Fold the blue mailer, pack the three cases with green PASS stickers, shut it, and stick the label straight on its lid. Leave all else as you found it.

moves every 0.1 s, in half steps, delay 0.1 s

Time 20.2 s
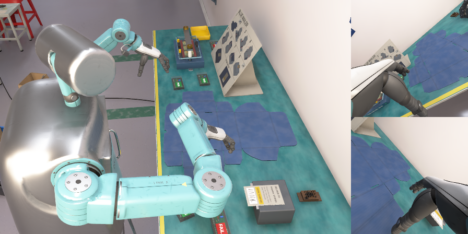C540 R520709450500600500598500522096t515488623i521606624m504606625e510663372 L465684543500600500402500478096t515512623i521394624m504394625e383678540

hold
R500492500e502478501 L500494500
R500478500e502438501 L498478499e513498498
R500462500e497410500 L497462500e520492496
R498454499e493406502 L499454502e517478496
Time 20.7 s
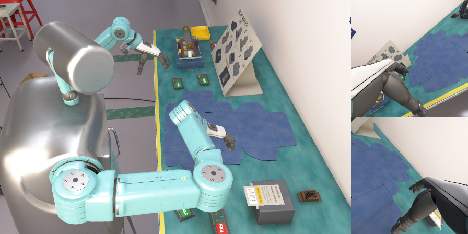C540 R520706450500600500598500522096t515488623i521606624m504606625e510657372 L465681543500600500402500478096t515512623i521394624m504394625e384677540

R498458499e490416502 L500460500e511472496
R500472500e492436503 L503474500e510482495
R502490501e496462505 Le511498496
R502500501e500484500
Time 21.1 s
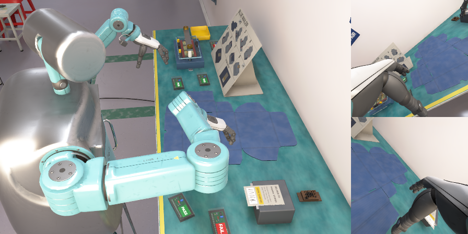C540 R520698450500600500598500522096t515488623i521606624m504606625e508639372 L465674543500600500402500478096t515512623i521394624m504394625e387673539

hold
R500498500
hold
hold
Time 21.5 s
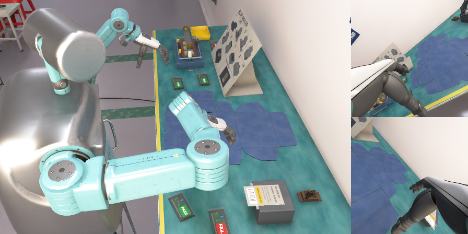C540 R520699450500600500598500522096t515488623i521606624m504606625e508637372 L465674543500600500402500478096t515512623i521394624m504394625e388673539

B498505499
B494514496
B490524494
B486533492
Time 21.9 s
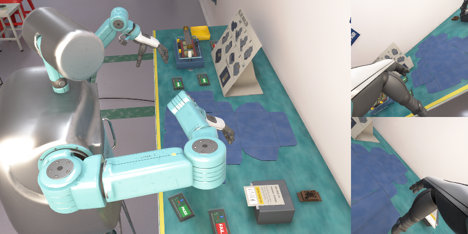C540 R518699452500600500598500521096t515488623i521606624m504606625e506637374 L464674545500600500402500479096t515512623i521394624m504394625e387673541

B483541490
B481548488
L499500502 B479554487
B477558486
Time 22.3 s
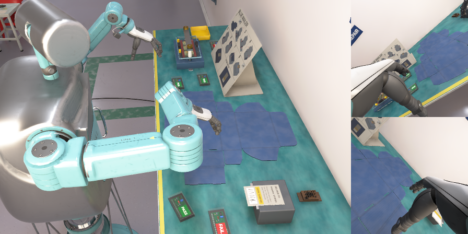C540 R508699465500600500598500518096t515488623i521606624m504606625e495637386 L457674560500600500402500482096t515512623i521394624m504394625e381673557

B476561485
B475562485
B475562485
B476561485
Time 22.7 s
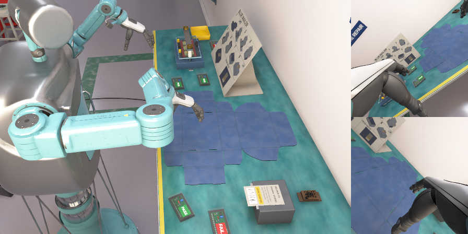C540 R494699485500600500599500514096t515488623i521606624m504606625e478637406 L447674582500600500401500486096t515512623i521394624m504394625e371673582

B477558485
B479554486
B481548488
B483541490
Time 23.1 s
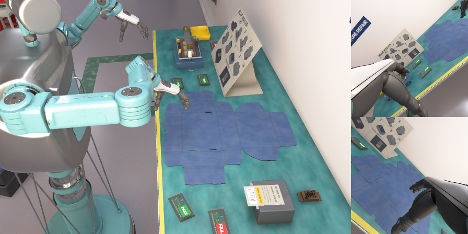C540 R482699503500600500600500509096t515488623i521606624m504606625e462637426 L439674603500600500400500491096t515512623i521394624m504394625e363673606

B486534492
B490525494
B494516496
B497507498
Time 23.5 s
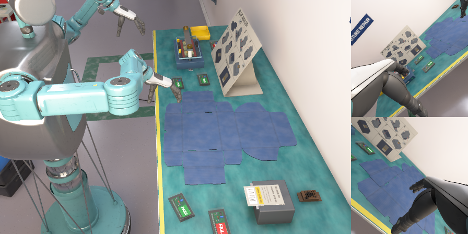C540 R476699514500600500600500507096t515488623i521606624m504606625e453637438 L435674614500600500400500493096t515512623i521394624m504394625e359673621

hold
hold
hold
hold
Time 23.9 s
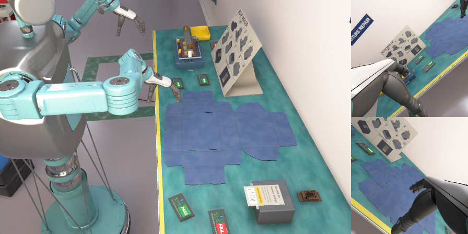C540 R475699514500600500600500507096t515488623i521606624m504606625e452637439 L435674614500600500400500493096t515512623i521394624m504394625e358673622

hold
hold
R523512472 L542522475
R543522444499502502500 L582544450499502502500
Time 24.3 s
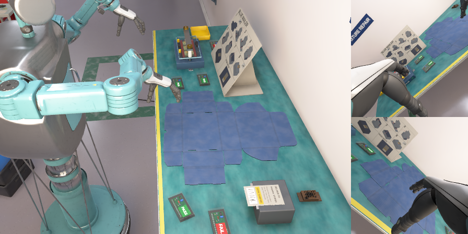C540 R476699514500600500600500507096t515488623i521606624m504606625e452637439 L436674614500600500400500493096t515512623i521394624m504394625e358673622

R551524435 L593548443
R543520444501502503500 L582542450500502500500
R536518452 L570540457500502500500
R536516454 L565538461e558474506
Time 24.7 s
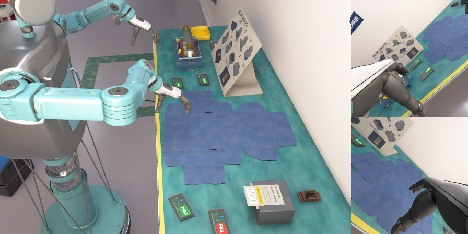C540 R485704501498600500600502506096t515488623i521606624m504606625e451639429 L454684603498600500400498495096t515512623i521394624m504394625e367664628

R536516454500502500500 L567534462e570526483
R536516454 L570534457e579558465
R542518446 L580542449500502500500e591564451
R551520435501502503500 L594548442
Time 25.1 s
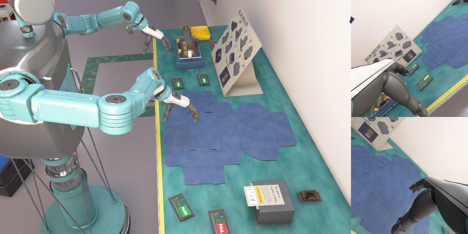C540 R493707491498600500600502505096t515488623i521606624m504606625e450640422 L468692594498600500400498495096t515512623i521394624m504394625e381666625

R554524430 L603552435500502500500
R555526429 L603554435499502502500
R554524430499502502500 L602554437
R554524430 L603554440502502501500
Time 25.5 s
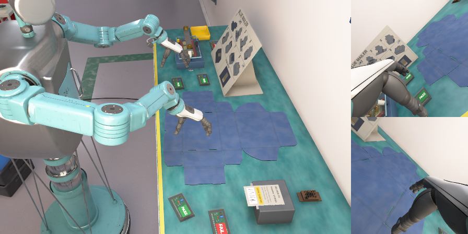C540 R504712476496600500600504504096t515488623i521606624m504606625e448642414 L489703581496600499400496497096t515512623i521394624m504394625e402677611

R554528430499502502500 L603558440
R554532430501502503500 L601560439500502500500
R552534434502504501500 L596564443500502500500
R545536441500504500500 L587564449500502500500
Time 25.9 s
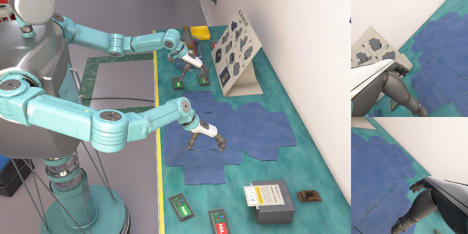C540 R516718462494600500600506502096t515488623i521606624m504606625e446645410 L511715568494600500400494498096t515512623i521394624m504394625e420678593

R530532460499502502500 L558550466500502500500
R515522481499502502500 L526532486500502500500
R505508496500502500500 L507518500
hold
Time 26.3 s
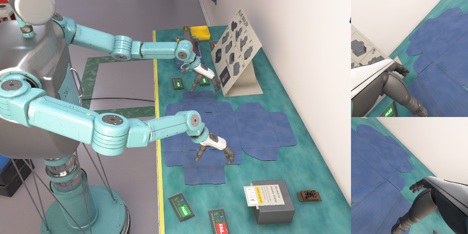C540 R521724454493600500600507500096t515488623i521606624m504606625e446648411 L521724561493600501400493500096t515512623i521394624m504394625e430674578

R499500502
hold
R500504500 L499504502
R502524501 L501524503
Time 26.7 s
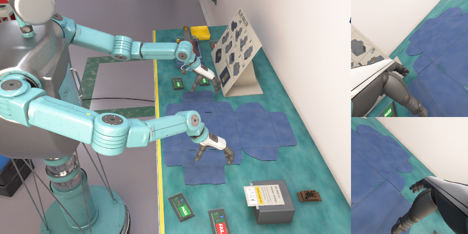C540 R521724454493600500600507500096t515488623i521606624m504606625e446649411 L521724561493600500400493500096t515512623i521394624m504394625e430674578

R501542503 L502542504
R501534503 L502530501
R502514501 L501506498
R500508500 L500498500
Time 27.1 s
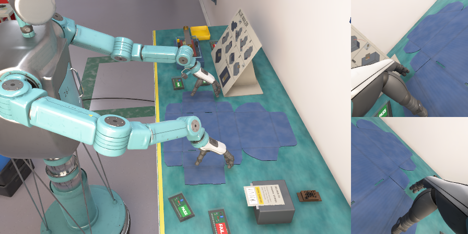C540 R521730455493600500600507500096t515488623i521606624m504606625e446652414 L522730562493600500400493500096t515512623i521394624m504394625e430675576

R500510500 L498504499
R491510506 L493506493
R480506513 L481502485
R465502511 L463500488
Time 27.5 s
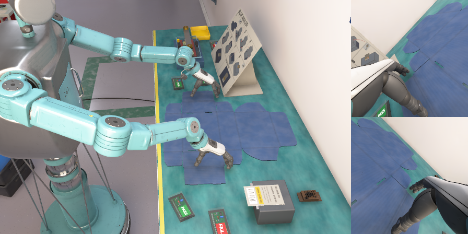C540 R520732456493600500600507500096t515488623i521606624m504606625e446653414 L520730561493600500400493500096t515512623i521394624m504394625e429676576

R455500504500498500500 L448500493500498500500
R440502497 L429502495499496502500
R428502494500496500500 L413502494499496502500
R422502493500496500500 L406502492500496500500
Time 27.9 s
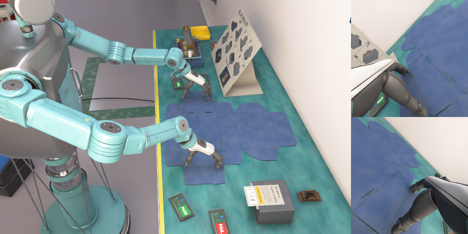C540 R509733456494600500600506501096t515488623i521606624m504606625e444652408 L508730559493600500400493498096t515512623i521394624m504394625e421683583

R421504494501496503500 L406498492500496500500
R422506495501494503500 L406498495499496502500
R423504494 L408502496499496502500
R431504494500496500500 L416504494499496502500
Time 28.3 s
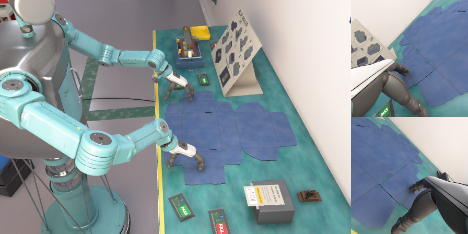C540 R493733455493600500600507505096t515488623i521606624m504606625e438652397 L488730558494600500400494495096t515512623i521394624m504394625e406691592

R441504496 L431504494
R463504498499498502500 L457502496501498503500
hold
R498502499
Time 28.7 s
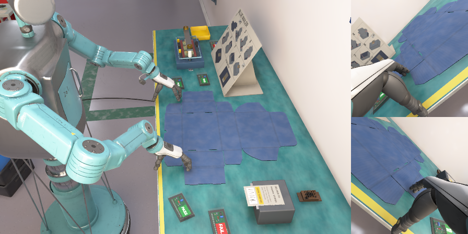C540 R482734454494600499600506507096t515488623i521606624m504608625e434653392 L475731557493600499400493493096t515512623i521394624m504394625e396694597

Rm500498501 L502502501500500500500
L500500500
R503502499503500502500t500502501i500498501m500496501 L499498497
R514492497525508509500t500507501i500493501m500490500 L496482488501500498500
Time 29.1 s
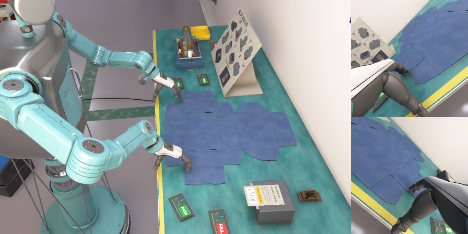C540 R482733454494600499600506507096t515488623i521606624m504608625e434653392 L475731557493600499400493493096t515512623i521394624m504394625e396694597

R528482494549516517500t500512501i500489501m500487500 L492464476502500497500
R543476492561520520500t500513501i500487500m500488500 L483460456502500497500
R554476494565522520500i500489500m500488500 L477470440504500498500
R558480494562522518500i500490500m500488500 L473484431504500498500
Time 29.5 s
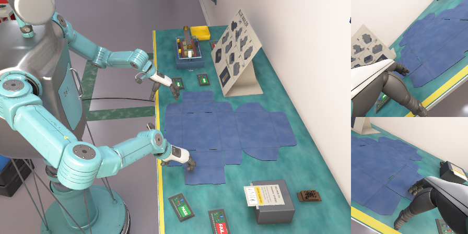C540 R488730455484593534599517500077t515500625i521591625m504593625e430651387 L473724550495600501400495493096t515512623i521394624m504394625e397694595

R558486494559522516500i500495500m500495500e494528501 L471492427502500497500
R558488499559522516500t500502498i500496500m500496500e489562510 L469500423502500497500
R559490500562522518500t500507499e488582523 L468506420
R558492502565522518500t500508500i500492499m500495499 L470514421502500497500
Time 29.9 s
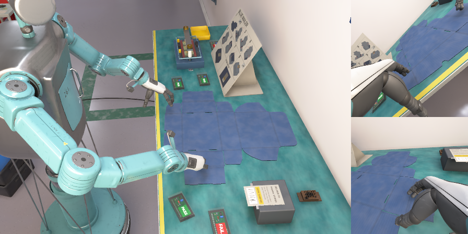C540 R501726455483567572595531494064t515505625i521584626m504585625e428657387 L467723534498600503400498493096t515512623i521394624m504394625e399699586

R556496505566522519500t500501500i500499500m500499500 L473524431502502497500
R551500506563522517500t500502500i500499500m500499500 L479530448502502497500
R546506506559520516500t500501500i500504501m500501501 L487532465502500497500
R537510505548518514500t500501500i500502500m500501500 L491530477
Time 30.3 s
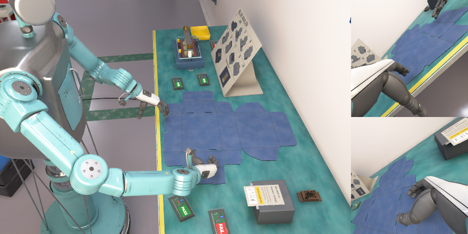C540 R513724457489525596589545498056t515510625i521581625m504582625e428674398 L461728521500600505400501493096t515512623i521394624m504394625e399702577

R521506504528512508500 L495526490e497502498
L498522496
L500520500
L500518500
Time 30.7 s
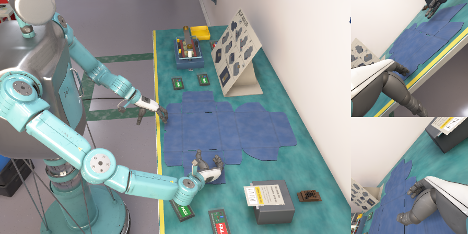C540 R517724458495507600587550501057t515511625i521583625m504583625e432679410 L461733519501600505400501493096t515512623i521394624m504394625e397703575

R501502498500500500500
L499504502
hold
hold
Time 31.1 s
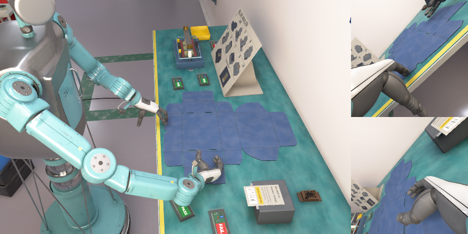C540 R517724458495507600587550501057t515511625i521583625m504583625e432679410 L461735519502600505400502493096t515512623i521394624m504394625e397704575

R500472500t500496500i500504500m500504500 L534478524500502504500
R500448500t500490500i500510500m500509500 L570456550498504506500
R500444500t500485500i500515500m500514500 L596454566497504505500
R499454502t500483499i500515500m500516500 L601466572
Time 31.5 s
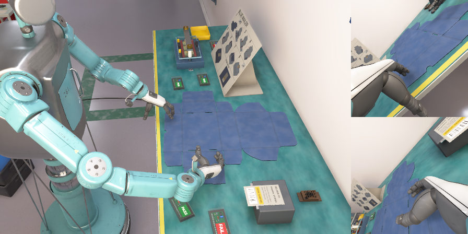C540 R517717458495507600587550501070t515504625i521590626m504590625e430678405 L470729526499600504400499495096t515512623i521394624m504394625e401701578

R500460500t500486498i500510499m500514500 L606474575498502503500
R500464500i500507499 L606478575498502503500e553452522
R500470500t500497499 L609484575497502501500
R500476500 L608488576497502501500
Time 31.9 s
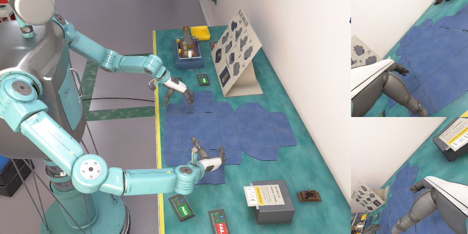C540 R517709458495507600587550501096t515488623i521603625m504606625e429674398 L492724541496600503400496497096t515512623i521394624m504394625e412692582

L608492576499504502500
R500496500 L606496572499504502500
L589506562497504501500
L567512548496502502500
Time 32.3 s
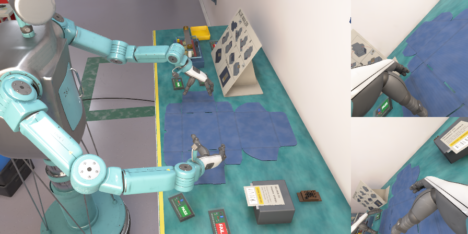C540 R517706458495507600587550501096t515488623i521606624m504606625e429673397 L515723557494600501400494499096t515512623i521394624m504394625e424681581

L536510525499502502500
L513504506
hold
hold
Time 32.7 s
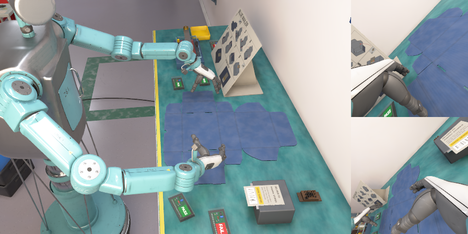C540 R517706458495507600587550501096t515488623i521606624m504606625e429673397 L521724561493600500400493500096t515512623i521394624m504394625e430674577

L500502500
R503498499
R509494501505506503500
R519484503513514509500
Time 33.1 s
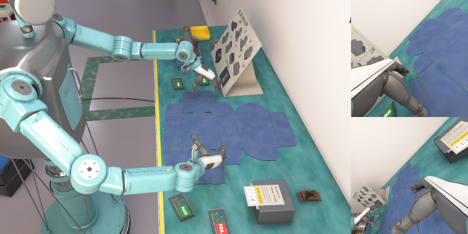C540 R517706458496506600586550501096t515488623i521606624m504606625e429673397 L522724561493600500400493500096t515512623i521394624m504394625e430674577

R534470505525524516500
R550458504537534524500
R560450498547542530500
R569446489559550538500
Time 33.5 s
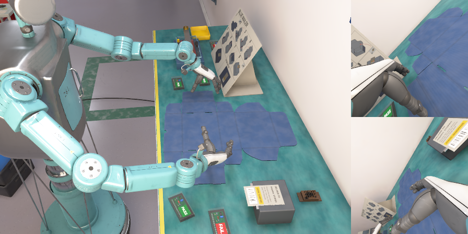C540 R526699458516486598578562496096t515488623i521606624m504606625e429673398 L522724561493600500400493500096t515512623i521394624m504394625e430674577

R571444479570554543500
R569448470580554546500
R564458463587554546500
R556468457591552547500
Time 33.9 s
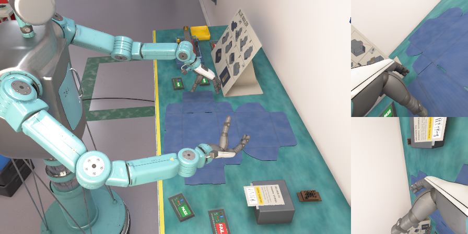C540 R542686452559453566555583510096t515488623i521606624m504606625e431673401 L522724561493600500400493500096t515512623i521394624m504394625e430674577

R544484454592550545500
R534494455590546541500
R522506462586542536500e504508519
R513512468578536531500e505504515
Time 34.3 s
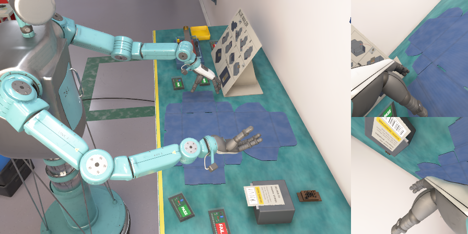C540 R552683440588453506539578549096t515488623i521606624m504606625e432675405 L522724561493600500400493500096t515512623i521394624m504394625e430674577

R507514474567532526500
R502516482553524522500
R501512491536518514500
R500508496519510507500
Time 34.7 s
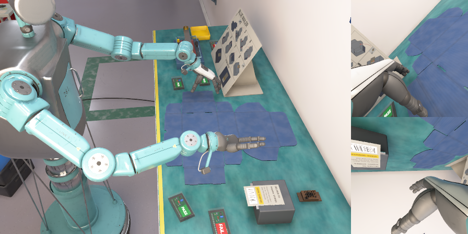C540 R554687434592474470540557571096t515488623i521606624m504606625e433676408 L522724561493600500400493500096t515512623i521394624m504394625e430674577

R499502497508504503500
hold
R500500500
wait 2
R500500500503500502500e503494495
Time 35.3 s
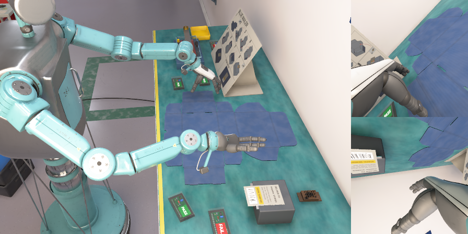C540 R554687433591478465541554574096t515488623i521606624m504606625e433677409 L522724561493600500400493500096t515512623i521394624m504394625e430674577

R499504497513506506500e503494495
R497510493527514510500
R495520492542522515500e502502508
R490528494560528522500e504500512
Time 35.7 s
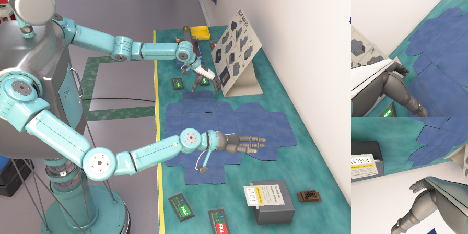C540 R553689433590485459543548577096t515488623i521606624m504606625e434677409 L521724561493600500400493500096t515512623i521394624m504394625e430674577

R485534498574536526500e505502515
R476544504583544530500e504506519
R468550513588550533500e506506520
R459550524592554535500e505504522
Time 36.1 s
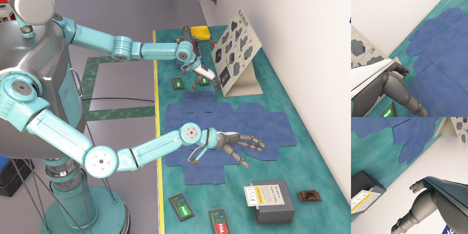C540 R550698431576527440557516580096t515488623i521606624m504606625e434677412 L521724561493600500400493500096t515512623i521394624m504394625e430674577

R450548534592556538500e505504522
R445542545588558537500e505504522
R442536550581558537500e505506522
R444528550571556538500e504504519
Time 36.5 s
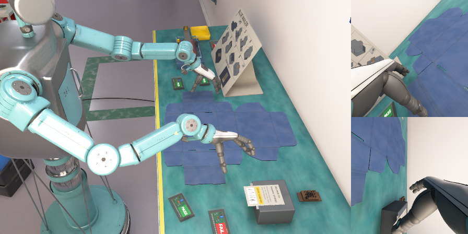C540 R538710439538580454585489551096t515488623i521606624m504606625e435678417 L522724561493600500400493500096t515512623i521394624m504394625e430674577

R447520549560552536500e505502518
R454512542549546531500e504502517
R461508535536536525500e501502513
R472504525524526518500e500500507
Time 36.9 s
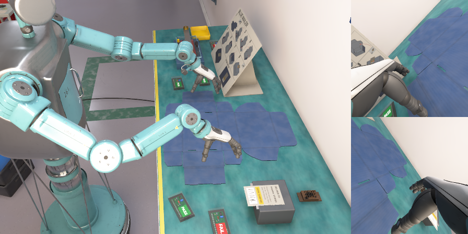C540 R526715450503599488599499512096t515488623i521606624m504606625e436679421 L522724561493600500400493500096t515512623i521394624m504394625e430675577

R484502514512514510500
R494500506
R499500502502500501500
hold
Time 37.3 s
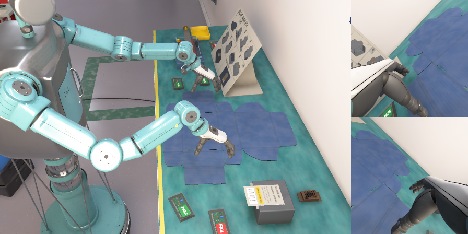C540 R521716454493600500600507500096t515488623i521606624m504606625e436679422 L522724561493600500400493500096t515512623i521394624m504394625e430674577

hold
hold
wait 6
R500534500 L498516499
R497568501 L497530498
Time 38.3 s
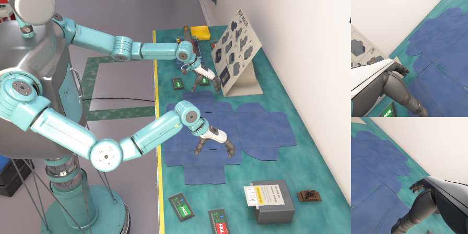C540 R521716454493600500600507500096t515488623i521606624m504606625e436679422 L522724561493600500400493500096t515512623i521394624m504394625e430674577

R496580502 L497536498
R499566502500502500500 L497532498
R499544502 L498524499
R499524502 L500516500
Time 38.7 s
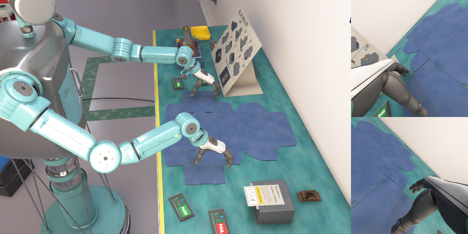C540 R521730454493600500600507500096t515488623i521606624m504606625e434683424 L521731561493600500400493500096t515512623i521394624m504394625e429676576

R500514500 L500512500
R500512500 L500512500
L500508500
hold
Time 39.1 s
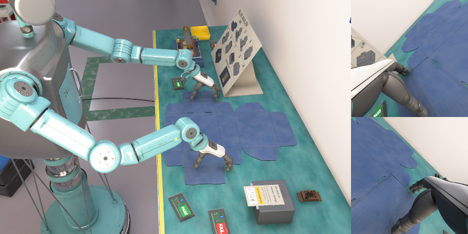C540 R521734455493600500600507499096t515488623i521606624m504606625e433684425 L521734561493600500400493500096t515512623i521394624m504394625e429677575

hold
hold
hold
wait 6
R492502505 L492502495
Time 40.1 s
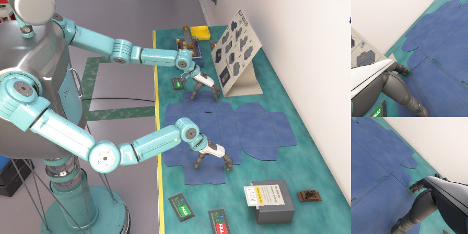C540 R521734455493600500600507499096t515488623i521606624m504606625e433684425 L521734561494600500400494500096t515512623i521394624m504394625e429677575

R484502511m501500500 L483504489
R473502509499498502500 L470504491499498502500
R465502503 L459502493
R452502500502498501500 L443502497501498503500
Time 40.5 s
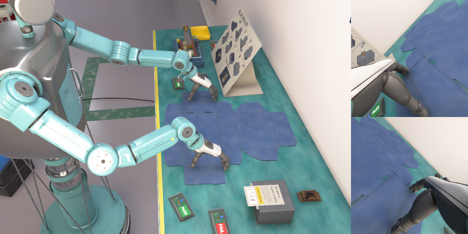C540 R517734456493600499600507500096t515488623i521606624m505608625e431686424 L517734559494600500400494500096t515512623i521393624m504392625e426680577

R442502498502496501500m500498501 L429502495501498503500m501503501
R437502498m500497501 L422504495499496502500e442534546
R437502495499496502500 L421506494499496502500m501505502
R437502495499496502500 L422504495501496503500m500506502
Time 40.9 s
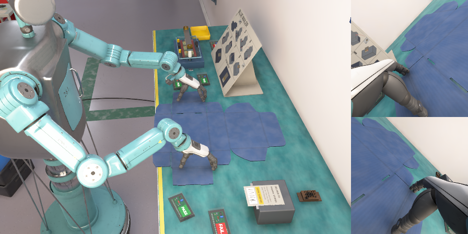C540 R505734456494600500600506502096t515488623i521606624m504608625e423692417 L503734558495600500400495497096t515512623i521394624m504390625e416688585

R437502495501496503500 L422504495m500507501
R436502497501496503500i500499500m500497500 L422504495500496504500m500508501
R438504496501496503500e463508465 L422506495
R444504498501496503500m500496501 L429506495
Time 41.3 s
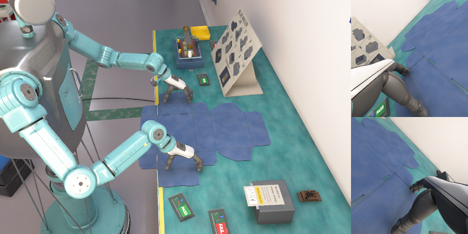C540 R491734455494600500600506505096t515488623i521605624m504607625e414696410 L487734557495600500400495495096t515512623i521394624m504393625e404693592

R453502499 L443504497500498504500
R468502498499498502500i500499500 L461504499
R481504500i500497501 L475506498m501506501
L488506500
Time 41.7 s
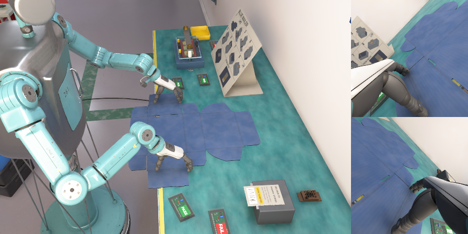C540 R483734454494600499600506506096t515488623i521605624m504606625e408697405 L477734557494600500400494493096t515512623i521394624m504393625e396695596

Ri500499500
hold
Ri500501500
Ri500499500
Ri500498501
Ri500496501
Ri500495501m500496500
Ri500495501 Lm500507502
R497504501i500494502
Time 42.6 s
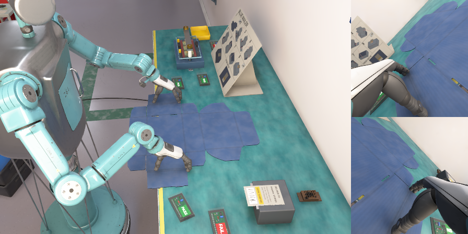C540 R483734454494600499600506506096t515488623i521602624m504606625e408697405 L476734557494600500400494494096t515512623i521394624m504393625e395695597

Ri500492502
Ri500492502 L496506500
Ri500492502m500499501
Ri500492502 Lm500507501
Rm500500501
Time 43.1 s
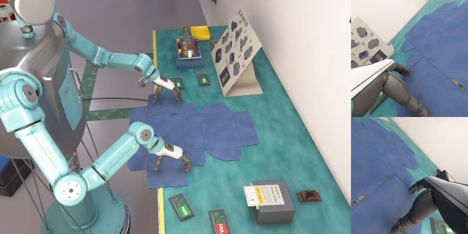C540 R483734454494600499600506506096t515488623i521599626m504604625e408697405 L476734557494600500400494494096t515512623i521394624m504393626e395695597

Ri500493501m500501500 Lm500508501
hold
R498506499m500502499
hold
hold
hold
Ri499494501 Lm500507501
hold
hold
Ri499493501
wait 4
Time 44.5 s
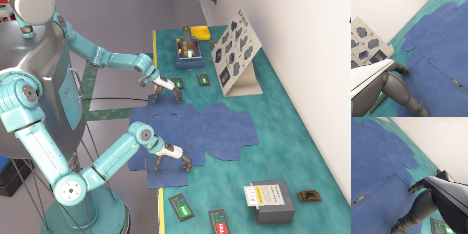C540 R483734454494600500600506506096t515488623i521596626m504606625e408697405 L476734557494600500400494494096t515512623i521394624m504394625e395695597

hold
Ri500493501
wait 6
R512496496526508512500t500509501m500495500 L492486490502498501500
R529484492552518519500t500515501i500492499m500489500 L488468478
R544478490565522520500t500516501i501493499m500487500 L485458457501500498500m500501500
R553476496566522519500t500513500i501495499m500488500 L480464442502502497500m500495499
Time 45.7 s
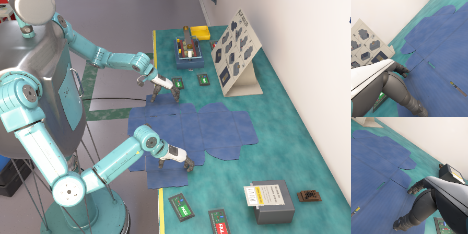C540 R486732454487596524599513501079t515499624i521588626m504598625e408696404 L474730554494600500400494493096t515512623i521394624m504400626e395695596

R559478497565524518500t500506500m500488500 L473476431m500494499
R562482499564524519500i500501500m500499500 L470484421502500497500e515514458
R562486499565522518500t500512500i500493500m500498500 L468492416502500497500
R562488499565522518500t500502500i500498500m500498500 L467500417504502498500
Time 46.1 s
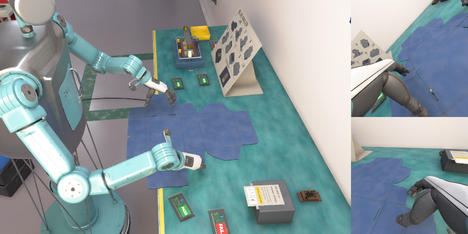C540 R499726455483571568596529494064t515508624i521585626m504588625e412695407 L468725538497600502400497493096t515512623i521394624m504394625e398698589

R559494500562524518500t500506500i500497500m500496500 L469512423504502498500
R556500502562524518500t500497500i500502500m500496500 L473520431502500497500
R550508504564524519500 L480530449502500497500
R543510504560522517500 L486534467
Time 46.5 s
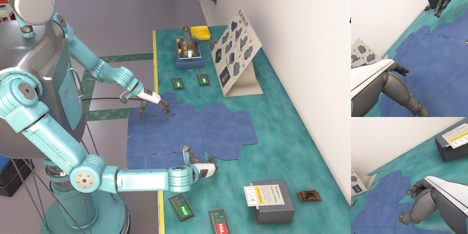C540 R511724457489530595590544496055t515513624i521582626m504584625e421693415 L462727523500600504400500494096t515512623i521394624m504394625e399702578

R526510505537514512500 L494530484501500498500
R508506503514506504500 L499524494
L498522499
L498518499
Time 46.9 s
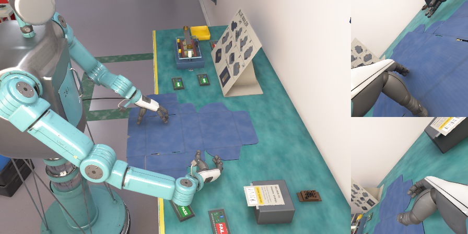C540 R516724458496506600587550500057t515511624i521583626m504583625e428688421 L461733520500600505400501494096t515512623i521394624m504394625e397704575

L500510500
hold
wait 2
Lm501499500
R503502499
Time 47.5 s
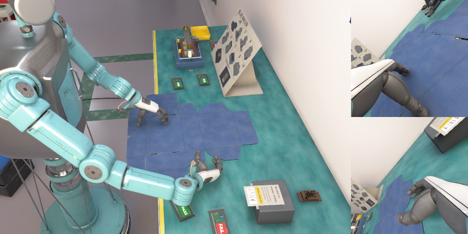C540 R516724457496507600587550500057t515511624i521583626m504583625e428688421 L461735520501600505400502494096t515512623i521394624m504394625e396704575

hold
hold
Lm501498501
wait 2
R501502498500498500500 L497506498
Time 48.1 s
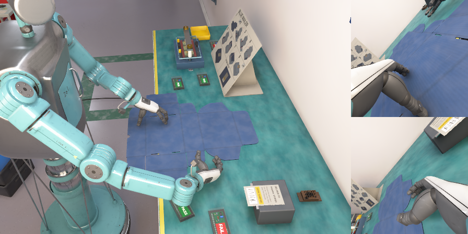C540 R516724457496507600587550500057t515511624i521583626m504583625e429688421 L461735520502600505400502493096t515512623i521394624m504394626e396704575

R502502497 L492506497500498500500
R502500497500498500500 L492506497501498491500
L492508497501500479500e481504514
L491508499501500472500
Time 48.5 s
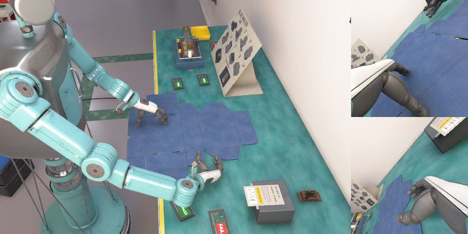C540 R516724457495507600587550501057t515511624i521583626m504583625e430686421 L460735519507600506401507492096t514512623i521394624m504392626e394705575

L493508500502500471500m500501500
L493508500502500471500t502500500
R500500504 L493508500501500472500m500502500
R498500537 L496506500502500482500
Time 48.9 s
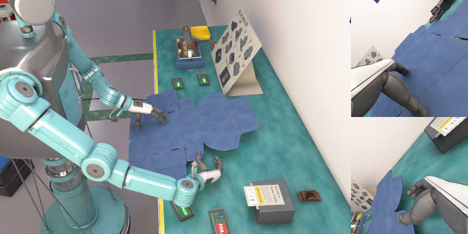C540 R516724457495507600587550501057t515511624i521583626m504583625e430687421 L459736519528596507404528493096t515512623i521394624m505392626e389706578

R495502575
R495502594
R492500590 L502502501499500502500
R491494558499500497500 L503500502499500513500m499500499
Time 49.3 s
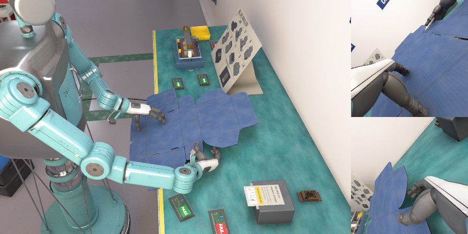C540 R515724472495507600587550501057t515511624i521583626m504583625e427691426 L459736519533594508406533493096t515512623i521394624m505393626e386706579

R493490526500500496500 L506500502497500527500
R494488506500500496500 L509500501498500537500m499501500
R492486502500500493500 L509502501497502538500t501500500e540490485
R486480500499500487500i500498499 L507506504499508535500e539486499
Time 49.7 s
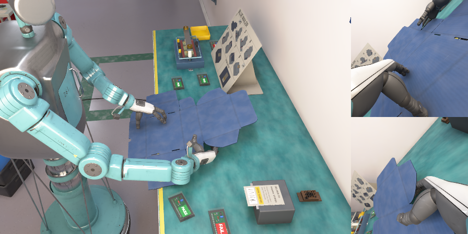C540 R513722478495508600588547501058t515511624i521585626m504583625e423695430 L460735519515599506401515493096t516512623i521394624m503393624e390706577

R481474497499498480500e469522482 L505510510502518530500t499500500e531484511
R476472497497498475500i500495500e462522474 L505514515505528525500t499500500
R472472499498498473500e462520471 L504514519506534520500m502500502
R472476499499498476500i501495500e464516475 L503514521506538513500m502498502
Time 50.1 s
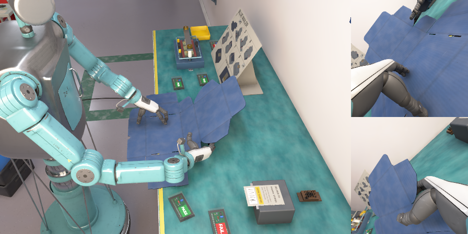C540 R509717477496510599594534500058t515511624i520585625m504583625e417699426 L461734521501600508400500507096t515512623i521394624m503396624e397702579

R475482498499500480500i501495500e469514482 L504514519506540509500
R477484499499500483500e473514490 L504516519506540506500m502496502
R478486498499498483500i501496500 L504516519506540506500m502494501
R478488498499498483500 L505516518507540504500m502492501
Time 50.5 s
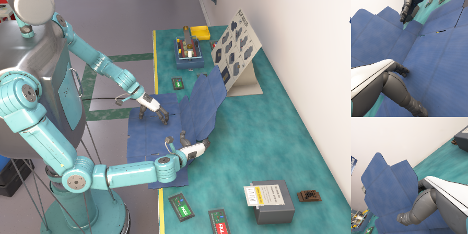C540 R503713477497512599598520500057t515511624i521583625m504583625e410702422 L462734525503599512406498534096t515512623i521394624m504399626e399698588

R477490499501498484500i501496500 L508516517508540505500m502491500
R474494500501498487500 L508516517508540505500m502489500
R475494498501498487500 L509516515508538503500m502488499
R475494498500498486500 L510518514509538501500m502487499
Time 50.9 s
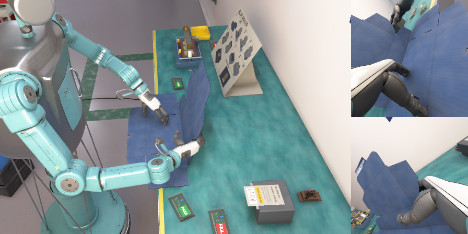C540 R498711476498512599600509501057t515511624i521582625m504583625e404705422 L464734528509599515420498559096t515512623i521394624m504398626e400693595

R475496498500498486500 L510516514513538499500m502488499
R475498498501500487500i501497500 L509514513515536495500m501490499
R477498499500500488500 L508514510514536493500
R477498499500498488500i500498500 L509514508515534491500m501496499
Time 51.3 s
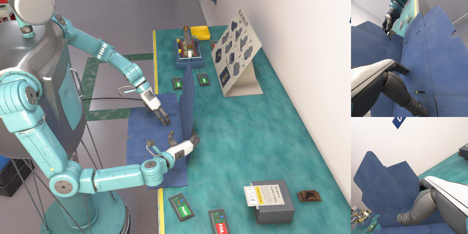C540 R493710476499513599600499501057t515511624i522582625m504583625e398707422 L466735531519596518438498578096t515512623i521394624m504388625e402688600

R477500499500498488500 L508512510515534488500m501499499
R475502498500498488500 L510512511513534487500m499506500
R475504498500498488500 L511512509513534487500m499507501
R477504499499498490500 L511510509511534486500i503502501m499506501
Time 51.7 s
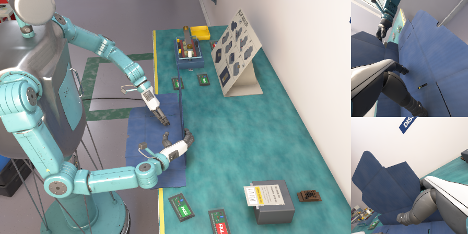C540 R488710475499513599599490503057t515511624i522582625m504583625e394708423 L469735532535592518459498591096t515512623i519393623m505389625e402685604

R478504498499498490500e480502490 L509510508510534485500i504503501
R478504498499498490500e481500485 L509510508511534483500
R475506498499498490500i500498500e479502489 L509510508511532483500
R468512498501498487500e474504500 L503512507511524476500i505505502
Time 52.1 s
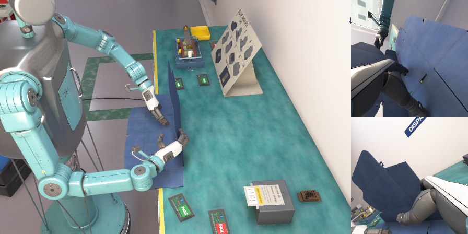C540 R483711475499513599598483503057t515511624i522582625m504583625e389709421 L472734533550586512482498598096t515512623i519392623m504393626e403680607

R461518499502496482500i499499501 L495514504511512469500
R456522498501496479500e471504505 L488514504511504464500i505506503
R457526496500496481500e472502496 L486514503509502463500i505507503
R460530496500496481500m500498500e475500491 L489514502510502466500i506507503
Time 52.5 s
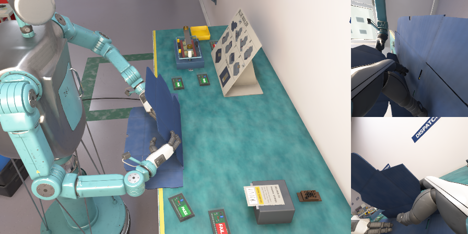C540 R475715474499513599595470505058t515511624i521582626m504585625e383710422 L472734533570571510489497599096t515512623i519392623m504393626e397683609

R462532497501498484500i500499499e481500493 L489514502511502469500i506507503
R464534496501498487500i500500499m500497500e481502500 L492514505508502477500
R473528497501498491500i500501499m499496500 L494514506508500488500i507506502
R504500500500500504500 L498508506505500510500i507506502
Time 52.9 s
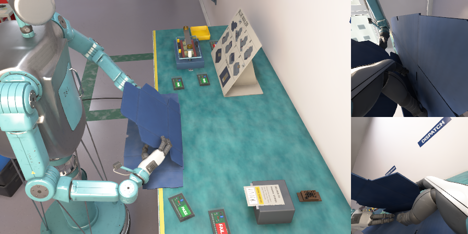C540 R467721474498512599591459507058t515511624i521581625m504585626e378710421 L471734533583555510489498599096t515512623i519393624m504393626e387690607

R536470504498502515500m499495499 L504504505502500530500
R553460506499502521500m500495499e530494486 L507502507501498539500
R554464504499502523500e536494485 L507504507502498542500i506506502
R552470505499504523500m500498500e538490482 L507506507501498543500
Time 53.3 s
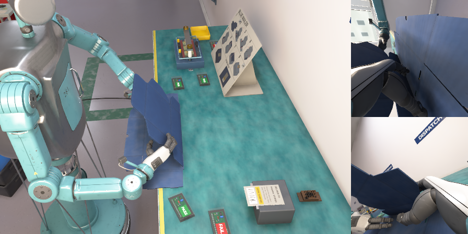C540 R474716474498513599595469506056t515511624i521582625m504581625e381710420 L472734533571569510489498599096t515512623i522394624m504393626e394685609

R552476505499504523500m500499500 L507508507501498543500
R556484505498504525500m500500501 L507508507499500542500i505507502
R561490506499504528500m500501500 L507510507499500542500
R565496506501504529500 L507512507497500541500
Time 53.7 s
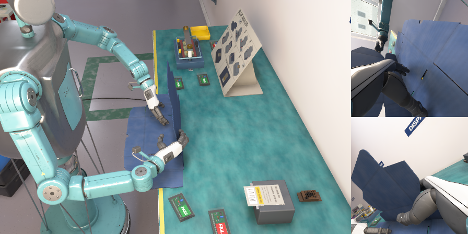C540 R485711475498513599599486504056t515511624i521582625m504581625e391707415 L473734533549587507489498599096t515512623i522394624m504393626e405676609

R568500505499504531500m500501500 L506512506496500540500
R562506507499504531500m500501500 L506512506496500536500i503507502
R556512505501504529500m500501500 L504512505498500529500i502508502
R547520504502502527500 L501512506501500524500i502509502
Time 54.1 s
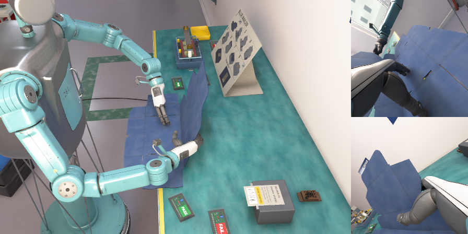C540 R498712476497512599600509502057t515511624i521582625m504582625e404702414 L474735533525597502489501599096t515512623i524394624m504393626e413672606

R543522504500502526500 L501510506500502522500i501510503
R540524504500502526500 L503512507500502519500i500511503
R538522503501502524500 L501512506501500517500i499512503
R524514503501500517500 L500512504501500513500i499510502
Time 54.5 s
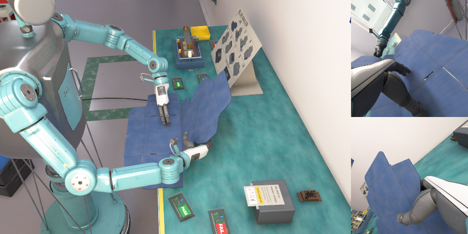C540 R507716477496510599596528501057t515511624i521582625m504583625e414698416 L474735533511599499489502599096t515512623i524399625m504393625e416672603

Li499509502m501501500
Li498508502
Li498508502
Lt501499500i497507501
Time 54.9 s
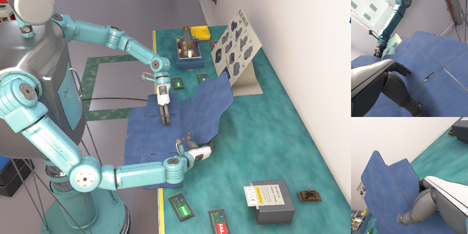C540 R509717477495510599595533501057t515511624i521582625m504583625e418696418 L474735533507600498489503599096t514513623i523401626m504394625e417672602

hold
Lt502499500i497506501
hold
Li498506501
Lt502499500i498505501
Lt502498500
Lt502497500
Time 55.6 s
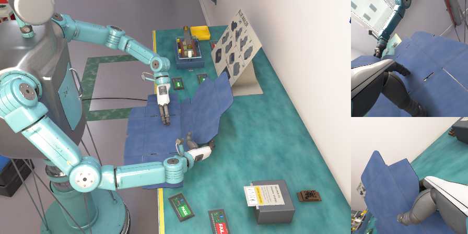C540 R509717477496510599595532501057t515511624i521582625m504583625e418696418 L474735533507600498489503599096t515512622i521401626m504393625e417672602

Lt504497500
Lt504496501
Lm500502500
Lt501496501i499504500
hold
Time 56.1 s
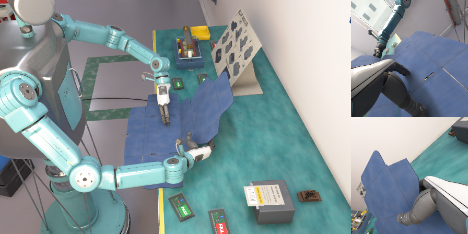C540 R509717477496510599595532501057t515511624i521582625m504583625e418696418 L474735533507600499489502599096t517511622i521401626m504394625e417672601

Lt500497501i499505501
Lt500497501i499507502m500501501
Li499508502
Li499506501
Lt499497501
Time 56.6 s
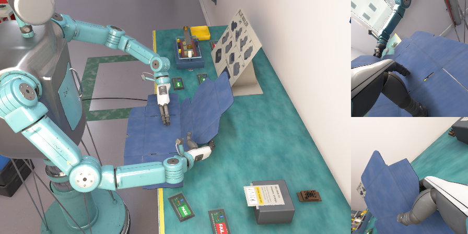C540 R509717477496510599595532501057t515511624i521582625m504583625e418696418 L474735533507600498489502599096t517511623i520402626m504394625e417672602

hold
Lt499497500i500504500m499501500
hold
R505502484 Li500504501
R510504440 Li501505502m499501501
R510504407 Lt499497501i501506502
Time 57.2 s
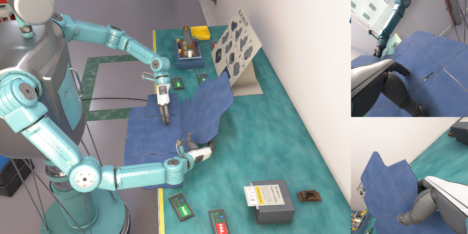C540 R510718475495510599595532501057t515511624i521582625m504583625e418696418 L474735534507600499489502599096t516510622i520402626m504394625e417672602

R502502404 Li501507501
R480496428496500491500 Lt498498500
R436488471488498471500 L500514504m499500500
R399484506483496456500 Li500504501
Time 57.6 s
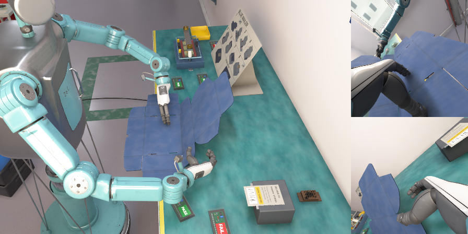C540 R507717457496512599596527500057t515511624i521582625m504583625e416694410 L474735533507600498489503599096t516510622i521403626m504395626e417672602

R379490522484496451500e371542467 Li500505501
R373500523484496451500 Lm499500500
R369510523485496453500
R368516520487494454500
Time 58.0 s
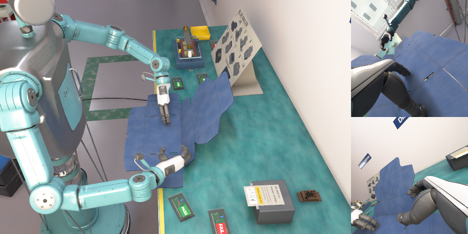C540 R482716461501526596600493501057t515511624i521582625m504583625e391702403 L474735533507600498489502599096t516509622i521403626m504394626e417672602

R369524518486494455500 Lm500499500
R371530520486496455500 Li501506501
R371536520487496454500
R374542519484494451500 Lm501500499
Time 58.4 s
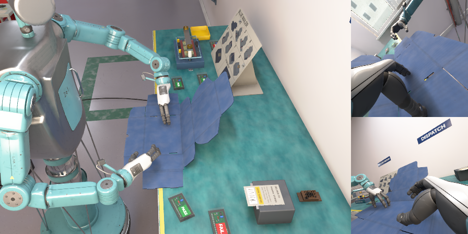C540 R455722465508535593592462507057t515511624i521582625m504583625e363706410 L474735533507600498489502599096t516509622i521403626m503394626e417672602

R377550521483494449500e409480542
R385558524481494445500e432474518
R402568527481494440500e460482507 Li500507501
R424576530479494439500e492498505 Lm500500501
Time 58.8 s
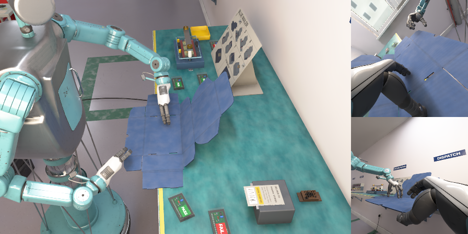C540 R430733469521543588571431517057t515511624i521582625m504583625e343702419 L474735533507600498488502599096t516509622i521403626m504394625e417672602

R458586532479494439500e530518509
R492592535478496441500e562534525
R524594537479496444500e594544539
R538582534482496453500
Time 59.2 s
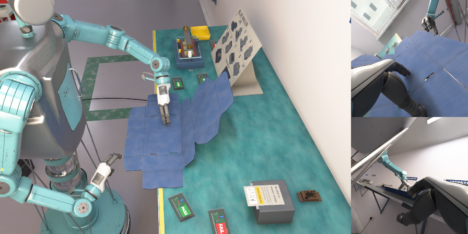C540 R424751475537542583535411530057t515511624i521582625m504583625e347705422 L474735533507600498489502599096t515509622i521403626m504394626e417672602

R528546520490496475500
R510516506
hold
R500502500
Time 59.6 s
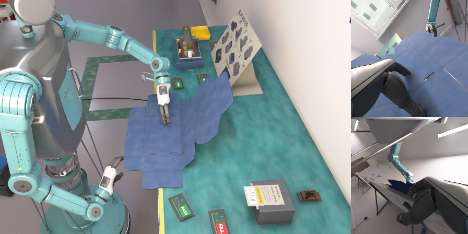C540 R428759479543540581519408536057t515511624i521582625m504583625e362710428 L474735533507600498489502599096t515509622i521403626m504394626e417672602

Lm500500499
hold
Lt500498501
R511498516500504500500
R526494541498506499500 Lm500500501
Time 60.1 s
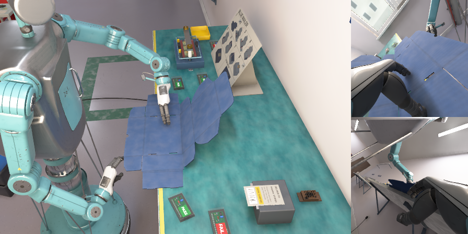C540 R429759479543541581519409536057t515511624i521582625m504583625e361710428 L474735533507600498489502599096t515509622i521403626m504394625e417672602

R524476544494502501500 Lt500498500
R511456528488496507500e463490483 Li499507501
R499440509482488510500e456482446
R497430498476480511500m500501500
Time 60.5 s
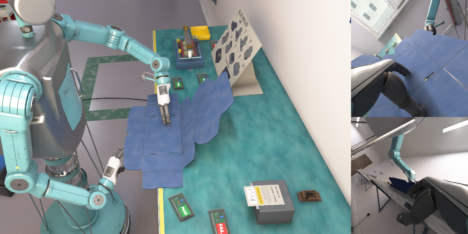C540 R432753486541547578522412542056t515511624i521582625m504582625e358709429 L474735533507600499489502599096t515509622i521403626m504394626e417672601

R506426494474478512500
R520426494472478511500m500503500
R534428495470480509500m500504500
R543432496467482510500m500504500 Li501505501
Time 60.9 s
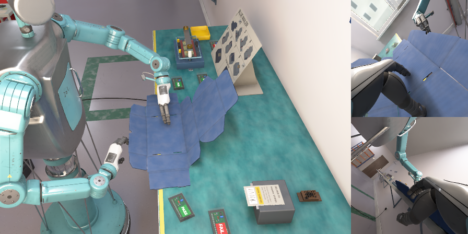C540 R433739485524565572520424562056t515511624i521582625m505581625e356705412 L475735533507600498488503599094t516508622i519405626m504394626e417672602

R553440498467488510500m499505500
R562450499465494511500m499506501
R561460501463498510500m499508501 Li503504501
R558470502461498508500
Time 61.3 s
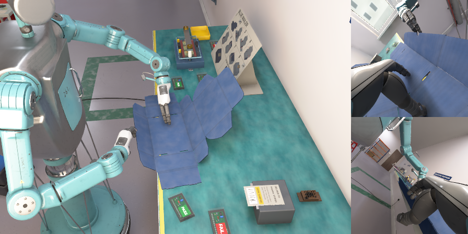C540 R442728483513583555519444581055t515511624i521582625m505579624e374700397 L475735534508600498488503599093t516508622i518406627m504394626e417672602

R557482503461500508500m498509502 Li504503501
R556492502461500508500m497507502 Li504503501
R549500501463500510500
R542504501469502508500 Li504502501
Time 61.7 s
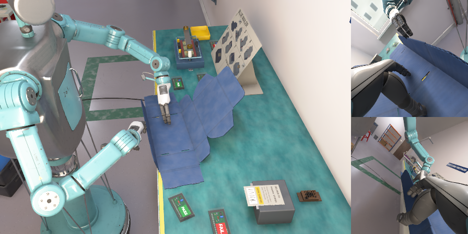C540 R452724483508595531520468593059t515511624i521582625m505588626e393698397 L475734534507600498488503599093t516508622i520406627m504394626e417672602

R537506502474502507500m498499500 Li503502500
R529508502480500506500m498498500 Li503501500
R508506498497500501500m498497500
R480502494519502496500 Li503500500
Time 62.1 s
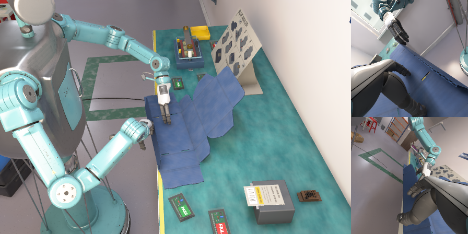C540 R458725483504599516521484596059t515511624i521582625m504587626e405697402 L475735534507600498488503599093t516508623i521406627m504394626e417672602

R461502494532502494500m499497499 Li502500500
R456504495538502493500
R457510496538502493500m500499499 Li502499500
R457514496536502492500
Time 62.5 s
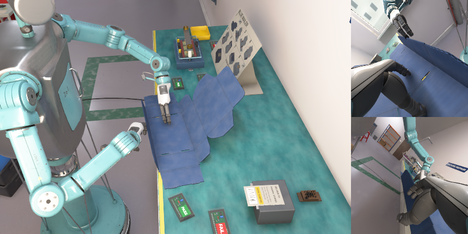C540 R449725483509592538520461590057t515511624i521582625m503583625e392698396 L475735534507600498488503599093t516508623i521405627m504394626e417672602

R471512498525502495500m501500500
R488506500511502498500
R500502500 Li501499500
Lt501500500
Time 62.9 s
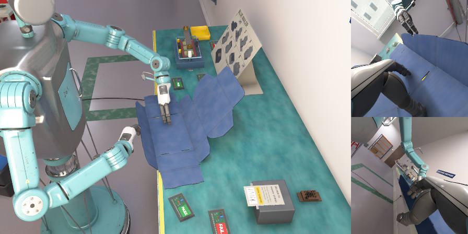C540 R445727483513585551520447583057t515511624i521582625m504582625e381698394 L475735534507600498488503599093t516507623i521405627m504394626e417672602

Rm500501501
Li501499500
hold
Li501498500
Li501498499
hold
Lt502501500
Li501499501
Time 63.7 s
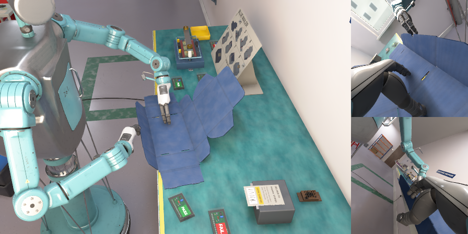C540 R445727483513585551520447583057t515511624i521582625m504583626e381698394 L475735534507600498488502599093t516507623i521405626m504394626e417672602

Rm500501499 Li501500501
hold
Li501497499
Li501495498
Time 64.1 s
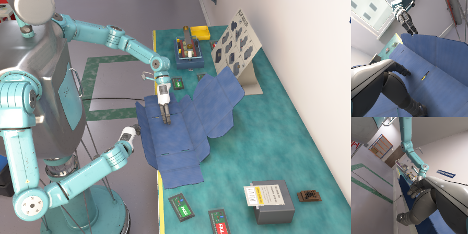C540 R445727483513585551520447583057t515511624i521582625m504583625e381698394 L475735534507600498488502599094t517508622i521405627m504394626e417672602

Lt502500500
Lt502500500i501495498
Rm500500501
Li500497500
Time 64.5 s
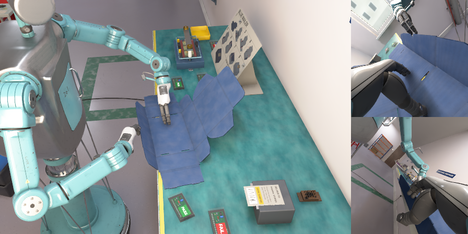C540 R445727483512585551520447583057t515511624i521582625m504583625e381698394 L475735534507600499489502599096t517509622i522400625m504394625e417672602

Li499496500
Li499496499
Lm500499500
hold
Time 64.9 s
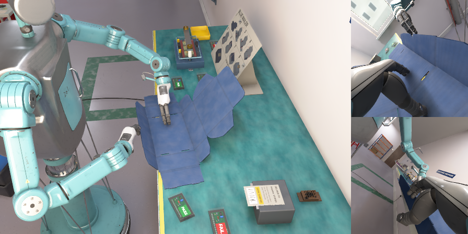C540 R445727483513585551520447583057t515511624i521582625m504583626e381698394 L475735534507600499489502599096t517509622i521395625m504394625e417672602

hold
R462510492509504501500 L495500497502494501500
R428512482516508505500 L489482491500486500500i500495498
R434484458504516519500 L478446474498468499500t500501501
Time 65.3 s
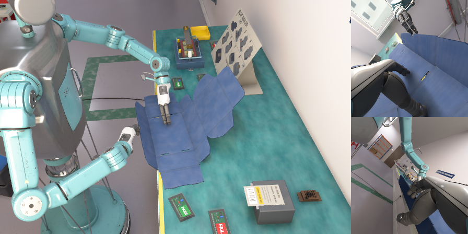C540 R442728483513584553521446581057t515511624i521582625m504583626e378698393 L475735534507600499487501599096t518508622i521398625m504394625e417672602

R466450438488522537500e478440434 L465414461497450498500t498503501i500496499
R504438427488528549500 L451408450494440498500t497503500e479496522
R532446423499532554500 L444418447492434497500t498502500m500501500e479524503
R547462430510536554500 L445438453492430497500
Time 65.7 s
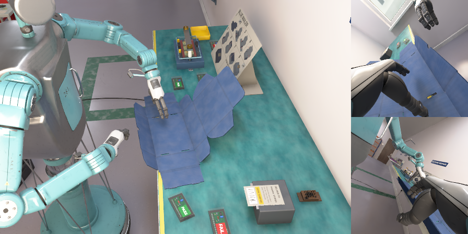C540 R434720471501587550545455577057t515511624i521582625m504583626e370687381 L467720526509600500457504590096t516511623i521395624m504393625e414669607

R549478441519542552500 L452456460492430497500
R546496451527546546500 L461476468492434497500
R539512458531550541500 L466488476492438497500
R533528464530552538500 L471500482492442497500
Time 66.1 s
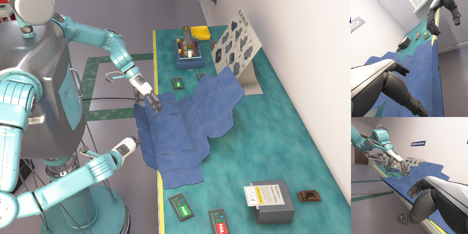C540 R443714458486577563579470554057t515511624i521582625m504583626e370682377 L457710518511599499420509559096t515512623i521394624m504394625e412678602

R529538469528554534500 L477506488495446497500
R527546472527554529500 L482512491497450498500
R526550474523554527500 L485514490497454498500
R524552477518550524500 L488512492496458500500
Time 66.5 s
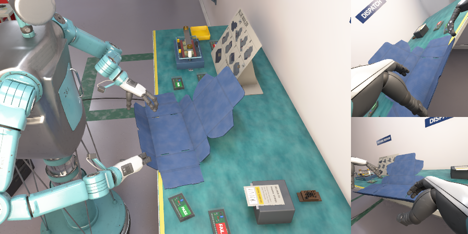C540 R450721452497558581598486514057t515511624i521582625m504583626e362686382 L452710515513599499403513522096t515512623i521394624m504394625e411689590

R520548480514544519500 L490510494498466499500e498520458
R512530489509528513500 L495508497498480499500e502508475
R505512496 L498504499500492500500
hold
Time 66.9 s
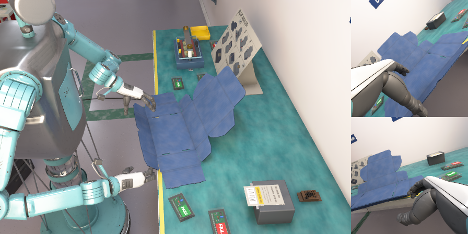C540 R454729448515550586598500483057t515511624i521582625m504583626e358690387 L450712513514599500401514498096t515512623i521394624m504394625e411694581

hold
hold
hold
R525508497500492500500 L510500495500492500500
R552516493500482500500 L521500490500484500500
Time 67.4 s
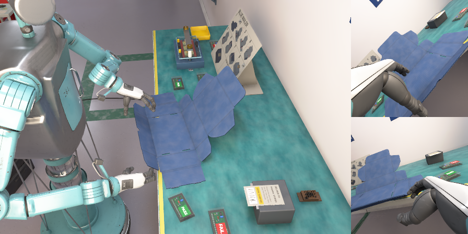C540 R455730448515550585598501482057t515511624i521582625m504583626e358690387 L450712513514599500401514497096t515512623i521394624m504394625e411694581

R562518492498480499500 L526500486500480500500
R554514494498482499500 L522500488500482500500
R535508497500488500500 L512500493500488500500
R521506497500494500500m500501500 L507500497501492498500
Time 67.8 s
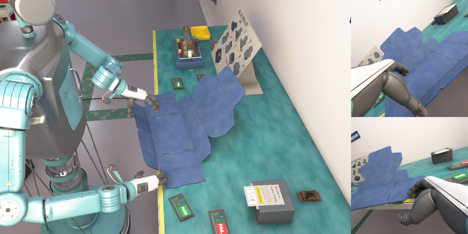C540 R465733447504550586600500495057t515511624i521582625m504582625e371694388 L454713511513599502402513484096t515512623i521394624m504394625e413695574

R513508499500496500500 L507500497
R513508499500496500500m499505500 L505500496500496500500
R513508499499496502500m498507501 L505500496
R511508498m498509501 L506500499500496500500
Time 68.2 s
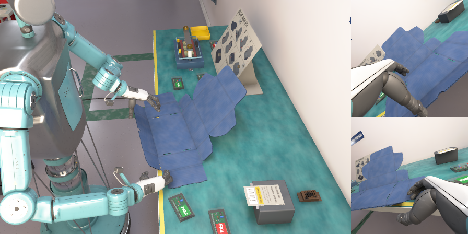C540 R469733447501549587600499500054t515511624i521582625m505577624e376695390 L455712510514599503403514480096t515512623i521394624m504394625e414695571

R507508497m498510502
Rm497511502 L503502499
Rm497511502
R500508500499500502500m497512502
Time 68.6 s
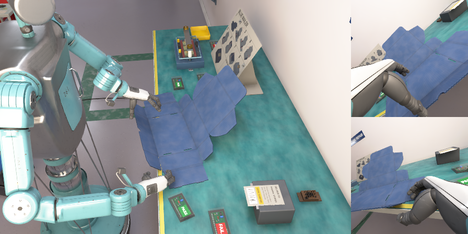C540 R470733446499549587600499501055t515511624i521582625m505579624e378695390 L456712510514599503403514478096t515512623i521394624m504394625e414695571

Rm497511502
Rm496511502
Rm496510502
Rm496510502
L503500499
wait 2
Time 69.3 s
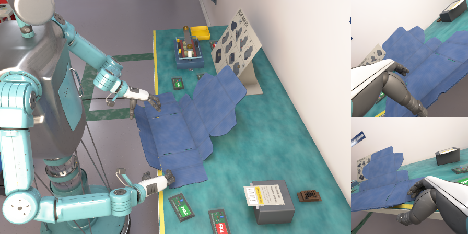C540 R470733446500549587600499501057t515511624i521582625m504583625e378696390 L456712510514599503403514478096t515512623i521394624m504394625e414695571

hold
R504504498489498502500t500495500i500506500m496516501 L505498503499500502500
R507498497480496501500t500489500i500511500m496523500 L507494507498500503500
R511494498476496501500t500485500i500515501m496529498 L509494515498500506500
R514492500474496500500t500483499i500516500m497529495 L512496529498500506500
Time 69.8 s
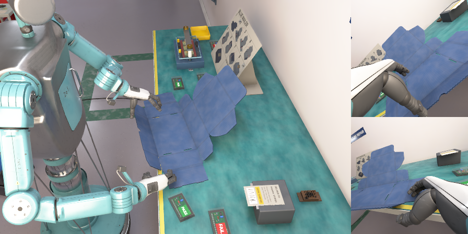C540 R471732446498555583600499503070t515506625i521588625m503594626e379693388 L457712511513599502403513478096t515512623i521394624m504394625e414694571

R528488504462492500500t500487498i500511498m498522494 L525504561499498509500
R547482509452488498500i500506499m502501500 L537512595498498511500e482480584
R560482514447488497500m503488503 L545520615498498511500e473474601
R563484524448488495500t500499500m503485504 L549526619497500508500e465472599
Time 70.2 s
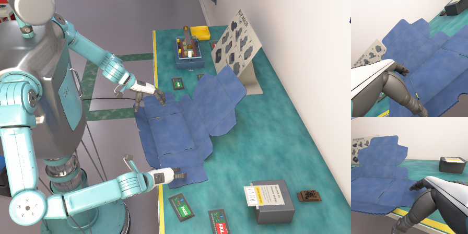C540 R477731446494575566600500509096t515488623i521605624m501622622e389688383 L461713523506600502403506477096t515512623i521394624m504394625e412692581

R568484531450488496500 L548534618497500508500e461472587
R572482536448488495500 L547540616496498509500
R573486542444488495500 L542546605498498511500
R570492540444488495500 L535550586498498511500
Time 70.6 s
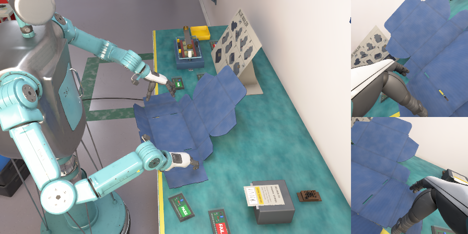C540 R491728451492594533598502518096t515487623i521606624m504607625e409688393 L471719548499600499403499477096t515512623i521394624m504394625e405686600

R551498528454490497500 L520542553
R529504514471492498500 L509528523498498503500
R512506503485496498500 L501512506
hold
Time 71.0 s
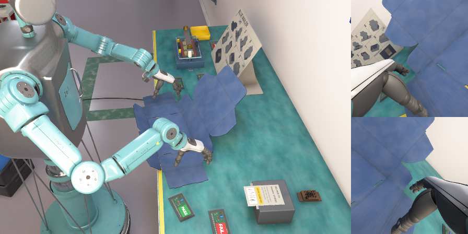C540 R502728456492600500597507524096t515487623i521606624m504607625e424685406 L476728560494600498403493476096t515512623i521394624m504394625e401684605

hold
R499500502
hold
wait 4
R500516500 L500516500
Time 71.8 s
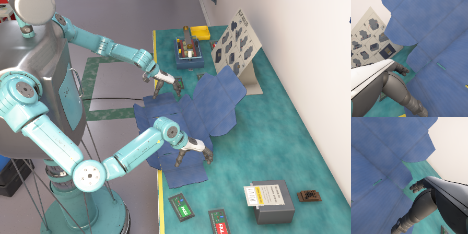C540 R502728455493600498597507524096t515487623i521606624m504607626e425685406 L476728560494600498403493475096t515512623i521394624m504394625e401685605

R500530500 L500530500502502501500
R499528502 L500528500
R499516502 L498516499500500500500
R499510502 L498510499
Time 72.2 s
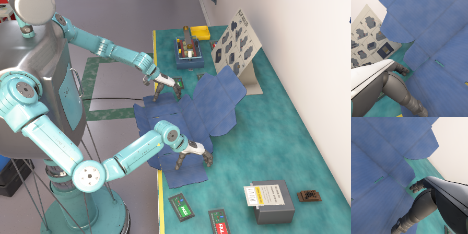C540 R502733456493600498597507524096t515487623i521606624m504607626e424686407 L476733560493600499403493476096t515512623i521394624m504394625e401686604

R497510501 L498510496
R489508502 L494506491
R480504506 L486504484
R472504503502502501500m501498500 L484504485499502502500
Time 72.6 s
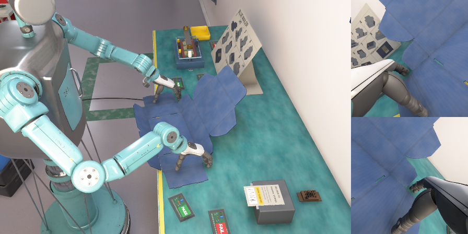C540 R502734456494600498597507524096t515487623i521606624m503608625e423687407 L476734560494600499403494476096t515512623i521394624m503393625e400687603

R469504497501504503500m501497500 L488504490499506502500
R460502491499508502500m501496500 L493504496499510502500m501502501
R452502490499514502500m501496501 L499504497499514502500i501501500
R447502490499516502500 L504504498499516502500m501503501
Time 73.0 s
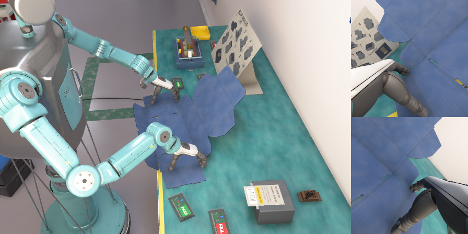C540 R495734456494600499598506521096t515487623i521606624m504608625e419689404 L474734558494600499402494479096t515512623i520393624m503392625e399687604

R450502489501516503500m500497501 L505504496501518503500
R456504491501514503500 L505504496501516503500
R464504493499512502500i501499500 L502504497499512502500i501501501m502501501
R477504495 L502504497498508503500m502500500
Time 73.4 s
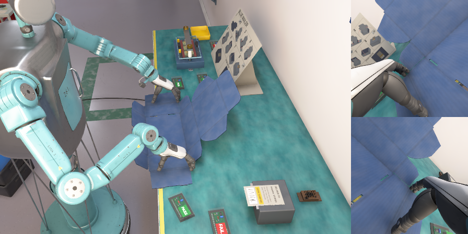C540 R485734454494600500599506510096t515487623i521606624m505607625e412692400 L475734558494600500401494490096t515512623i521395624m503395625e399686605

hold
Rm499497501 Li500500499
Lm502499500
R501502498i499499500m499496501 L498504499
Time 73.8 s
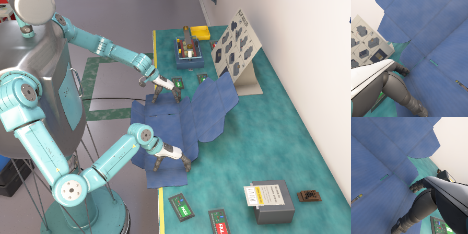C540 R482734454494600499600506507096t515487623i522606624m505607625e410692399 L475734558494600500400494493096t515512623i521396625m504395625e399685605

R506496499i499498500 L501498506499500502500i500497499e503490507
R507488497504500505500t500503501i499492503m499495500 L502490508m501499500
R490472489522502521500t500508502i500487502m500492500 L491478499500500496500i500496499m499499500
R468458480541506536500t500511502i500486501m500489500 L474468478501500491500i500498499
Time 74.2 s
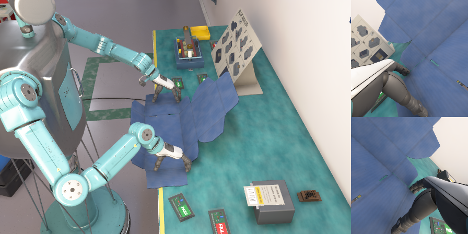C540 R483733454492600500599508507096t515488623i521603625m504603626e411692399 L475733558493600499400493493096t515512623i521396625m506394625e400684606

R448460474556504536500t500512501m500488500 L457460444500500488500
R436474473560504524500t500510500i500493499m500489500 L447454416500500488500m499500500
R437490476559508512500t500508499i500497499m500490499 L439452399502500489500
R446502480555512500500t500508500i500496500m500495500 L438452394502500489500
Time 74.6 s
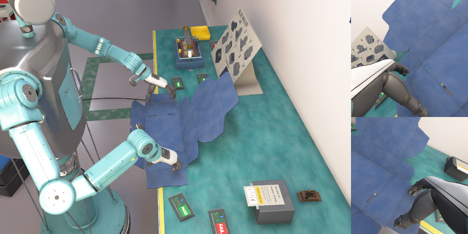C540 R472726450472589535596526511071t515502625i521588626m504589626e403688389 L468725548501600500400501493096t515512623i521394624m504394625e398686605

R458510485554518487500t500502500i500497500 L438454394501500491500e533536426
R464514489553524480500t500515499i500487499m500494499 L438460396501500491500e534534417
R468514491552532474500t500503500i500499500m500499500 L438476403501500491500e523532415
R469514492546538473500t500509499i500495500m500496500 L442498416501500491500e508530424
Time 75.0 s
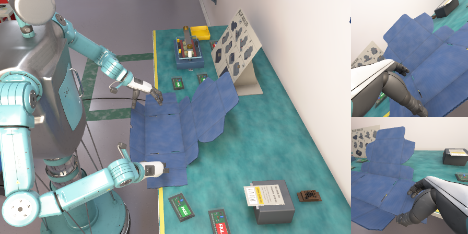C540 R463726448484569570599515508056t515511625i521580625m504583625e380688382 L455715526509600501401509493096t515512623i521394624m504394625e404694590

R477510492532532480500t500496500i500505501m500502501 L457532444e489524457
R486506496516520489500t500496500i500504500 L475564472501500498500e473520490
R497504501507508497500m500502500 L488584490e466516509
R499502502 L494588498e466512516
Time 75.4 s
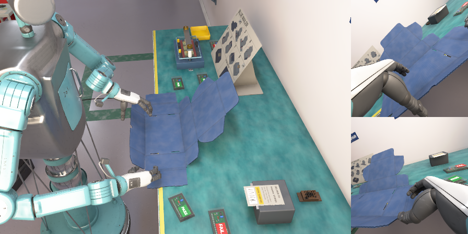C540 R459727447511551586599500488053t515513624i521581626m504582626e362692388 L445721513514599501401514492096t515512623i521394624m504394625e402699580

L500572500499502502500e475508513
R500500500500500500500 L509550501498502503500e488504507
L525526502500500504500e506498502
L540510504500500504500e517492499
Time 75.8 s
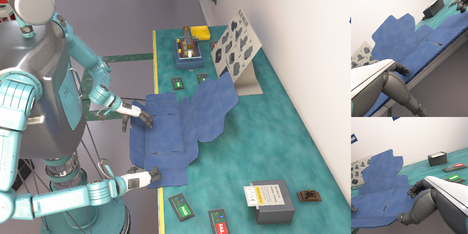C540 R459727447511550586599500487056t515511624i521583625m504583625e361692389 L445736513512599501401513493096t515512623i521394624m504394625e397701582

L549506505e522490500
L552508507498500506500e523488498
L550510508m500497500e521490497
L541514507500498507500e518492497
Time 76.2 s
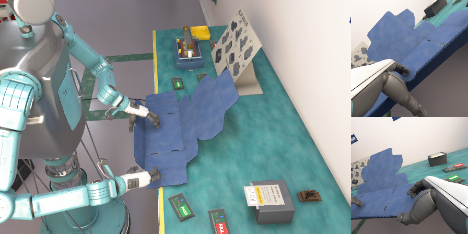C540 R459727447512550586599500487056t515511624i521583625m504583625e361692389 L454735513512599500401512493096t515514623i521394624m504397625e401699581

L526520507m501493500
L514518504501500506500t500498500
Lt500498501m500496501
hold
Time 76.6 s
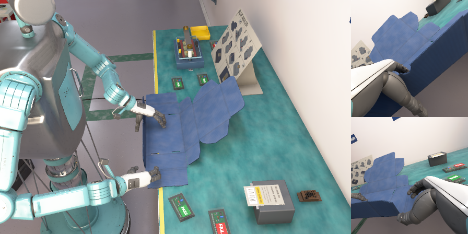C540 R459727447511550586599500487056t515511624i521583625m504583625e362693389 L459736514511599500401511493096t516512623i521394624m504394624e404698581

Lt499500500m500498501
Lm500500501
hold
Lm500503502
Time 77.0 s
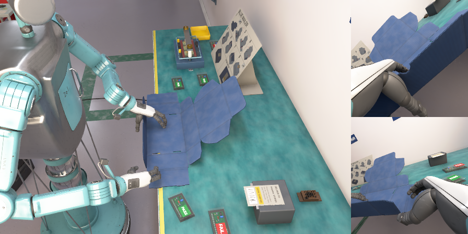C540 R459727447511550586599500487056t515511624i521583625m504583625e361692389 L459736514511599501401511493096t515511623i521394624m504389625e404698581

Lt500501500m500505502
R502502508 L501510503
R505506534 L503510502m500507501
R509508556 L508510503m500508502
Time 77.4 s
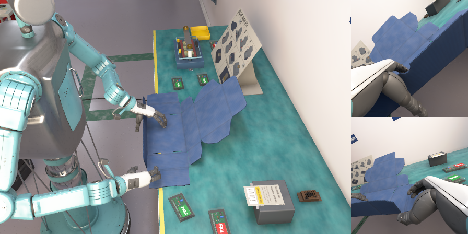C540 R459727448511550586599500487056t515511624i521583625m504583625e362693389 L459736514511599501401511493096t515513623i521394624m504388625e404698581

R520504558 L508510503t501499500m500508502
R533498545497498501500 L506512502m500508502
R556498531490494501500 L503512502
R574500529482490503500
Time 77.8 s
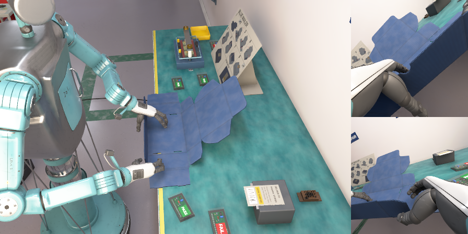C540 R463728458511550586599500487056t515511624i521583625m504583625e366699395 L461736514512599501401512493096t515512623i521394624m504392625e404698580

R574500540477488502500 L501512503m501507501
R560498558477486502500
R536498573478484500500
R515498581479482499500 Lt500499500
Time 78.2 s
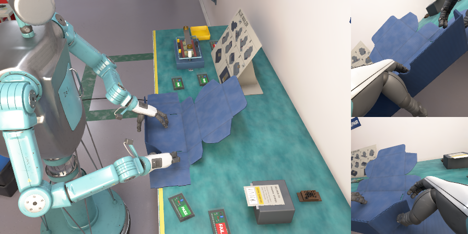C540 R477728467503562578600500496058t515509624i521583625m504583625e384703402 L461736514512599501401512493096t516512623i521394624m504393625e405698580

R490498582482480498500 Lm500507502
R471498574487480499500t501502500
R459498557489482498500 Lt500498499
R459498538493488500500 Lt500496500
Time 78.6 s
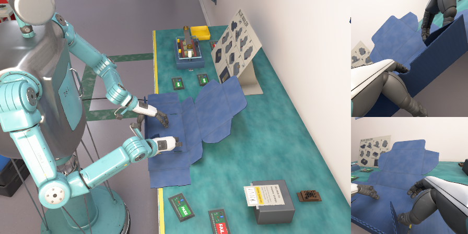C540 R475728483493572569599500511057t514511624i521583625m504583625e393705410 L461736514512599501401512493096t516511623i521394624m504393625e405698580

R476500518497494501500 Lt500496501m500507503
Rt501499500
Rt502496500 Lm501508502
hold
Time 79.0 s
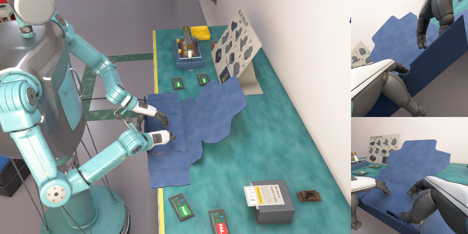C540 R470728488489574566599500517054t514514624i521583625m504583625e392705411 L461736514512599501401512493096t515508623i521394624m504392625e404698581

Rt502495500
Lm501509502
Rt502495500
Rt502494500 Lm500509502
Lt501500500
Rt503494500
hold
Rt502494500
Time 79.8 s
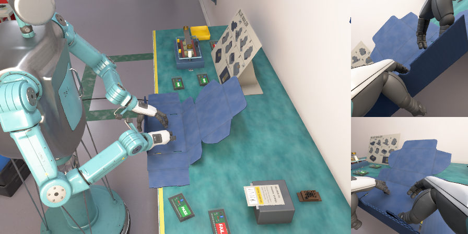C540 R470728488489574566599500517056t515512625i521583625m504583625e392705411 L461736514512599500401512493096t516507623i521394624m504393625e404698581

hold
Rt502494499 Lm500510501
hold
hold
Rt502493500
hold
hold
hold
Rt501494500 Lm500510502
hold
hold
hold
Lt500499500
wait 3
R528502468506512502500
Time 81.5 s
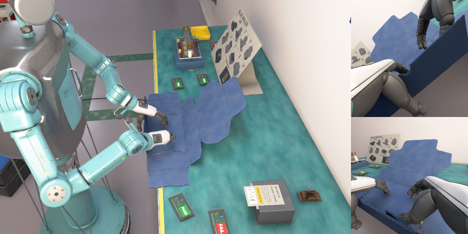C540 R470728488489574566599500517058t515510625i521583625m504583625e392705411 L461736514512599500401512493096t516507623i521394624m504393625e404698581

R553504432512524503500
R548504403516528501500t500498499
R526502393516526501500t499503500
R512494389510516499500t499505500e467478443 Lm500510502
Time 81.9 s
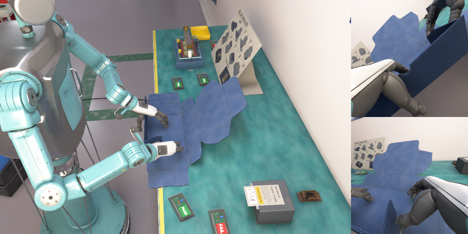C540 R478728473499568573600500501062t516506624i521583625m504583625e391704407 L461736514512599500401512493096t516507623i521394624m504394625e404698581

R513488394
R545484426504496500500 Lm500510502
R579482462508492503500 Lm500510503
R602488489511488502500
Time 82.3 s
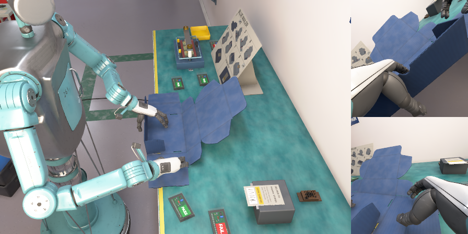C540 R485725455501564577600500499058t516510624i521583625m504583625e389698396 L461736514512599501401512493096t516507623i521394624m504394625e405698581

R603498502512484500500
R581512507512486500500
R551528509509488501500
R526538519507492500500
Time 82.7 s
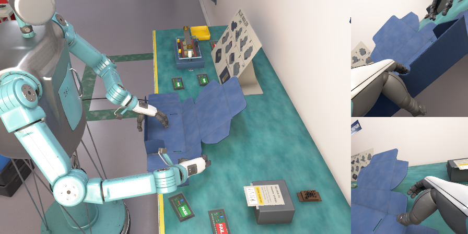C540 R503725455492557582600501509058t516510624i521583625m504583625e410695404 L461736514512599501401512493096t516507623i521394624m504395626e405698581

R515536529507494500500 Lm501509501
R505532534504494500500 Lm501508501
R499522531503496499500
R497514519
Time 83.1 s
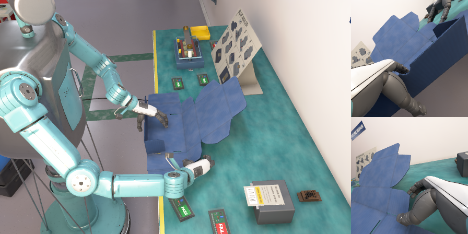C540 R505732461487553584599500515058t516510624i521583625m504583625e418694412 L461736514512599501401512493096t516507623i521394624m504394626e405698581

hold
hold
hold
R478484490492488497500 Lm500508501
R455468485485476493500
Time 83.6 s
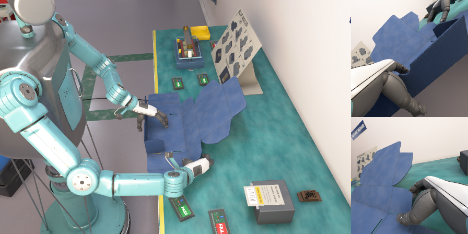C540 R505733463488553584599500515058t516510624i521583625m504583625e417695414 L461736514512599501401512493096t516507623i521394624m504394625e405698580

R446470484483470489500
R449484491484470488500
R453492496483468486500 Lm500508502
R456494498484468485500i500498500
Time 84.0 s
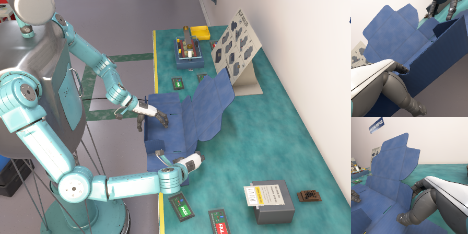C540 R494728460477563574594495533058t516510624i521585625m504583625e413694406 L461736514512599501401512493096t516507623i521394624m504394625e405698580

R466492505485468483500
R474490512486468481500i501497500
R483486520487470480500 Lm500508502
R489484524488470478500i501497500
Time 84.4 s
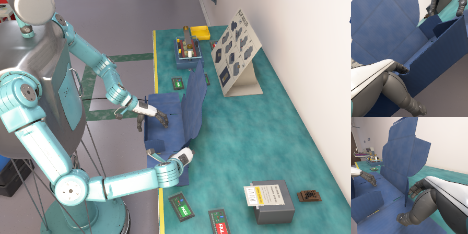C540 R486726460470575559583489555058t516510624i521584625m504583625e412693403 L461736514512599501401512493096t516507623i521394624m504394625e405698580

R495484530488470478500
R500484533489472476500
R504490538491472473500
R509494541494474472500
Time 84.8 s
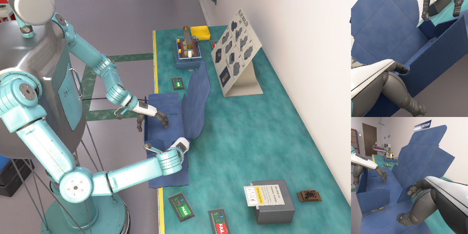C540 R485723465473585546567483572056t516510624i521581625m504583625e416691404 L461736514512599501401512493096t516507623i521394624m504394625e405698580

R514500542494476472500
R514504542492476471500i500501500
R516508539493478470500i500502500
R518512535495482466500 Lm501508502
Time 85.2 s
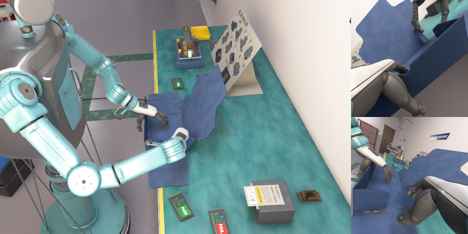C540 R487723474483592537548475584056t516510624i522581625m504582625e420691409 L461736514512599501401512493096t516507623i521394624m504394625e405698580

R520524532497484465500m500502500
R518532531497484467500
R517530522497488475500
R512520515499492483500
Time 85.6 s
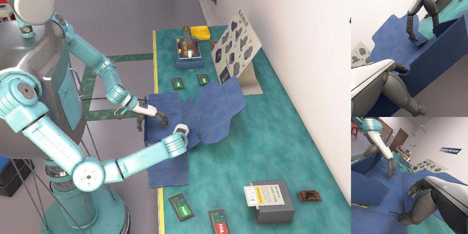C540 R492728481502594533529468590057t515510624i522583625m504583625e422692415 L461736514512599501401512493096t516507623i521394624m504394625e405698580

R507512507
R503504502499500497500
hold
hold
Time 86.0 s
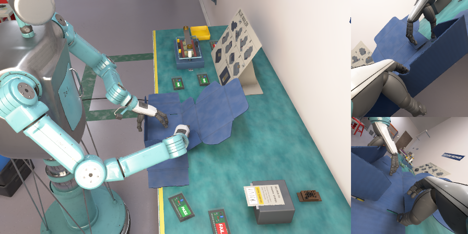C540 R494730483508594533523466591057t515510624i522583625m504583625e422693417 L461736514512599501401512493096t516507623i521394624m504394625e405698580

hold
Lm500507502
hold
hold
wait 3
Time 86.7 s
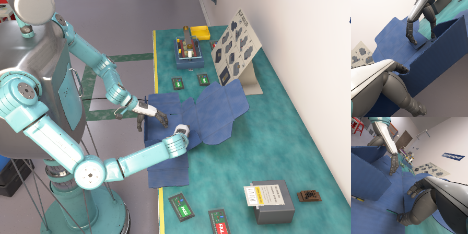C540 R494730482509594533524466591058t515510624i522583625m504584625e422693417 L461736514512599501401512493096t516507623i521394624m504394625e405698580

hold
R483486470502512527500
R469470440504524553500m500499500
R479464425509532560500
R499470428513538558500t500498500i500503500m500502500
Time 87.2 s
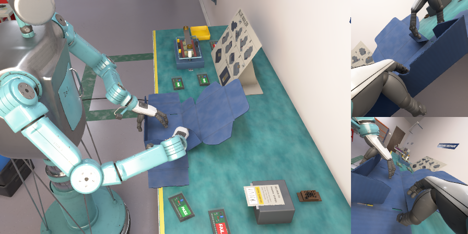C540 R489726474490593535541472587057t515510624i522583625m504583625e421692412 L461736514512599501401512493096t516507623i521394624m504393625e405698580

R519478436517542556500t500497500m500503500
R531484451521544552500
R533486478525542549500
R526486505531540548500
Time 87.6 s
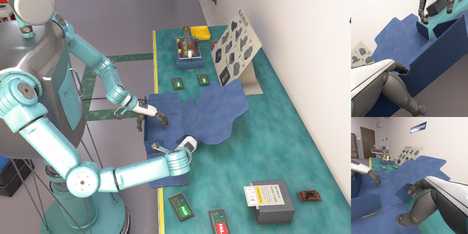C540 R492721463469579554574484565062t515508624i522585625m504586625e421689407 L461736514512599501401512493096t516507623i521394624m504394625e405698580

R521486518534538548500
R519486522535538546500
R519486522535540546500 Lm500508501
R518486524535540546500
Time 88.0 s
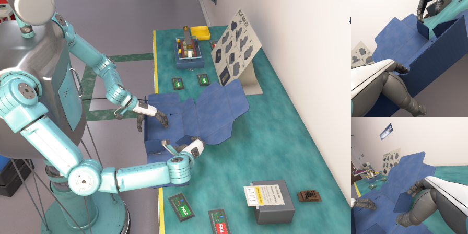C540 R496716468465550579592501540063t515508624i522586625m504586625e421691410 L461736514512599501401512493096t516507623i521394624m504394625e405698580

R517486522535538546500
R514486519531536544500
R509492513520524527500
R504498505
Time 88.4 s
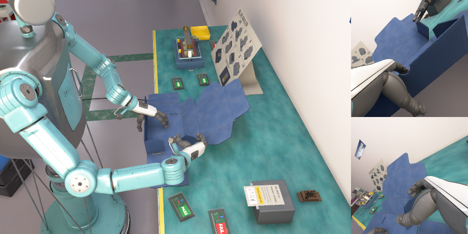C540 R500712472478520595595524517063t515508624i522586625m504586625e416695413 L461736514512599501401512493096t516507623i521394624m504394625e405698580

Lm500508502
hold
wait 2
R500502504
R494498525e496502500
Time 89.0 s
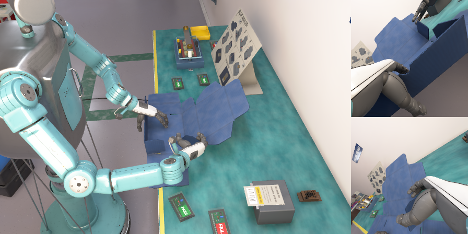C540 R500711473479518596595525516063t515508624i522586625m504586625e415696413 L461736514512599501401512493096t516507623i521394624m504394625e405698580

R484496547
R475504546
R468514532
R460514515500500496500
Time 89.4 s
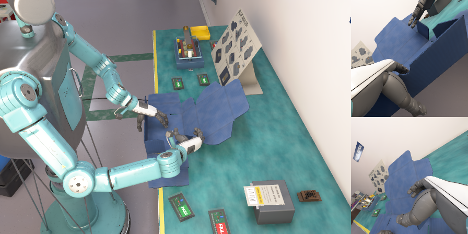C540 R497711480479518596595525516063t515508624i522586625m504586625e413698414 L461736514512599501401512493096t516507623i521394624m504394625e405698580

R453506503501500491500
R447502497500500488500
R444506495500498486500
R444514495502498482500
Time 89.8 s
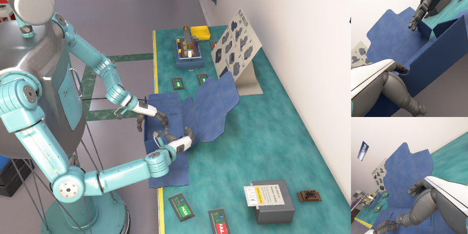C540 R487712482481519596597519516063t515508624i522586625m505587625e403702412 L461736514512599501401512493096t516507623i521394624m504394625e405698580

R447520497503500481500
R458524499502500478500m498499500 Lm501508502
R471524501502498475500 Lm501508503
R485522505502498478500
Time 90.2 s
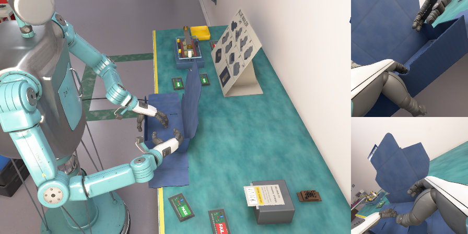C540 R476715481484521596599504516063t515508624i522586625m505586625e391705411 L461736514512599501401512493096t516507623i521394624m504393625e405698580

R493522507502500482500
R498520511501500487500
R499520513500500493500t498500500
R501520510t494500500 Lm500508501
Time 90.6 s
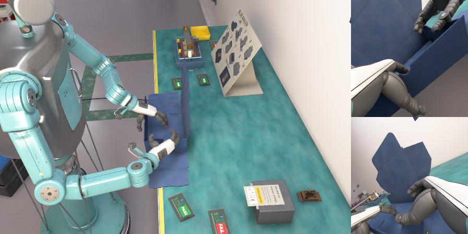C540 R474718482487522597598489516063t520508624i522586625m504586625e388708416 L461736514512599501401512493096t516507623i521394624m504394626e405698580

R500520507t492499500 Lt500502500
R501520503500500500500t490499500 Lt500504500
R501520503t488498499 Lm500507501
Rt486498499 Lt500503500
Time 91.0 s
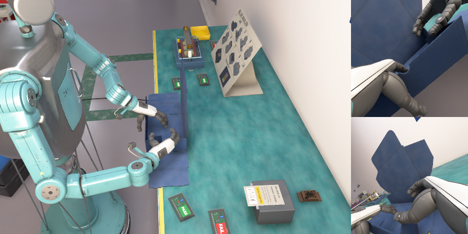C540 R474719484487523597598487516061t522509625i522586625m505586625e388708417 L461736514512599501401512493096t516509623i521394624m504394626e405698580

R500520500t485497499
Rt484496499
Rt483496498m498501500
Rt481496498 L497508501
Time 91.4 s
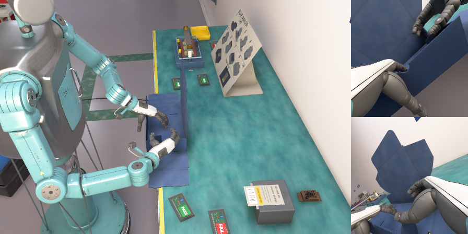C540 R474719484487523597598488516061t522510625i522586625m505585625e388708417 L461736514512599501401512493096t516512623i521394624m504393625e405698580

Rt480495498 L494484501
Rt480495498m497501501 L493452500499502509500
Rt479495497 L497414501499502513500m500501500
Rt479495497 L501396503497502519500m500495499e547472490
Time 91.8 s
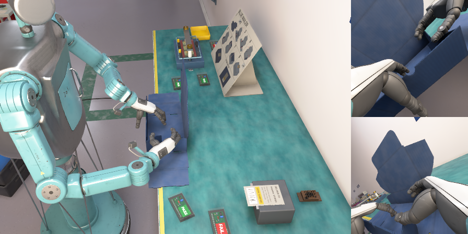C540 R475718484487522597598488516062t519509625i522586625m504587626e388708417 L460730514508600500401508493096t516512623i521394624m504400627e406697580

Rt478495497m498500500 L507402514493502519500m500494499e541468503
L512424536483502515500
Rt478495496m499500499 L521464578466502509500
Rt478496496 L531498615452504500500
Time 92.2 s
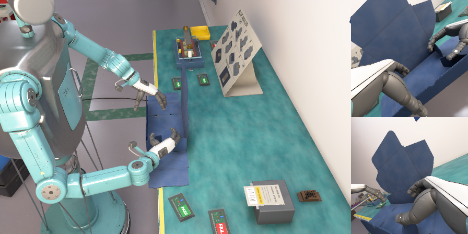C540 R475718484487522597598488516063t518508625i522586625m503586626e388708417 L461711519496599491400496495096t516512623i521394624m504394626e412692582

Rt477495496m499500499 L538510634450504496500
L541508633453504496500
L548512621456504495500
Rt478495495 L556518609458502495500
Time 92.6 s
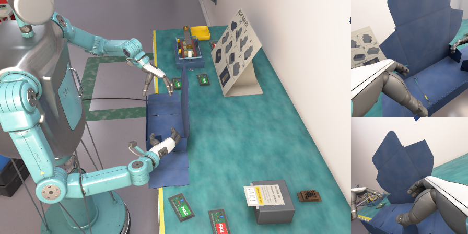C540 R475718484487522597598489516063t516508625i522586625m504586625e388708417 L468712545496590457400496500096t516512623i521394624m504394626e392686609

Rt478495495 L560532588463500495500
L560546562469500497500
L552562526475502498500
Rt480493496 L544564502481502497500
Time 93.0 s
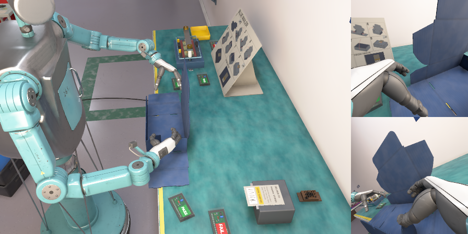C540 R475718484487522597598488516061t514509624i522586625m504586625e388708417 L481719561498577436400499502096t516512623i521394624m504394626e387682614

Rm499500501 L526544493489500498500
Rt495497499i499498500m500499500 L509518496
Rt499503500i499496500m500498500 L501504498500500500500
Rt500507500i500494500m500496500
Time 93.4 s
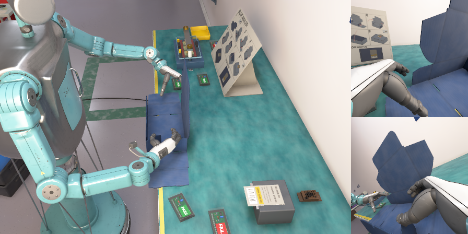C540 R475719484487523597598488516059t517510624i521585625m505585625e389708417 L485727561499572431400500502096t516512623i521394624m504394626e391687608

Ri500497500m499498500
R499516502500500500500t494501500i500501500m498500500
Rt494498500m498502500
Rt493497500i500503500 L503502502
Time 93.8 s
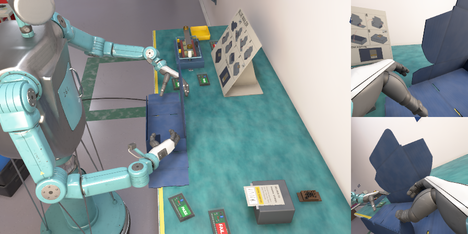C540 R474720484487523596598487517052t522515625i521582625m506583625e388708417 L485727560498572431400500502096t516512623i521394624m504394626e391687608

Rt493496500m498502500
Rt493496500i500502500
Rt493496500
hold
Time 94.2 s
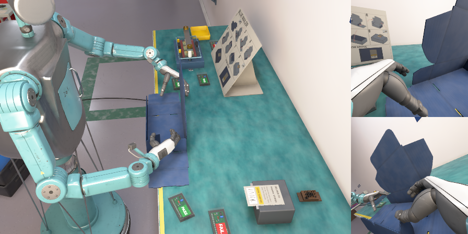C540 R474719484487523597598487516056t523513625i521584625m506584625e388708418 L485727561498572431400500502096t516512623i521394624m504394626e391687608

Rt492496500
Ri500501500m498501500 L502502489
Rt492496500 L503506459
L492508442500504500500
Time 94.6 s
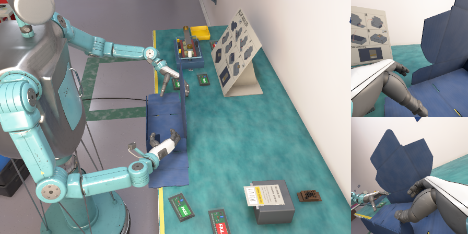C540 R474719484487523597598487516057t523513625i521585625m506585625e388708418 L485727559498572431400500502096t516512623i521394624m504394626e391687608

Rt492496500 L467510467500518496500
L446510499503532492500
L449508513501538491500
L462506507501538491500
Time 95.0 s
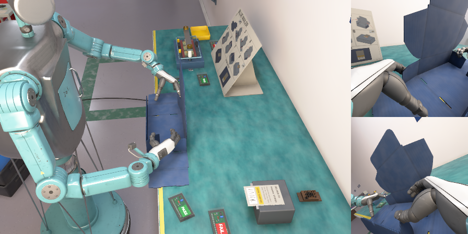C540 R474719484487523597598487516057t524512625i521585625m506585625e388708418 L477728554490573432402504518096t516512623i521393624m504394626e389688607

L474508500505536489500i500502501
L480508494509536487500
L482508491511534486500i500504502
L483508489511526486500i501505502
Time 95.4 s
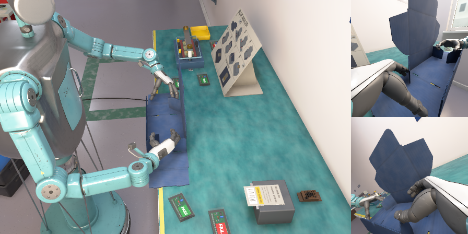C540 R474719484487523597598487516058t524512625i521585625m506585625e388708418 L471730554480577439410511543096t516512623i521392623m504394626e390688607

L485506493507508493500
L484504499503488499500
L486500503501472503500t499501500
L487500506498464506500
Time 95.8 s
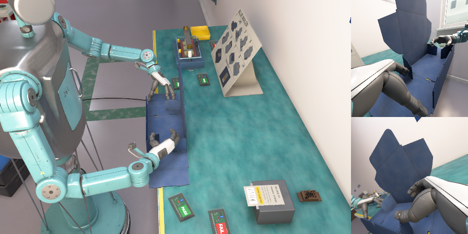C540 R474719484487523597598487516058t524512625i521585625m506585625e388708418 L468731553483581443411513544096t516512623i521396625m504394626e388688608

L487500506497462508500e457486527
L487500506496462507500i500499500
L488500504497462505500
L486500503498462506500
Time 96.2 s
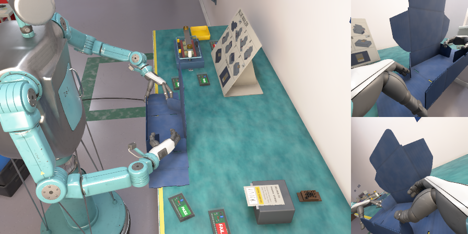C540 R474719484487522597598487516058t524512625i521585625m506585625e388708418 L465731554496579439402509518096t515513623i521396625m504394626e378686614

L486500503497462508500
L486500503496462507500i500498499
L488500504496462507500
L491500504497462508500
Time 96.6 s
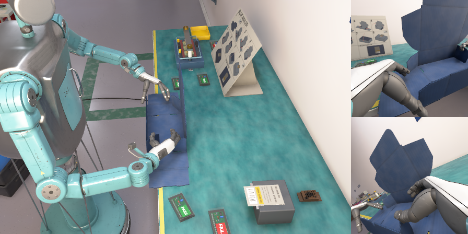C540 R474719484487523597598487516058t524512625i521585625m506585625e388708418 L462730555509578438401504490096t515513623i521397625m504394626e369687613

L500500504500460507500
L514502504503460507500
L538506503506462506500
L553506503508462505500
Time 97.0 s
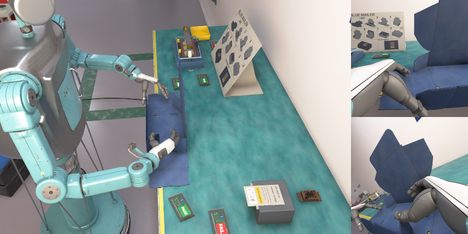C540 R474719484487523597598487516058t524512625i521585625m506585625e388708418 L464730556523579443407500463096t515513623i521398625m504394626e362697602

L543504499509462504500
L526500493510462504500
L518498487510462506500t501498501
L517494477509464508500t502498501
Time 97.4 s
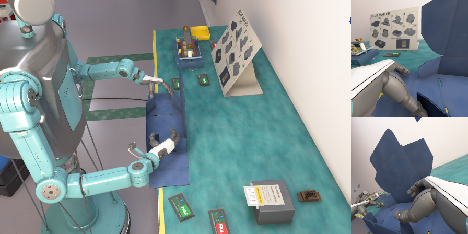C540 R474719484487523597598487516058t524512625i521585625m506585625e388708418 L472731556534583455421500438096t514513622i521398626m504394626e367706585

L517490463507468507500e537516431
L515486450505476503500t505499501e542506456
L512484437503494499500e540498490
L508488429499512497500t506501500e528496504
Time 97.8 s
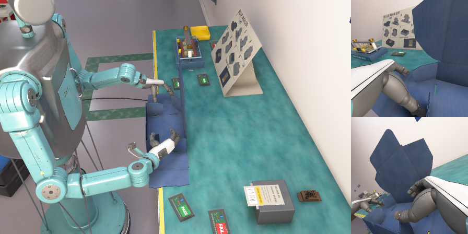C540 R474719484487523597598487516058t524512625i521585625m506585625e388708418 L475728549539586467435500424096t513510623i521398625m504394626e374710572

L501496439495528497500t505502500e506498506
L497502453492536495500i500495499e490498515
L496500462492538495500t502503499i500495498e491494532
L497496467492538495500i500496498
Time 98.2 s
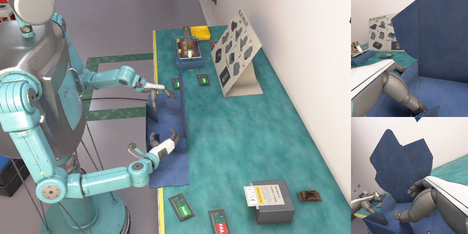C540 R474719484487523597598487516058t524512625i521585625m506585625e388708418 L474727537534583456421500438096t518510624i521395624m504394626e376710573

L498492470490538494500t499503499
L499492471491538496500
L503496473492540497500t498502499i503502502
L503502476497542498500t499502499i503504502
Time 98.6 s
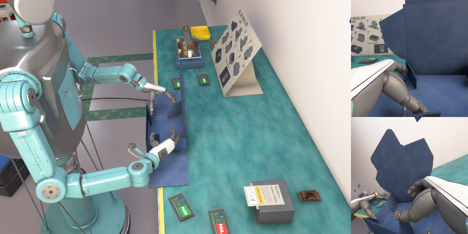C540 R474719484487523597598487516059t524512625i521585625m506586625e388708418 L474726530523579443408500462096t517512623i519391622m504394626e377707582

L505506477498540499500t499502499i503504502
L505506482497536501500i502502501
L504506486497528501500t499505499
L501504491500518500500t498505499
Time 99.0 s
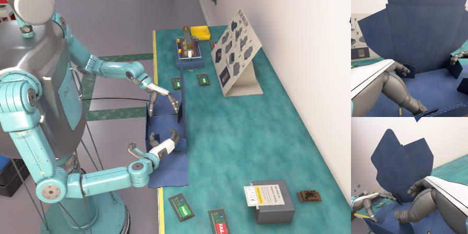C540 R474719484487522597598487516059t525511625i521585625m506586625e388708418 L474726525507578438401500488096t517510624i522396625m504394626e384702591

L500502496500508500500t497506498i501499499
Lt497507497i500499499
Li499499500
Lt497508496i499499500
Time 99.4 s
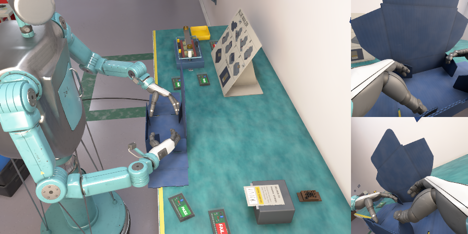C540 R474719484487522597598487516059t525511625i521585625m506586625e388708418 L474726524504578437400500494096t516509624i522395624m504394626e387700593

Lm500499499
Lt497509497i499500500m500499500
hold
Lm500498500
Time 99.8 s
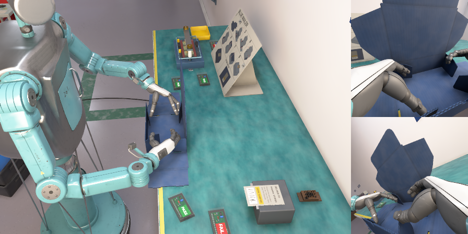C540 R474719484487522597598487516060t525511625i521585625m506586625e388708418 L474726524504578437400500494096t515510624i521396625m504395626e387700592

L497504501t498509496
hold
Lt498509496m500498499
hold
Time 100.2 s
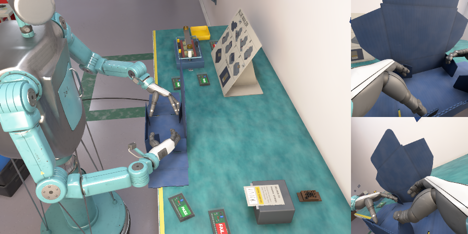C540 R474719484487522597598487516060t525510625i521585625m506586625e388708418 L474726524504578437400500494096t515511623i521395624m504394626e387700593

L497504512t498510496
L496504547
R500514500 L493504581
R503508499500500504500 L491502599
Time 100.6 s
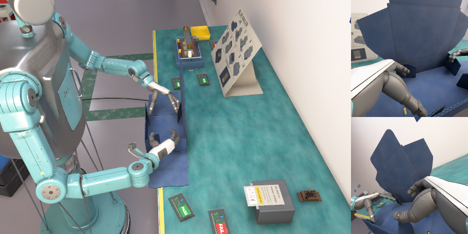C540 R474719484487522597598487516060t525510625i521585625m506586625e388708418 L474726531504578437400500494096t514515622i521395624m504393625e386699595

R504504498498500506500 L487502594501506498500t500495501i500504501m500505500
R505498496498498506500 L480504575505526492500t501485503i500509501m500511500
R505498496498498506500 L469506559511544483500t501483504i500513501m500513501
L456508557517554473500t501486502i500511499m500513500
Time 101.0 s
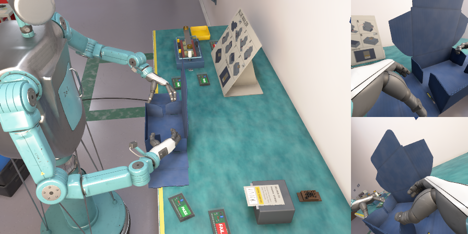C540 R475718483485523596598490517061t520510625i521585625m505585625e389708416 L470727548500579439400505506092t514509623i521403626m504401625e381689610

L444510562522554466500t501491501i500510500m500512500
R499508502500500500500 L435514572519548462500i500504500m500510500e443468530
R501512503501500498500 L431518582517544459500t500496498i500505500m500505500e424494511
R501514503 L430524591513536454500t500499500i500501500m500500501e413512494
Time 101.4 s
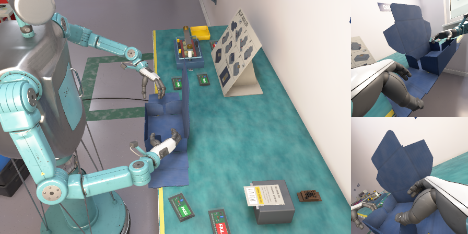C540 R475718483485523596598491517061t519509625i521585625m505586625e389707416 L458730563501587451413525543067t515496625i521413626m504415625e374678620

R501516503499500497500 L434528596507530452500t500485500i500512499m500506499e417524478
R499518502499500497500 L446538596499526450500t500497500i500502500m500502500
R499520502499500497500 L457550589492522445500t500498500
R499520502 L477558561485518450500t500502499
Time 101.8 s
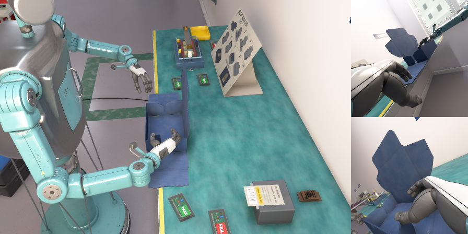C540 R475719484486522596598488517060t522511625i521585625m505586625e389708417 L446736584523585452438551559055t515488625i521420625m504418625e357683616

L499558531481514459500
L514556511481512467500
L512538500488508478500
L508516495
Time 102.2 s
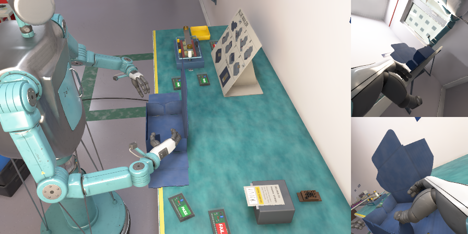C540 R475719484487523596598487517060t524511625i521585625m506586625e389708418 L446747591541568439461573556057t515489624i521417625m504418625e368695605

R500516500
hold
hold
hold
hold
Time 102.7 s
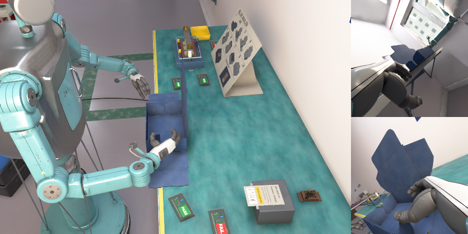C540 R475719484486523596598487517060t524511625i521585625m506585625e389708418 L446748590541567438463574556057t515489624i521417625m504418625e372696603

L501500498
hold
hold
R502502501500500500500
hold
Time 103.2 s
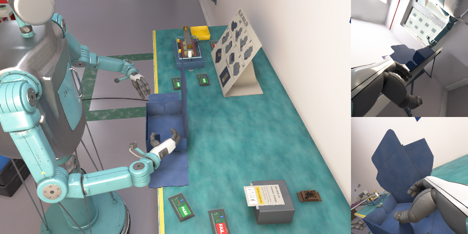C540 R475719484486523596598487517060t524511625i521585625m506585625e389708418 L446748590541567438463574556057t515489624i521417625m504418625e371696603

hold
R500506500
R500500500
hold
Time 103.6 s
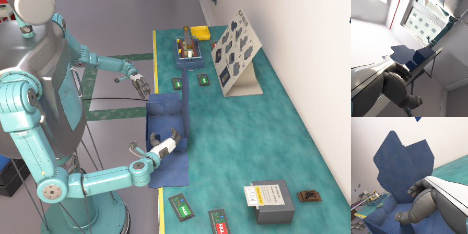C540 R475718484487523596598487517061t521510625i521585625m505586625e389708417 L446748590541567438463574556057t515489624i521417625m504418625e371696603

hold
hold
hold
R500500500
hold
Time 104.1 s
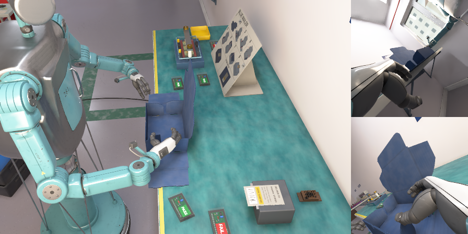C540 R475718484486523596598487517061t519509625i521585625m504586625e389708417 L446748590541567438463574556057t515489624i521417625m504418625e371696603

hold
hold
R502506501 L503504495
R502516501 L516512472
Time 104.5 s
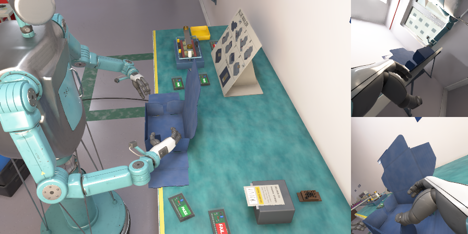C540 R475718484486523596598487517062t519509625i521585625m504586625e389708417 L446748590541567438463574556057t515489624i521417625m504418625e371696603

R501526498499500502500t496499499i500501500m500501500 L528516449
R501526498t496497499i500502500m500502500 L529490452501502498500
R503522499t494496500i500502500 L522456466502502497500
Rt491494500 L520432480502502494500
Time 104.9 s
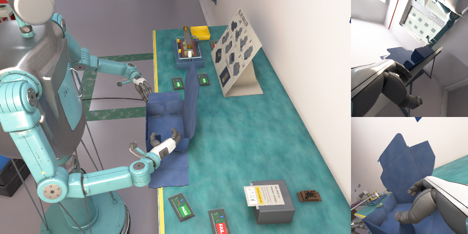C540 R475719484487523596598486517061t523510624i521586625m507587625e389708418 L451747581541567438464574557057t515489624i521417625m504418625e372698600

Rt489494500i500501500m498501500 L525420483502502489500m500499500
Rt487494499m497501500 L536420478504502486500e490488515
Rt486494499 L543424470504502483500e502492511
Rt484494499m496500501 L548430462503502481500
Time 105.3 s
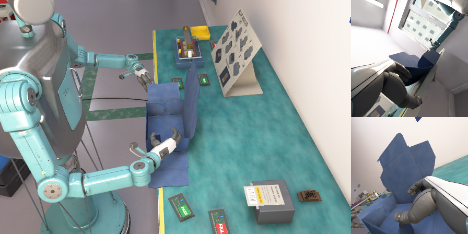C540 R476719484487523596598486517064t523508625i521588625m507588625e389708418 L457731577546565440470575559057t515489624i521417625m504418625e367696603

Rt483493499 L549438453503502481500m500498500
Rt482493498m496500500 L550446444501502479500
Rt481494498m495499500 L550452437500502478500
Rt480494498 L549460431501502479500
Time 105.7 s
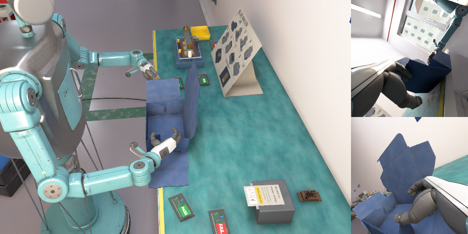C540 R476719484487523596598487516066t521507625i521588625m506589626e389708418 L467718566554559440483578560057t515489624i521417625m504417625e371697601

Rt480493497 L547468426502504482500m500498500
Rt479493497m496499500 L545480422500504486500i500499500m500499500e540512471
R498524496t487497499i500499500m498499500 L541490422499506490500t500502501i501496500m500498500
Rt494502500i500496501m500498500 L533500431499508497500t500505501i501492500m500496500
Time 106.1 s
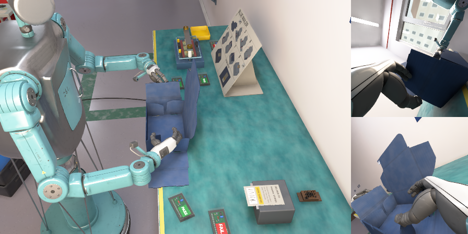C540 R476718484487523597598487516066t519507625i521588625m504588626e389708418 L477711551559552438494579561058t515490624i521418625m504416625e379701595

R495526497t496508499i500492500m500496499 L526508441500510504500t500502500i501495500m500499500
Rt496516498i500488499m499493499 L518514450507514512500t500503500i500494500m500497500
Rt494516498i500490499m498493499 L511516457518516516500t500499500i500499500m500501500
R500520500t493507500i500497500m498497500 L509516463527514517500
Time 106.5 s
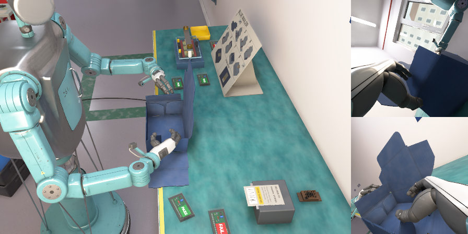C540 R475719484487524596598486517046t523519624i521577625m506583625e389708417 L481713538551556435496577564066t515493624i521412625m504413625e388701590

Rt493497500i500503500m498500500 L508516469532512516500t500497500i500502500m500503500
Rt493492501i500506501m498502501 L506520473535512515500t500496500i500505500m500504500
Rt493491501i500506501 L506522480535510515500t500496500m500505500
Rt492490501i500504500m498502500 L504522486534508514500t500496500i500505500m500505500
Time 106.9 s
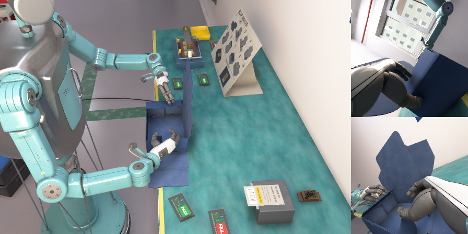C540 R475719484487523596598486517044t523522624i521580626m507582625e389708418 L481717533538575446495560580060t515490625i521415625m504416625e396696594

Rt492490501i500503500 L504522491532506513500t500501500i500505500m500505500
Rm497502500 L504524493532506513500m500505500
Rt492491500 L503522495530504512500t500494500i501503500m500501500
Rt492491500i500501500 L503518499527502510500t501492500i501502500
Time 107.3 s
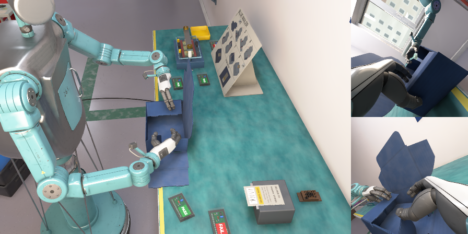C540 R475719484487523596598486516050t524519625i521583626m507584625e389708418 L482722532528589464494539592055t515490625i520419625m504422625e403691595

L502514501523502505500
L502514501521502504500t501494499i500504499m500504499
L503514499520502506500i500506500
Rt491492500i500501500 L503514499520500506500i500506500m500504500
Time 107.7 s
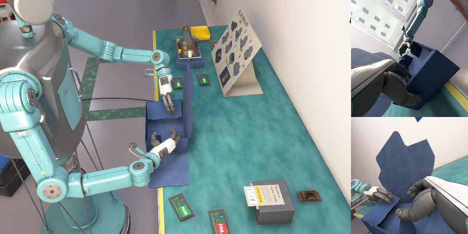C540 R475719484487523596598486516051t524518624i521584626m506585625e389708418 L481725532524595479494523597046t515483624i521421625m504423625e407688595

L503512502521500504500t500496500i500505500m500503500
L503514499527500506500i500504500m500503500
L505518496534500505500t500495500m500503500
Rt491492500 L507520493538500508500t500496500i500503500m500503500
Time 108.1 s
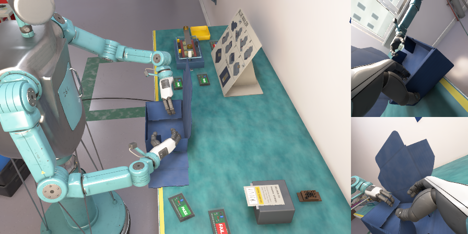C540 R475719484487523596598486516052t524517624i521585626m506585625e389708418 L481727533520598497494504600038t516479624i521426625m504427625e412685594

L508520495536500507500t500496500i500503500m500503500
L506516499526500505500t500495499i500504499m500503500
L502510501512500503500t500493499i500505499m500504500
L501504503t500492499
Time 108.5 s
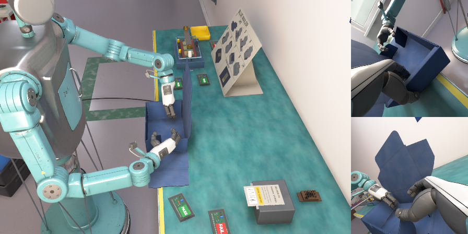C540 R475719484487523596598486516052t524517624i521585626m506585625e389708418 L482730533517597518494483598032t516476624i521429625m504430625e418683589

L502502504t500492499i500504500m500503500
L502502504494500498500t501491498i500505499m500504499
L501500506489500498500t501491498i500507499m500505499
L501500506486500500500t501490498i500507499m500505499
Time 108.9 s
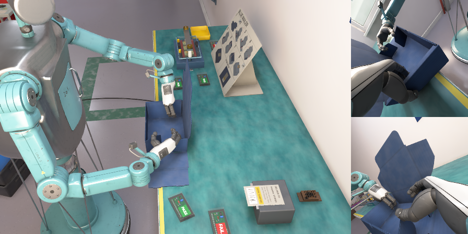C540 R475719484487523596598486516052t524517624i521585626m506585625e389708418 L482731534517597516494484599025t516472623i521432624m504433625e418682589

L501500506486500500500t501490498i500507499m500506499
L500500507485500498500t501489497i500508498m500506498
L500500507485500498500t501488497i500509498m500507498
L502502508485500498500t501487496i499510497m500508497
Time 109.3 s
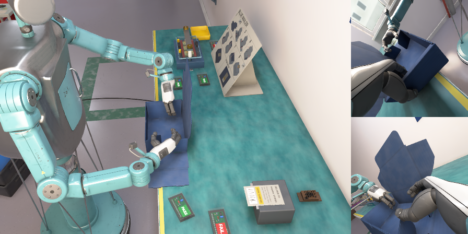C540 R475719484487523596598486516053t524517624i521585626m506585625e389708418 L482730535518598506494495600022t515470623i521433625m504434625e415684592

L502502508484500495500i499511497m501509497
L499502509484500488500t502487496i499512497m501510497
L497502508485498479500t502487496e461512527
L497502508487496473500t502486496i500512496m500510496
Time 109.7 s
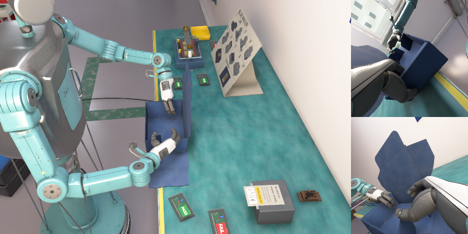C540 R475719484487523596598486516053t524517624i521585626m506585625e389708418 L482730536524597494494507600017t515467622i521435625m505435625e411686594

Rt491492500m498501500 L496502507489496469500t502485496i500513496m500510496
R498514496500498504500 L497500505493496470500
R499510497500498507500t491491500i500501500 L496500502497496472500t503485495i499513496m500511496
R499506497500500507500 L497500501498496473500t503484495i499513496m500511496
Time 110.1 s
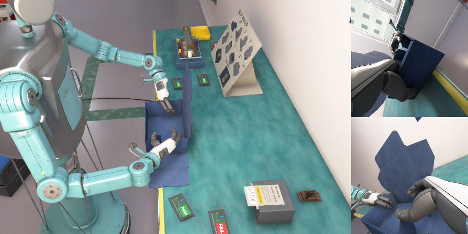C540 R475719484487523596598487517054t524516624i521585626m506585625e389708418 L482730537544589489494515599010t515463622i521439624m504438625e401689600

R499504497500500507500t491492500m498501500 L497502501497496475500t503483494i499512496m500511496
R500502496t490492500m498501500 L496502500497496475500t503482493i500510497m500509496
R500500496500500504500t489492500m498501500 L497502498501496477500t503481492i500511496m501511495
R499502497500500504500t489493500 L498500499501498484500t503480491i500513495m501512494
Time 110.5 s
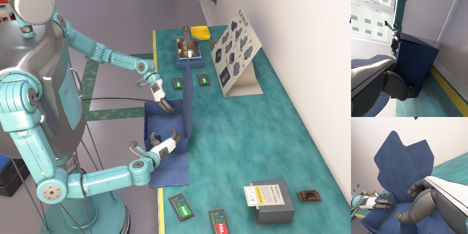C540 R475718484486523596598490516060t520510625i521585626m505586625e389708416 L481730537560579490494517598005t516461622i521443623m504441625e393691602

R500504500t490494499 Lt503478491i499513495m501513495
Rm499500500 Lt502480492i499512496m500512495
Rt495497499 Lt502485494i499508497m500510495
Rt498505500i500497500m500498500 L501502498t502483493i499510496
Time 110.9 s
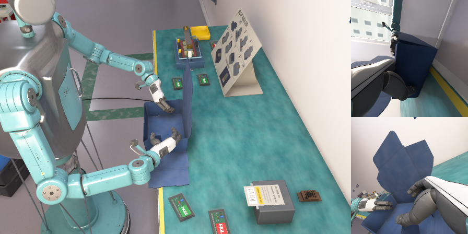C540 R475717484486522596598492516064t516507625i521585626m504586625e389707416 L481730537564577490494517598004t516462623i521444624m504442625e391692602

Rt499510500i500494500m500496500 L501512498503498495500t502484494i500508497
L498520499507498493500t502487496i500507498
Rt498504500i500498500m500499500 L498524499t501489497i500505499m500509496
Rt498500500i500502500 L500526500t502491497i500503499m500508496
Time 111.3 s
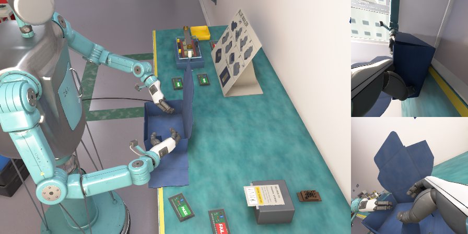C540 R475718484486523596598492516052t517515625i521580626m504583625e389707416 L481731537566575493494515599005t515463623i521444624m504442625e390693602

Rt498498500i500503500m500501500 L499528502t502491497i500504498m500504498
Rt498497500i500503500m500501500 L499530502t502491497i500503498
Rt498497500m500501500 Lt502492498i499503499
Rt498496500i500502500 L499532502t502493498i499502500m500504499
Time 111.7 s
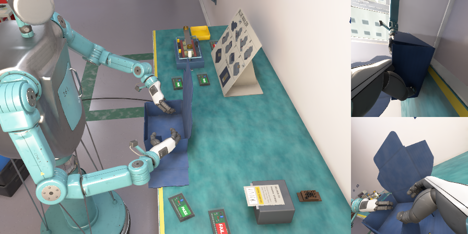C540 R475718484486522596598492516055t517513625i521583626m504584625e389707416 L482731537566575493493515599005t514463623i521444624m504442625e391693601

Rm500501500
Li500502499
L499530502
L499532502t502493498
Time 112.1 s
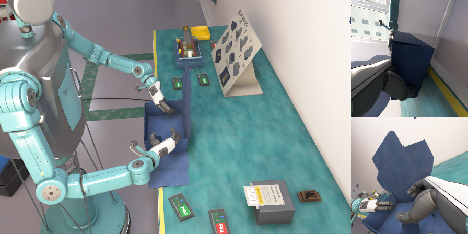C540 R475718484486522596598492516058t518512625i521584626m504585625e389707416 L482732536565576493493515599006t514463623i520444624m504442625e391693601

hold
Rt497497500
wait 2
R503492499t498497499m500501500 L496518502507504500500t501497499i500501500m500502499
R503478492t498500499i500498499m500498500 L495508504510504506500t501500500i500500501m500501500
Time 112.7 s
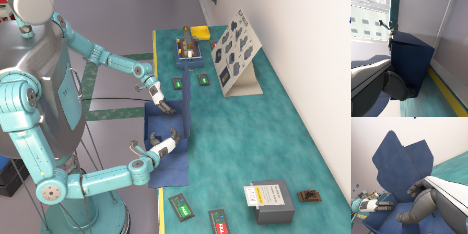C540 R475718484486522596598492516059t517511625i521584626m504585625e389707416 L481732536565576493493515599006t513464623i521444624m504442625e391693601

R502476456499500497500t499506500i500496500m500497500 L496500502509504515500t500501500i500499500m500499500
R496486417496498491500t500516498i500491499m500494499 L500494500508504524500t500502500i500499499m500498500
R481512395487496475500t499499500i500501500m500499500 L505494496510504537500t500503500i500498499m500498499
R468538394479494458500i500503500 L507498493510504547500t500503500i500497500m500497500
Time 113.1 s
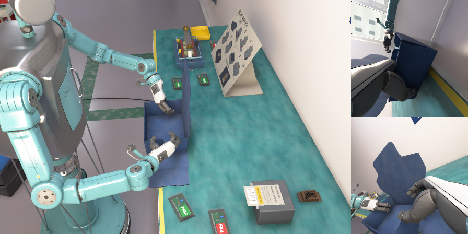C540 R474714472486526596598487517045t516519624i521578625m504581625e388706410 L481731537552585497494507600010t513466623i521441624m504440626e396691601

R458552395476492452500 L505498492510502544500t501509501i500490501m500490500
R452554393476490449500t500497500 L501498491508502536500t502516501i500484501m500485500
R451552390474490448500 L494500491508500521500t502521500i500481501m500482500
R454550390473492445500 L488502492505500510500t501519500i500481501m500482500
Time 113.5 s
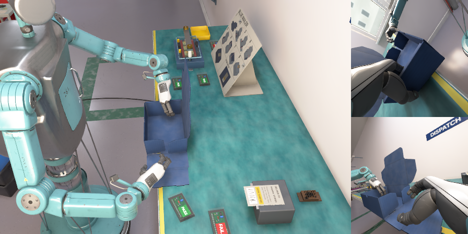C540 R465725449494546589587458527056t515511624i521582625m504582625e380704405 L480732535525597502495499600035t514478624i521428625m504428625e409687595

R458548395471490441500 L487502494506500506500i500488500
R463550402471490438500 L487500494504500505500t500505500
R474554419469490437500 L488500492504500505500
R483556437469490440500 L487502494506500506500
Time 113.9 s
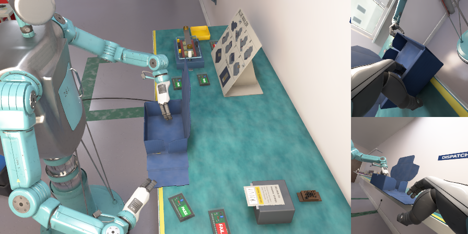C540 R457736427513562578560433543056t515511624i521582625m504583625e377702401 L477732534521598506495495600065t515493624i521413625m504413625e410686594

R494556461472490447500 L487502494506500506500
R501552479478492457500 L487502494504500505500
R504532493486496474500 L488500492504500505500
L490502494504500505500
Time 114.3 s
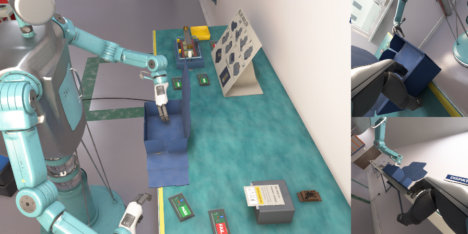C540 R457747419532567567532425559056t515511624i521582625m504583625e382702401 L475732533517598510496491599065t515493624i521413625m504413625e411686593

L493510496
L496520500502500501500
L497524501
R500502500 L499528502
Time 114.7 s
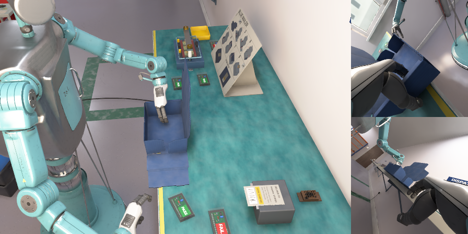C540 R457747419533567566530426560056t515511624i521582625m504583625e383702401 L473733532516598511496490599065t515493624i520414625m504413625e411687593

L500530504i501498501
hold
L498528506i501496501
hold
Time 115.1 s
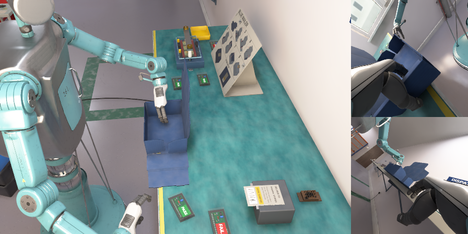C540 R457748419533567566530426560056t515511624i521582625m504583625e383702401 L473733531516598508496492600064t515493624i520416625m504413625e411687592

Li502495501
Lt501500501i502494501
hold
R504500500 Li502493501
Lt500499500
Li501492501
hold
Li501491500
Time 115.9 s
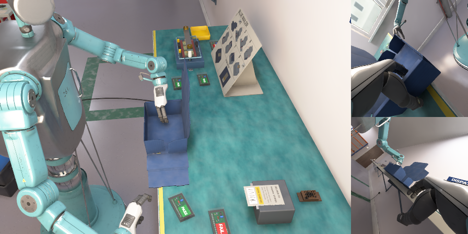C540 R457748419533567566530426560056t515511624i521582625m504583625e384702401 L474733532516598508496493600064t516493625i521416626m504413625e411687593

R508508517 Lt499499500
R516518546 Li501490500
R520508558498498499500
R519476545 Li502489499
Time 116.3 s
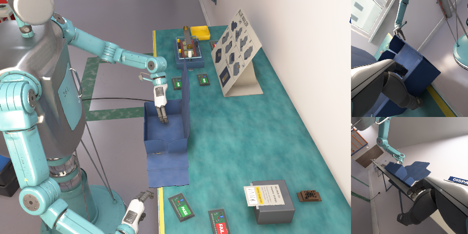C540 R459750425533567566530426560056t515511624i521582625m504583625e384703403 L473733532516598508496493600064t515493625i521416626m504413625e411687593

R518444528499498494500
R520426520499498490500e477498492
R527420524499498487500 Lt500500499i501489499
R536422530498498485500
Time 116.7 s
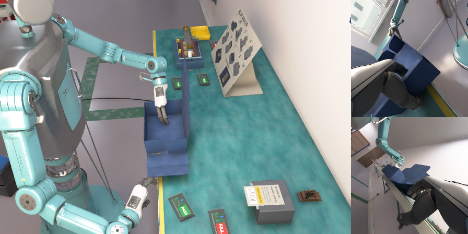C540 R463737431535566566525425562056t515511624i521582625m504582625e380704405 L474733532516598508496493600064t515493625i521415625m504413625e411687593

R542428539499498483500m499502500 Li501489499
R544434547500498481500 Lt500501500i502488500
R543442556501498479500
R542450565501498479500
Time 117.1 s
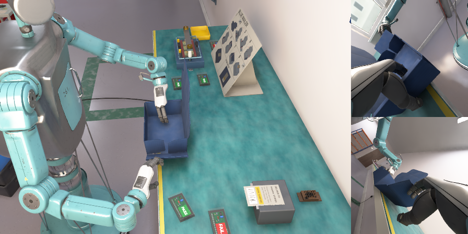C540 R471722440543562566514423563056t515511624i521582625m504583625e382705406 L474733532516598508496492600065t515493624i521414625m504413625e411687593

R540458571503498481500
R539466577502496482500
R536474580501496484500t500499500i500501500 Li501488499
R534484581501496487500m501500500 Li501487499
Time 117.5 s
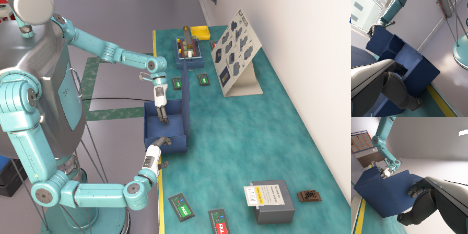C540 R480713455550555568502422562057t515511624i521582625m504584625e388707413 L474733532516598508496493600065t515493624i521414625m504413625e411687593

R529496578503494492500t500495500i500507500m501505500
R522506569504490500500t500495500i500509500
R514512556497488508500
R508514548485486512500t500498500i500505500
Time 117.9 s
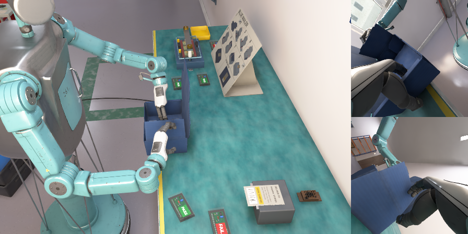C540 R484712471547551571496420560066t515507624i521588625m504588625e396707421 L474733532516598508496493600065t515493624i521414625m504413625e411687593

R505516541473486513500t501504500i500499500m500499500
R503518535468486513500t501509500i500494500m500497500 Li502486499
R503518528466486512500t501517499i500489500m500494500
R503520521465488511500t501526496i500482499m500490499
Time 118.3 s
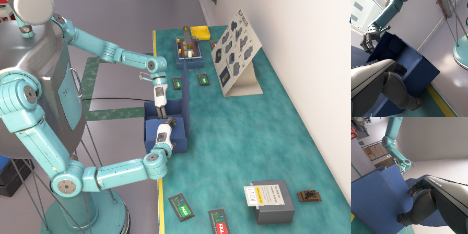C540 R484715479535568564495433574059t515512624i520586625m504586625e402705421 L474733532516598508496493600065t515493624i521414625m504413625e411687593

R504524517465492511500t501519497i500485499
R504524517466494509500t501510499i500493500m500497500
R504526517466494509500t502501500i501502500m500502500
R503528514467494510500t502496501i501506500m500504500
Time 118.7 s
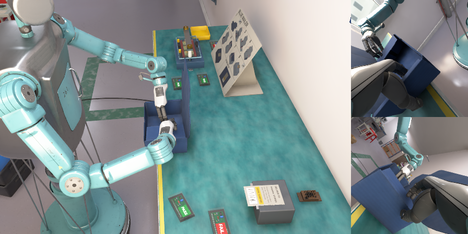C540 R485719480527585546495454589040t513521623i520574625m504578625e409701418 L474733532516598508496492600065t515493624i521414625m504413625e411687593

R502526508471494508500 Li501485499
R502528504475496505500
R502526501478498505500
R501524498479500503500
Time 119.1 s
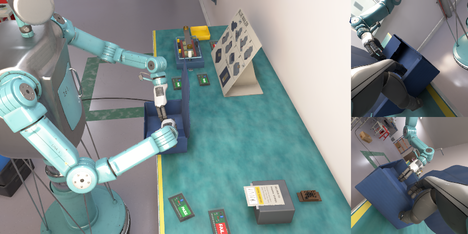C540 R485722481522593530494471596051t515516624i520583625m504582624e415698418 L473733532516598508496492600066t515493624i521413625m504413625e411687593

R502524497477500502500
R504518498477500502500t500505500i500493500m500496501
R506514499475500503500 Li502486499
R506518502468500501500t500505500m500496500
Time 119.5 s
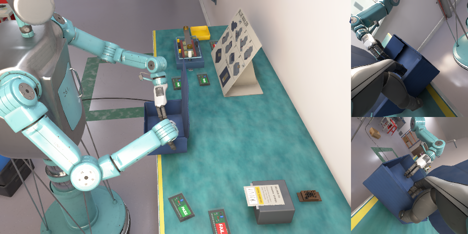C540 R485726481520597514494487599045t515520624i521579625m504580625e418696418 L473733532516598508496493600066t515493624i521413625m504413625e411687593

R507520504463500502500t500504500i500496500m500496500
R506522506461500501500t500504500i500496500
R505518503468500501500i500495500m500497500
R504512500482500503500t500505499i500495500m500497500
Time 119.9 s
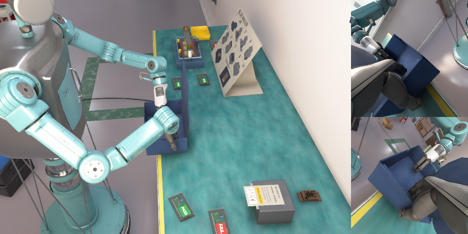C540 R485730481520597489494513599037t515523624i521575625m505576625e424693422 L474733532516598508496493600066t515493624i521413625m504413625e411687593

R504508498492500502500t500507498i500495499m500496499
R503504495t501508498i500495499m500496499
R503504495504500500500t501508498i500495499
R503502495509500501500t501508499i500494499m500498500
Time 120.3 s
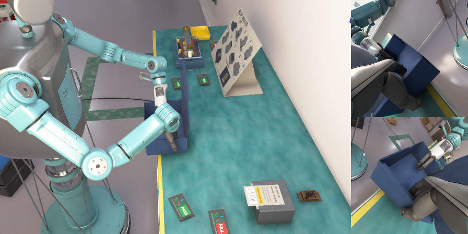C540 R485731480519597483494519598029t515527623i521571625m505571624e426692424 L474733532516598508496493600066t515493624i521413625m504413625e411687593

R503500492512500500500t501508499i500493499m500498500
R503500492514500500500t501509499i500493499m500497500
R503502492516500501500t500510498i500492499m500496500
R503502492516498501500t501510497i500491498m500496499
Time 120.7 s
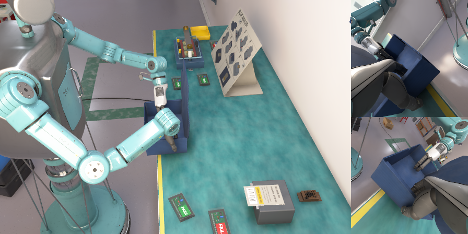C540 R485730479519598492494509599023t515531623i521569625m505569625e424693421 L474733532516598508496493600066t515493624i521413625m504413625e411687593

R503502492516498501500t501510497i500489498m500496499
R503502492516500501500t501512497i499487497m500494498
R501502491516502494500
R499504490517502485500t502513496i499486496m500493498
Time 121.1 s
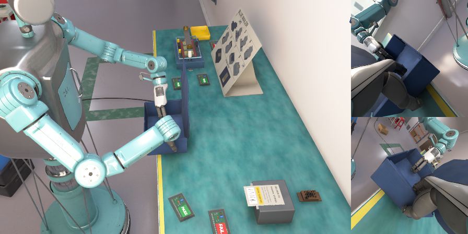C540 R485730478519598504494497600021t515533623i521569625m505568625e421694419 L474733532516598508496493600066t515493624i521413625m504413625e411687593

R499504490517502478500t502514496i500485496m500492498
R499504490514502474500t502514495i500484495
R498504492513504473500t503515495i499483495m500491497
R498504492510504473500t503515495i499482495
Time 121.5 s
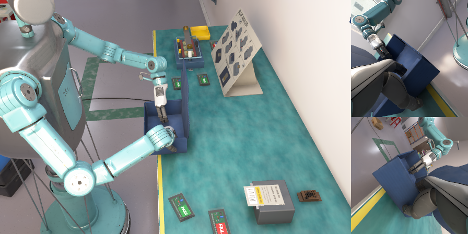C540 R485730478535593514494487599018t515535622i521568625m504568625e413698415 L474733532516598508496493600066t515493624i521413625m504413625e411687593

R498502492506504473500t503516494i499482494m500490496
R499502494504504472500t503517494i499483494
R498502496505504474500t503518494i499483495m500491497
R498502496505504474500t503518493i500484495
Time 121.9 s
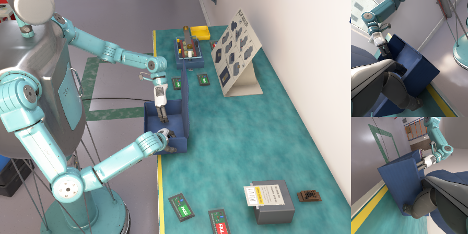C540 R485730477553583517494484598011t515537622i520563624m504564624e404702412 L474733532516598508496493600066t515493624i521413625m504413625e411687593

R499502497503504481500t504519492i500484494m500491497
R501500498502502489500t504520492i499485494m500491497
Rt503520492 Li501486499
Rt503522490i499485494m501491496
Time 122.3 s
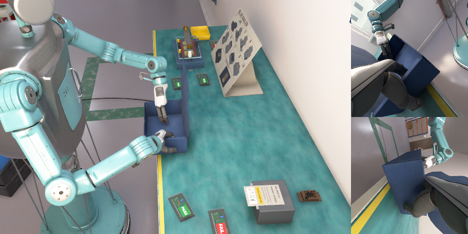C540 R485730476562577517494483598004t515540622i521558623m504560624e398704411 L474733532516598508496493600066t515493624i521413625m504413625e411687593

R502500501t503516494i500489496m501493497
Rt503513495i500490497
hold
Rt502514495
R502500501t502516494 Li501485499
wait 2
R502506501499500497500t502512496i500492497m500494498
R501516503494502494500t502511496i500493497
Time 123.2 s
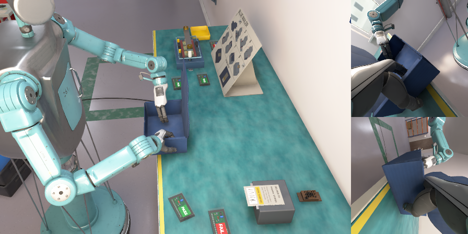C540 R485730477562577517494483598005t515539623i521558624m505560624e398704411 L473733532516598508496493600065t515493624i521414626m504413625e411687593

R501524503493502493500t502510497i500493498
R502528501i499494498m500495498
R502532501t502509497i499496498m500496498 Li502485498
R501534498i499496499m500498500
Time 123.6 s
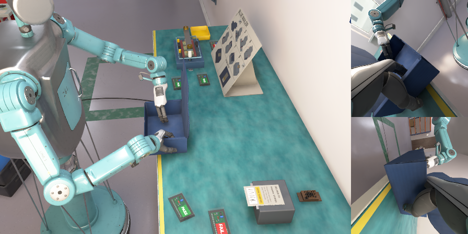C540 R485731477565574515494486599005t514538623i521557624m504559624e397704411 L473733532516598508496493600066t515493624i521413626m504413625e411687593

R501534498i500497499m500499500
Rt503509497
R501534498i500497499
Rt503508498 Li503486497
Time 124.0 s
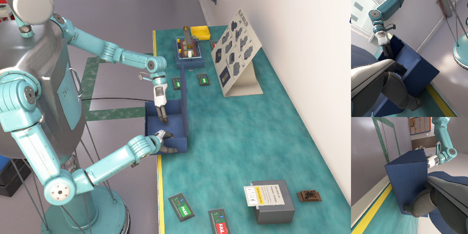C540 R485732477564575514495486599005t513537623i521557624m504559624e397704412 L473733532516598508496493600066t515493624i521413626m504413625e411687593

R501534498
R501536498
Ri500498500
Rm500499500
Li503487500
Ri500498499
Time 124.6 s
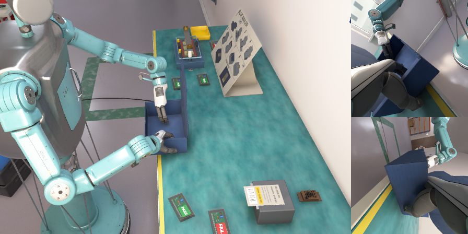C540 R485732477563576514495485599006t513537623i521557624m504559624e397704412 L473733532516598508496492600066t515493624i521412624m504413625e411687593

hold
R502528497496494502500t504513496i500495498m500497499 L498516499t500503500i503484499m500497500
R503518495493492515500t505518494i500492497m500496498 L498492499i503483499
R510512492491492525500 L506464499
R520508494492492531500t505518493i499490496m500495498 L519432500504500500500i500497499
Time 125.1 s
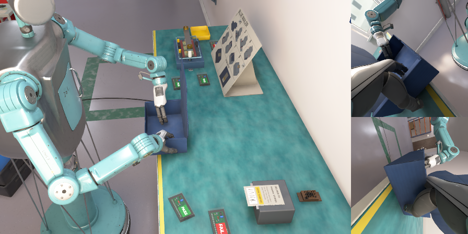C540 R485732477557581514494488599004t512539623i521557624m504559624e400703411 L473732532515598510496490599077t515496624i523398624m504411625e411687593

R537510498494496532500t505516494 L534426503i498510501
R552510500496498528500 L548436502502502501500i498513501
R558510502497500524500 L559446504500504500500i498510501
R561510501498500522500 L562448504500504500500
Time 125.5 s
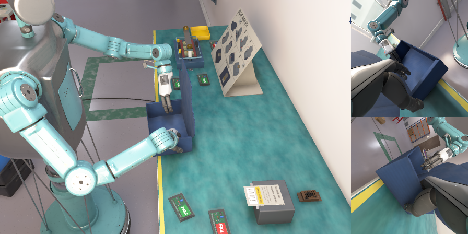C540 R492732477538592513493489599004t512540623i520558624m504560625e414698415 L481717533515598511497489599073t515497624i522407625m504410625e418681592

R553510498497502519500 L551460502
R537510498498502515500 L535478501
R524510496500502512500t504515495m501492497 L522492502
R521508497498500511500 L519496503500502500500
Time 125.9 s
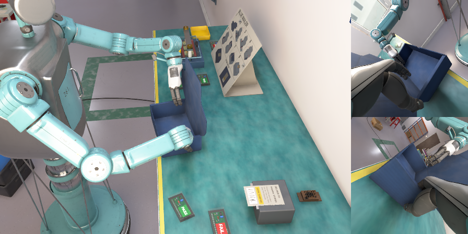C540 R500732477527596512494489599004t512540623i520557624m504561625e426691422 L490710533515598511498489599072t515497624i521410625m504410625e426674587

R518510497497500508500 L516498501
hold
R502510497499502502500
hold
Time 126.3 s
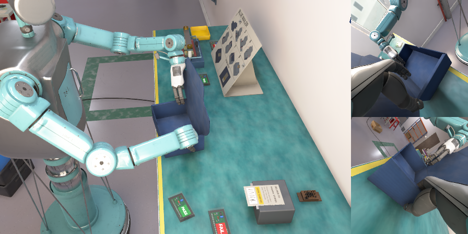C540 R503732478523597512494489599004t512539623i520557624m505560625e430688425 L492709534515598511499489599072t515497624i521410625m504410625e428673585

R502510497
hold
hold
L502504501
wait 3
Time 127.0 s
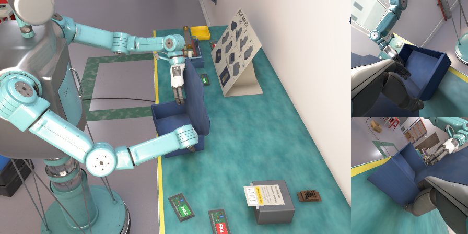C540 R503732478523597512494489599004t512539623i520557624m505560625e430688425 L492709534515598511499489599072t515497624i521410625m504410625e428673585

R502508497499504502500t505522490i500485494m500489496
R502506497499510502500t505524489i499484493m500489495
R500506496499514502500t505525489i499484493m500488495
R499506497499516502500i499484493
R499506497499518502500
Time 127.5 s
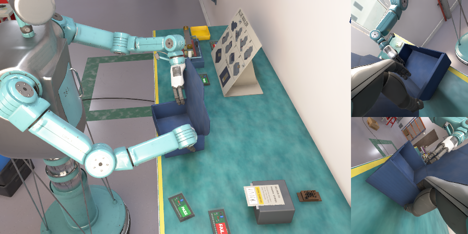C540 R503732478523597510500489599003t511540623i520556624m505560625e429689424 L492709534515598511499489599072t515497624i521410625m504410625e428673585

R499506497499518502500
R500506496499514502500
R500506496500512500500t508525488i498486494m499487494
hold
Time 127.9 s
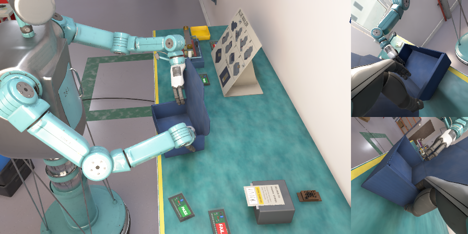C540 R503732478524597508511489599003t510539623i522555624m505561625e426691424 L492709534515598511499489599072t515497624i521410625m504410625e428673585

hold
hold
hold
L477506488496472500500t500499500i500501500
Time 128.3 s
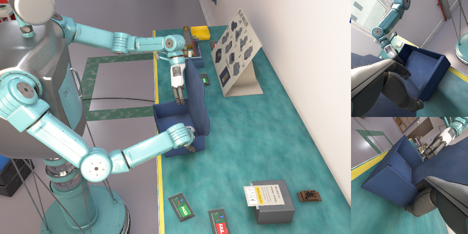C540 R503732478525597508513489599003t510539623i521554624m504561625e425692423 L492709534515598511499489599072t515497624i521410625m504410625e428673585

L454508475492442497500
L443508473489430495500
Rt510526488 L446504473486430496500
L450502475487430499500
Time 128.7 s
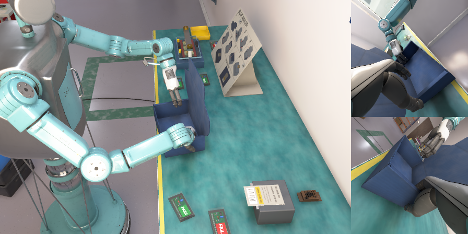C540 R503732478525597507513489599003t509539623i521554624m504561625e425692423 L485711530514598511467494594071t515496624i521411625m504410625e419680591

L455500478488430497500
L461500480488430497500
L466502483488430497500
L474504486489430498500
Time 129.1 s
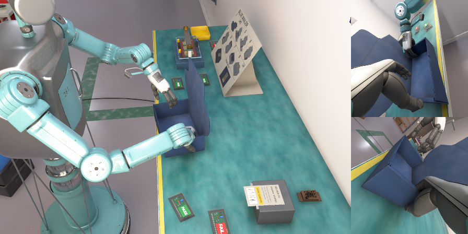C540 R503732478525597508513489599003t510539623i521554624m504561625e425692423 L475711525511599508425503566071t515496624i521411625m504410625e410689590

L477510488489430498500
L484518488489430498500
L490528489489430495500
L496542491491432496500
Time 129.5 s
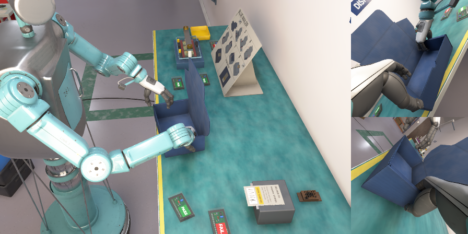C540 R503732478525597507513489599003t510539623i521554624m504561625e425692423 L469713522509599505402508520071t515496624i521411625m504410625e405698580

Rt511526488 L503550492492438497500
L516542501494464498500
L528526508498490499500
L532512516501508498500
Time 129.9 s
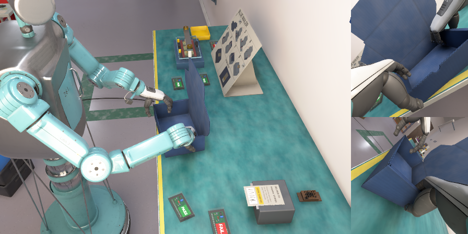C540 R503732478525597508513489599004t510539623i521554624m504561625e425692423 L470722521510600502403510479071t515496624i521411625m504410625e400704569

L530502517501516498500
L528500516500518500500
L528500516500516500500
L521500511500512500500t500500501
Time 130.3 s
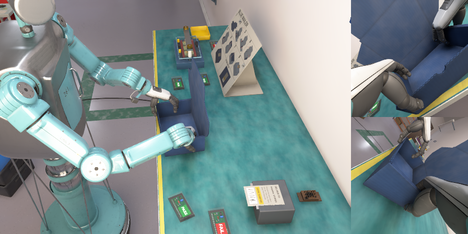C540 R503732478525597507513489598004t511539623i521555624m504560625e425692423 L476723524510599501401510487071t515496624i521411625m504410625e402702572

L513500509500508500500
Lt501499501
Lt501498500
Lt500498500
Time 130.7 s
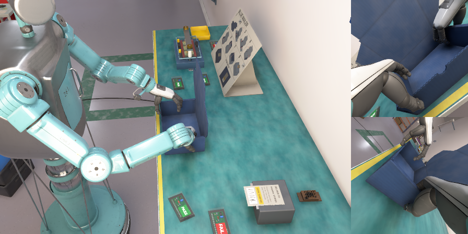C540 R503732478525597507514489598003t511539623i521555624m504560625e425692423 L480723526510599501401510493072t515497625i521411625m504410625e403701575

Lt500497500
hold
hold
L501500498
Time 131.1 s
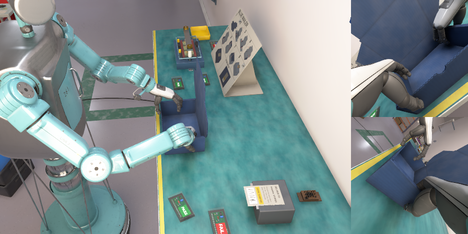C540 R503732478525597507514489598003t511539623i521555624m503560625e425692423 L479723526510599501401510493071t515496625i521411625m504410625e403701575

hold
hold
Lt500499499
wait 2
Rt505513495i499492496m501494497
Rt499500500i500499500m500499500
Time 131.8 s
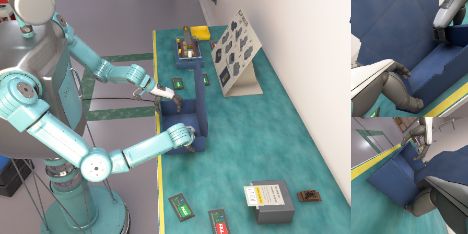C540 R503732478525597507514489598004t511539623i521556624m504560625e425692423 L480723526510599501401510493070t515495624i521411625m504410625e403701575

Rt500499500i500501500m500501500 Lt500500501
Rt500499500i500501500m500502500
Rt501499500i500502500m500502500 L500500500
Rt501498500i500502500m500502500
hold
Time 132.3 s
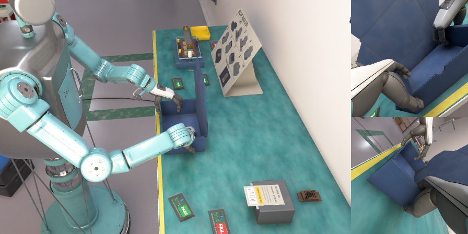C540 R503733477525597507514489598009t511537623i521558625m504563625e425692423 L480723526510599501401510493070t515496625i521411625m504410625e403701575

L500500500
R500488500t501493500i500505500m500505500 L494494498
R500464500t502488501i500511501m500509500 L484482495500498500500
R500434500t503489501 L480456494500496500500
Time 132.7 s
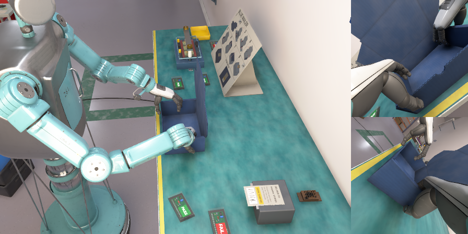C540 R503732477524597507514489598014t512534623i521561625m504565625e425692423 L479722525510599501401510493070t515495625i521411625m504410625e403701575

R500408500m500503500 L486426496t500501500
R497404498500512504500 L492414502499502502500
R487418494502536511500t501499500i500501500 L491426506500510504500
R469442489505556515500 L486448517501514506500
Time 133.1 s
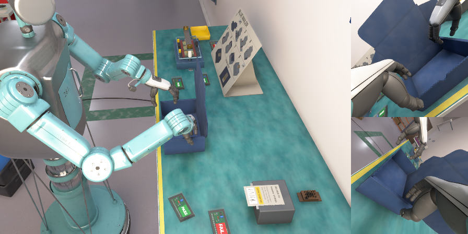C540 R502715477524597506517490598033t514523624i521570626m504572625e428688420 L476709525510599500401510492070t515496625i521411625m504410625e407699573

R451460480505564515500e463532488 L482466529501516506500e508484536
R433472471504568517500e452538490 L477482540500518507500e494490546
R419478467505568518500 L473492549500518507500
R412482463505568518500 L469498552500518507500
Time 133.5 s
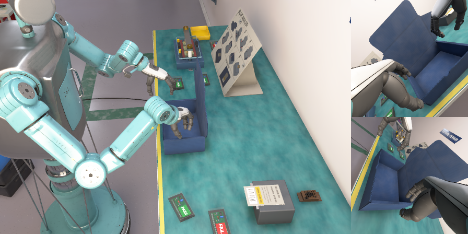C540 R492705473515599500558491581033t515523624i521571626m504572625e421694418 L472701530506600500400506504071t515496625i521411625m504410625e409696579

R411484462505568518500 L468500551500518507500
R422488466504562517500 L474498545500514507500
R441490477503546514500 L481498533501510506500
R466492486502528508500 L490498520501508503500
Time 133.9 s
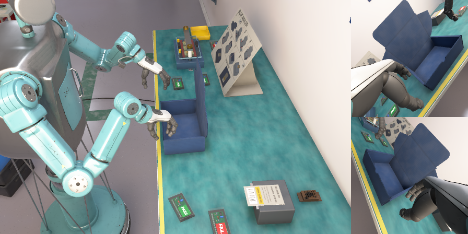C540 R474702465503600500590497544033t515523624i521571626m504572625e411700416 L466700541501600500401501516071t515496625i521411625m504410625e403695590

R487498494500512504500 L496498507
hold
L500500500
hold
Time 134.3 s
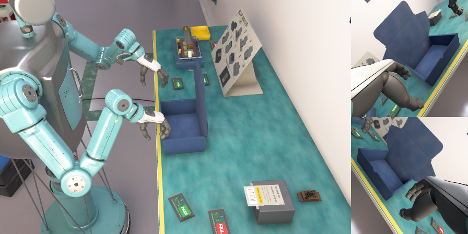C540 R469701463500600501595500532033t515523624i521571626m504572625e409701417 L464700543500600500402500520071t515496625i521411625m504410625e401694592

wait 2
R497500501
hold
R498500499
hold
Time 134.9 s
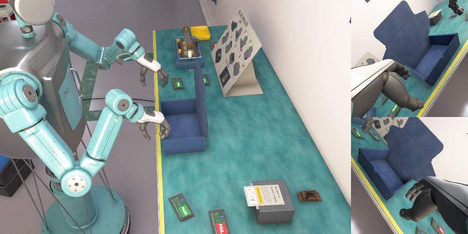C540 R469701463499600501595500532033t515523624i521571626m504572625e409701417 L464700543500600500402500520071t515496625i521411625m504410625e401694592

hold
B501500500
B510502500
B524506501
B536508501
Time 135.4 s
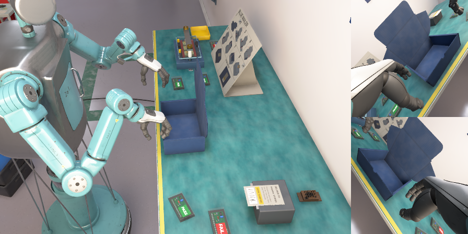C540 R471700464500600501595500532033t515523624i521571626m504572625e411701418 L466699544501600500402501520071t515496625i521411625m504410625e403694593

B539509501
B532507501
B516504501
hold
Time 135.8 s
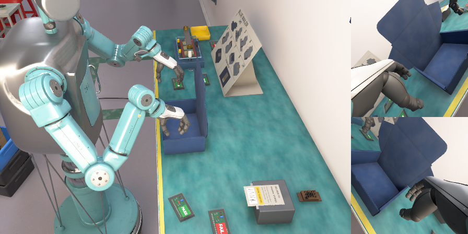C540 R487701469499600501595501533033t515523624i521571626m504572625e426701422 L482700549500600500402500519071t515496625i521411625m504410625e417694597

hold
hold
hold
hold
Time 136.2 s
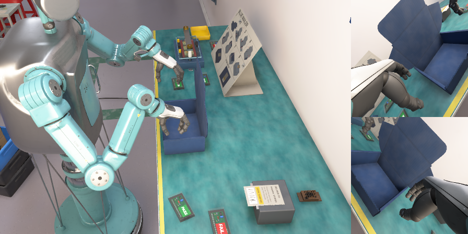C540 R486701469499600501595500533033t515523624i521571626m504572625e426701423 L481700549500600500402500519071t515496625i521411625m504410625e418694598

hold
hold
hold
R503484485 L529498540500490500500
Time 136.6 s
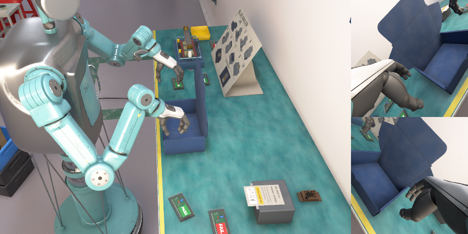C540 R486701469499600501595500533033t515523624i521571626m504572625e426701423 L481700549500600500402500519071t515496625i521411625m504410625e418694598

R505472470 L557498577500482500500
R508476462 L572510599500482500500
R509486460 L574524603500486500500
R508494458e497486460 L574534603500488500500
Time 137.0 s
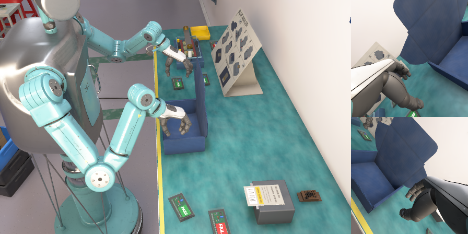C540 R487696463500600501595500533033t515523624i521571626m504572625e428699420 L493701565499600500400500509071t515496625i521411625m504410625e418691602

R509498456e493480448 L575540601501488498500
R509498453e490484453 L574546600501488498500
R510498452 L571548601501490498500
R511500445498498499500 L570556598501488498500
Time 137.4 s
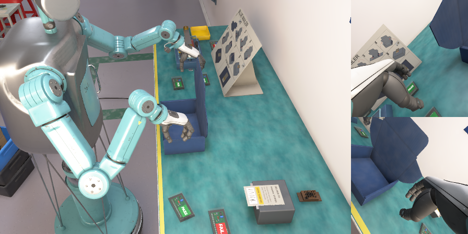C540 R489696453500600501595500533033t515523624i521571626m504572625e427696411 L508710586499600499400499500071t515496625i521411625m504410625e419688605

R512500441 L567560588501486498500
R510498447 L546556561501486498500
R507498459 L527544536501490498500
R505498477 L512526515501494498500
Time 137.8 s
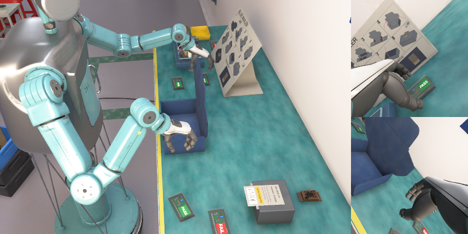C540 R492695442500600500594500533033t515523624i521571626m504572625e424694405 L520721602499600499400499491071t515496625i521411625m504410625e425685604

hold
hold
hold
L501526498
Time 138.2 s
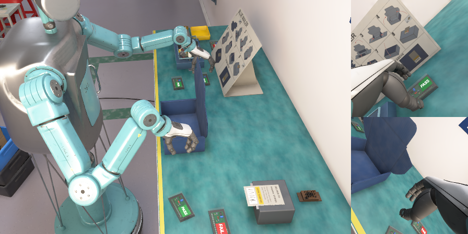C540 R492695440500600500594500533033t515523624i521571626m504572625e423693403 L521724603500600500401500489071t515496625i521411625m504410625e426685603

L504552498t500499500i500502500m500502500
L502558497i500503500m500501500
L501544498t500493500i500506500m500503500
R498500499 L500524500t500501500i500501500m501500500
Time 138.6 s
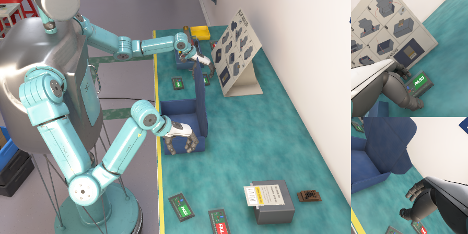C540 R492695440500600500594500533033t515523624i521571626m504572625e423694403 L521733603500600499401500489068t515495625i521413625m504411625e425687601

L500508500t500495500i500503500m500503500
Lt500501500i500498500m500501500
Li500503500m500503500
Lt500497500i500505500m500505500
Lt500497500m500505500
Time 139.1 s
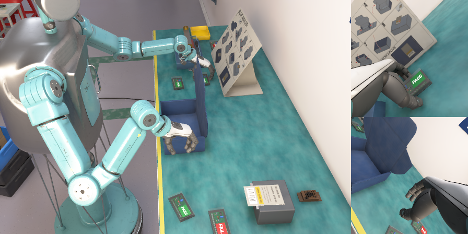C540 R492695440500600500594500533033t515523624i521571626m504572625e423694403 L521735603500600500401500489064t515492625i521415625m504413625e425687600

Li500505500m500505500
Lt500497500i500505500m500505500
Lt500497500i500505500m500505500
Lt500497500i500505500m500505500
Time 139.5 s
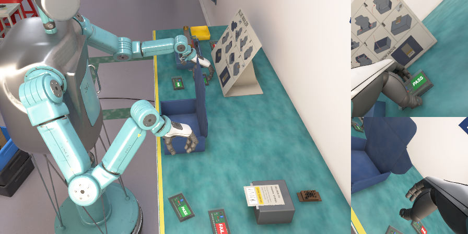C540 R492695440500600500594500533033t515523624i521571626m504572625e423694403 L521735603500600500401500489054t515489625i521421625m504420625e425687600

Lt500502500i500499500m500505500
Lt500497500i500502500m500501500
Lt501489499i500505499m500501499
Lt501482498i500510499m500503499
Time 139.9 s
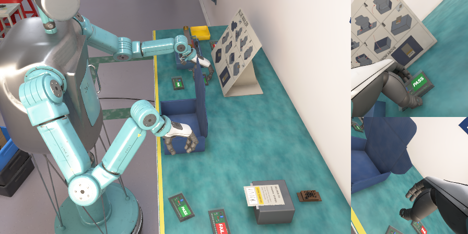C540 R492695440500600500594500533033t515523624i521571626m504572625e423694403 L521735603500600500401500489052t515490625i521423625m504423626e425687600

Lm500505499
Lt501483498i500512498m500507499
hold
hold
L492464497
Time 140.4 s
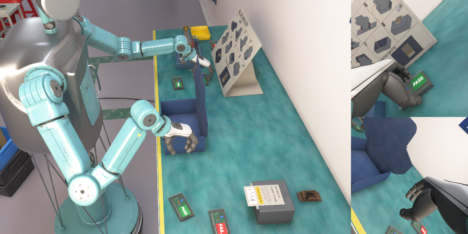C540 R492695440500600500594500533033t515523624i521571626m504572625e423694403 L521735603500600500401500489049t515488625i521424625m504423625e425687600

L481428493
L458414473
L435424449
L428438423
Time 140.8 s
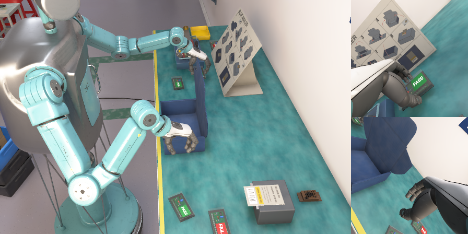C540 R492695440500600500594500533033t515523624i521571626m504572625e423694403 L515721599500600500401500489049t515488625i521424625m504423626e422687604

L432454403
L439468389
L446476382
L452482376501502503500
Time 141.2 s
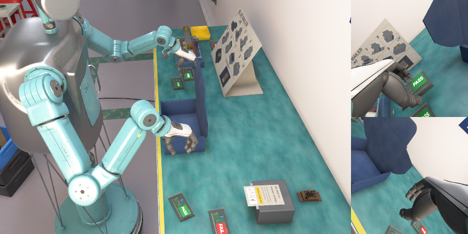C540 R492695440500600500594500533033t515523624i521571626m504572625e423694403 L501712579501600500401501489049t515488625i521424625m504423626e415692603

L454486375
L460488374500502500500
L465490373
L472494370
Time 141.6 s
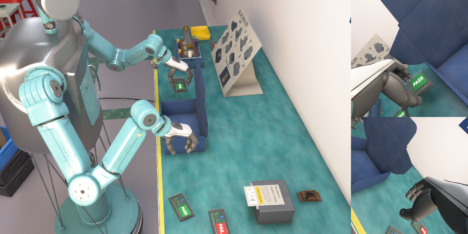C540 R492695440500600500594500533033t515523624i521571626m504572625e423694403 L492709552500600500400501490049t515488625i521424625m504423626e418697592

L478500369e533506419
L486510370499502502500e544488440
L498524375e547480449
L514550390e531488444
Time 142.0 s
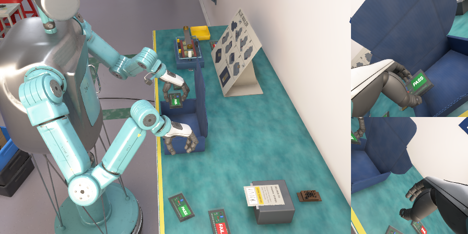C540 R492695440500600500594500533033t515523624i521571626m504572625e423693403 L488710525500600500400500491049t515488625i521424625m504423626e426698576

L525574406
L527586436498502499500
L521586464
L513566484
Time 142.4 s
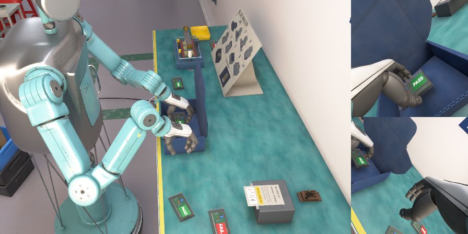C540 R492695440500600500594500533033t515523624i521571626m504572625e423693403 L492725507500600501400500491049t515488625i521424625m504423626e429697565

L505544496
L502526501
L501516503
L501508503
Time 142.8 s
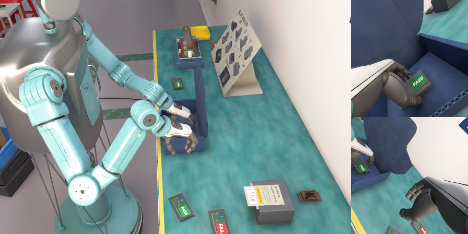C540 R492695440500600500594500533033t515523624i521571626m504572625e423693403 L493733506500600500400500492049t515488625i521424625m504423626e427699563

hold
Lt500483497
hold
hold
hold
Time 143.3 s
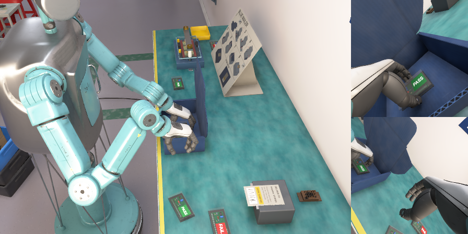C540 R492695440500600500594500533033t515523624i521571626m504572625e423694403 L493734506500600500400500492049t515488624i521424625m504423625e427699563

hold
L499500502
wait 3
Lt500491499i500506499m500503499
Lt500499500i500501500m500501500
Lt500501500i500499500m500499500
L500494500t500501500i500498500m500498500
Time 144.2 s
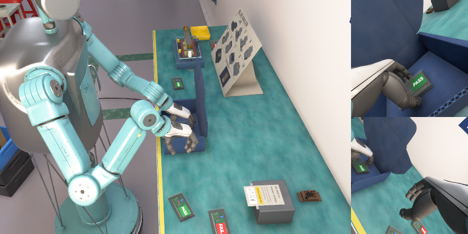C540 R492695440500600500594500533033t515523624i521571626m504572625e423694403 L493734506500600500400500492051t515490624i521424625m504423625e426699563

L497462505t500501500i500497500m500497500
L491428513t500502500i500497500m500497500e520486510
L485410538t500507500i500490500m500491500
L478412567502498501500i500490500m500490500
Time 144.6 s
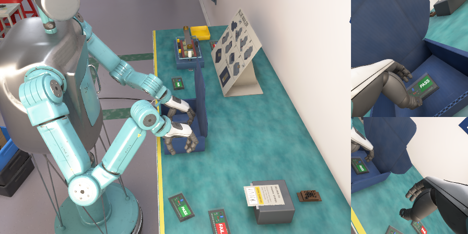C540 R492695440500600500594500533033t515523624i521571626m504572625e423693403 L492724508501600500400501492057t515491624i521420625m504419626e428698565

L480430597t500503500
L484452616
L487474627501498503500
L489488631e461488601
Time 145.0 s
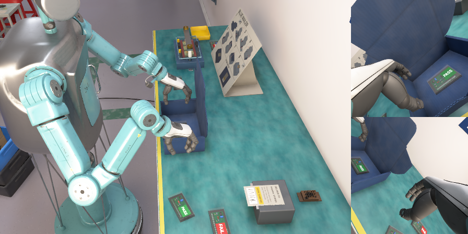C540 R492695440500600500594500533033t515523624i521571626m504572625e423694403 L488711530501600500400501491070t515496624i521411625m504410626e427696578

L492500630500498500500e452484604
L494506632500498500500
L492512630
L492518630502498501500
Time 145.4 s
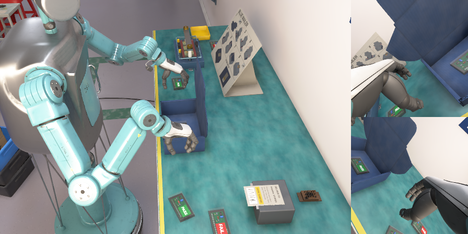C540 R492695440500600500594500533033t515523624i521571626m504572625e423694403 L487711557500600500401500489070t515496624i521411625m504410626e417694600

L493524629
L497530627500496500500
L501538617
L506542601
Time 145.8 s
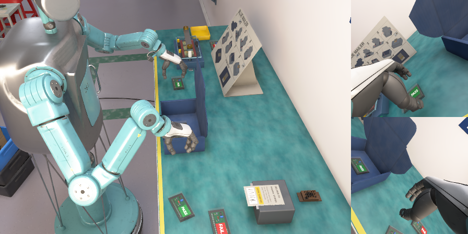C540 R492695440500600500594500533033t515523624i521571626m504572625e423694403 L486716584500600500401500488070t515496624i521411625m504410626e402687616

L509538568501498498500
L512528534
L507516512502498501500
hold
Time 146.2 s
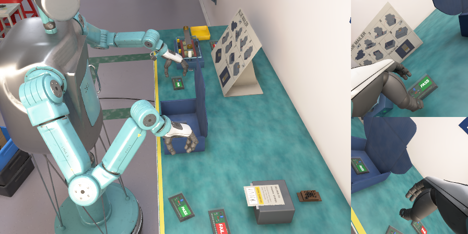C540 R492695440500600500594500533033t515523624i521571626m504572625e423694403 L488723597500600500401500487070t515496624i521411625m504410626e396684620

hold
hold
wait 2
L501500498
hold
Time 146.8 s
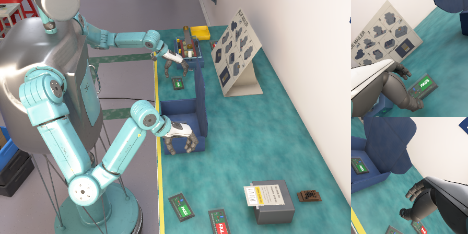C540 R492695440500600500594500533033t515523624i521571626m504572625e423694403 L488724597499600501401500486070t515496624i521411625m504410626e396684620

hold
hold
L502526497
L505550496498500499500t500498500i500502500m500502500
L502556497t500494500i500503500
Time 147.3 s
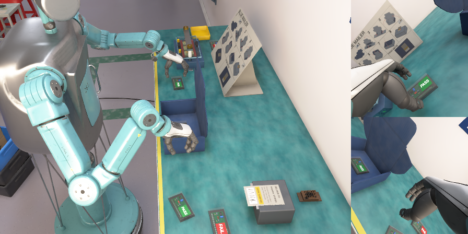C540 R492695440500600500594500533033t515523624i521571626m504572625e423694403 L488725596500600500401500486070t515496624i521411625m504410626e396685619

L501544498t500498500i500501500
L500526500
hold
hold
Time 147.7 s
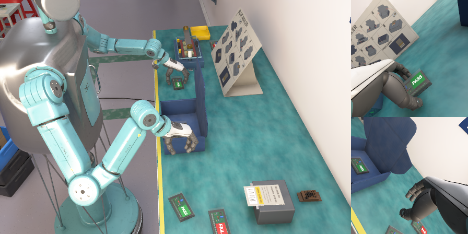C540 R492695440500600500594500533033t515523624i521571626m504572625e423694403 L488735596500600500401500486065t515493624i521413625m504412626e395688617

Lt500497500i500503500m500503500
Lt500495500i500505500m500505500
Lt500495500i500505500m500505500
Lt500495500i500505500m500505500
Lt500496500i500505500m500505500
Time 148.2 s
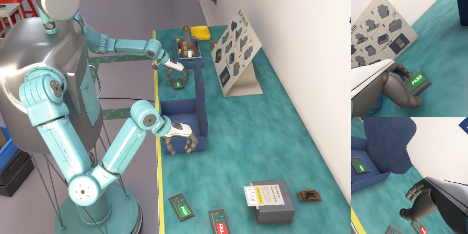C540 R492695440500600500594500533033t515523624i521571626m504572625e423694403 L488735596500600500401500486058t515489624i521417625m504416626e395688617

Lt500496500i500505500m500505500
Lt500501500i499500500m500505500
Lt500497500i500502500m500501500
Lt501490499i500505499m500502499
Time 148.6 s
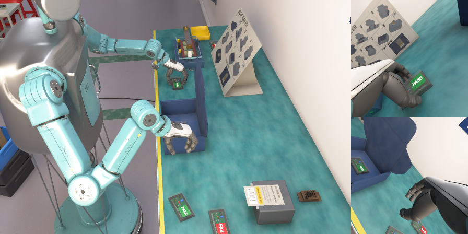C540 R492695440500600500594500533033t515523624i521571626m504572625e423694403 L488735596500600500401500486052t515487624i521420625m504420626e395688617

Lt501484498i500510499m500504499
Lt501484498
Lt501483498i499511499m500506499
Lm500507499
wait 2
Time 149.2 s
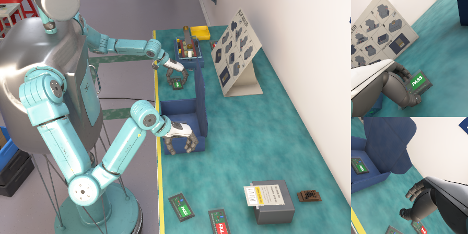C540 R492695440500600500594500533033t515523624i521571626m504572625e423694403 L488735596500600500401500486049t515485624i521421625m504421625e395688617

L500466496500502500500
L500432481
L501424443500502500500
R500500500 L503434404
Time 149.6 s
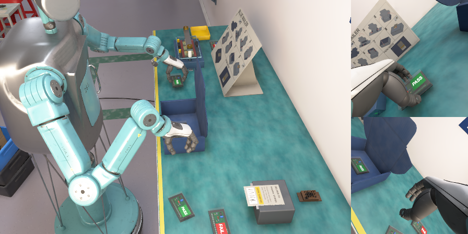C540 R492695440500600500594500533033t515523624i521571626m504572625e423694403 L488728594500600500401500487049t515485624i521422625m504421626e396686618

L505446382500502500500
L504452376
L505458375500502500500
L508464374
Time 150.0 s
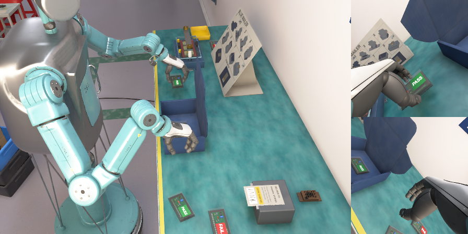C540 R492695440500600500594500533033t515523624i521571626m504572625e423694403 L489716572500600500401500488049t515485624i521422625m504421626e408691609

L511470372500504500500e576510416
L513476370e572504411
L513484370e565502404
L513494370500502500500e553500399
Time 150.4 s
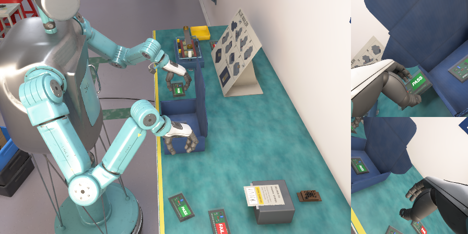C540 R492695440500600500594500533033t515523624i521571626m504572625e423693403 L491709545500600500401500490049t515485624i521422625m504421626e423694591

L513512373e548488414
L512532379e538488427
L507562397498502499500t500483498m501506499e512502437
L501584417497504501500
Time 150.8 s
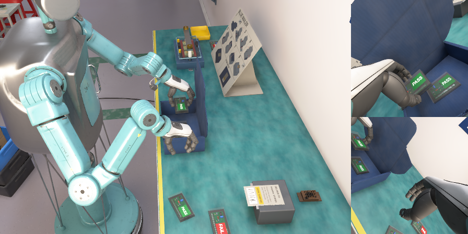C540 R492695440500600500594500533033t515523624i521571626m504572625e423694403 L493711518500600501400500491049t515485624i521422625m504421626e434693572

L499582454
L498564484
L499540502
L500520504
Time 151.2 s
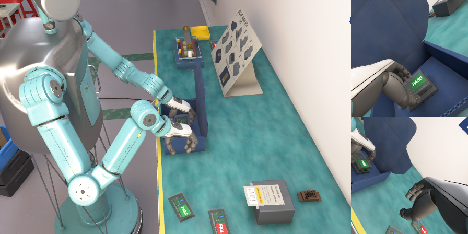C540 R492695440500600500594500533033t515523624i521571626m504572625e423694403 L493727506500600500400500492049t515485625i521422625m504421626e431696565

L501510503
L500508500
L500506500
hold
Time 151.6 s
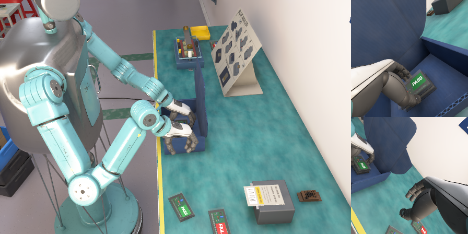C540 R492695440500600500594500533033t515523624i521571626m504572625e423694403 L493730506500600500400500492049t515485625i521422625m504421626e430697565

hold
hold
hold
L499500502
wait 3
Lt500492499i500506499m500503499
Lt500501500i500501500m500501500
Li500499500m500499500
Lt500501500i500498500m500498500
Lt500501500i500497500m500497500
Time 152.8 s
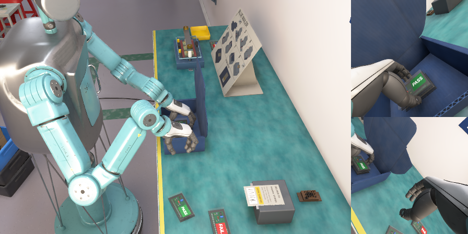C540 R492695440500600500594500533033t515523624i521571626m504572625e423694403 L493730507500600500400500492053t514488625i521421625m504420626e429697566

Lt500502500i500497500m500497500
L502502501t500508500i500492500m500492500
Li500492500
hold
Lt501502500i500498500
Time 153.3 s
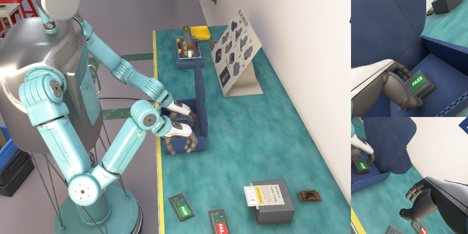C540 R492695440500600500594500533033t515523624i521571626m504572625e423694403 L493730507500600500400500492067t514494625i521412626m504412626e429697566

hold
hold
R500498500t500494500i500506500m500505500 L499482502
R499494497t500488500i500511500m500511500 L497452505501502498500
R500498486500498500500t500484500i500515500m500515500 L489432531501508498500
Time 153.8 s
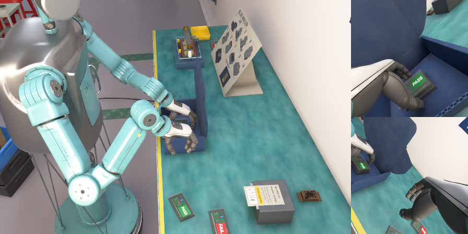C540 R492695440500600500594500533036t515522624i521572626m504573625e423694403 L493729507500600500400500492070t515496625i521411626m504411626e430697566

R497508467500496500500t500487500i500513500m500513500 L478432571502514501500e503488573
R496524455500494500500 L473440604502516501500e490486601
R495538449 L473446616500514500500e477484609
R496548447500496500500 L475452620499512502500
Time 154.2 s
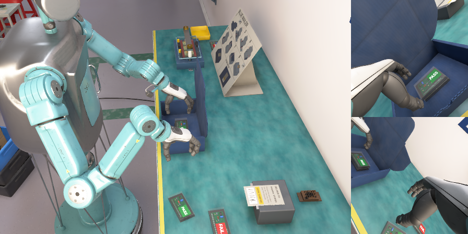C540 R491697434500600500593500536068t515506624i521589626m504589625e419693400 L490715520501600500400501500070t515496625i521411626m504411626e430694579

R495552449500496500500 L477454623501510503500
R495556452500496500500 L479456625502510501500
R496558455 L479460625500510500500
R496558459500498500500 L481462626500510500500
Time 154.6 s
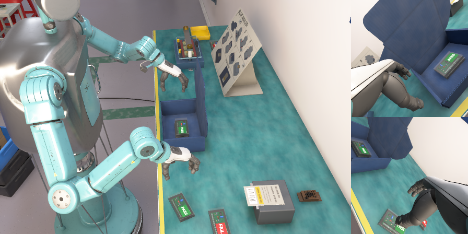C540 R490708423500600500592500539070t515505624i521589626m504590625e409694397 L485705546501600500400501509070t515496625i521411626m504411626e422689601

R497558465498496499500 L485462626502510501500
R499554473e477510506 L488466614502510501500
R499544483500498500500e485510509 L491472594499508502500
R498530492500498500500 L495482563499504502500
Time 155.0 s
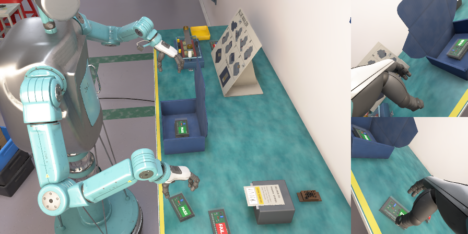C540 R490720416500600500591500541070t515505624i521589626m504590625e402696397 L482698571501600500401501516070t515496625i521411626m504411626e408678621

L498490529
hold
hold
hold
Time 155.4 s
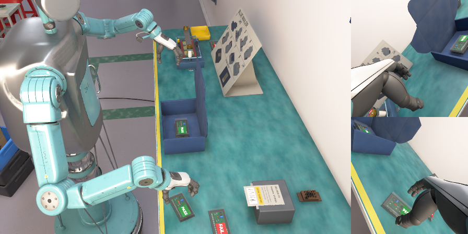C540 R489724414500600500591500541070t515505624i521589626m504590625e401697398 L481695580500600500402500518070t515496625i521411626m504411626e403673626

hold
R502526497
R503550492t500502500i500499500m500498500
R500556493t500504500i500500499m501499500
R500544496t500509500i500497500m501498500
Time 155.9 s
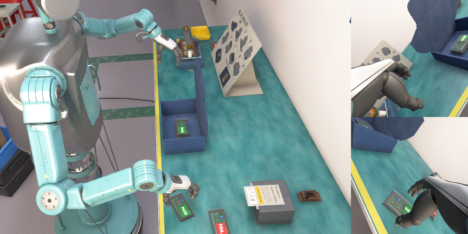C540 R490729414500600500591500541069t515505624i521589626m504589625e400697399 L481695580500600500402500518070t515496625i521411626m504411626e403673626

R500526500t500501500i500501500m500499500
Rt500497500i500499500
hold
R500500500t500503500i500498500m500497500
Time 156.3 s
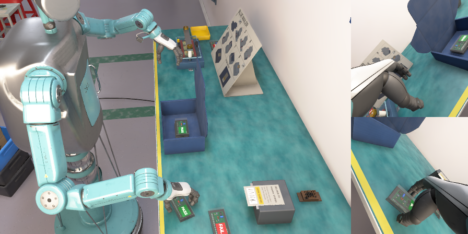C540 R490735413500600500591500541064t515509624i521588625m504588625e399699400 L481695580500600500402500518070t515496625i521411626m504411626e403673626

Rt500505500i500495500m500495500
Rt500505500i500495500m500495500
Rt500504500i500495500m500495500
Rt500504500i500495500m500495500
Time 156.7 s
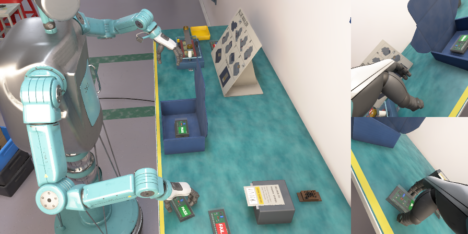C540 R490735413500600500591500541057t515511624i521584625m504584625e399699400 L481695580500600500402500518070t515496625i521411626m504411626e403673626

Rt500504500i500495500m500495500
Rt500499500i500495500m500499500
Rt500503500i500498500
Rt501510499i500496499m500498499
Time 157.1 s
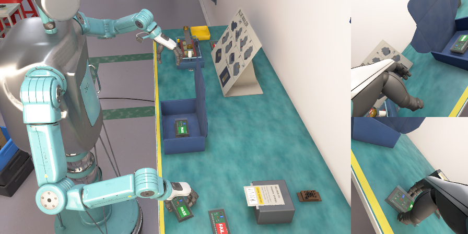C540 R490735413500600500591500541052t515513624i521579625m504580625e399699400 L481695580500600500402500518070t515496625i521411626m504411626e403673626

Rt501517498i500492499m500495499
Rt501516498i500491499
Rt501516498i500489499m500493499
hold
Rt501516498
hold
R500494500
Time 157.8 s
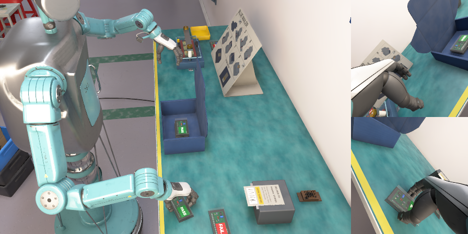C540 R490735413500600500591500541049t515515624i521578625m504579625e399699400 L481695580500600500402500518070t515496625i521411626m504411626e403673626

R501464506499502502500
R502432518500504500500
R502424556500510500500e524504511
R502432592500514500500e536516533
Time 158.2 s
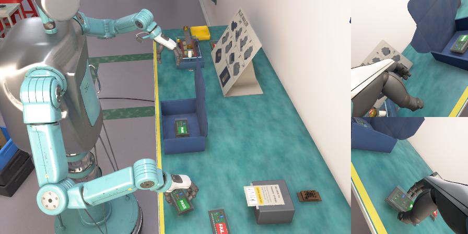C540 R490726416500600500592500539049t515515624i521578625m504579625e400698399 L481695580500600500402500518070t515496625i521411626m504411626e403673626

R503444616500514500500e545522548
R503454624500512500500
R501462627500510500500
R503468628502510501500
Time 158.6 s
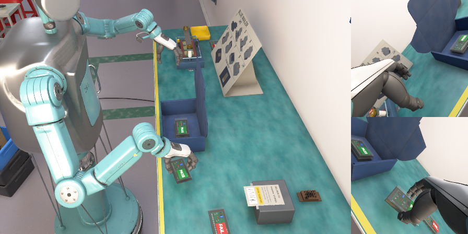C540 R491714441500600499595500530049t515515624i521578625m504579625e409701408 L481695580500600500402500518070t515496625i521411626m504411626e403673626

R505476629502510501500
R505482629500510500500
R504486631501508498500
R504492634503508499500e556486565
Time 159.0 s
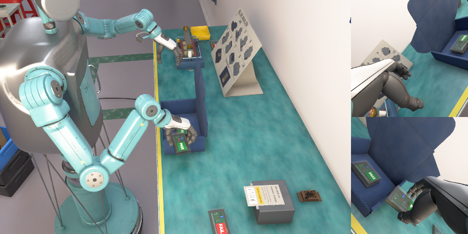C540 R492710468500600500597500523049t515515624i521578625m504579625e421704424 L481695580500600500402500518070t515496625i521411626m504411626e403673626

R505504632502510501500e568470542
R506516628500512500500e570462536
R505538618500514500500e553470544
R504558605503516499500e524486556
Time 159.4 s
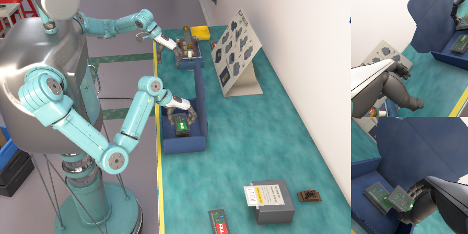C540 R493711496500600499599500515049t515515624i521578625m504579625e434699436 L481695580500600500402500518070t515496625i521411626m504411626e403673626

R503568566
R501562527502504501500 L500500500
R500544504
R498524499
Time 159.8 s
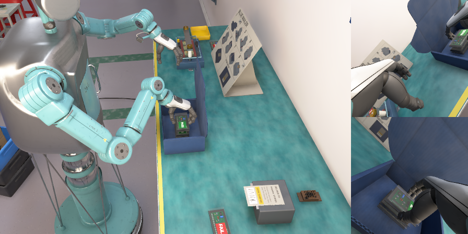C540 R493724508499600500600501508049t515515624i521578625m504579625e436698444 L481695580500600500402500518070t515496625i521411626m504411626e403673626

R498514499
R501510498
R501506498
hold
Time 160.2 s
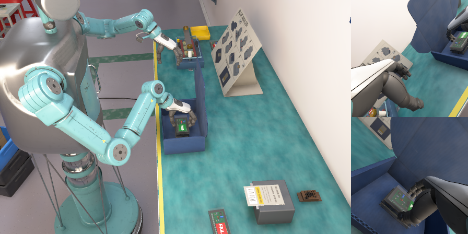C540 R493726508500600500600500508049t515515624i521578625m504579625e435699444 L481695580500600500402500518070t515496625i521411626m504411626e403673626

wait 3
Rt500509499i500495499m500497499
Rt499500500i500499500m500499500
Rt500499500i500501500m500501500
Rt500499500i500502500m500502500
Rt500499500i500502500m500503500
Rt500498500i500503500m500503500
Rt500492500i500508500m500508500
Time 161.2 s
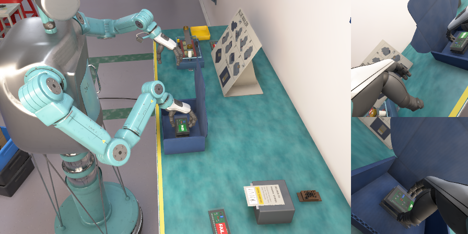C540 R493727507499600500600501508054t515512625i521581625m504582625e435699444 L481695580500600500402500518070t515496625i521411626m504411626e403673626

Ri500508500
hold
hold
hold
R500500500498502499500
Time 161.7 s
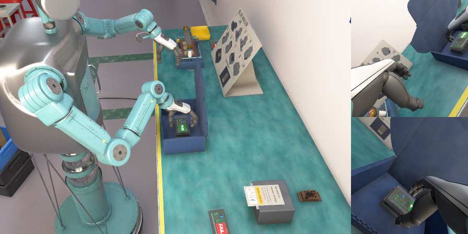C540 R493727507499600500600501508069t515504625i522589625m504589625e435699444 L481695580500600500402500518070t515496625i521411626m504411626e403673626

R498482499498500499500
R496448495500498500500
R493428470500492500500e524484470
R485430428500484500500e527476418
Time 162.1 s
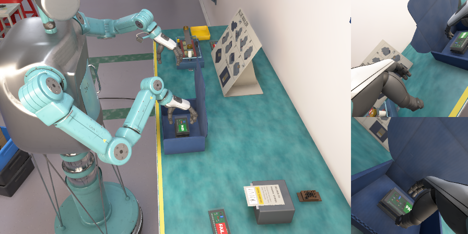C540 R493720507500600500600500509070t515504625i522589625m504589625e436699444 L481695580500600500402500518070t515496625i521411626m504411626e403673626

R480440394500480500500e510478385
R480446380500478500500e492480380
R483448379499478502500e482476384
R486448381499478502500
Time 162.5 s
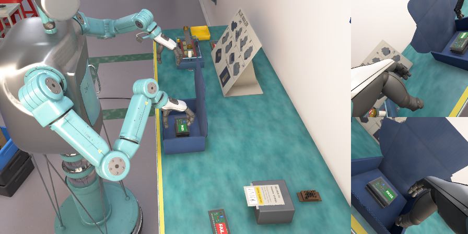C540 R489707485501600500597499523070t515504625i522589625m504589625e438694424 L481695580500600500402500518070t515496625i521411626m504411626e403673626

R490458408499482502500
R494478453
hold
hold
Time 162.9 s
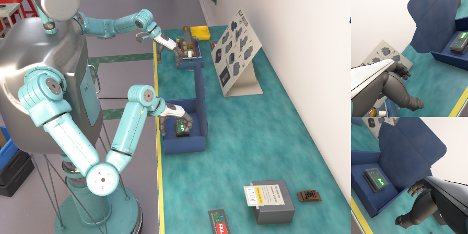C540 R487700470500600500594500533070t515504625i521589625m504589625e434689407 L481695580500600500402500518070t515496625i521411626m504411626e403673626

R500500500500500500500
B495499500
B483497500
B469494501
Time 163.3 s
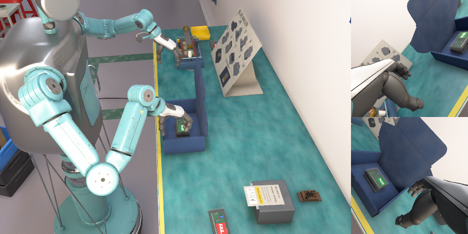C540 R486700469500600500594500533070t515504625i521589625m504589625e433689406 L480695579500600500402500518070t515496625i521411626m504411626e403673626

R494498498 B462492501
B465493500
B478496500
hold
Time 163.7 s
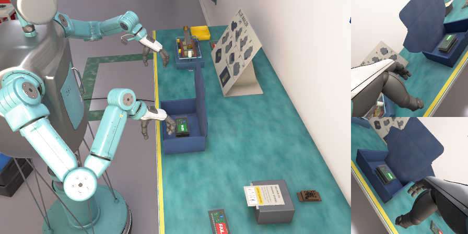C540 R470700465500600500594500533070t515504625i521589625m504589625e419689403 L464695575500600500402500518070t515496625i521411626m504411626e388673622

hold
hold
hold
hold
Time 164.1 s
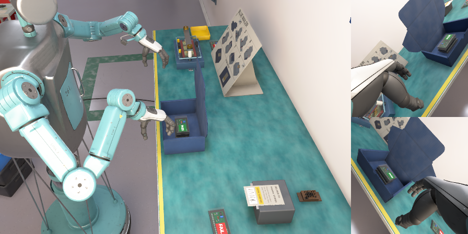C540 R471700465500600500594500533070t515504625i521589625m504589625e418689402 L464695575500600500402500518070t515496625i521411626m504411626e387673621

hold
hold
R521462526502506489500t500505500i500494500m500494500 L538490489478492500500t500495500i500505500m500506500
R543422552504512479500t500511500i500489500m500489500 L575482480457486501500t500490500i500510500m500511500
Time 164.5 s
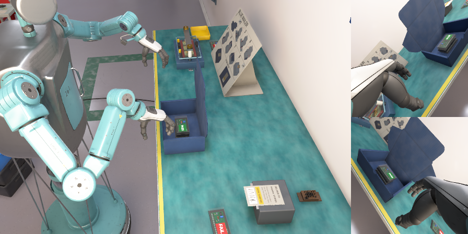C540 R471700466501600500594499533069t515504625i521589625m504589625e418689402 L465695575500600499401500517070t515496625i521411626m504411626e387673621

R554400564505514477500t500511500i500488500m500488500 L585480479450486501500t500489500i500511500m500512500
R554398564504514479500t500511500i500488500m500488500 L574484481455486499500t500490500i500511500m500512500
R552398563504512479500t500509500i500495500m500495500 L565484480460486500500t500490500i500512500
R555402562504512479500t500503500i500495500m500496500 L564486482462488499500t500491500i500506500m500506500
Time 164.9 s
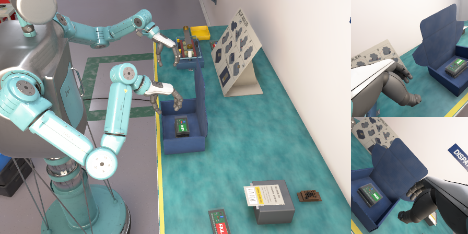C540 R483679479517599502596483523041t515517625i521574625m504574625e432683417 L482691569501594465400503506043t515483625i521425626m504426626e396678614

R563408565506512480500t500503500 L566486483462488499500t500501500i500501500m500502500
R570418569506510480500e553420551 L565486480461488498500t500497499i500504499m500505499
R576436571504510479500t500508498i499495499m500497499e549404527 L566486479460486500500t500498500i500503500m500502500
R582454565504512479500t500501500i499500500m500499500e537412524 L566488479460486500500t500496499i500503499m500501499
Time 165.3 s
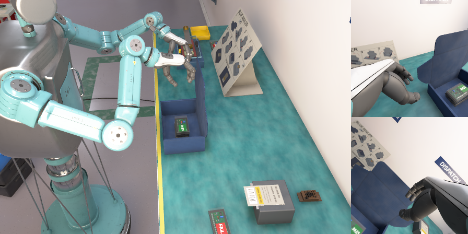C540 R497660493531595503594469514034t515522625i521571625m504572625e444670432 L496687564504580440400503496032t515478624i521431625m504431625e404682606

R574480555505510482500i500501500e518450531 L556490484467488500500t500490498i500506499m500503499
R557500541504506486500 L541492488477492499500t500499500i500501500m500501500
R530506524m500501500 L522496493487496498500t500496500i500502500m500501500
Lt500503501i500496501m500498501
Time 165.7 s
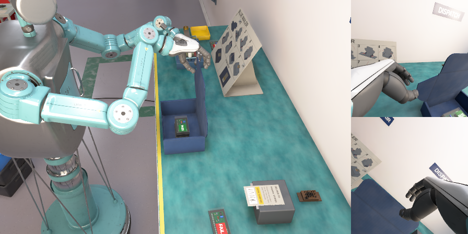C540 R511656504542591503591458508033t515522625i521571625m504571625e450657438 L506685560509565424401501489024t515473624i521434625m504433625e411683599

R501502498 L500500500500498500500
hold
hold
hold
hold
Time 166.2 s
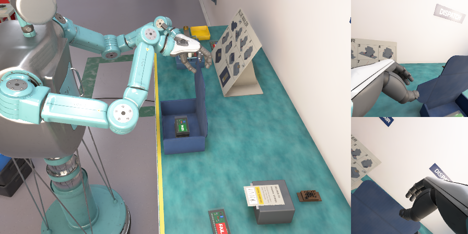C540 R512656504542591503590458508034t515522625i521571625m504571625e450657439 L507685560510564424401501488028t515474624i521431626m504432626e411683598

R500520500t500506500i500495500m500495500
R500542500
R498552499t500506500i500495500m500495500
R498546499500502500500t500504499i500498500m500499500
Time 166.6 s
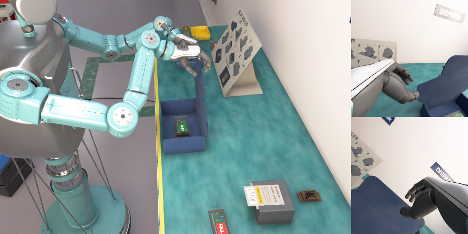C540 R512662504542591503590458508025t515527625i521566625m504567625e449660438 L507685560510564424401501488028t515474624i521431626m504431626e411683598

R499528502501502498500t501512497i500493498m500496499
Rt500504500i500496500m500495500
R500498500499500497500i500497501
R501496498499500497500t499500501i500498501m500496500
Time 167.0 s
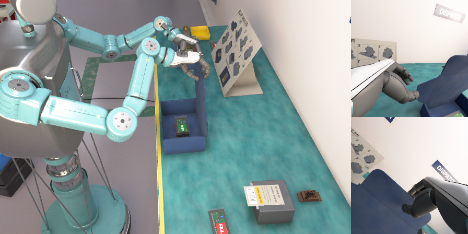C540 R512667504543590503590457507012t516534624i521561625m504563625e447664437 L507685560510564424401501488028t515474624i521431626m504431626e411683598

R500496500501500496500t500503500i500495500m500495500
R500496500502500494500t500504500i500494500
R491500499502500482500t500504500i500495500m500496500
R481504497502500471500t500504500i500494500m500495500
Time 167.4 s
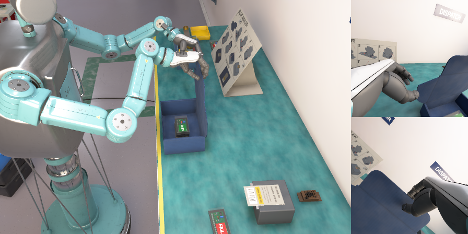C540 R512666504547588504588453506005t515537624i521556626m504557625e447664437 L507685560510564424401501488028t515474624i521431626m504431626e411683598

R473508497503500462500t499500500i500498499m500495500e485532469
R473510497502500461500t500499500m500495500
R472516499502500461500t501511496i499490496m500498498
R469520496503500462500t502522491i499484494m501496496
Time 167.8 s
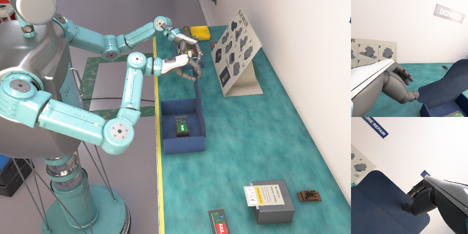C540 R507666504569572505572431505003t515536625i521555626m504553626e444670431 L507685560510564424401501488028t515474624i521431626m504431626e411683598

R466526497503500462500t503529487i498479491m501492495
R468530498502500461500
R472538499502500461500t503526488e474532485
R477544499502500461500e474530488
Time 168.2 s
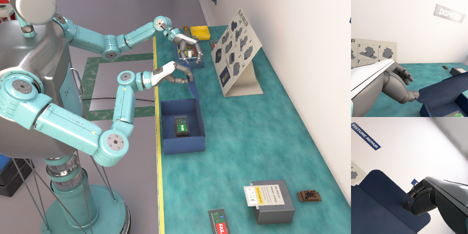C540 R500669503586550507550413503000t515541623i522553625m504554625e439679427 L507684560510564424401501488028t515474624i521431626m504431626e411683598

R479552499502500461500t504524489m500491495e476530494
R484558499503500462500
R491560499503500466500t504521490i498479490m501489494
R498558499501500469500
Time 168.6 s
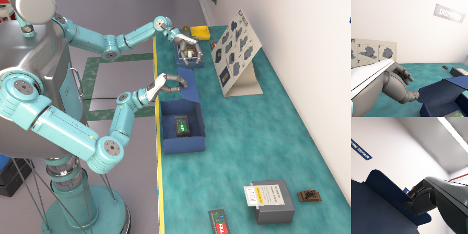C540 R496677503597523508523403501000t515542623i521554626m504555625e434685426 L507685560510564424401501488028t515474624i521431626m504431626e411683598

R504554501500500474500
R507548500500500478500t503518493i499485494m500493497
R504522501501500496500t501507497i500495498m500498499
R500498500498502513500t500501499i501501500m500501500
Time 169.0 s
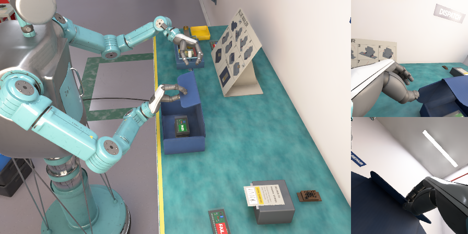C540 R496684503600504508504400500000t515540624i519554626m505555625e431688430 L507684560510564424401501488028t515474624i521431626m504431626e411683598

R498480499499502521500t500500499i501501500m500501500
R498476499497500519500t500499500i500501500m500502500
R500482500498500513500t500498500i500501500m500502500
Rt500495500i500506499m500505499
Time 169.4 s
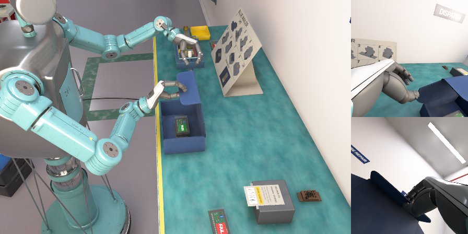C540 R495681503598516508516401501003t515539623i520557626m505558625e431688427 L507684560510564424401501488028t515474624i521431626m504431626e411683598

Rt500489501i500512499m500511500
R501502498t500490501i501512498m499512500
Ri501509499m499510500
Rt500497500i501504499
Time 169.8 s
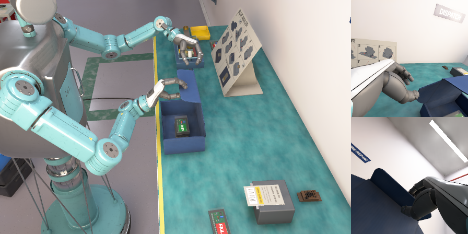C540 R495681503598517508517402501026t515529624i521570625m504570625e431688427 L507685560510564424401501488028t515474624i521431626m504431626e411683598

hold
Rt500499500i500498500m500499500
Ri500497500m500496500
Ri500496500m500495500
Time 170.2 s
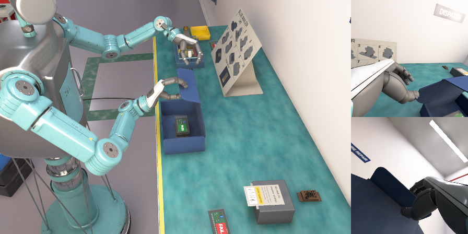C540 R495681503598517508517402501031t515527624i522573624m504573625e431688427 L507685560510564424401501488028t515474624i521431626m504431626e411683598

Ri500495500m500495500
Ri500495501m500496500
Rm501496500
Ri499496500
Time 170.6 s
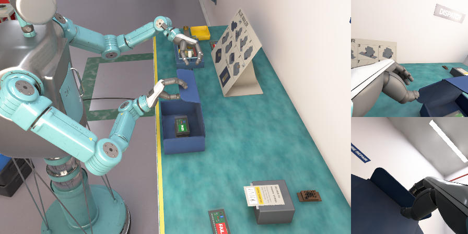C540 R495680503598517508517401501027t515527624i522569625m504569625e431688427 L507685560510564424401501488028t515474624i521431626m504431626e411683598

hold
hold
Ri500497500
R502492501498500506500t501498500i500499500m499500500
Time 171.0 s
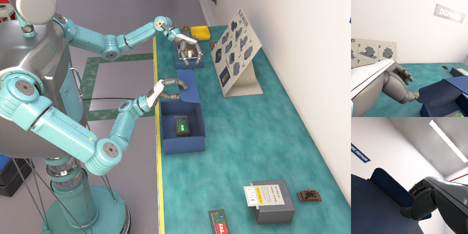C540 R495681503598517508517401501026t515527624i521567625m505568625e431688427 L507685560510564424401501488028t515474624i521431626m504431626e411683598

R503458499497500527500e517480489
R496424495498500547500m500501500e524468485
R478418483502496552500i500501500e521468478
R470434462511488550500i500502500 L499500497
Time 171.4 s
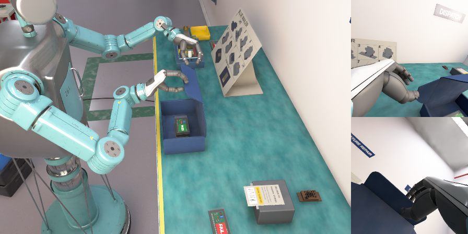C540 R495671502592539508539408502027t515525624i521566625m504568625e434684425 L507684560510564424401501488028t515474624i521431626m504431626e411683598

R490464427521482552500 L500502496
R517488401532478554500 L501502496500502500500
R539506392536476554500e462450363 L501504496
R550514397536476554500e456436369 L502504497
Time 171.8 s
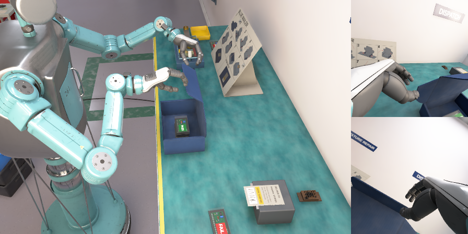C540 R494665487569567528571429496028t515525624i521568626m504568625e433678409 L507685560509564424401501489028t515474624i521431626m504431626e411683598

R563520407537476557500 L502504497501500498500
R572526418538476556500
R570534433536478552500 L501502498
R565544444533480548500 L502502497498502499500
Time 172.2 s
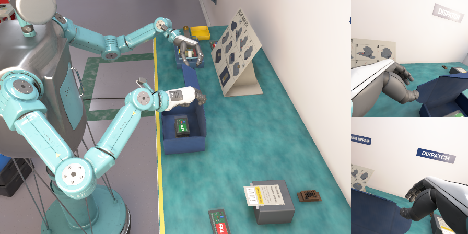C540 R506670469532576557593464496028t515525624i521568626m504568625e425665387 L507685559510565424401502489028t515474624i521431626m504431626e411683598

R555564452532480547500e511500509 L501504496
R544584455531482544500e513528528
R521570471523486531500e510528525
R508532488e504512512
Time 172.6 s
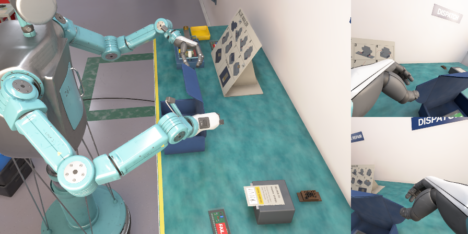C540 R515684459500566575600495504028t515525624i521568626m504568625e426664388 L507686558509564424401502490028t515474624i521431626m504431626e412684597

Re502502501
R499500502500500500500 L500500500
hold
hold
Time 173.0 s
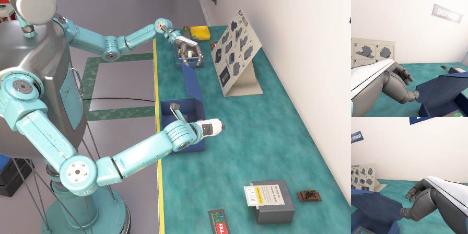C540 R515686459497564577600498506028t515525624i521568626m504568625e427665389 L507686558509564424401502490028t515474624i521431626m504431626e412684597

R491518521499502497500t500501500i500499500m500499500 L497518479501500496500t500499500i500502500m500501500
R486534541500504493500t500504499i500497499m500498499 L495534461502500494500t500497500i500504500m500504500
R488534540t501512498i500492498m500496499 L497534460501500496500t500495500i500506500m500506500
R497522527t500504500i500495500m500495500 L501522472t500495500i500505500
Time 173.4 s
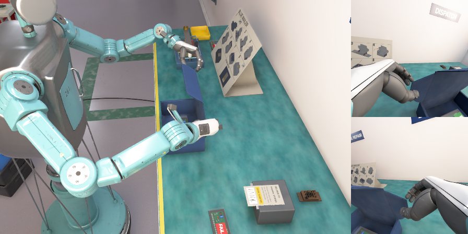C540 R514691464500564577600495505024t516527624i521566625m504567625e426667390 L507690553511564424401505490024t515473624i521434626m504434626e410687595

R500512514 L502512487t500497499i500503499m500502499
Rt499500500i500501500m500499500 L501504496t500490497i500507497m500504498
Rt501512497i500493498m500497499 Lt499500500i500502500m500501500
Rt500502500i500497500m500496500 Lt500496499i500504499m500502499
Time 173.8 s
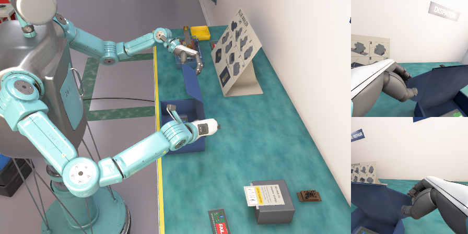C540 R514693466500564577600495504015t515532623i521562625m504563625e427669391 L507692551511564424401505490010t515465623i521441624m504439624e410689593

Rt499500501 L500500500t501490497i500507498m500504499
Rt499498502i500505501m500496501 Lt502480493i499513495m500507497
Rm500496500 Lt502483493i499512496m500506498
Rt500503501m500495500 Lt502486494i499512495m500505498
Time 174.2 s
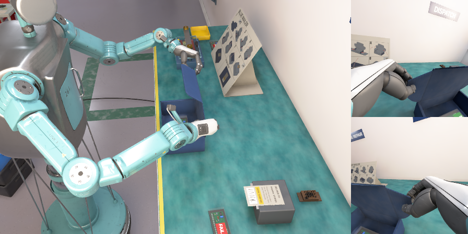C540 R514693466500564577600495504010t515535624i521562625m504558626e427669391 L507693550511564424401505490000t516458621i521445623m504443623e410689593

Rt500504500m500495500 Li500513495
Rt500505500m499500500 Lt502486494m500505499
Rt500505500m500502500 Lt502485494i499513495
Rt500502499i500499500m500498499 Lm501506498
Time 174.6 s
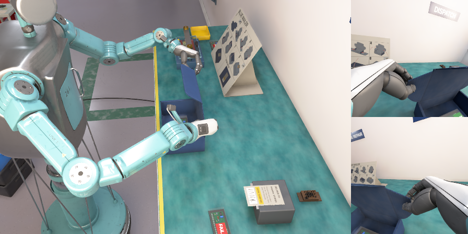C540 R514693466500564577600495504006t515539625i521564625m504556626e427669391 L507692551511564424401505490000t516458621i521446624m504444623e410689593

Rt501510496i500493498m501492497 Lt502483493i499514494
Rt502519491i500487495m501489495
Rt503522490i499486495m500489495
Rm500488494
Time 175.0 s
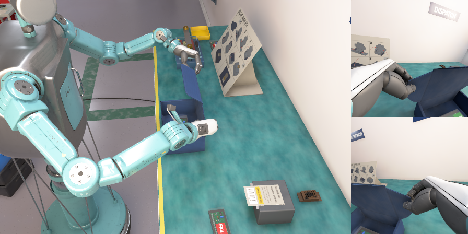C540 R514693466500564577600495504000t516542623i521556623m505555626e427669391 L507692551511564424401505490000t516458622i521446624m505445624e410689593

Ri500493497
R498500499502502501500 L498500499500498500500
R493500500501514506500 L492502497499484504500
R486502503501528510500 L484502495498470511500
R481502504501536513500 L481504492497464512500
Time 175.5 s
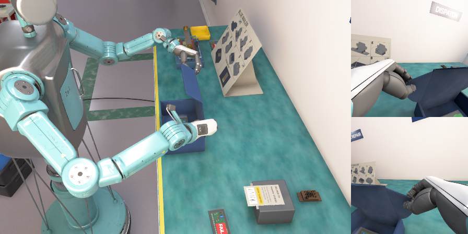C540 R513693466502564577600496501000t515542623i521555622m504555626e426669391 L507692551514564425401504485000t516458622i521446624m505445624e409690593

R480502506503536514500 L480504490494464513500
R480502509504538512500 L480504487493464510500
R478502512505538508500 L480504482496462507500
R476502515504538505500 L478504479496462507500m500508497
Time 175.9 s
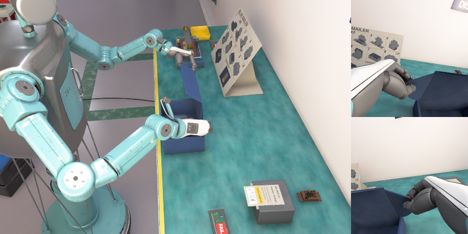C540 R510693467517564575597505475000t515542623i521555622m504556626e423672389 L503693550529563428409496459000t515458622i521446624m505444624e403695591

R476502518504538505500i499494498m501486493 L479504477496462507500
R478502519506540506500 L480504475494462506500
R479502522507538507500 L481504474492462505500
R480502523510538507500 L484506473491462503500
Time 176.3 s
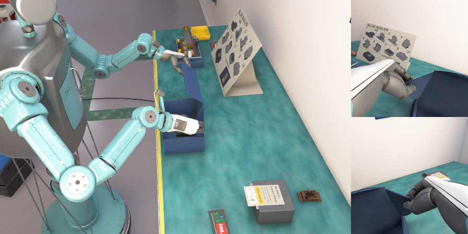C540 R506693469536563569585508449000t515542623i521555622m505555626e421680395 L499692547546563437424491436000t516458622i521446624m505445624e400701581

R481504526511538505500e507532552 L485506471488464504500e497510460
R481504526511538505500 L486506470488464504500e506500483
R483504527512538508500 L488506471488464504500e515494488
R484506528513536506500 L491508470489464502500e519494486
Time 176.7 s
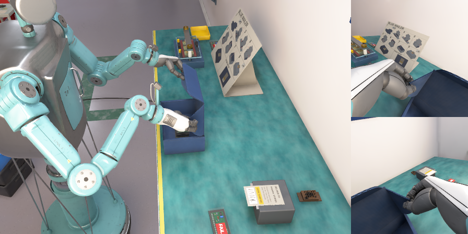C540 R502693472552559561568515428000t515542623i521555622m505555625e422687405 L496692542561559447445484418000t516459622i521446624m505445624e400703573

R486506529513536502500 L492508468488464500500e519492486
R488508530514536497500 L492510468486464496500e521492483
R489508531514536497500 L496510469486464496500e518496469
R491508532516536498500 L496510469486464496500t502480491i499512495m500506498e513502451
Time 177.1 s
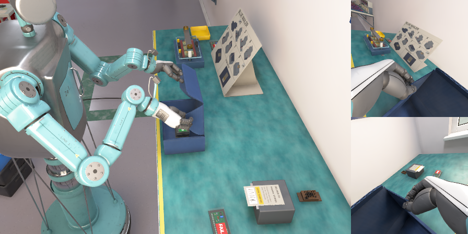C540 R500693477567554550546523414000t516541624i521554622m505555625e423692418 L495693538574554461468477408000t516460623i521447624m505445624e403702570

R489508531516532494500t503523490i500496499m499488495e482530579 L496510469487468491500
R481518521512522482500e461538546 L486520477493478481500
R472528510507510471500e446536503 L477530485499490468500
R469534504504500464500m501484493e432538484 L470536490503498462500
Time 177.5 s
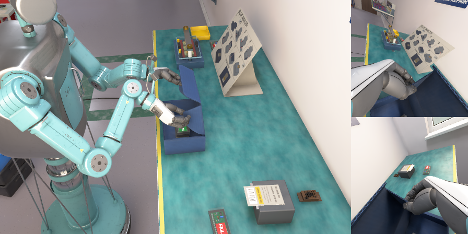C540 R498695481581545537527528408000t514541624i521554623m504557626e420698431 L493694534586545476488472405000t516461623i521447624m505444624e403703562

R470538502503496462500e419540485 L473536494505504463500
R472540499501492462500e415536483 L475538498507508464500
R476540496497488465500e420528477 L477540502508512465500e442512541
R479540491492482471500e433518464 L480540506512518470500e448506547
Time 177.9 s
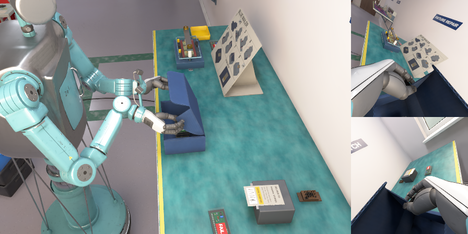C540 R492700480591521537533520408000t514541624i521554623m502557626e405706428 L487700533595522478482480404000t516461623i521447624m505444624e391707568

R483538489491478477500e449508457 L483538508516522479500e455502547
R491528492493484488500e470502469 L491526506512516489500e472498532
hold
L502506497500504500500
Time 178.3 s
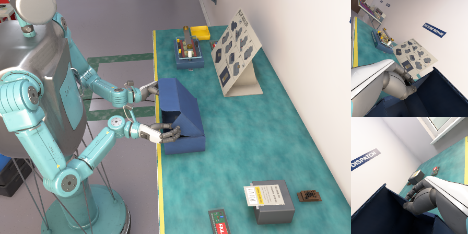C540 R488706478589508546545507411000t514541624i521554623m502557627e394708421 L483706535595508469469493405000t516460623i521447624m505445625e382708577

R499506504501496503500 L502506497
Rt505522490m503484491
Rt504517493i500496498m502487494
Rt501506498i500499499m500496498
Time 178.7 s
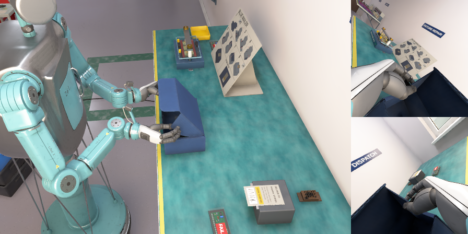C540 R488706478588507546546506411000t515541624i521554623m503557626e394708421 L483706535594508468468493405000t516460623i521447624m505445625e381708577

Rt499499500i500501500m499501500
Rt499499500m499501500
Rt500498500i500502500m499502500
Rt500498500i500502500m499502500 Lt503479490i499511495m500507496
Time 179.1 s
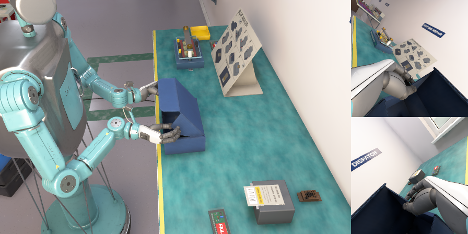C540 R488706478588508547547507412003t514539624i521556623m502558627e394708420 L483706535594508468468493405000t516460623i521447624m505445625e381708577

Rt500496500i500504501m500504500
Rt500497500m500504500
Ri500503500
hold
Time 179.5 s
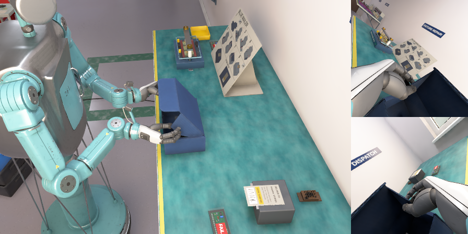C540 R488706479588508547547507412010t514536624i521560624m502563627e394708420 L483706535594508468468493405000t516460623i522447624m504444624e381708577

R497500498t500496500i500504500m500503499
R472490496t501490500i500511501m501507499
R448480492497498501500t501495500i500506501m502501499
R459468486482488510500t501492500i500509501m502504499
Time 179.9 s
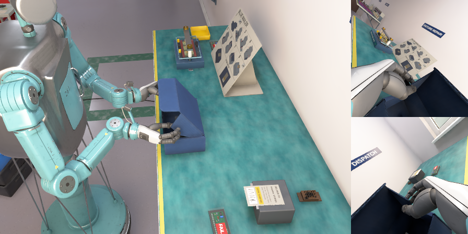C540 R485706478588508548547507412019t514532624i521566624m502567626e392708419 L483706535594507468468493405000t516460623i522447624m504444624e381708577

R488460478466476519500t500489500i500512501m501508500e519472431
R513456473455466526500t500484500i500517501m501514500e551452414
R521456471449462527500i500511500e567438412
R522456469448460528500i500503500e573426416
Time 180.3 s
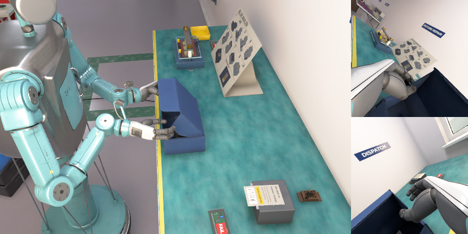C540 R481699475577529556560496420044t515519624i521581625m504576625e394703407 L483706535594508468468493405000t516460623i522447624m504444624e381708577

R520458470448460528500i500498500e574416426
R516458475448460528500i500497500e574410441
R514458483447460530500
R513454499447462530500
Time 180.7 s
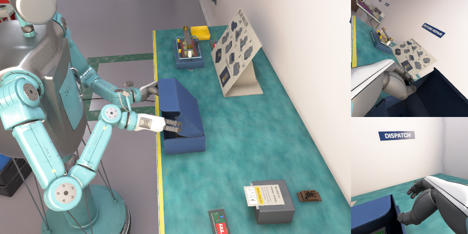C540 R484691468551564557582484445055t515512624i521583625m504581625e410686391 L483706535594508468468493405000t516460623i522447624m504444624e381708577

R511450517448462528500i500499500
R508446546448460528500
R508440572450460529500
R506442601455466526500
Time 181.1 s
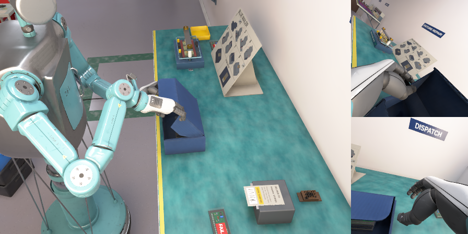C540 R485681471521590537596487476055t515512624i521582625m504581625e429671396 L483706535594508468468493405000t516460623i522447624m504444624e382708577

R504450622463472521500e592422638
R503464631470476516500e569412633
R505478632475482513500e547412626
R507498629483486508500e527416613
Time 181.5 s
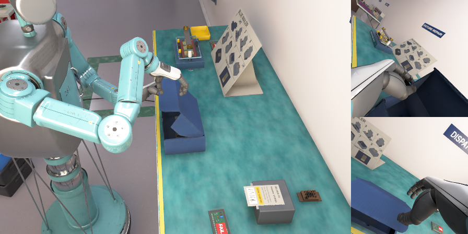C540 R485671494499599511600501500055t515512624i521582625m504581625e449655423 L483706535594508468468493405000t516460623i522447624m504444624e381708577

R508518620488490507500e511424600
R510532599493494503500e499458585
R509540578497496501500e494492572
R507528545
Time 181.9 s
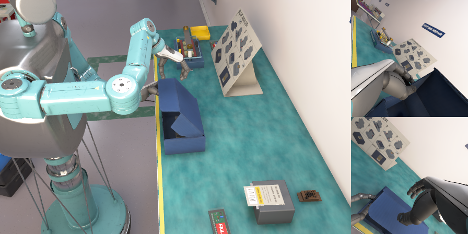C540 R486674518493600499600507507055t515512624i521582625m504581625e452640446 L483706535594508468468493405000t516460623i522447624m504444624e381708577

R503512514
hold
hold
hold
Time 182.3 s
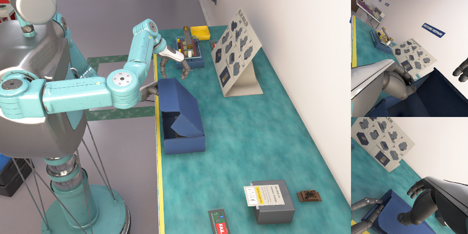C540 R487677524493600499599507508055t515512624i521582625m504581625e451640451 L483706535594508468468493405000t516460623i522447624m504444624e381708577

hold
R496522499
R488542500
R487546498
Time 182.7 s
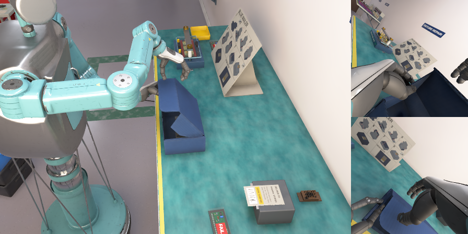C540 R486680524493600499599507508055t515512624i521582625m504581625e451642451 L483706535594508468468493405000t516460623i522447624m504444624e381708577

R491536499 Lt502484493i499508497m500506497
R497520498 Lt501494498i500503499m500502499
R498508499 Lt500501500i500499500m500499500
Rt500500501 Lt500501500i500499500
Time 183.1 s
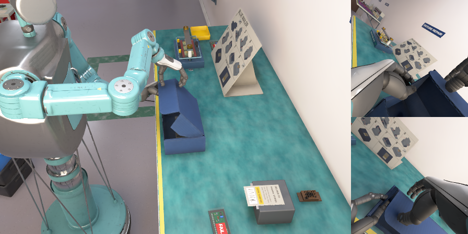C540 R485686524493600500599507508054t515512624i521582625m504581625e451646450 L483706535594508468468493405001t516461623i522446624m504444624e381708577

Lt500501500i500498500m500498500
Lt500502500i500498500m500497500
hold
hold
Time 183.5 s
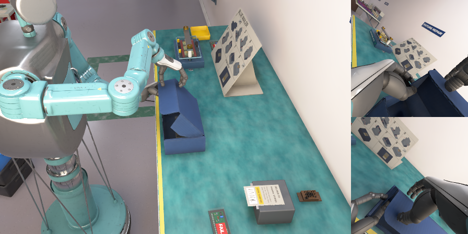C540 R484686524493600499599507508054t515512625i521582625m504581625e451646450 L483706535594508467468493406006t516463623i522443624m504441624e381708577

L497500498t500502500i500498500m500498500
L471492498t500510501i500489501m500492501
L445486500503502502500t500505501i499492501m500496501
Rt500500499 L451492513513514513500t499509501i499491501m500493501
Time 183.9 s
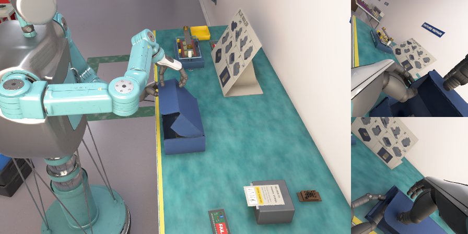C540 R485686524493600499599507508054t515512625i521582625m504581625e451646450 L479705534594509467467493406018t516469624i522436625m504436625e380708577

L474504529524530525500t499512500i500490500m500490500e487468589
L500510536533542533500t500516500i500486500m500485500e515448612
L516510534538546534500t500518500i500484500m500483500e535432611
L529506528540548533500t500518500i500483500m500482500e553422599
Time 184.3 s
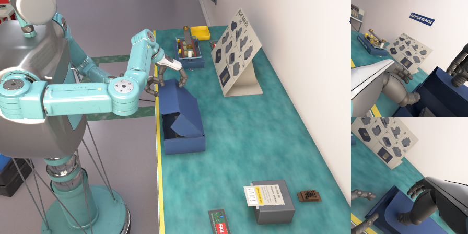C540 R484686524493600499599507508055t515512624i521582625m504581625e451646450 L475707539580533451447502415046t515483624i521422625m504422625e377703594

L538504522541548532500t500518500i500483500m500482500e563416584
L547504519541550529500t500517500i500484500m500483500
L556502517540552526500t500515499i500489500m500486500
L562504511540554523500i500492498
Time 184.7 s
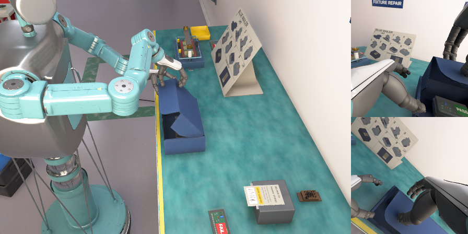C540 R484686524493600499599507508055t515512624i521582625m504581625e451646450 L482709543550564442420510441092t515506624i521399626m504400626e389686611

Rt501500501 L568506506538558522500
L571510501534560522500
L570514498527560520500
L561518494521558519500
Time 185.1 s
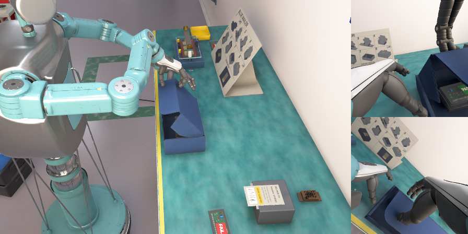C540 R485686524493600499599507508054t515512625i521582625m504581625e451646450 L495712545515584448402506482096t515512623i521397625m504394626e407669614

L553518492515556517500
L540520486510552518500
L526520479503552521500
L511516476500546522500
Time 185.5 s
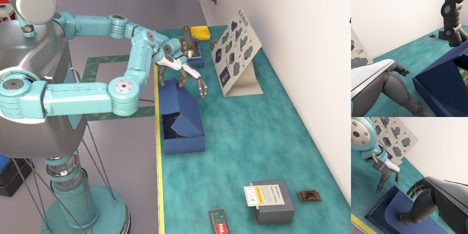C540 R485686524493600499599507508054t515512625i521582625m504581625e451646450 L504716543484589457403493521096t515512623i521397625m504394626e423660604

L501510477498534518500
Rt500500499 L495506485498520511500
L497504493
hold
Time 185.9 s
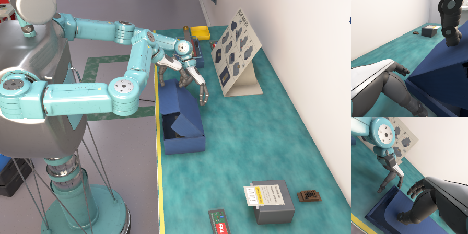C540 R485686524493600499599507508054t515512624i521582625m504581625e451646450 L504718539465585461411483542096t515512623i521397625m504394626e432661589

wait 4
Rt500500501
hold
hold
hold
R500508500 L488508492
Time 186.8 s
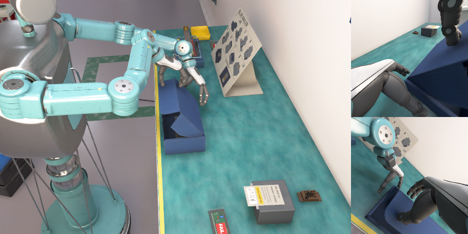C540 R485686524493600499599507508054t515512625i521582625m504581625e451646450 L504718539465585461411483542096t515512623i521397625m504394626e432661589

R498518499501500496500 L479514484
R496534499500500488500 L483512489
R492548497501500479500 L493504496
R489552498502500471500
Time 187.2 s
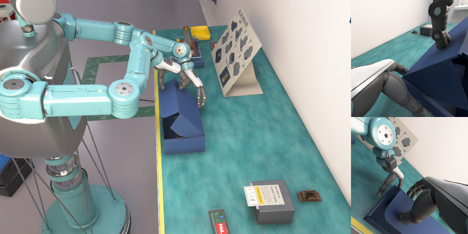C540 R484691524499600500600501508055t515511625i521582625m504582625e451648449 L501720537466585461411483542096t515512623i521396625m504394626e430663591

R487550498503500466500t500501499 Li500497499
R493544500502500471500t500503499i500498500m500499500e496524495 Li501497499
R500538500503500481500t500508500i500496500m500498500e497518498
R510532499502500489500
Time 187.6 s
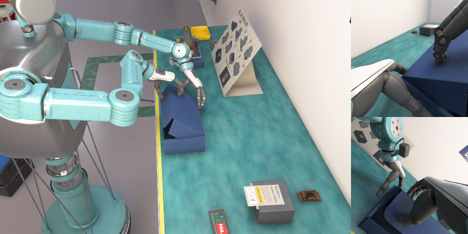C540 R483700524520598502598480508057t515509624i521581625m504581625e450654447 L501720537465585461411483542096t515512623i521393624m504394626e430663591

R510532499501500491500
R499540497500502481500
R483546496501502472500t501504500i500499500
R475538498501500479500t500501500 Li500501500
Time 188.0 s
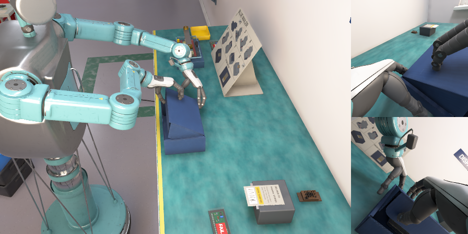C540 R483706524531595503595469507053t515511625i521579625m504581625e449658447 L501720537465585461411483542096t515512623i521393624m504394626e430663591

R473526497501500496500t500499500i500501500m499500500
R478512500500500512500t500499500m500499500
R484504502498500518500t500499500i499500500m500499500
R487500501499500521500i500501500m500500499e503490499
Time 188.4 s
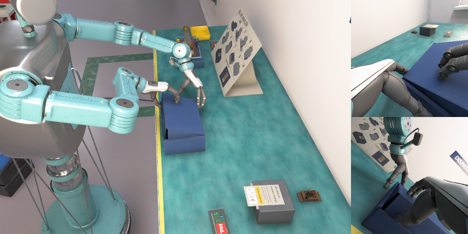C540 R479710523533594503594467507060t515509625i521583625m504585626e447663448 L501720537465585461411483542096t515512623i521398625m504394626e430663591

R487502501499500521500t500495500i500506500m500503499
R487512501497500519500t500491500i500511500m500508500 Li500496499
R487526501498500518500t500493500i500510500m500507500
R493528500498500513500i500507500
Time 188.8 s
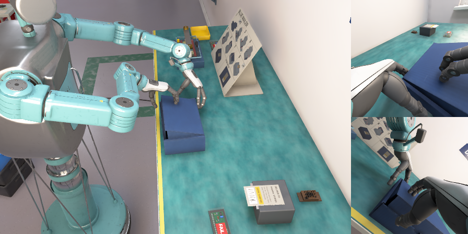C540 R476711524520598501598480508076t515502625i521593625m504593625e448661448 L501720537465585461411483542096t515512623i521396625m504394626e430663591

R497524501499500509500i500501500m501502500
R498522499501500506500i500497500
R498520499501500506500
R500514500m500499501
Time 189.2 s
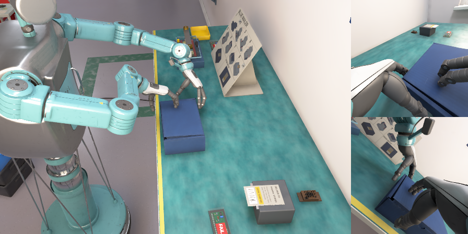C540 R475716523515599501599485508080t515500625i521594625m504596625e447664448 L501720537465585461411483542096t515512623i521394624m504394626e430663591

Rm500498501
hold
Rm500497501
hold
Rm500496500
L502500501
Rm500496500 L503500499
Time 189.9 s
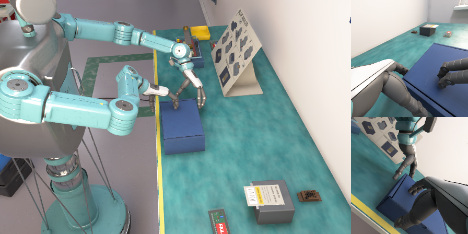C540 R475717524515599501599485508080t515500625i521593625m504596625e446664448 L501720537465585461411483542096t515512623i521394624m504394626e430663591

Rm500495500 L503500499
hold
hold
Rm500495501
hold
Rm500494501
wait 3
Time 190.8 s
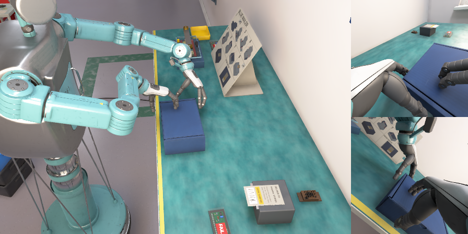C540 R475717524515599501599485508079t515500625i521593625m504594626e446664448 L501720537465585461411483542096t515512623i521394624m504394626e431663591

hold
hold
Rm501495500
hold
hold
Rm500495500
hold
hold
Rm500496500
hold
hold
hold
Rm500497500
hold
hold
Rm499498500
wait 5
Rm500498501
hold
Rm500499501
R500490500499500502500 L502490508
R500450500m500499500e510472499 L513458532
R500422500e516458498 L519428548
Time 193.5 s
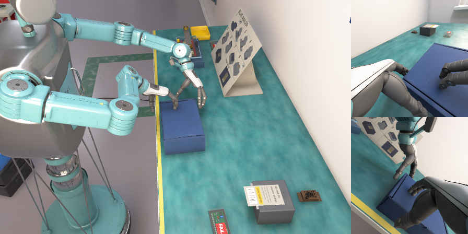C540 R474716523514599501599486508078t515500625i521593625m504592626e447664448 L501720537465585461411483542096t515512623i521394624m504394626e431663591

R500440500m500501500 L514418538
R500476500m500502500 L505428518
L502446504e505468510
R500498500 L502464501
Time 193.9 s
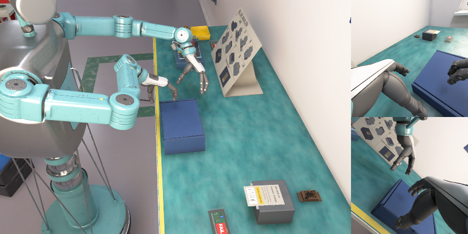C540 R474705524514599501599486508078t515500625i521593625m504593626e449658447 L504704544466585461411483542096t515512623i521394624m504394626e431655595

L500476500
L500482500
L500490500
hold
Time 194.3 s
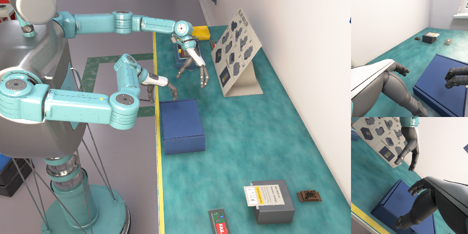C540 R474705524514599501599486508078t515500625i521593625m504593626e449658447 L504698545465585461411483542096t515512623i521394624m504394626e431652596

hold
hold
B500497504
B499488517
B499476535
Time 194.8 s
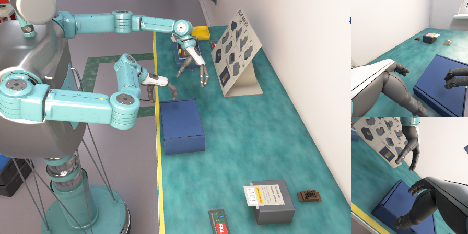C540 R474705524514599501599486509078t515500625i521593625m504593626e449658447 L504698545466585461411483541096t515512623i521394624m504394626e431651596

B499466549
B499462554
B498465550
B498474537
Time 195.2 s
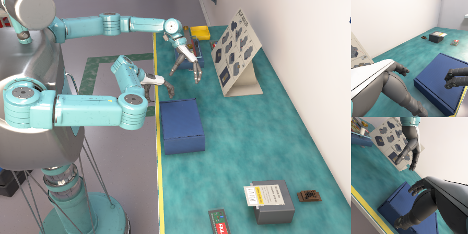C540 R470705526513599503596486523078t515500625i521593625m504593626e455658447 L496698551472585456405483528096t515512623i521394624m504394626e418652592

B499488518
hold
hold
hold
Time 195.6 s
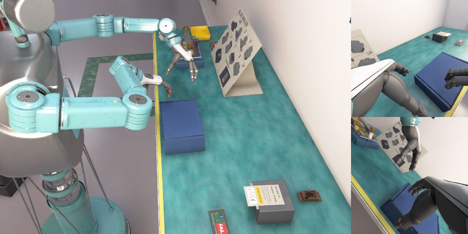C540 R468705527513599504595486528078t515500625i521593625m504593626e459658447 L493698553474585455404483523096t515512623i521394624m504394626e412652589

hold
hold
hold
hold
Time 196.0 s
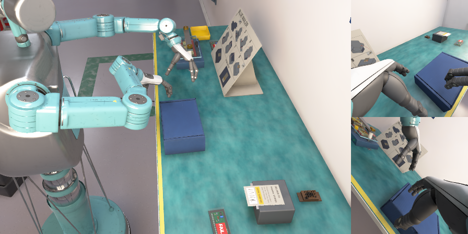C540 R468705527513599504595486528078t515500625i521593625m504593626e459658447 L493698553474585455404483523096t515512623i521394624m504394626e412652589

hold
hold
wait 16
R525502452501502490500t500501500i500497500m500498500
R549502405503504480500t500507500i500492500m500492500
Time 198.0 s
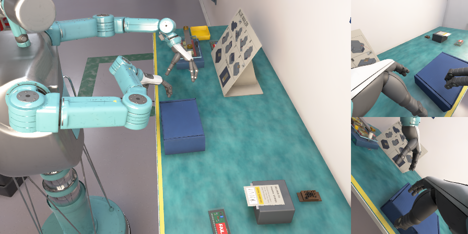C540 R469705526514599504595486528078t515500625i521593625m504593626e459658447 L493698553474585455404483523096t515512623i521394624m504394626e412652589

R559504381504506479500t500510500i500488500m500488500e523496385
R557502382504506479500t500510500i500488500m500488500e515490385
R559502384503506477500t500510500i500488500m500488500e505490384
R559504384501506479500t500509500i500488500m500487500e495490385
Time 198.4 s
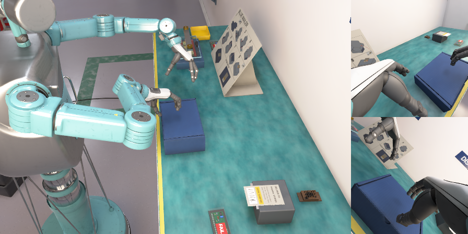C540 R482705501530595506592470523055t515510625i521580625m504580626e463658425 L493698553474585455404483523096t515512623i521394624m504394626e412652589

R557506382503506480500t500509500i500489500m500489500e485490387
R557508382503506480500t500510500i500495500e475490388
R559510384503506480500t500500499m500498500e467492394
R560510385504506479500t501506499i500494499m500496499e461490400
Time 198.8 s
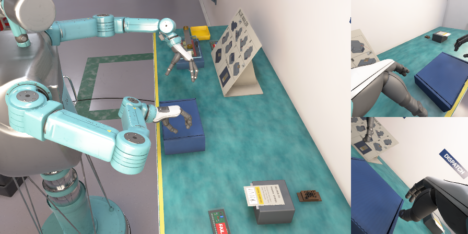C540 R495706476544590506588456519032t515521625i521568625m504568626e460656401 L493698553474585455404483523096t515512623i521394624m504394626e412651589

R560514385504506479500t500502500i500499500m500499500e457492410
R560514385503506477500t500504500e453494420
R560516385503506477500t500503500i500499500m500500499e453496431
R561518386503506477500i500501500m500501500e457498444
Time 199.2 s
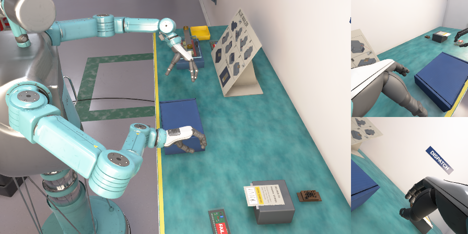C540 R508708452558581506580442514027t515524624i521567625m504567626e451654381 L493698553474585455404483523096t515512623i521394624m504394626e412652589

R563522388503506477500e463502458
R564524389504506476500e472508472
R563528391505508472500e482516487
R563530394504508467500e493528504
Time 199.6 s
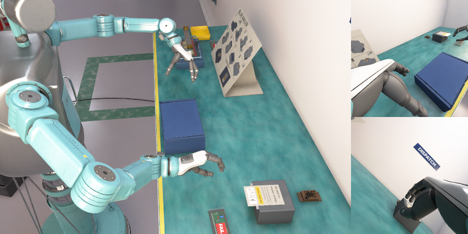C540 R522713428571570505569428509026t516526624i521568625m504567626e443654371 L493698553474585455404483523096t515512623i521394624m504394626e412652589

R559532409505510463500e506544525
R549532430505510460500e514558542
R528520463504506473500
R510506490503504489500
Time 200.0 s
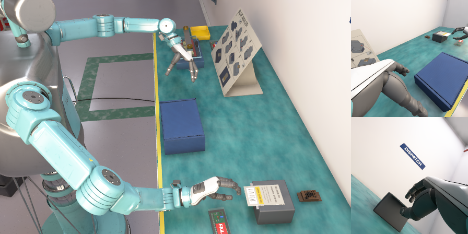C540 R533719410587549503549413502026t516526624i521568625m504567626e443662376 L493698553474585455404483523096t515512623i521394624m504394626e412652589

hold
R500498500
hold
hold
hold
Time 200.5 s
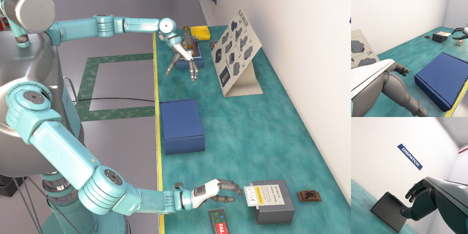C540 R534719410588547502547412501026t516526624i521568625m504567626e444665377 L493698553474585455404483523096t515512623i521394624m504394626e412652589

hold
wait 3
R520498503t499501500i500498500m500497500
R538498504t499504500i500495500m500494500
R544498504
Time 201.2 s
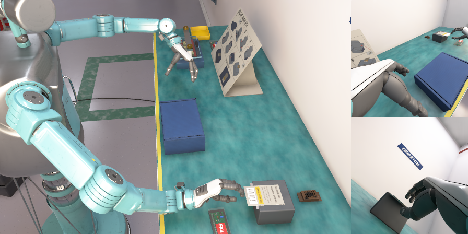C540 R537718410588547502547412501024t515527624i521566625m504566626e444665378 L493698553474585455404483523096t515512623i521394624m504394626e412652589

R534498503t500504500i500495500m500494500
R518498501t500504500i500495500m500494500
Rt500504500i500495500m500494500
R501500499t500504500i500495500m500494500
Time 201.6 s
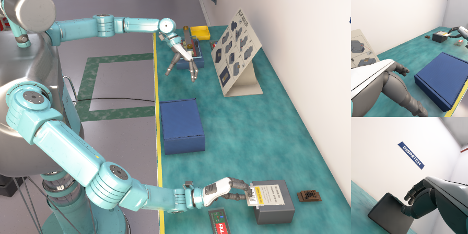C540 R543718410588547502547412501012t515532624i521560626m504558626e447666382 L493698553474585455404483523096t515512623i521394624m504394626e412652589

Rt500504500i500495500m500494500
Rt500504500i500494500
R500500500500498500500t500504500i500494500m500497499
hold
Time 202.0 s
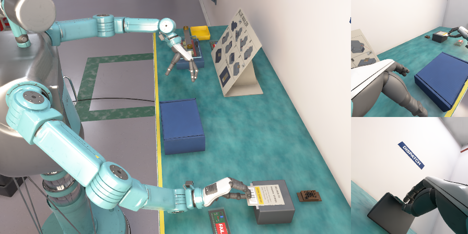C540 R543718410588547502547412501002t515536624i521554626m504552626e447666382 L493698553474585455404483523096t515512623i521394624m504394626e412652589

Rt500503499i500497499m500497499
Rt501508497i499496497m501496498
Rt501511496i499494497m501495498
hold
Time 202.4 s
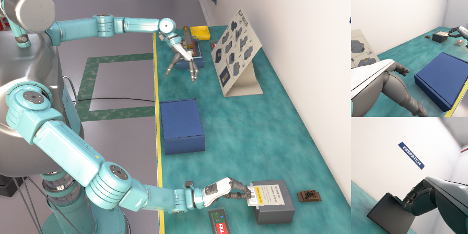C540 R543718410588547503547412501000t515537624i521551625m504551626e447666382 L493698553474585455404483523096t515512623i521394624m504394626e412652589

Rt501511497m500494498
R499504501
Rm500494497
R499504501t501511496
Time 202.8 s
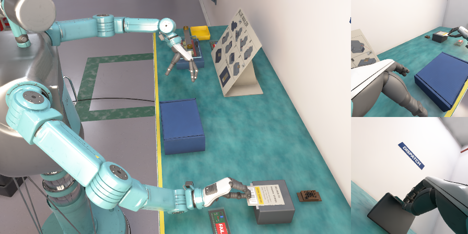C540 R543718410588547502547412501000t515538624i521551625m504551626e447666382 L493698553474585455404483523096t515512623i521394624m504394626e412652589

hold
hold
hold
R497490500
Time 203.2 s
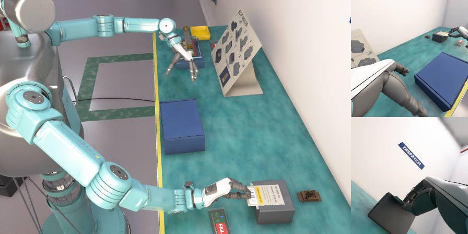C540 R543718410588547502547411501000t515538624i521551625m504551626e447667383 L493698553474585455404483523096t515512623i521394624m504394626e412652589

R496478501
R494468500
R492462500
R493456499e493468476
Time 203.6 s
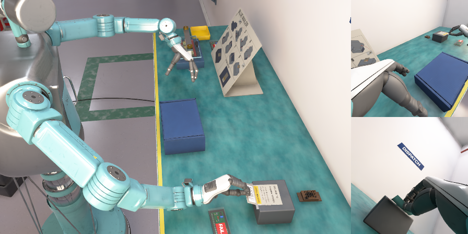C540 R542714410588547503547412501000t515540624i521551625m504550625e446664380 L493698553474585455404483523096t515512623i521394624m504394626e412652589

R493452499e496466476
R493450499
R492452500
R492448500
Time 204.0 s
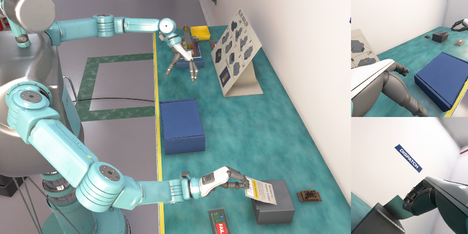C540 R540704410588547502547412501000t515540624i521551625m504550625e444658374 L493698553474585455404483523096t515512623i521394624m504394626e412652589

R492452500
R496470499
hold
hold
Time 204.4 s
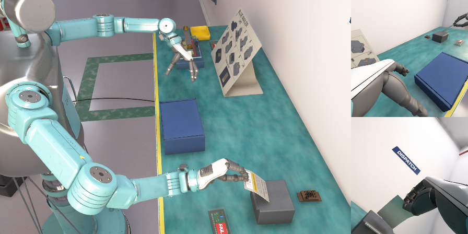C540 R539696410588547502547412501000t515540624i521551625m504550625e441653370 L493698553474585455404483523096t515512623i521394624m504394626e412652589

hold
R499500501
hold
hold
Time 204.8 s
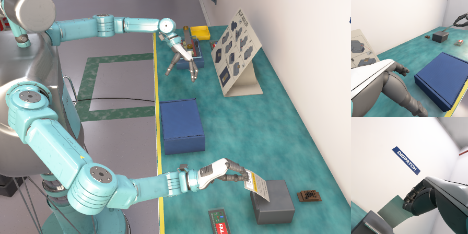C540 R539696410588547503547412501000t515540624i521551625m504550625e441653370 L493698553474585455404483523096t515512623i521394624m504394626e412652589

hold
hold
hold
hold
hold
hold
hold
hold
Rt500509497
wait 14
R482488530499500501500 L507502473508522486500t500491501i500508501m500505499
R461476562500498503500 L512506448517544472500t500485501i500514501m500510499
R443474589500498503500e507492504 L514506441517548469500t500485501i500514501m500512500
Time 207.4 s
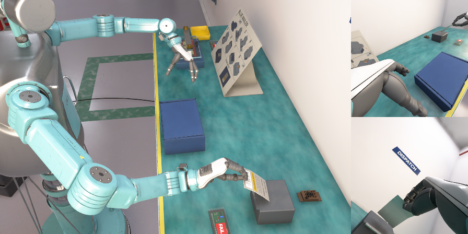C540 R537695413588547502547412502000t515540624i521551625m504550625e441653369 L494698552475587458405486528096t515510624i521397625m504395625e412652588

R436482602500498503500e517500517 L512504448514540474500t500487500i500512500m500513500
R431490612500496503500e524514530 L512504456513532479500t500487500i500512500m500513500
R431494612500498503500e530522541 L511504460511530480500t500487500i500511500m500512500
R430496611500498503500e534528554 L508502463510528482500t500489500i500511500m500512500
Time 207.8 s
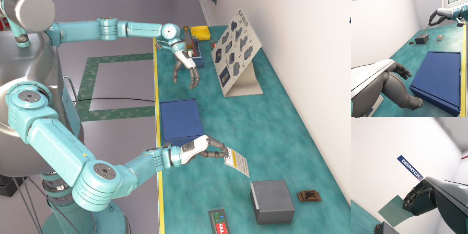C540 R524691434587549504549413502000t515540624i521551625m504550625e444653373 L497699541483595475417499555063t515491624i521415626m504412625e417653582

R430496611e536532563 L507502465510526482500t500497500i500505500m500510500
R430498611500498503500e536536575 L507504465510526482500t500498500i500504500m500505500
R430500611e534540585 L507504467510526482500t500500499m500499500
R430502611499498501500e529542596 L507504467510528482500t501491499i500508499m500502500
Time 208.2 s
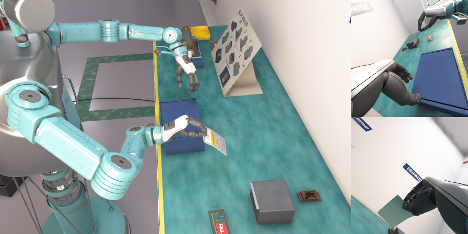C540 R509690457586551505551414503000t515540624i521551625m504550625e452660386 L499700533492599485430505571043t515483624i521424626m504425625e419653578

R429502612499498501500 L505506469510528482500t500501500i500501500m500500501
R429504612500496503500e499566600 L507506470510530482500t500493499i500505499m500504499
R430506611e474588595 L505508472513532479500t499502501i500497500m500501500
R434512606500496503500e451596589 L503512472514540474500m500501500
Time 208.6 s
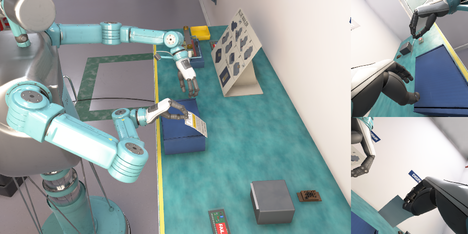C540 R494691481585552506552415504000t515540624i521551625m504550625e455671407 L501701527503600493447508585037t515479624i521429625m504425625e421654574

R440516595500496503500e440590581 L501514476517544472500
R461524562500498503500t499509497i500495498e445568550 L500514483513536476500t500501500
R483532528500498503500e458544520 L500510492508524483500
R499536507 L500506497504512493500
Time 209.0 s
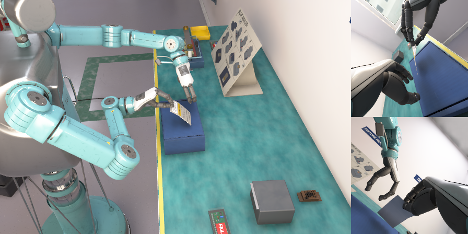C540 R482694500583555507554416505000t515540624i521551625m504550625e444689423 L502704522521598500474506597039t515480625i521427625m504426625e423656571

R503540503 L500502500
R504542501501498501500 L500500500500500500500
R503538500500500503500
R501524499
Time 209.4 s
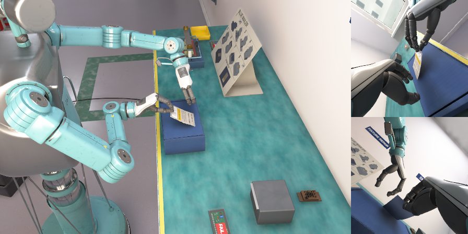C540 R482703501583555508555417506000t515539624i521551625m504550625e440693423 L502705522524597501480505598039t515480624i521427625m504426625e422656571

hold
hold
hold
hold
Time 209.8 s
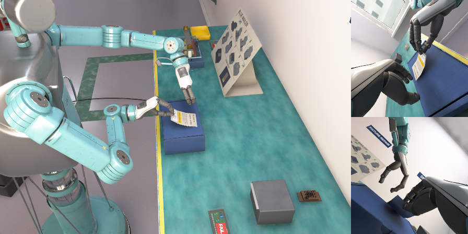C540 R482706501583556508556417505000t515539624i521551625m504550625e439694423 L502705522525597501480505598039t515480624i521427625m504426625e422656571

hold
R503498500
hold
hold
hold
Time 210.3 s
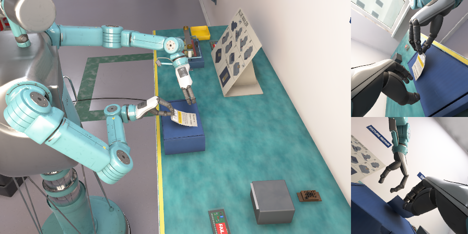C540 R483705501582556508556417506000t515539624i521551625m504550625e439694423 L502705522524597501480505598039t515480624i521427625m504426625e422656571

R499500499500496500500
R496502499500494500500
R496504499500492500500
R494506500500492500500
R494512500
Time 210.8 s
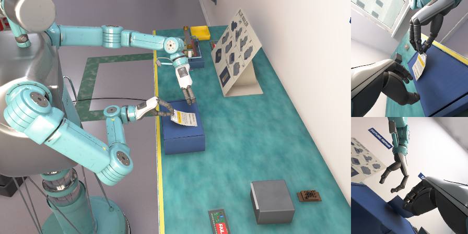C540 R482706501582556511555417508000t515539624i521551625m504550625e440693421 L502705522524597501480505598039t515480624i521427625m504426625e422656571

R492518500
hold
R497504500
hold
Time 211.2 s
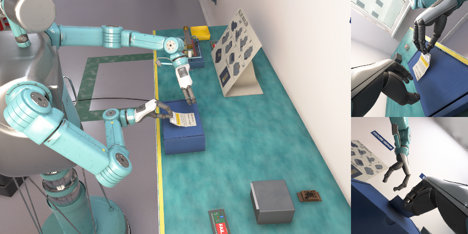C540 R481708501582556513555417509000t515539624i521551625m504550625e439694421 L502705522524597501480505598039t515480624i521427625m504426625e422656571

hold
L504500465
L507500428
L509500408
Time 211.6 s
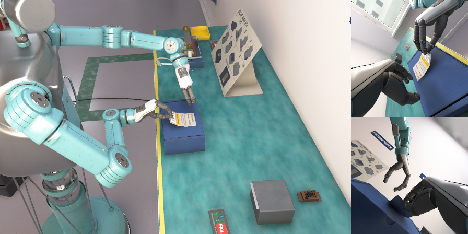C540 R481708501582556513555417509000t515539624i521551625m504550625e439694421 L502705520524597500480505598039t515480624i521427625m504426625e423657570

R501502499 L508500415
R499506501 L504506448503500500500
R497510500 L500514480506500500500
R494510500 L499520499
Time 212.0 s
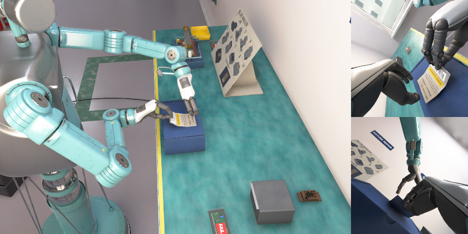C540 R481709501582556513555417509000t515539624i521551625m504550625e438694421 L504705503524597501480504598039t515480624i521426625m504426625e427656559

R496510499 L497522500501500501500e500502497
R497512500 L499522501
R497512500 L500520500
hold
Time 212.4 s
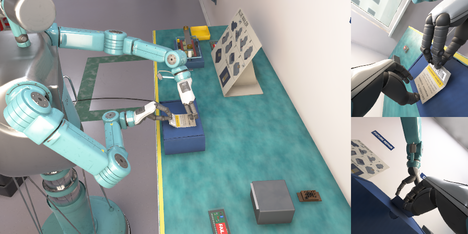C540 R480711501582556513555417509000t515539624i521551625m504550625e437695421 L503709503524597503480502598039t515480624i521426625m504426625e427657558

L500504500
hold
hold
L500508500
L500522500
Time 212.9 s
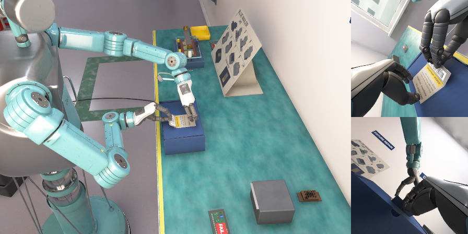C540 R480712501582556513555417509000t515539624i521551625m504550625e437696421 L503711503524597503480502598039t515480624i521426625m504426625e427658558

L500524500
L500518500
L500510500501500499500
L500512500
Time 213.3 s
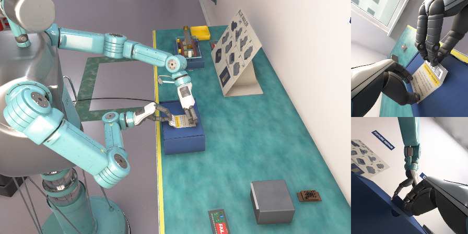C540 R480712501582556513555417509000t515539624i521551625m504550625e437695421 L503714503524597503480502598039t515480624i521427625m504426625e427660557

hold
hold
Rt500505498i500498499m500497498 L500514503i500498501
R500498500t501500500i500499500m500499500 Lt501499500
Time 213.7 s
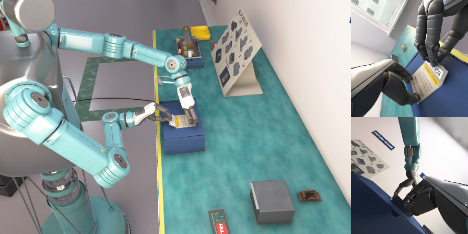C540 R480712501582556513555417509000t515539624i521551625m504550625e437695421 L503715503525597503480502598039t515481624i521427625m504426625e427660557

R500496500t500499500i500501500m500501500
R500494500t500499500i500502500m500502500
Rt500499500i500503500m500503500 Lt501498500
R500496500t500498499i500504500m500504500 Li500497501
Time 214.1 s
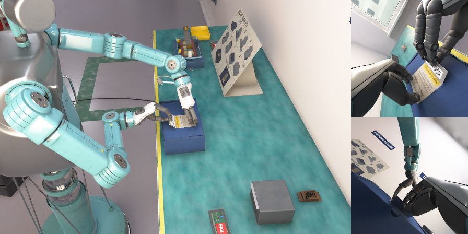C540 R480712501582556513555417509000t515537624i521552625m504551625e437695421 L503715503525597503480502598039t515481624i521427625m504426625e427660557

Rt500497499i500504500m500504500e507494501
Rt500498499
L501514501
Li501496501
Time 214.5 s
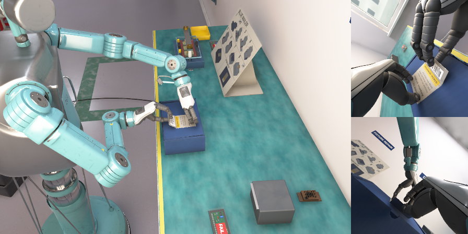C540 R480711501582556513555417509008t515532624i521556625m504555625e438695421 L503715503525597503480502598039t515481624i521427625m504426625e427660557

Rt499501499
Li501496500
R497498500
R496498499t499502500 Li500495500
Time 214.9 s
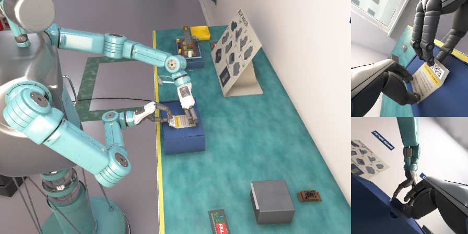C540 R480711501582556513555417509009t515532623i521557625m504556625e438695421 L503715503525597503480502598039t515480624i521427625m504426625e427660557

R493500499 L500512500t501498500
R491500497t500503500
R493500499i500502500m500502500 Li500496501
R494502500m500504500
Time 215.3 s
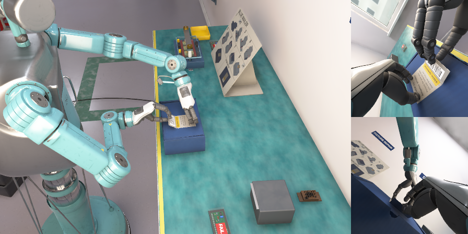C540 R478711501582556513555417509008t514533624i521557625m504556625e438695421 L503715503524597503480502598039t515480624i521426625m504426625e427660557

R494502500t500501501i500502500 Lt501499500
R496500499
R499500499
hold
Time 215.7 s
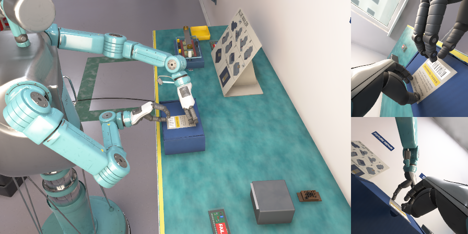C540 R477711501582556513555417509010t515534624i521559625m504559625e437695421 L503715503525597503480502598039t515480624i521427625m504426625e427660557

Li500495501
hold
Rt500499500
hold
Lt500500499
R503502500
hold
Lt500501500i500494501
Lt500501501
hold
R484502499 L501514501
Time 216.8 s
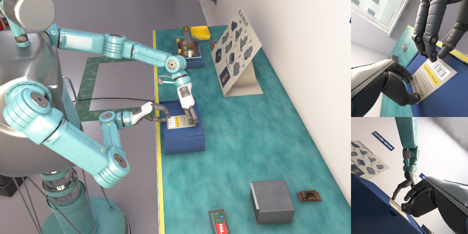C540 R477711501582556513555417509010t515534625i521559625m504560625e437695421 L503715503524597503480502598039t515480624i521427625m504426625e427660557

R455502495
R439506493e463528497
R443514495e452534495 L500512500i500494501
R465532496e448532493
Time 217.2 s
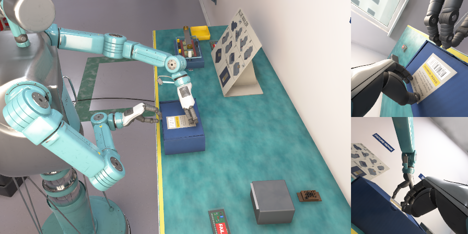C540 R467712500582556513555417509010t515534625i521559625m504560625e433698420 L503715503525597503480502598039t515480624i521427625m504426625e427660557

R487554499e459522496
R503564500
R508558500
R511540500 L501514501
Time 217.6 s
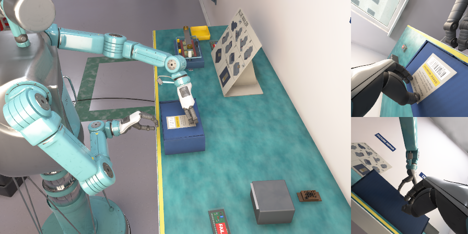C540 R465723500582556512555417509010t515534625i521559625m504560625e425703420 L503715503525597503480502598039t515480624i521427625m504426625e427660557

R513520501 Li501493501
R510506501
hold
R503500500 L500514500
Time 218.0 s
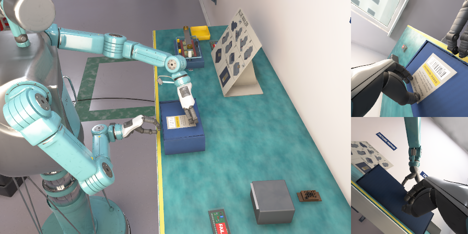C540 R466726500582556513555417509010t515534625i521559625m504560625e424704421 L503715503525597503480502598039t515480624i521426625m504426625e427660557

R503500500
hold
L493512499
L482512499
L470512496
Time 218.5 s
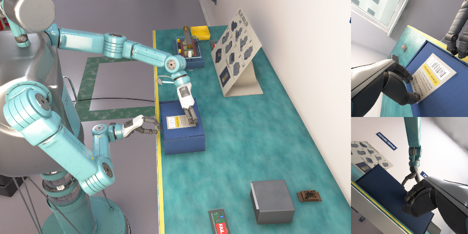C540 R467726500582556513555417509010t515534625i521559625m504560625e424704421 L503715503525597503480502598040t515480624i521425626m504426625e426660558

L465512496
L463512497i502498500
L463512497t500501500i502501500
L463512497t500499500i501499500
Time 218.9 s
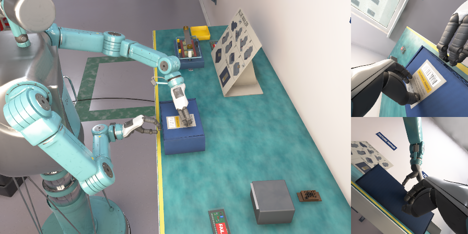C540 R467726500582556513555417509010t515534625i521559625m504560625e424704421 L496715502525597503479502598042t514480624i521420626m504426625e424661564

L465512499t501495499i500504499m500502499
L465512499t501490498i500507499m500503499
L463512497t501488498i500509499m500504499
L465512499t501492499
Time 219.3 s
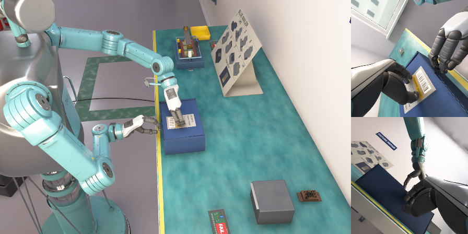C540 R467726500582556513555417509010t515534625i521559625m504560625e424704421 L490715502525597503479502598033t515474623i520424625m504428624e421662569

L465512499t500509502i501501501m500497501
L465512499
L463514497i502499501
L470514499t501507500i502499500
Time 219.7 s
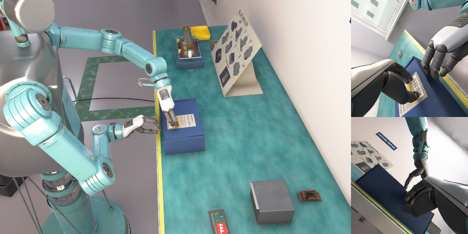C540 R467726500582556513555417509010t515534625i521559625m504560625e424704421 L483715501525597503479502598036t514477624i520427625m504427625e419663573

Li502499500
L492512503
Li502499501
hold
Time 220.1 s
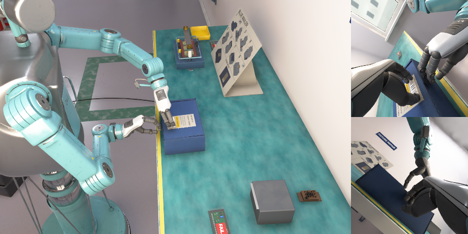C540 R467726500582556513555417509010t515534625i521559625m504560625e424704421 L480715501525597503479503598041t515482624i521426625m504426625e417664575

R486500497 L496496501
R462498493 L497470503t500499500
R462484471t500495500i500506500m500505500 L500444517t500504500i501493500m500494500
R490462434t500489500i500512500m500511500e514486435 L500438542t500510500i499488499m500488500
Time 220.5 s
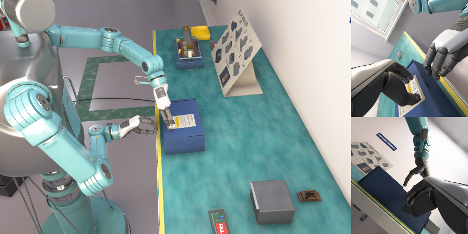C540 R462726499582556513556417509011t515533625i521559625m504560625e422705420 L480711501524597503480502598042t515482624i522425626m504426625e418662576

R523446408t501485500i500516501m500515500e533468406 L500448571t500515500i499485499m500484500
R546436399t501483500i500517501m500517500e538454397 L502458592t500517500i499484500m500483500
R559430406t500482500i500517500m500517500e536444401 L504466607t500518500i499483500m500483500
R567426418t500482500i500517500m500518500e535438411 L501470616t500516499m500485500
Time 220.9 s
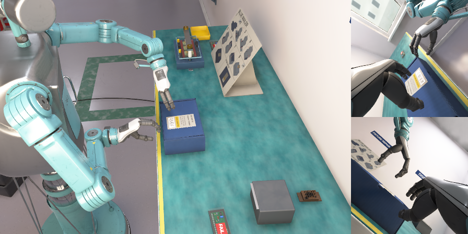C540 R467714480582556513556417509047t515516625i521579626m504578626e427699402 L480701517524597504480502598079t515500625i522405626m504406626e414656585

R577424430t500482500i500517500m500518500e533432423 L501470622i500492498
R586422439t500482499i500517499m500517500e532428433 L504470624
R579426446t500486498i500513498m500513500e524432442 L502470615
R561440453e514442452 L502474595
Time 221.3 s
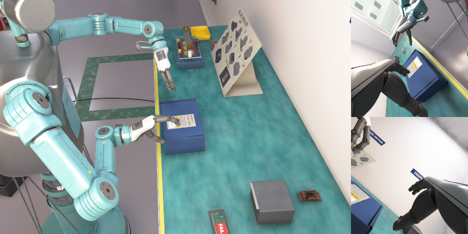C540 R484698465582556513556417509094t515493624i522602625m504601626e434684385 L481694543524597503480502598096t515512623i521397625m504394626e405653595

R539460466t500497499e507460467 L500482562
R517482483 L500492528
hold
R500502500
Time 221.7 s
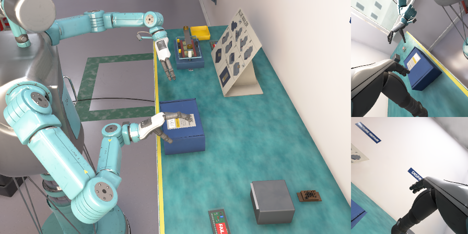C540 R491690459582556513556417509096t515488623i522606624m504606626e436676378 L481691554524597503480502598096t515512623i521397625m504394626e401651599

hold
hold
hold
R499502501
hold
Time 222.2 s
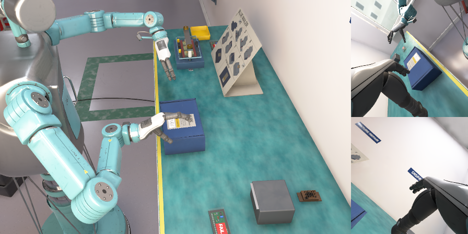C540 R491691459582556513555417509096t515488623i522606624m504606626e436676378 L481691554524597504480501598096t515512623i521397625m504394626e401650599

hold
hold
hold
hold
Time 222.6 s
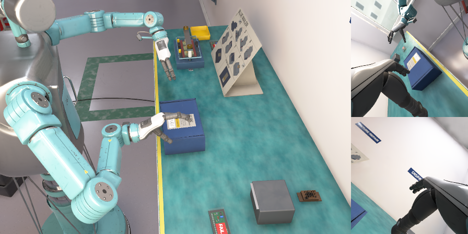C540 R490691459582556513555417509096t515488623i522606624m504606626e436676378 L481691554524597504480501598096t515512623i521397625m504394626e401650599

hold
hold
hold
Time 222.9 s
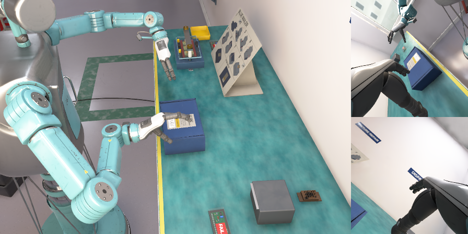C540 R490691459582556513555417509096t515488623i522606624m504606626e436676378 L481691554524597504480501598096t515512623i521397625m504394626e401651599

hold
hold
hold
hold
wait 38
done
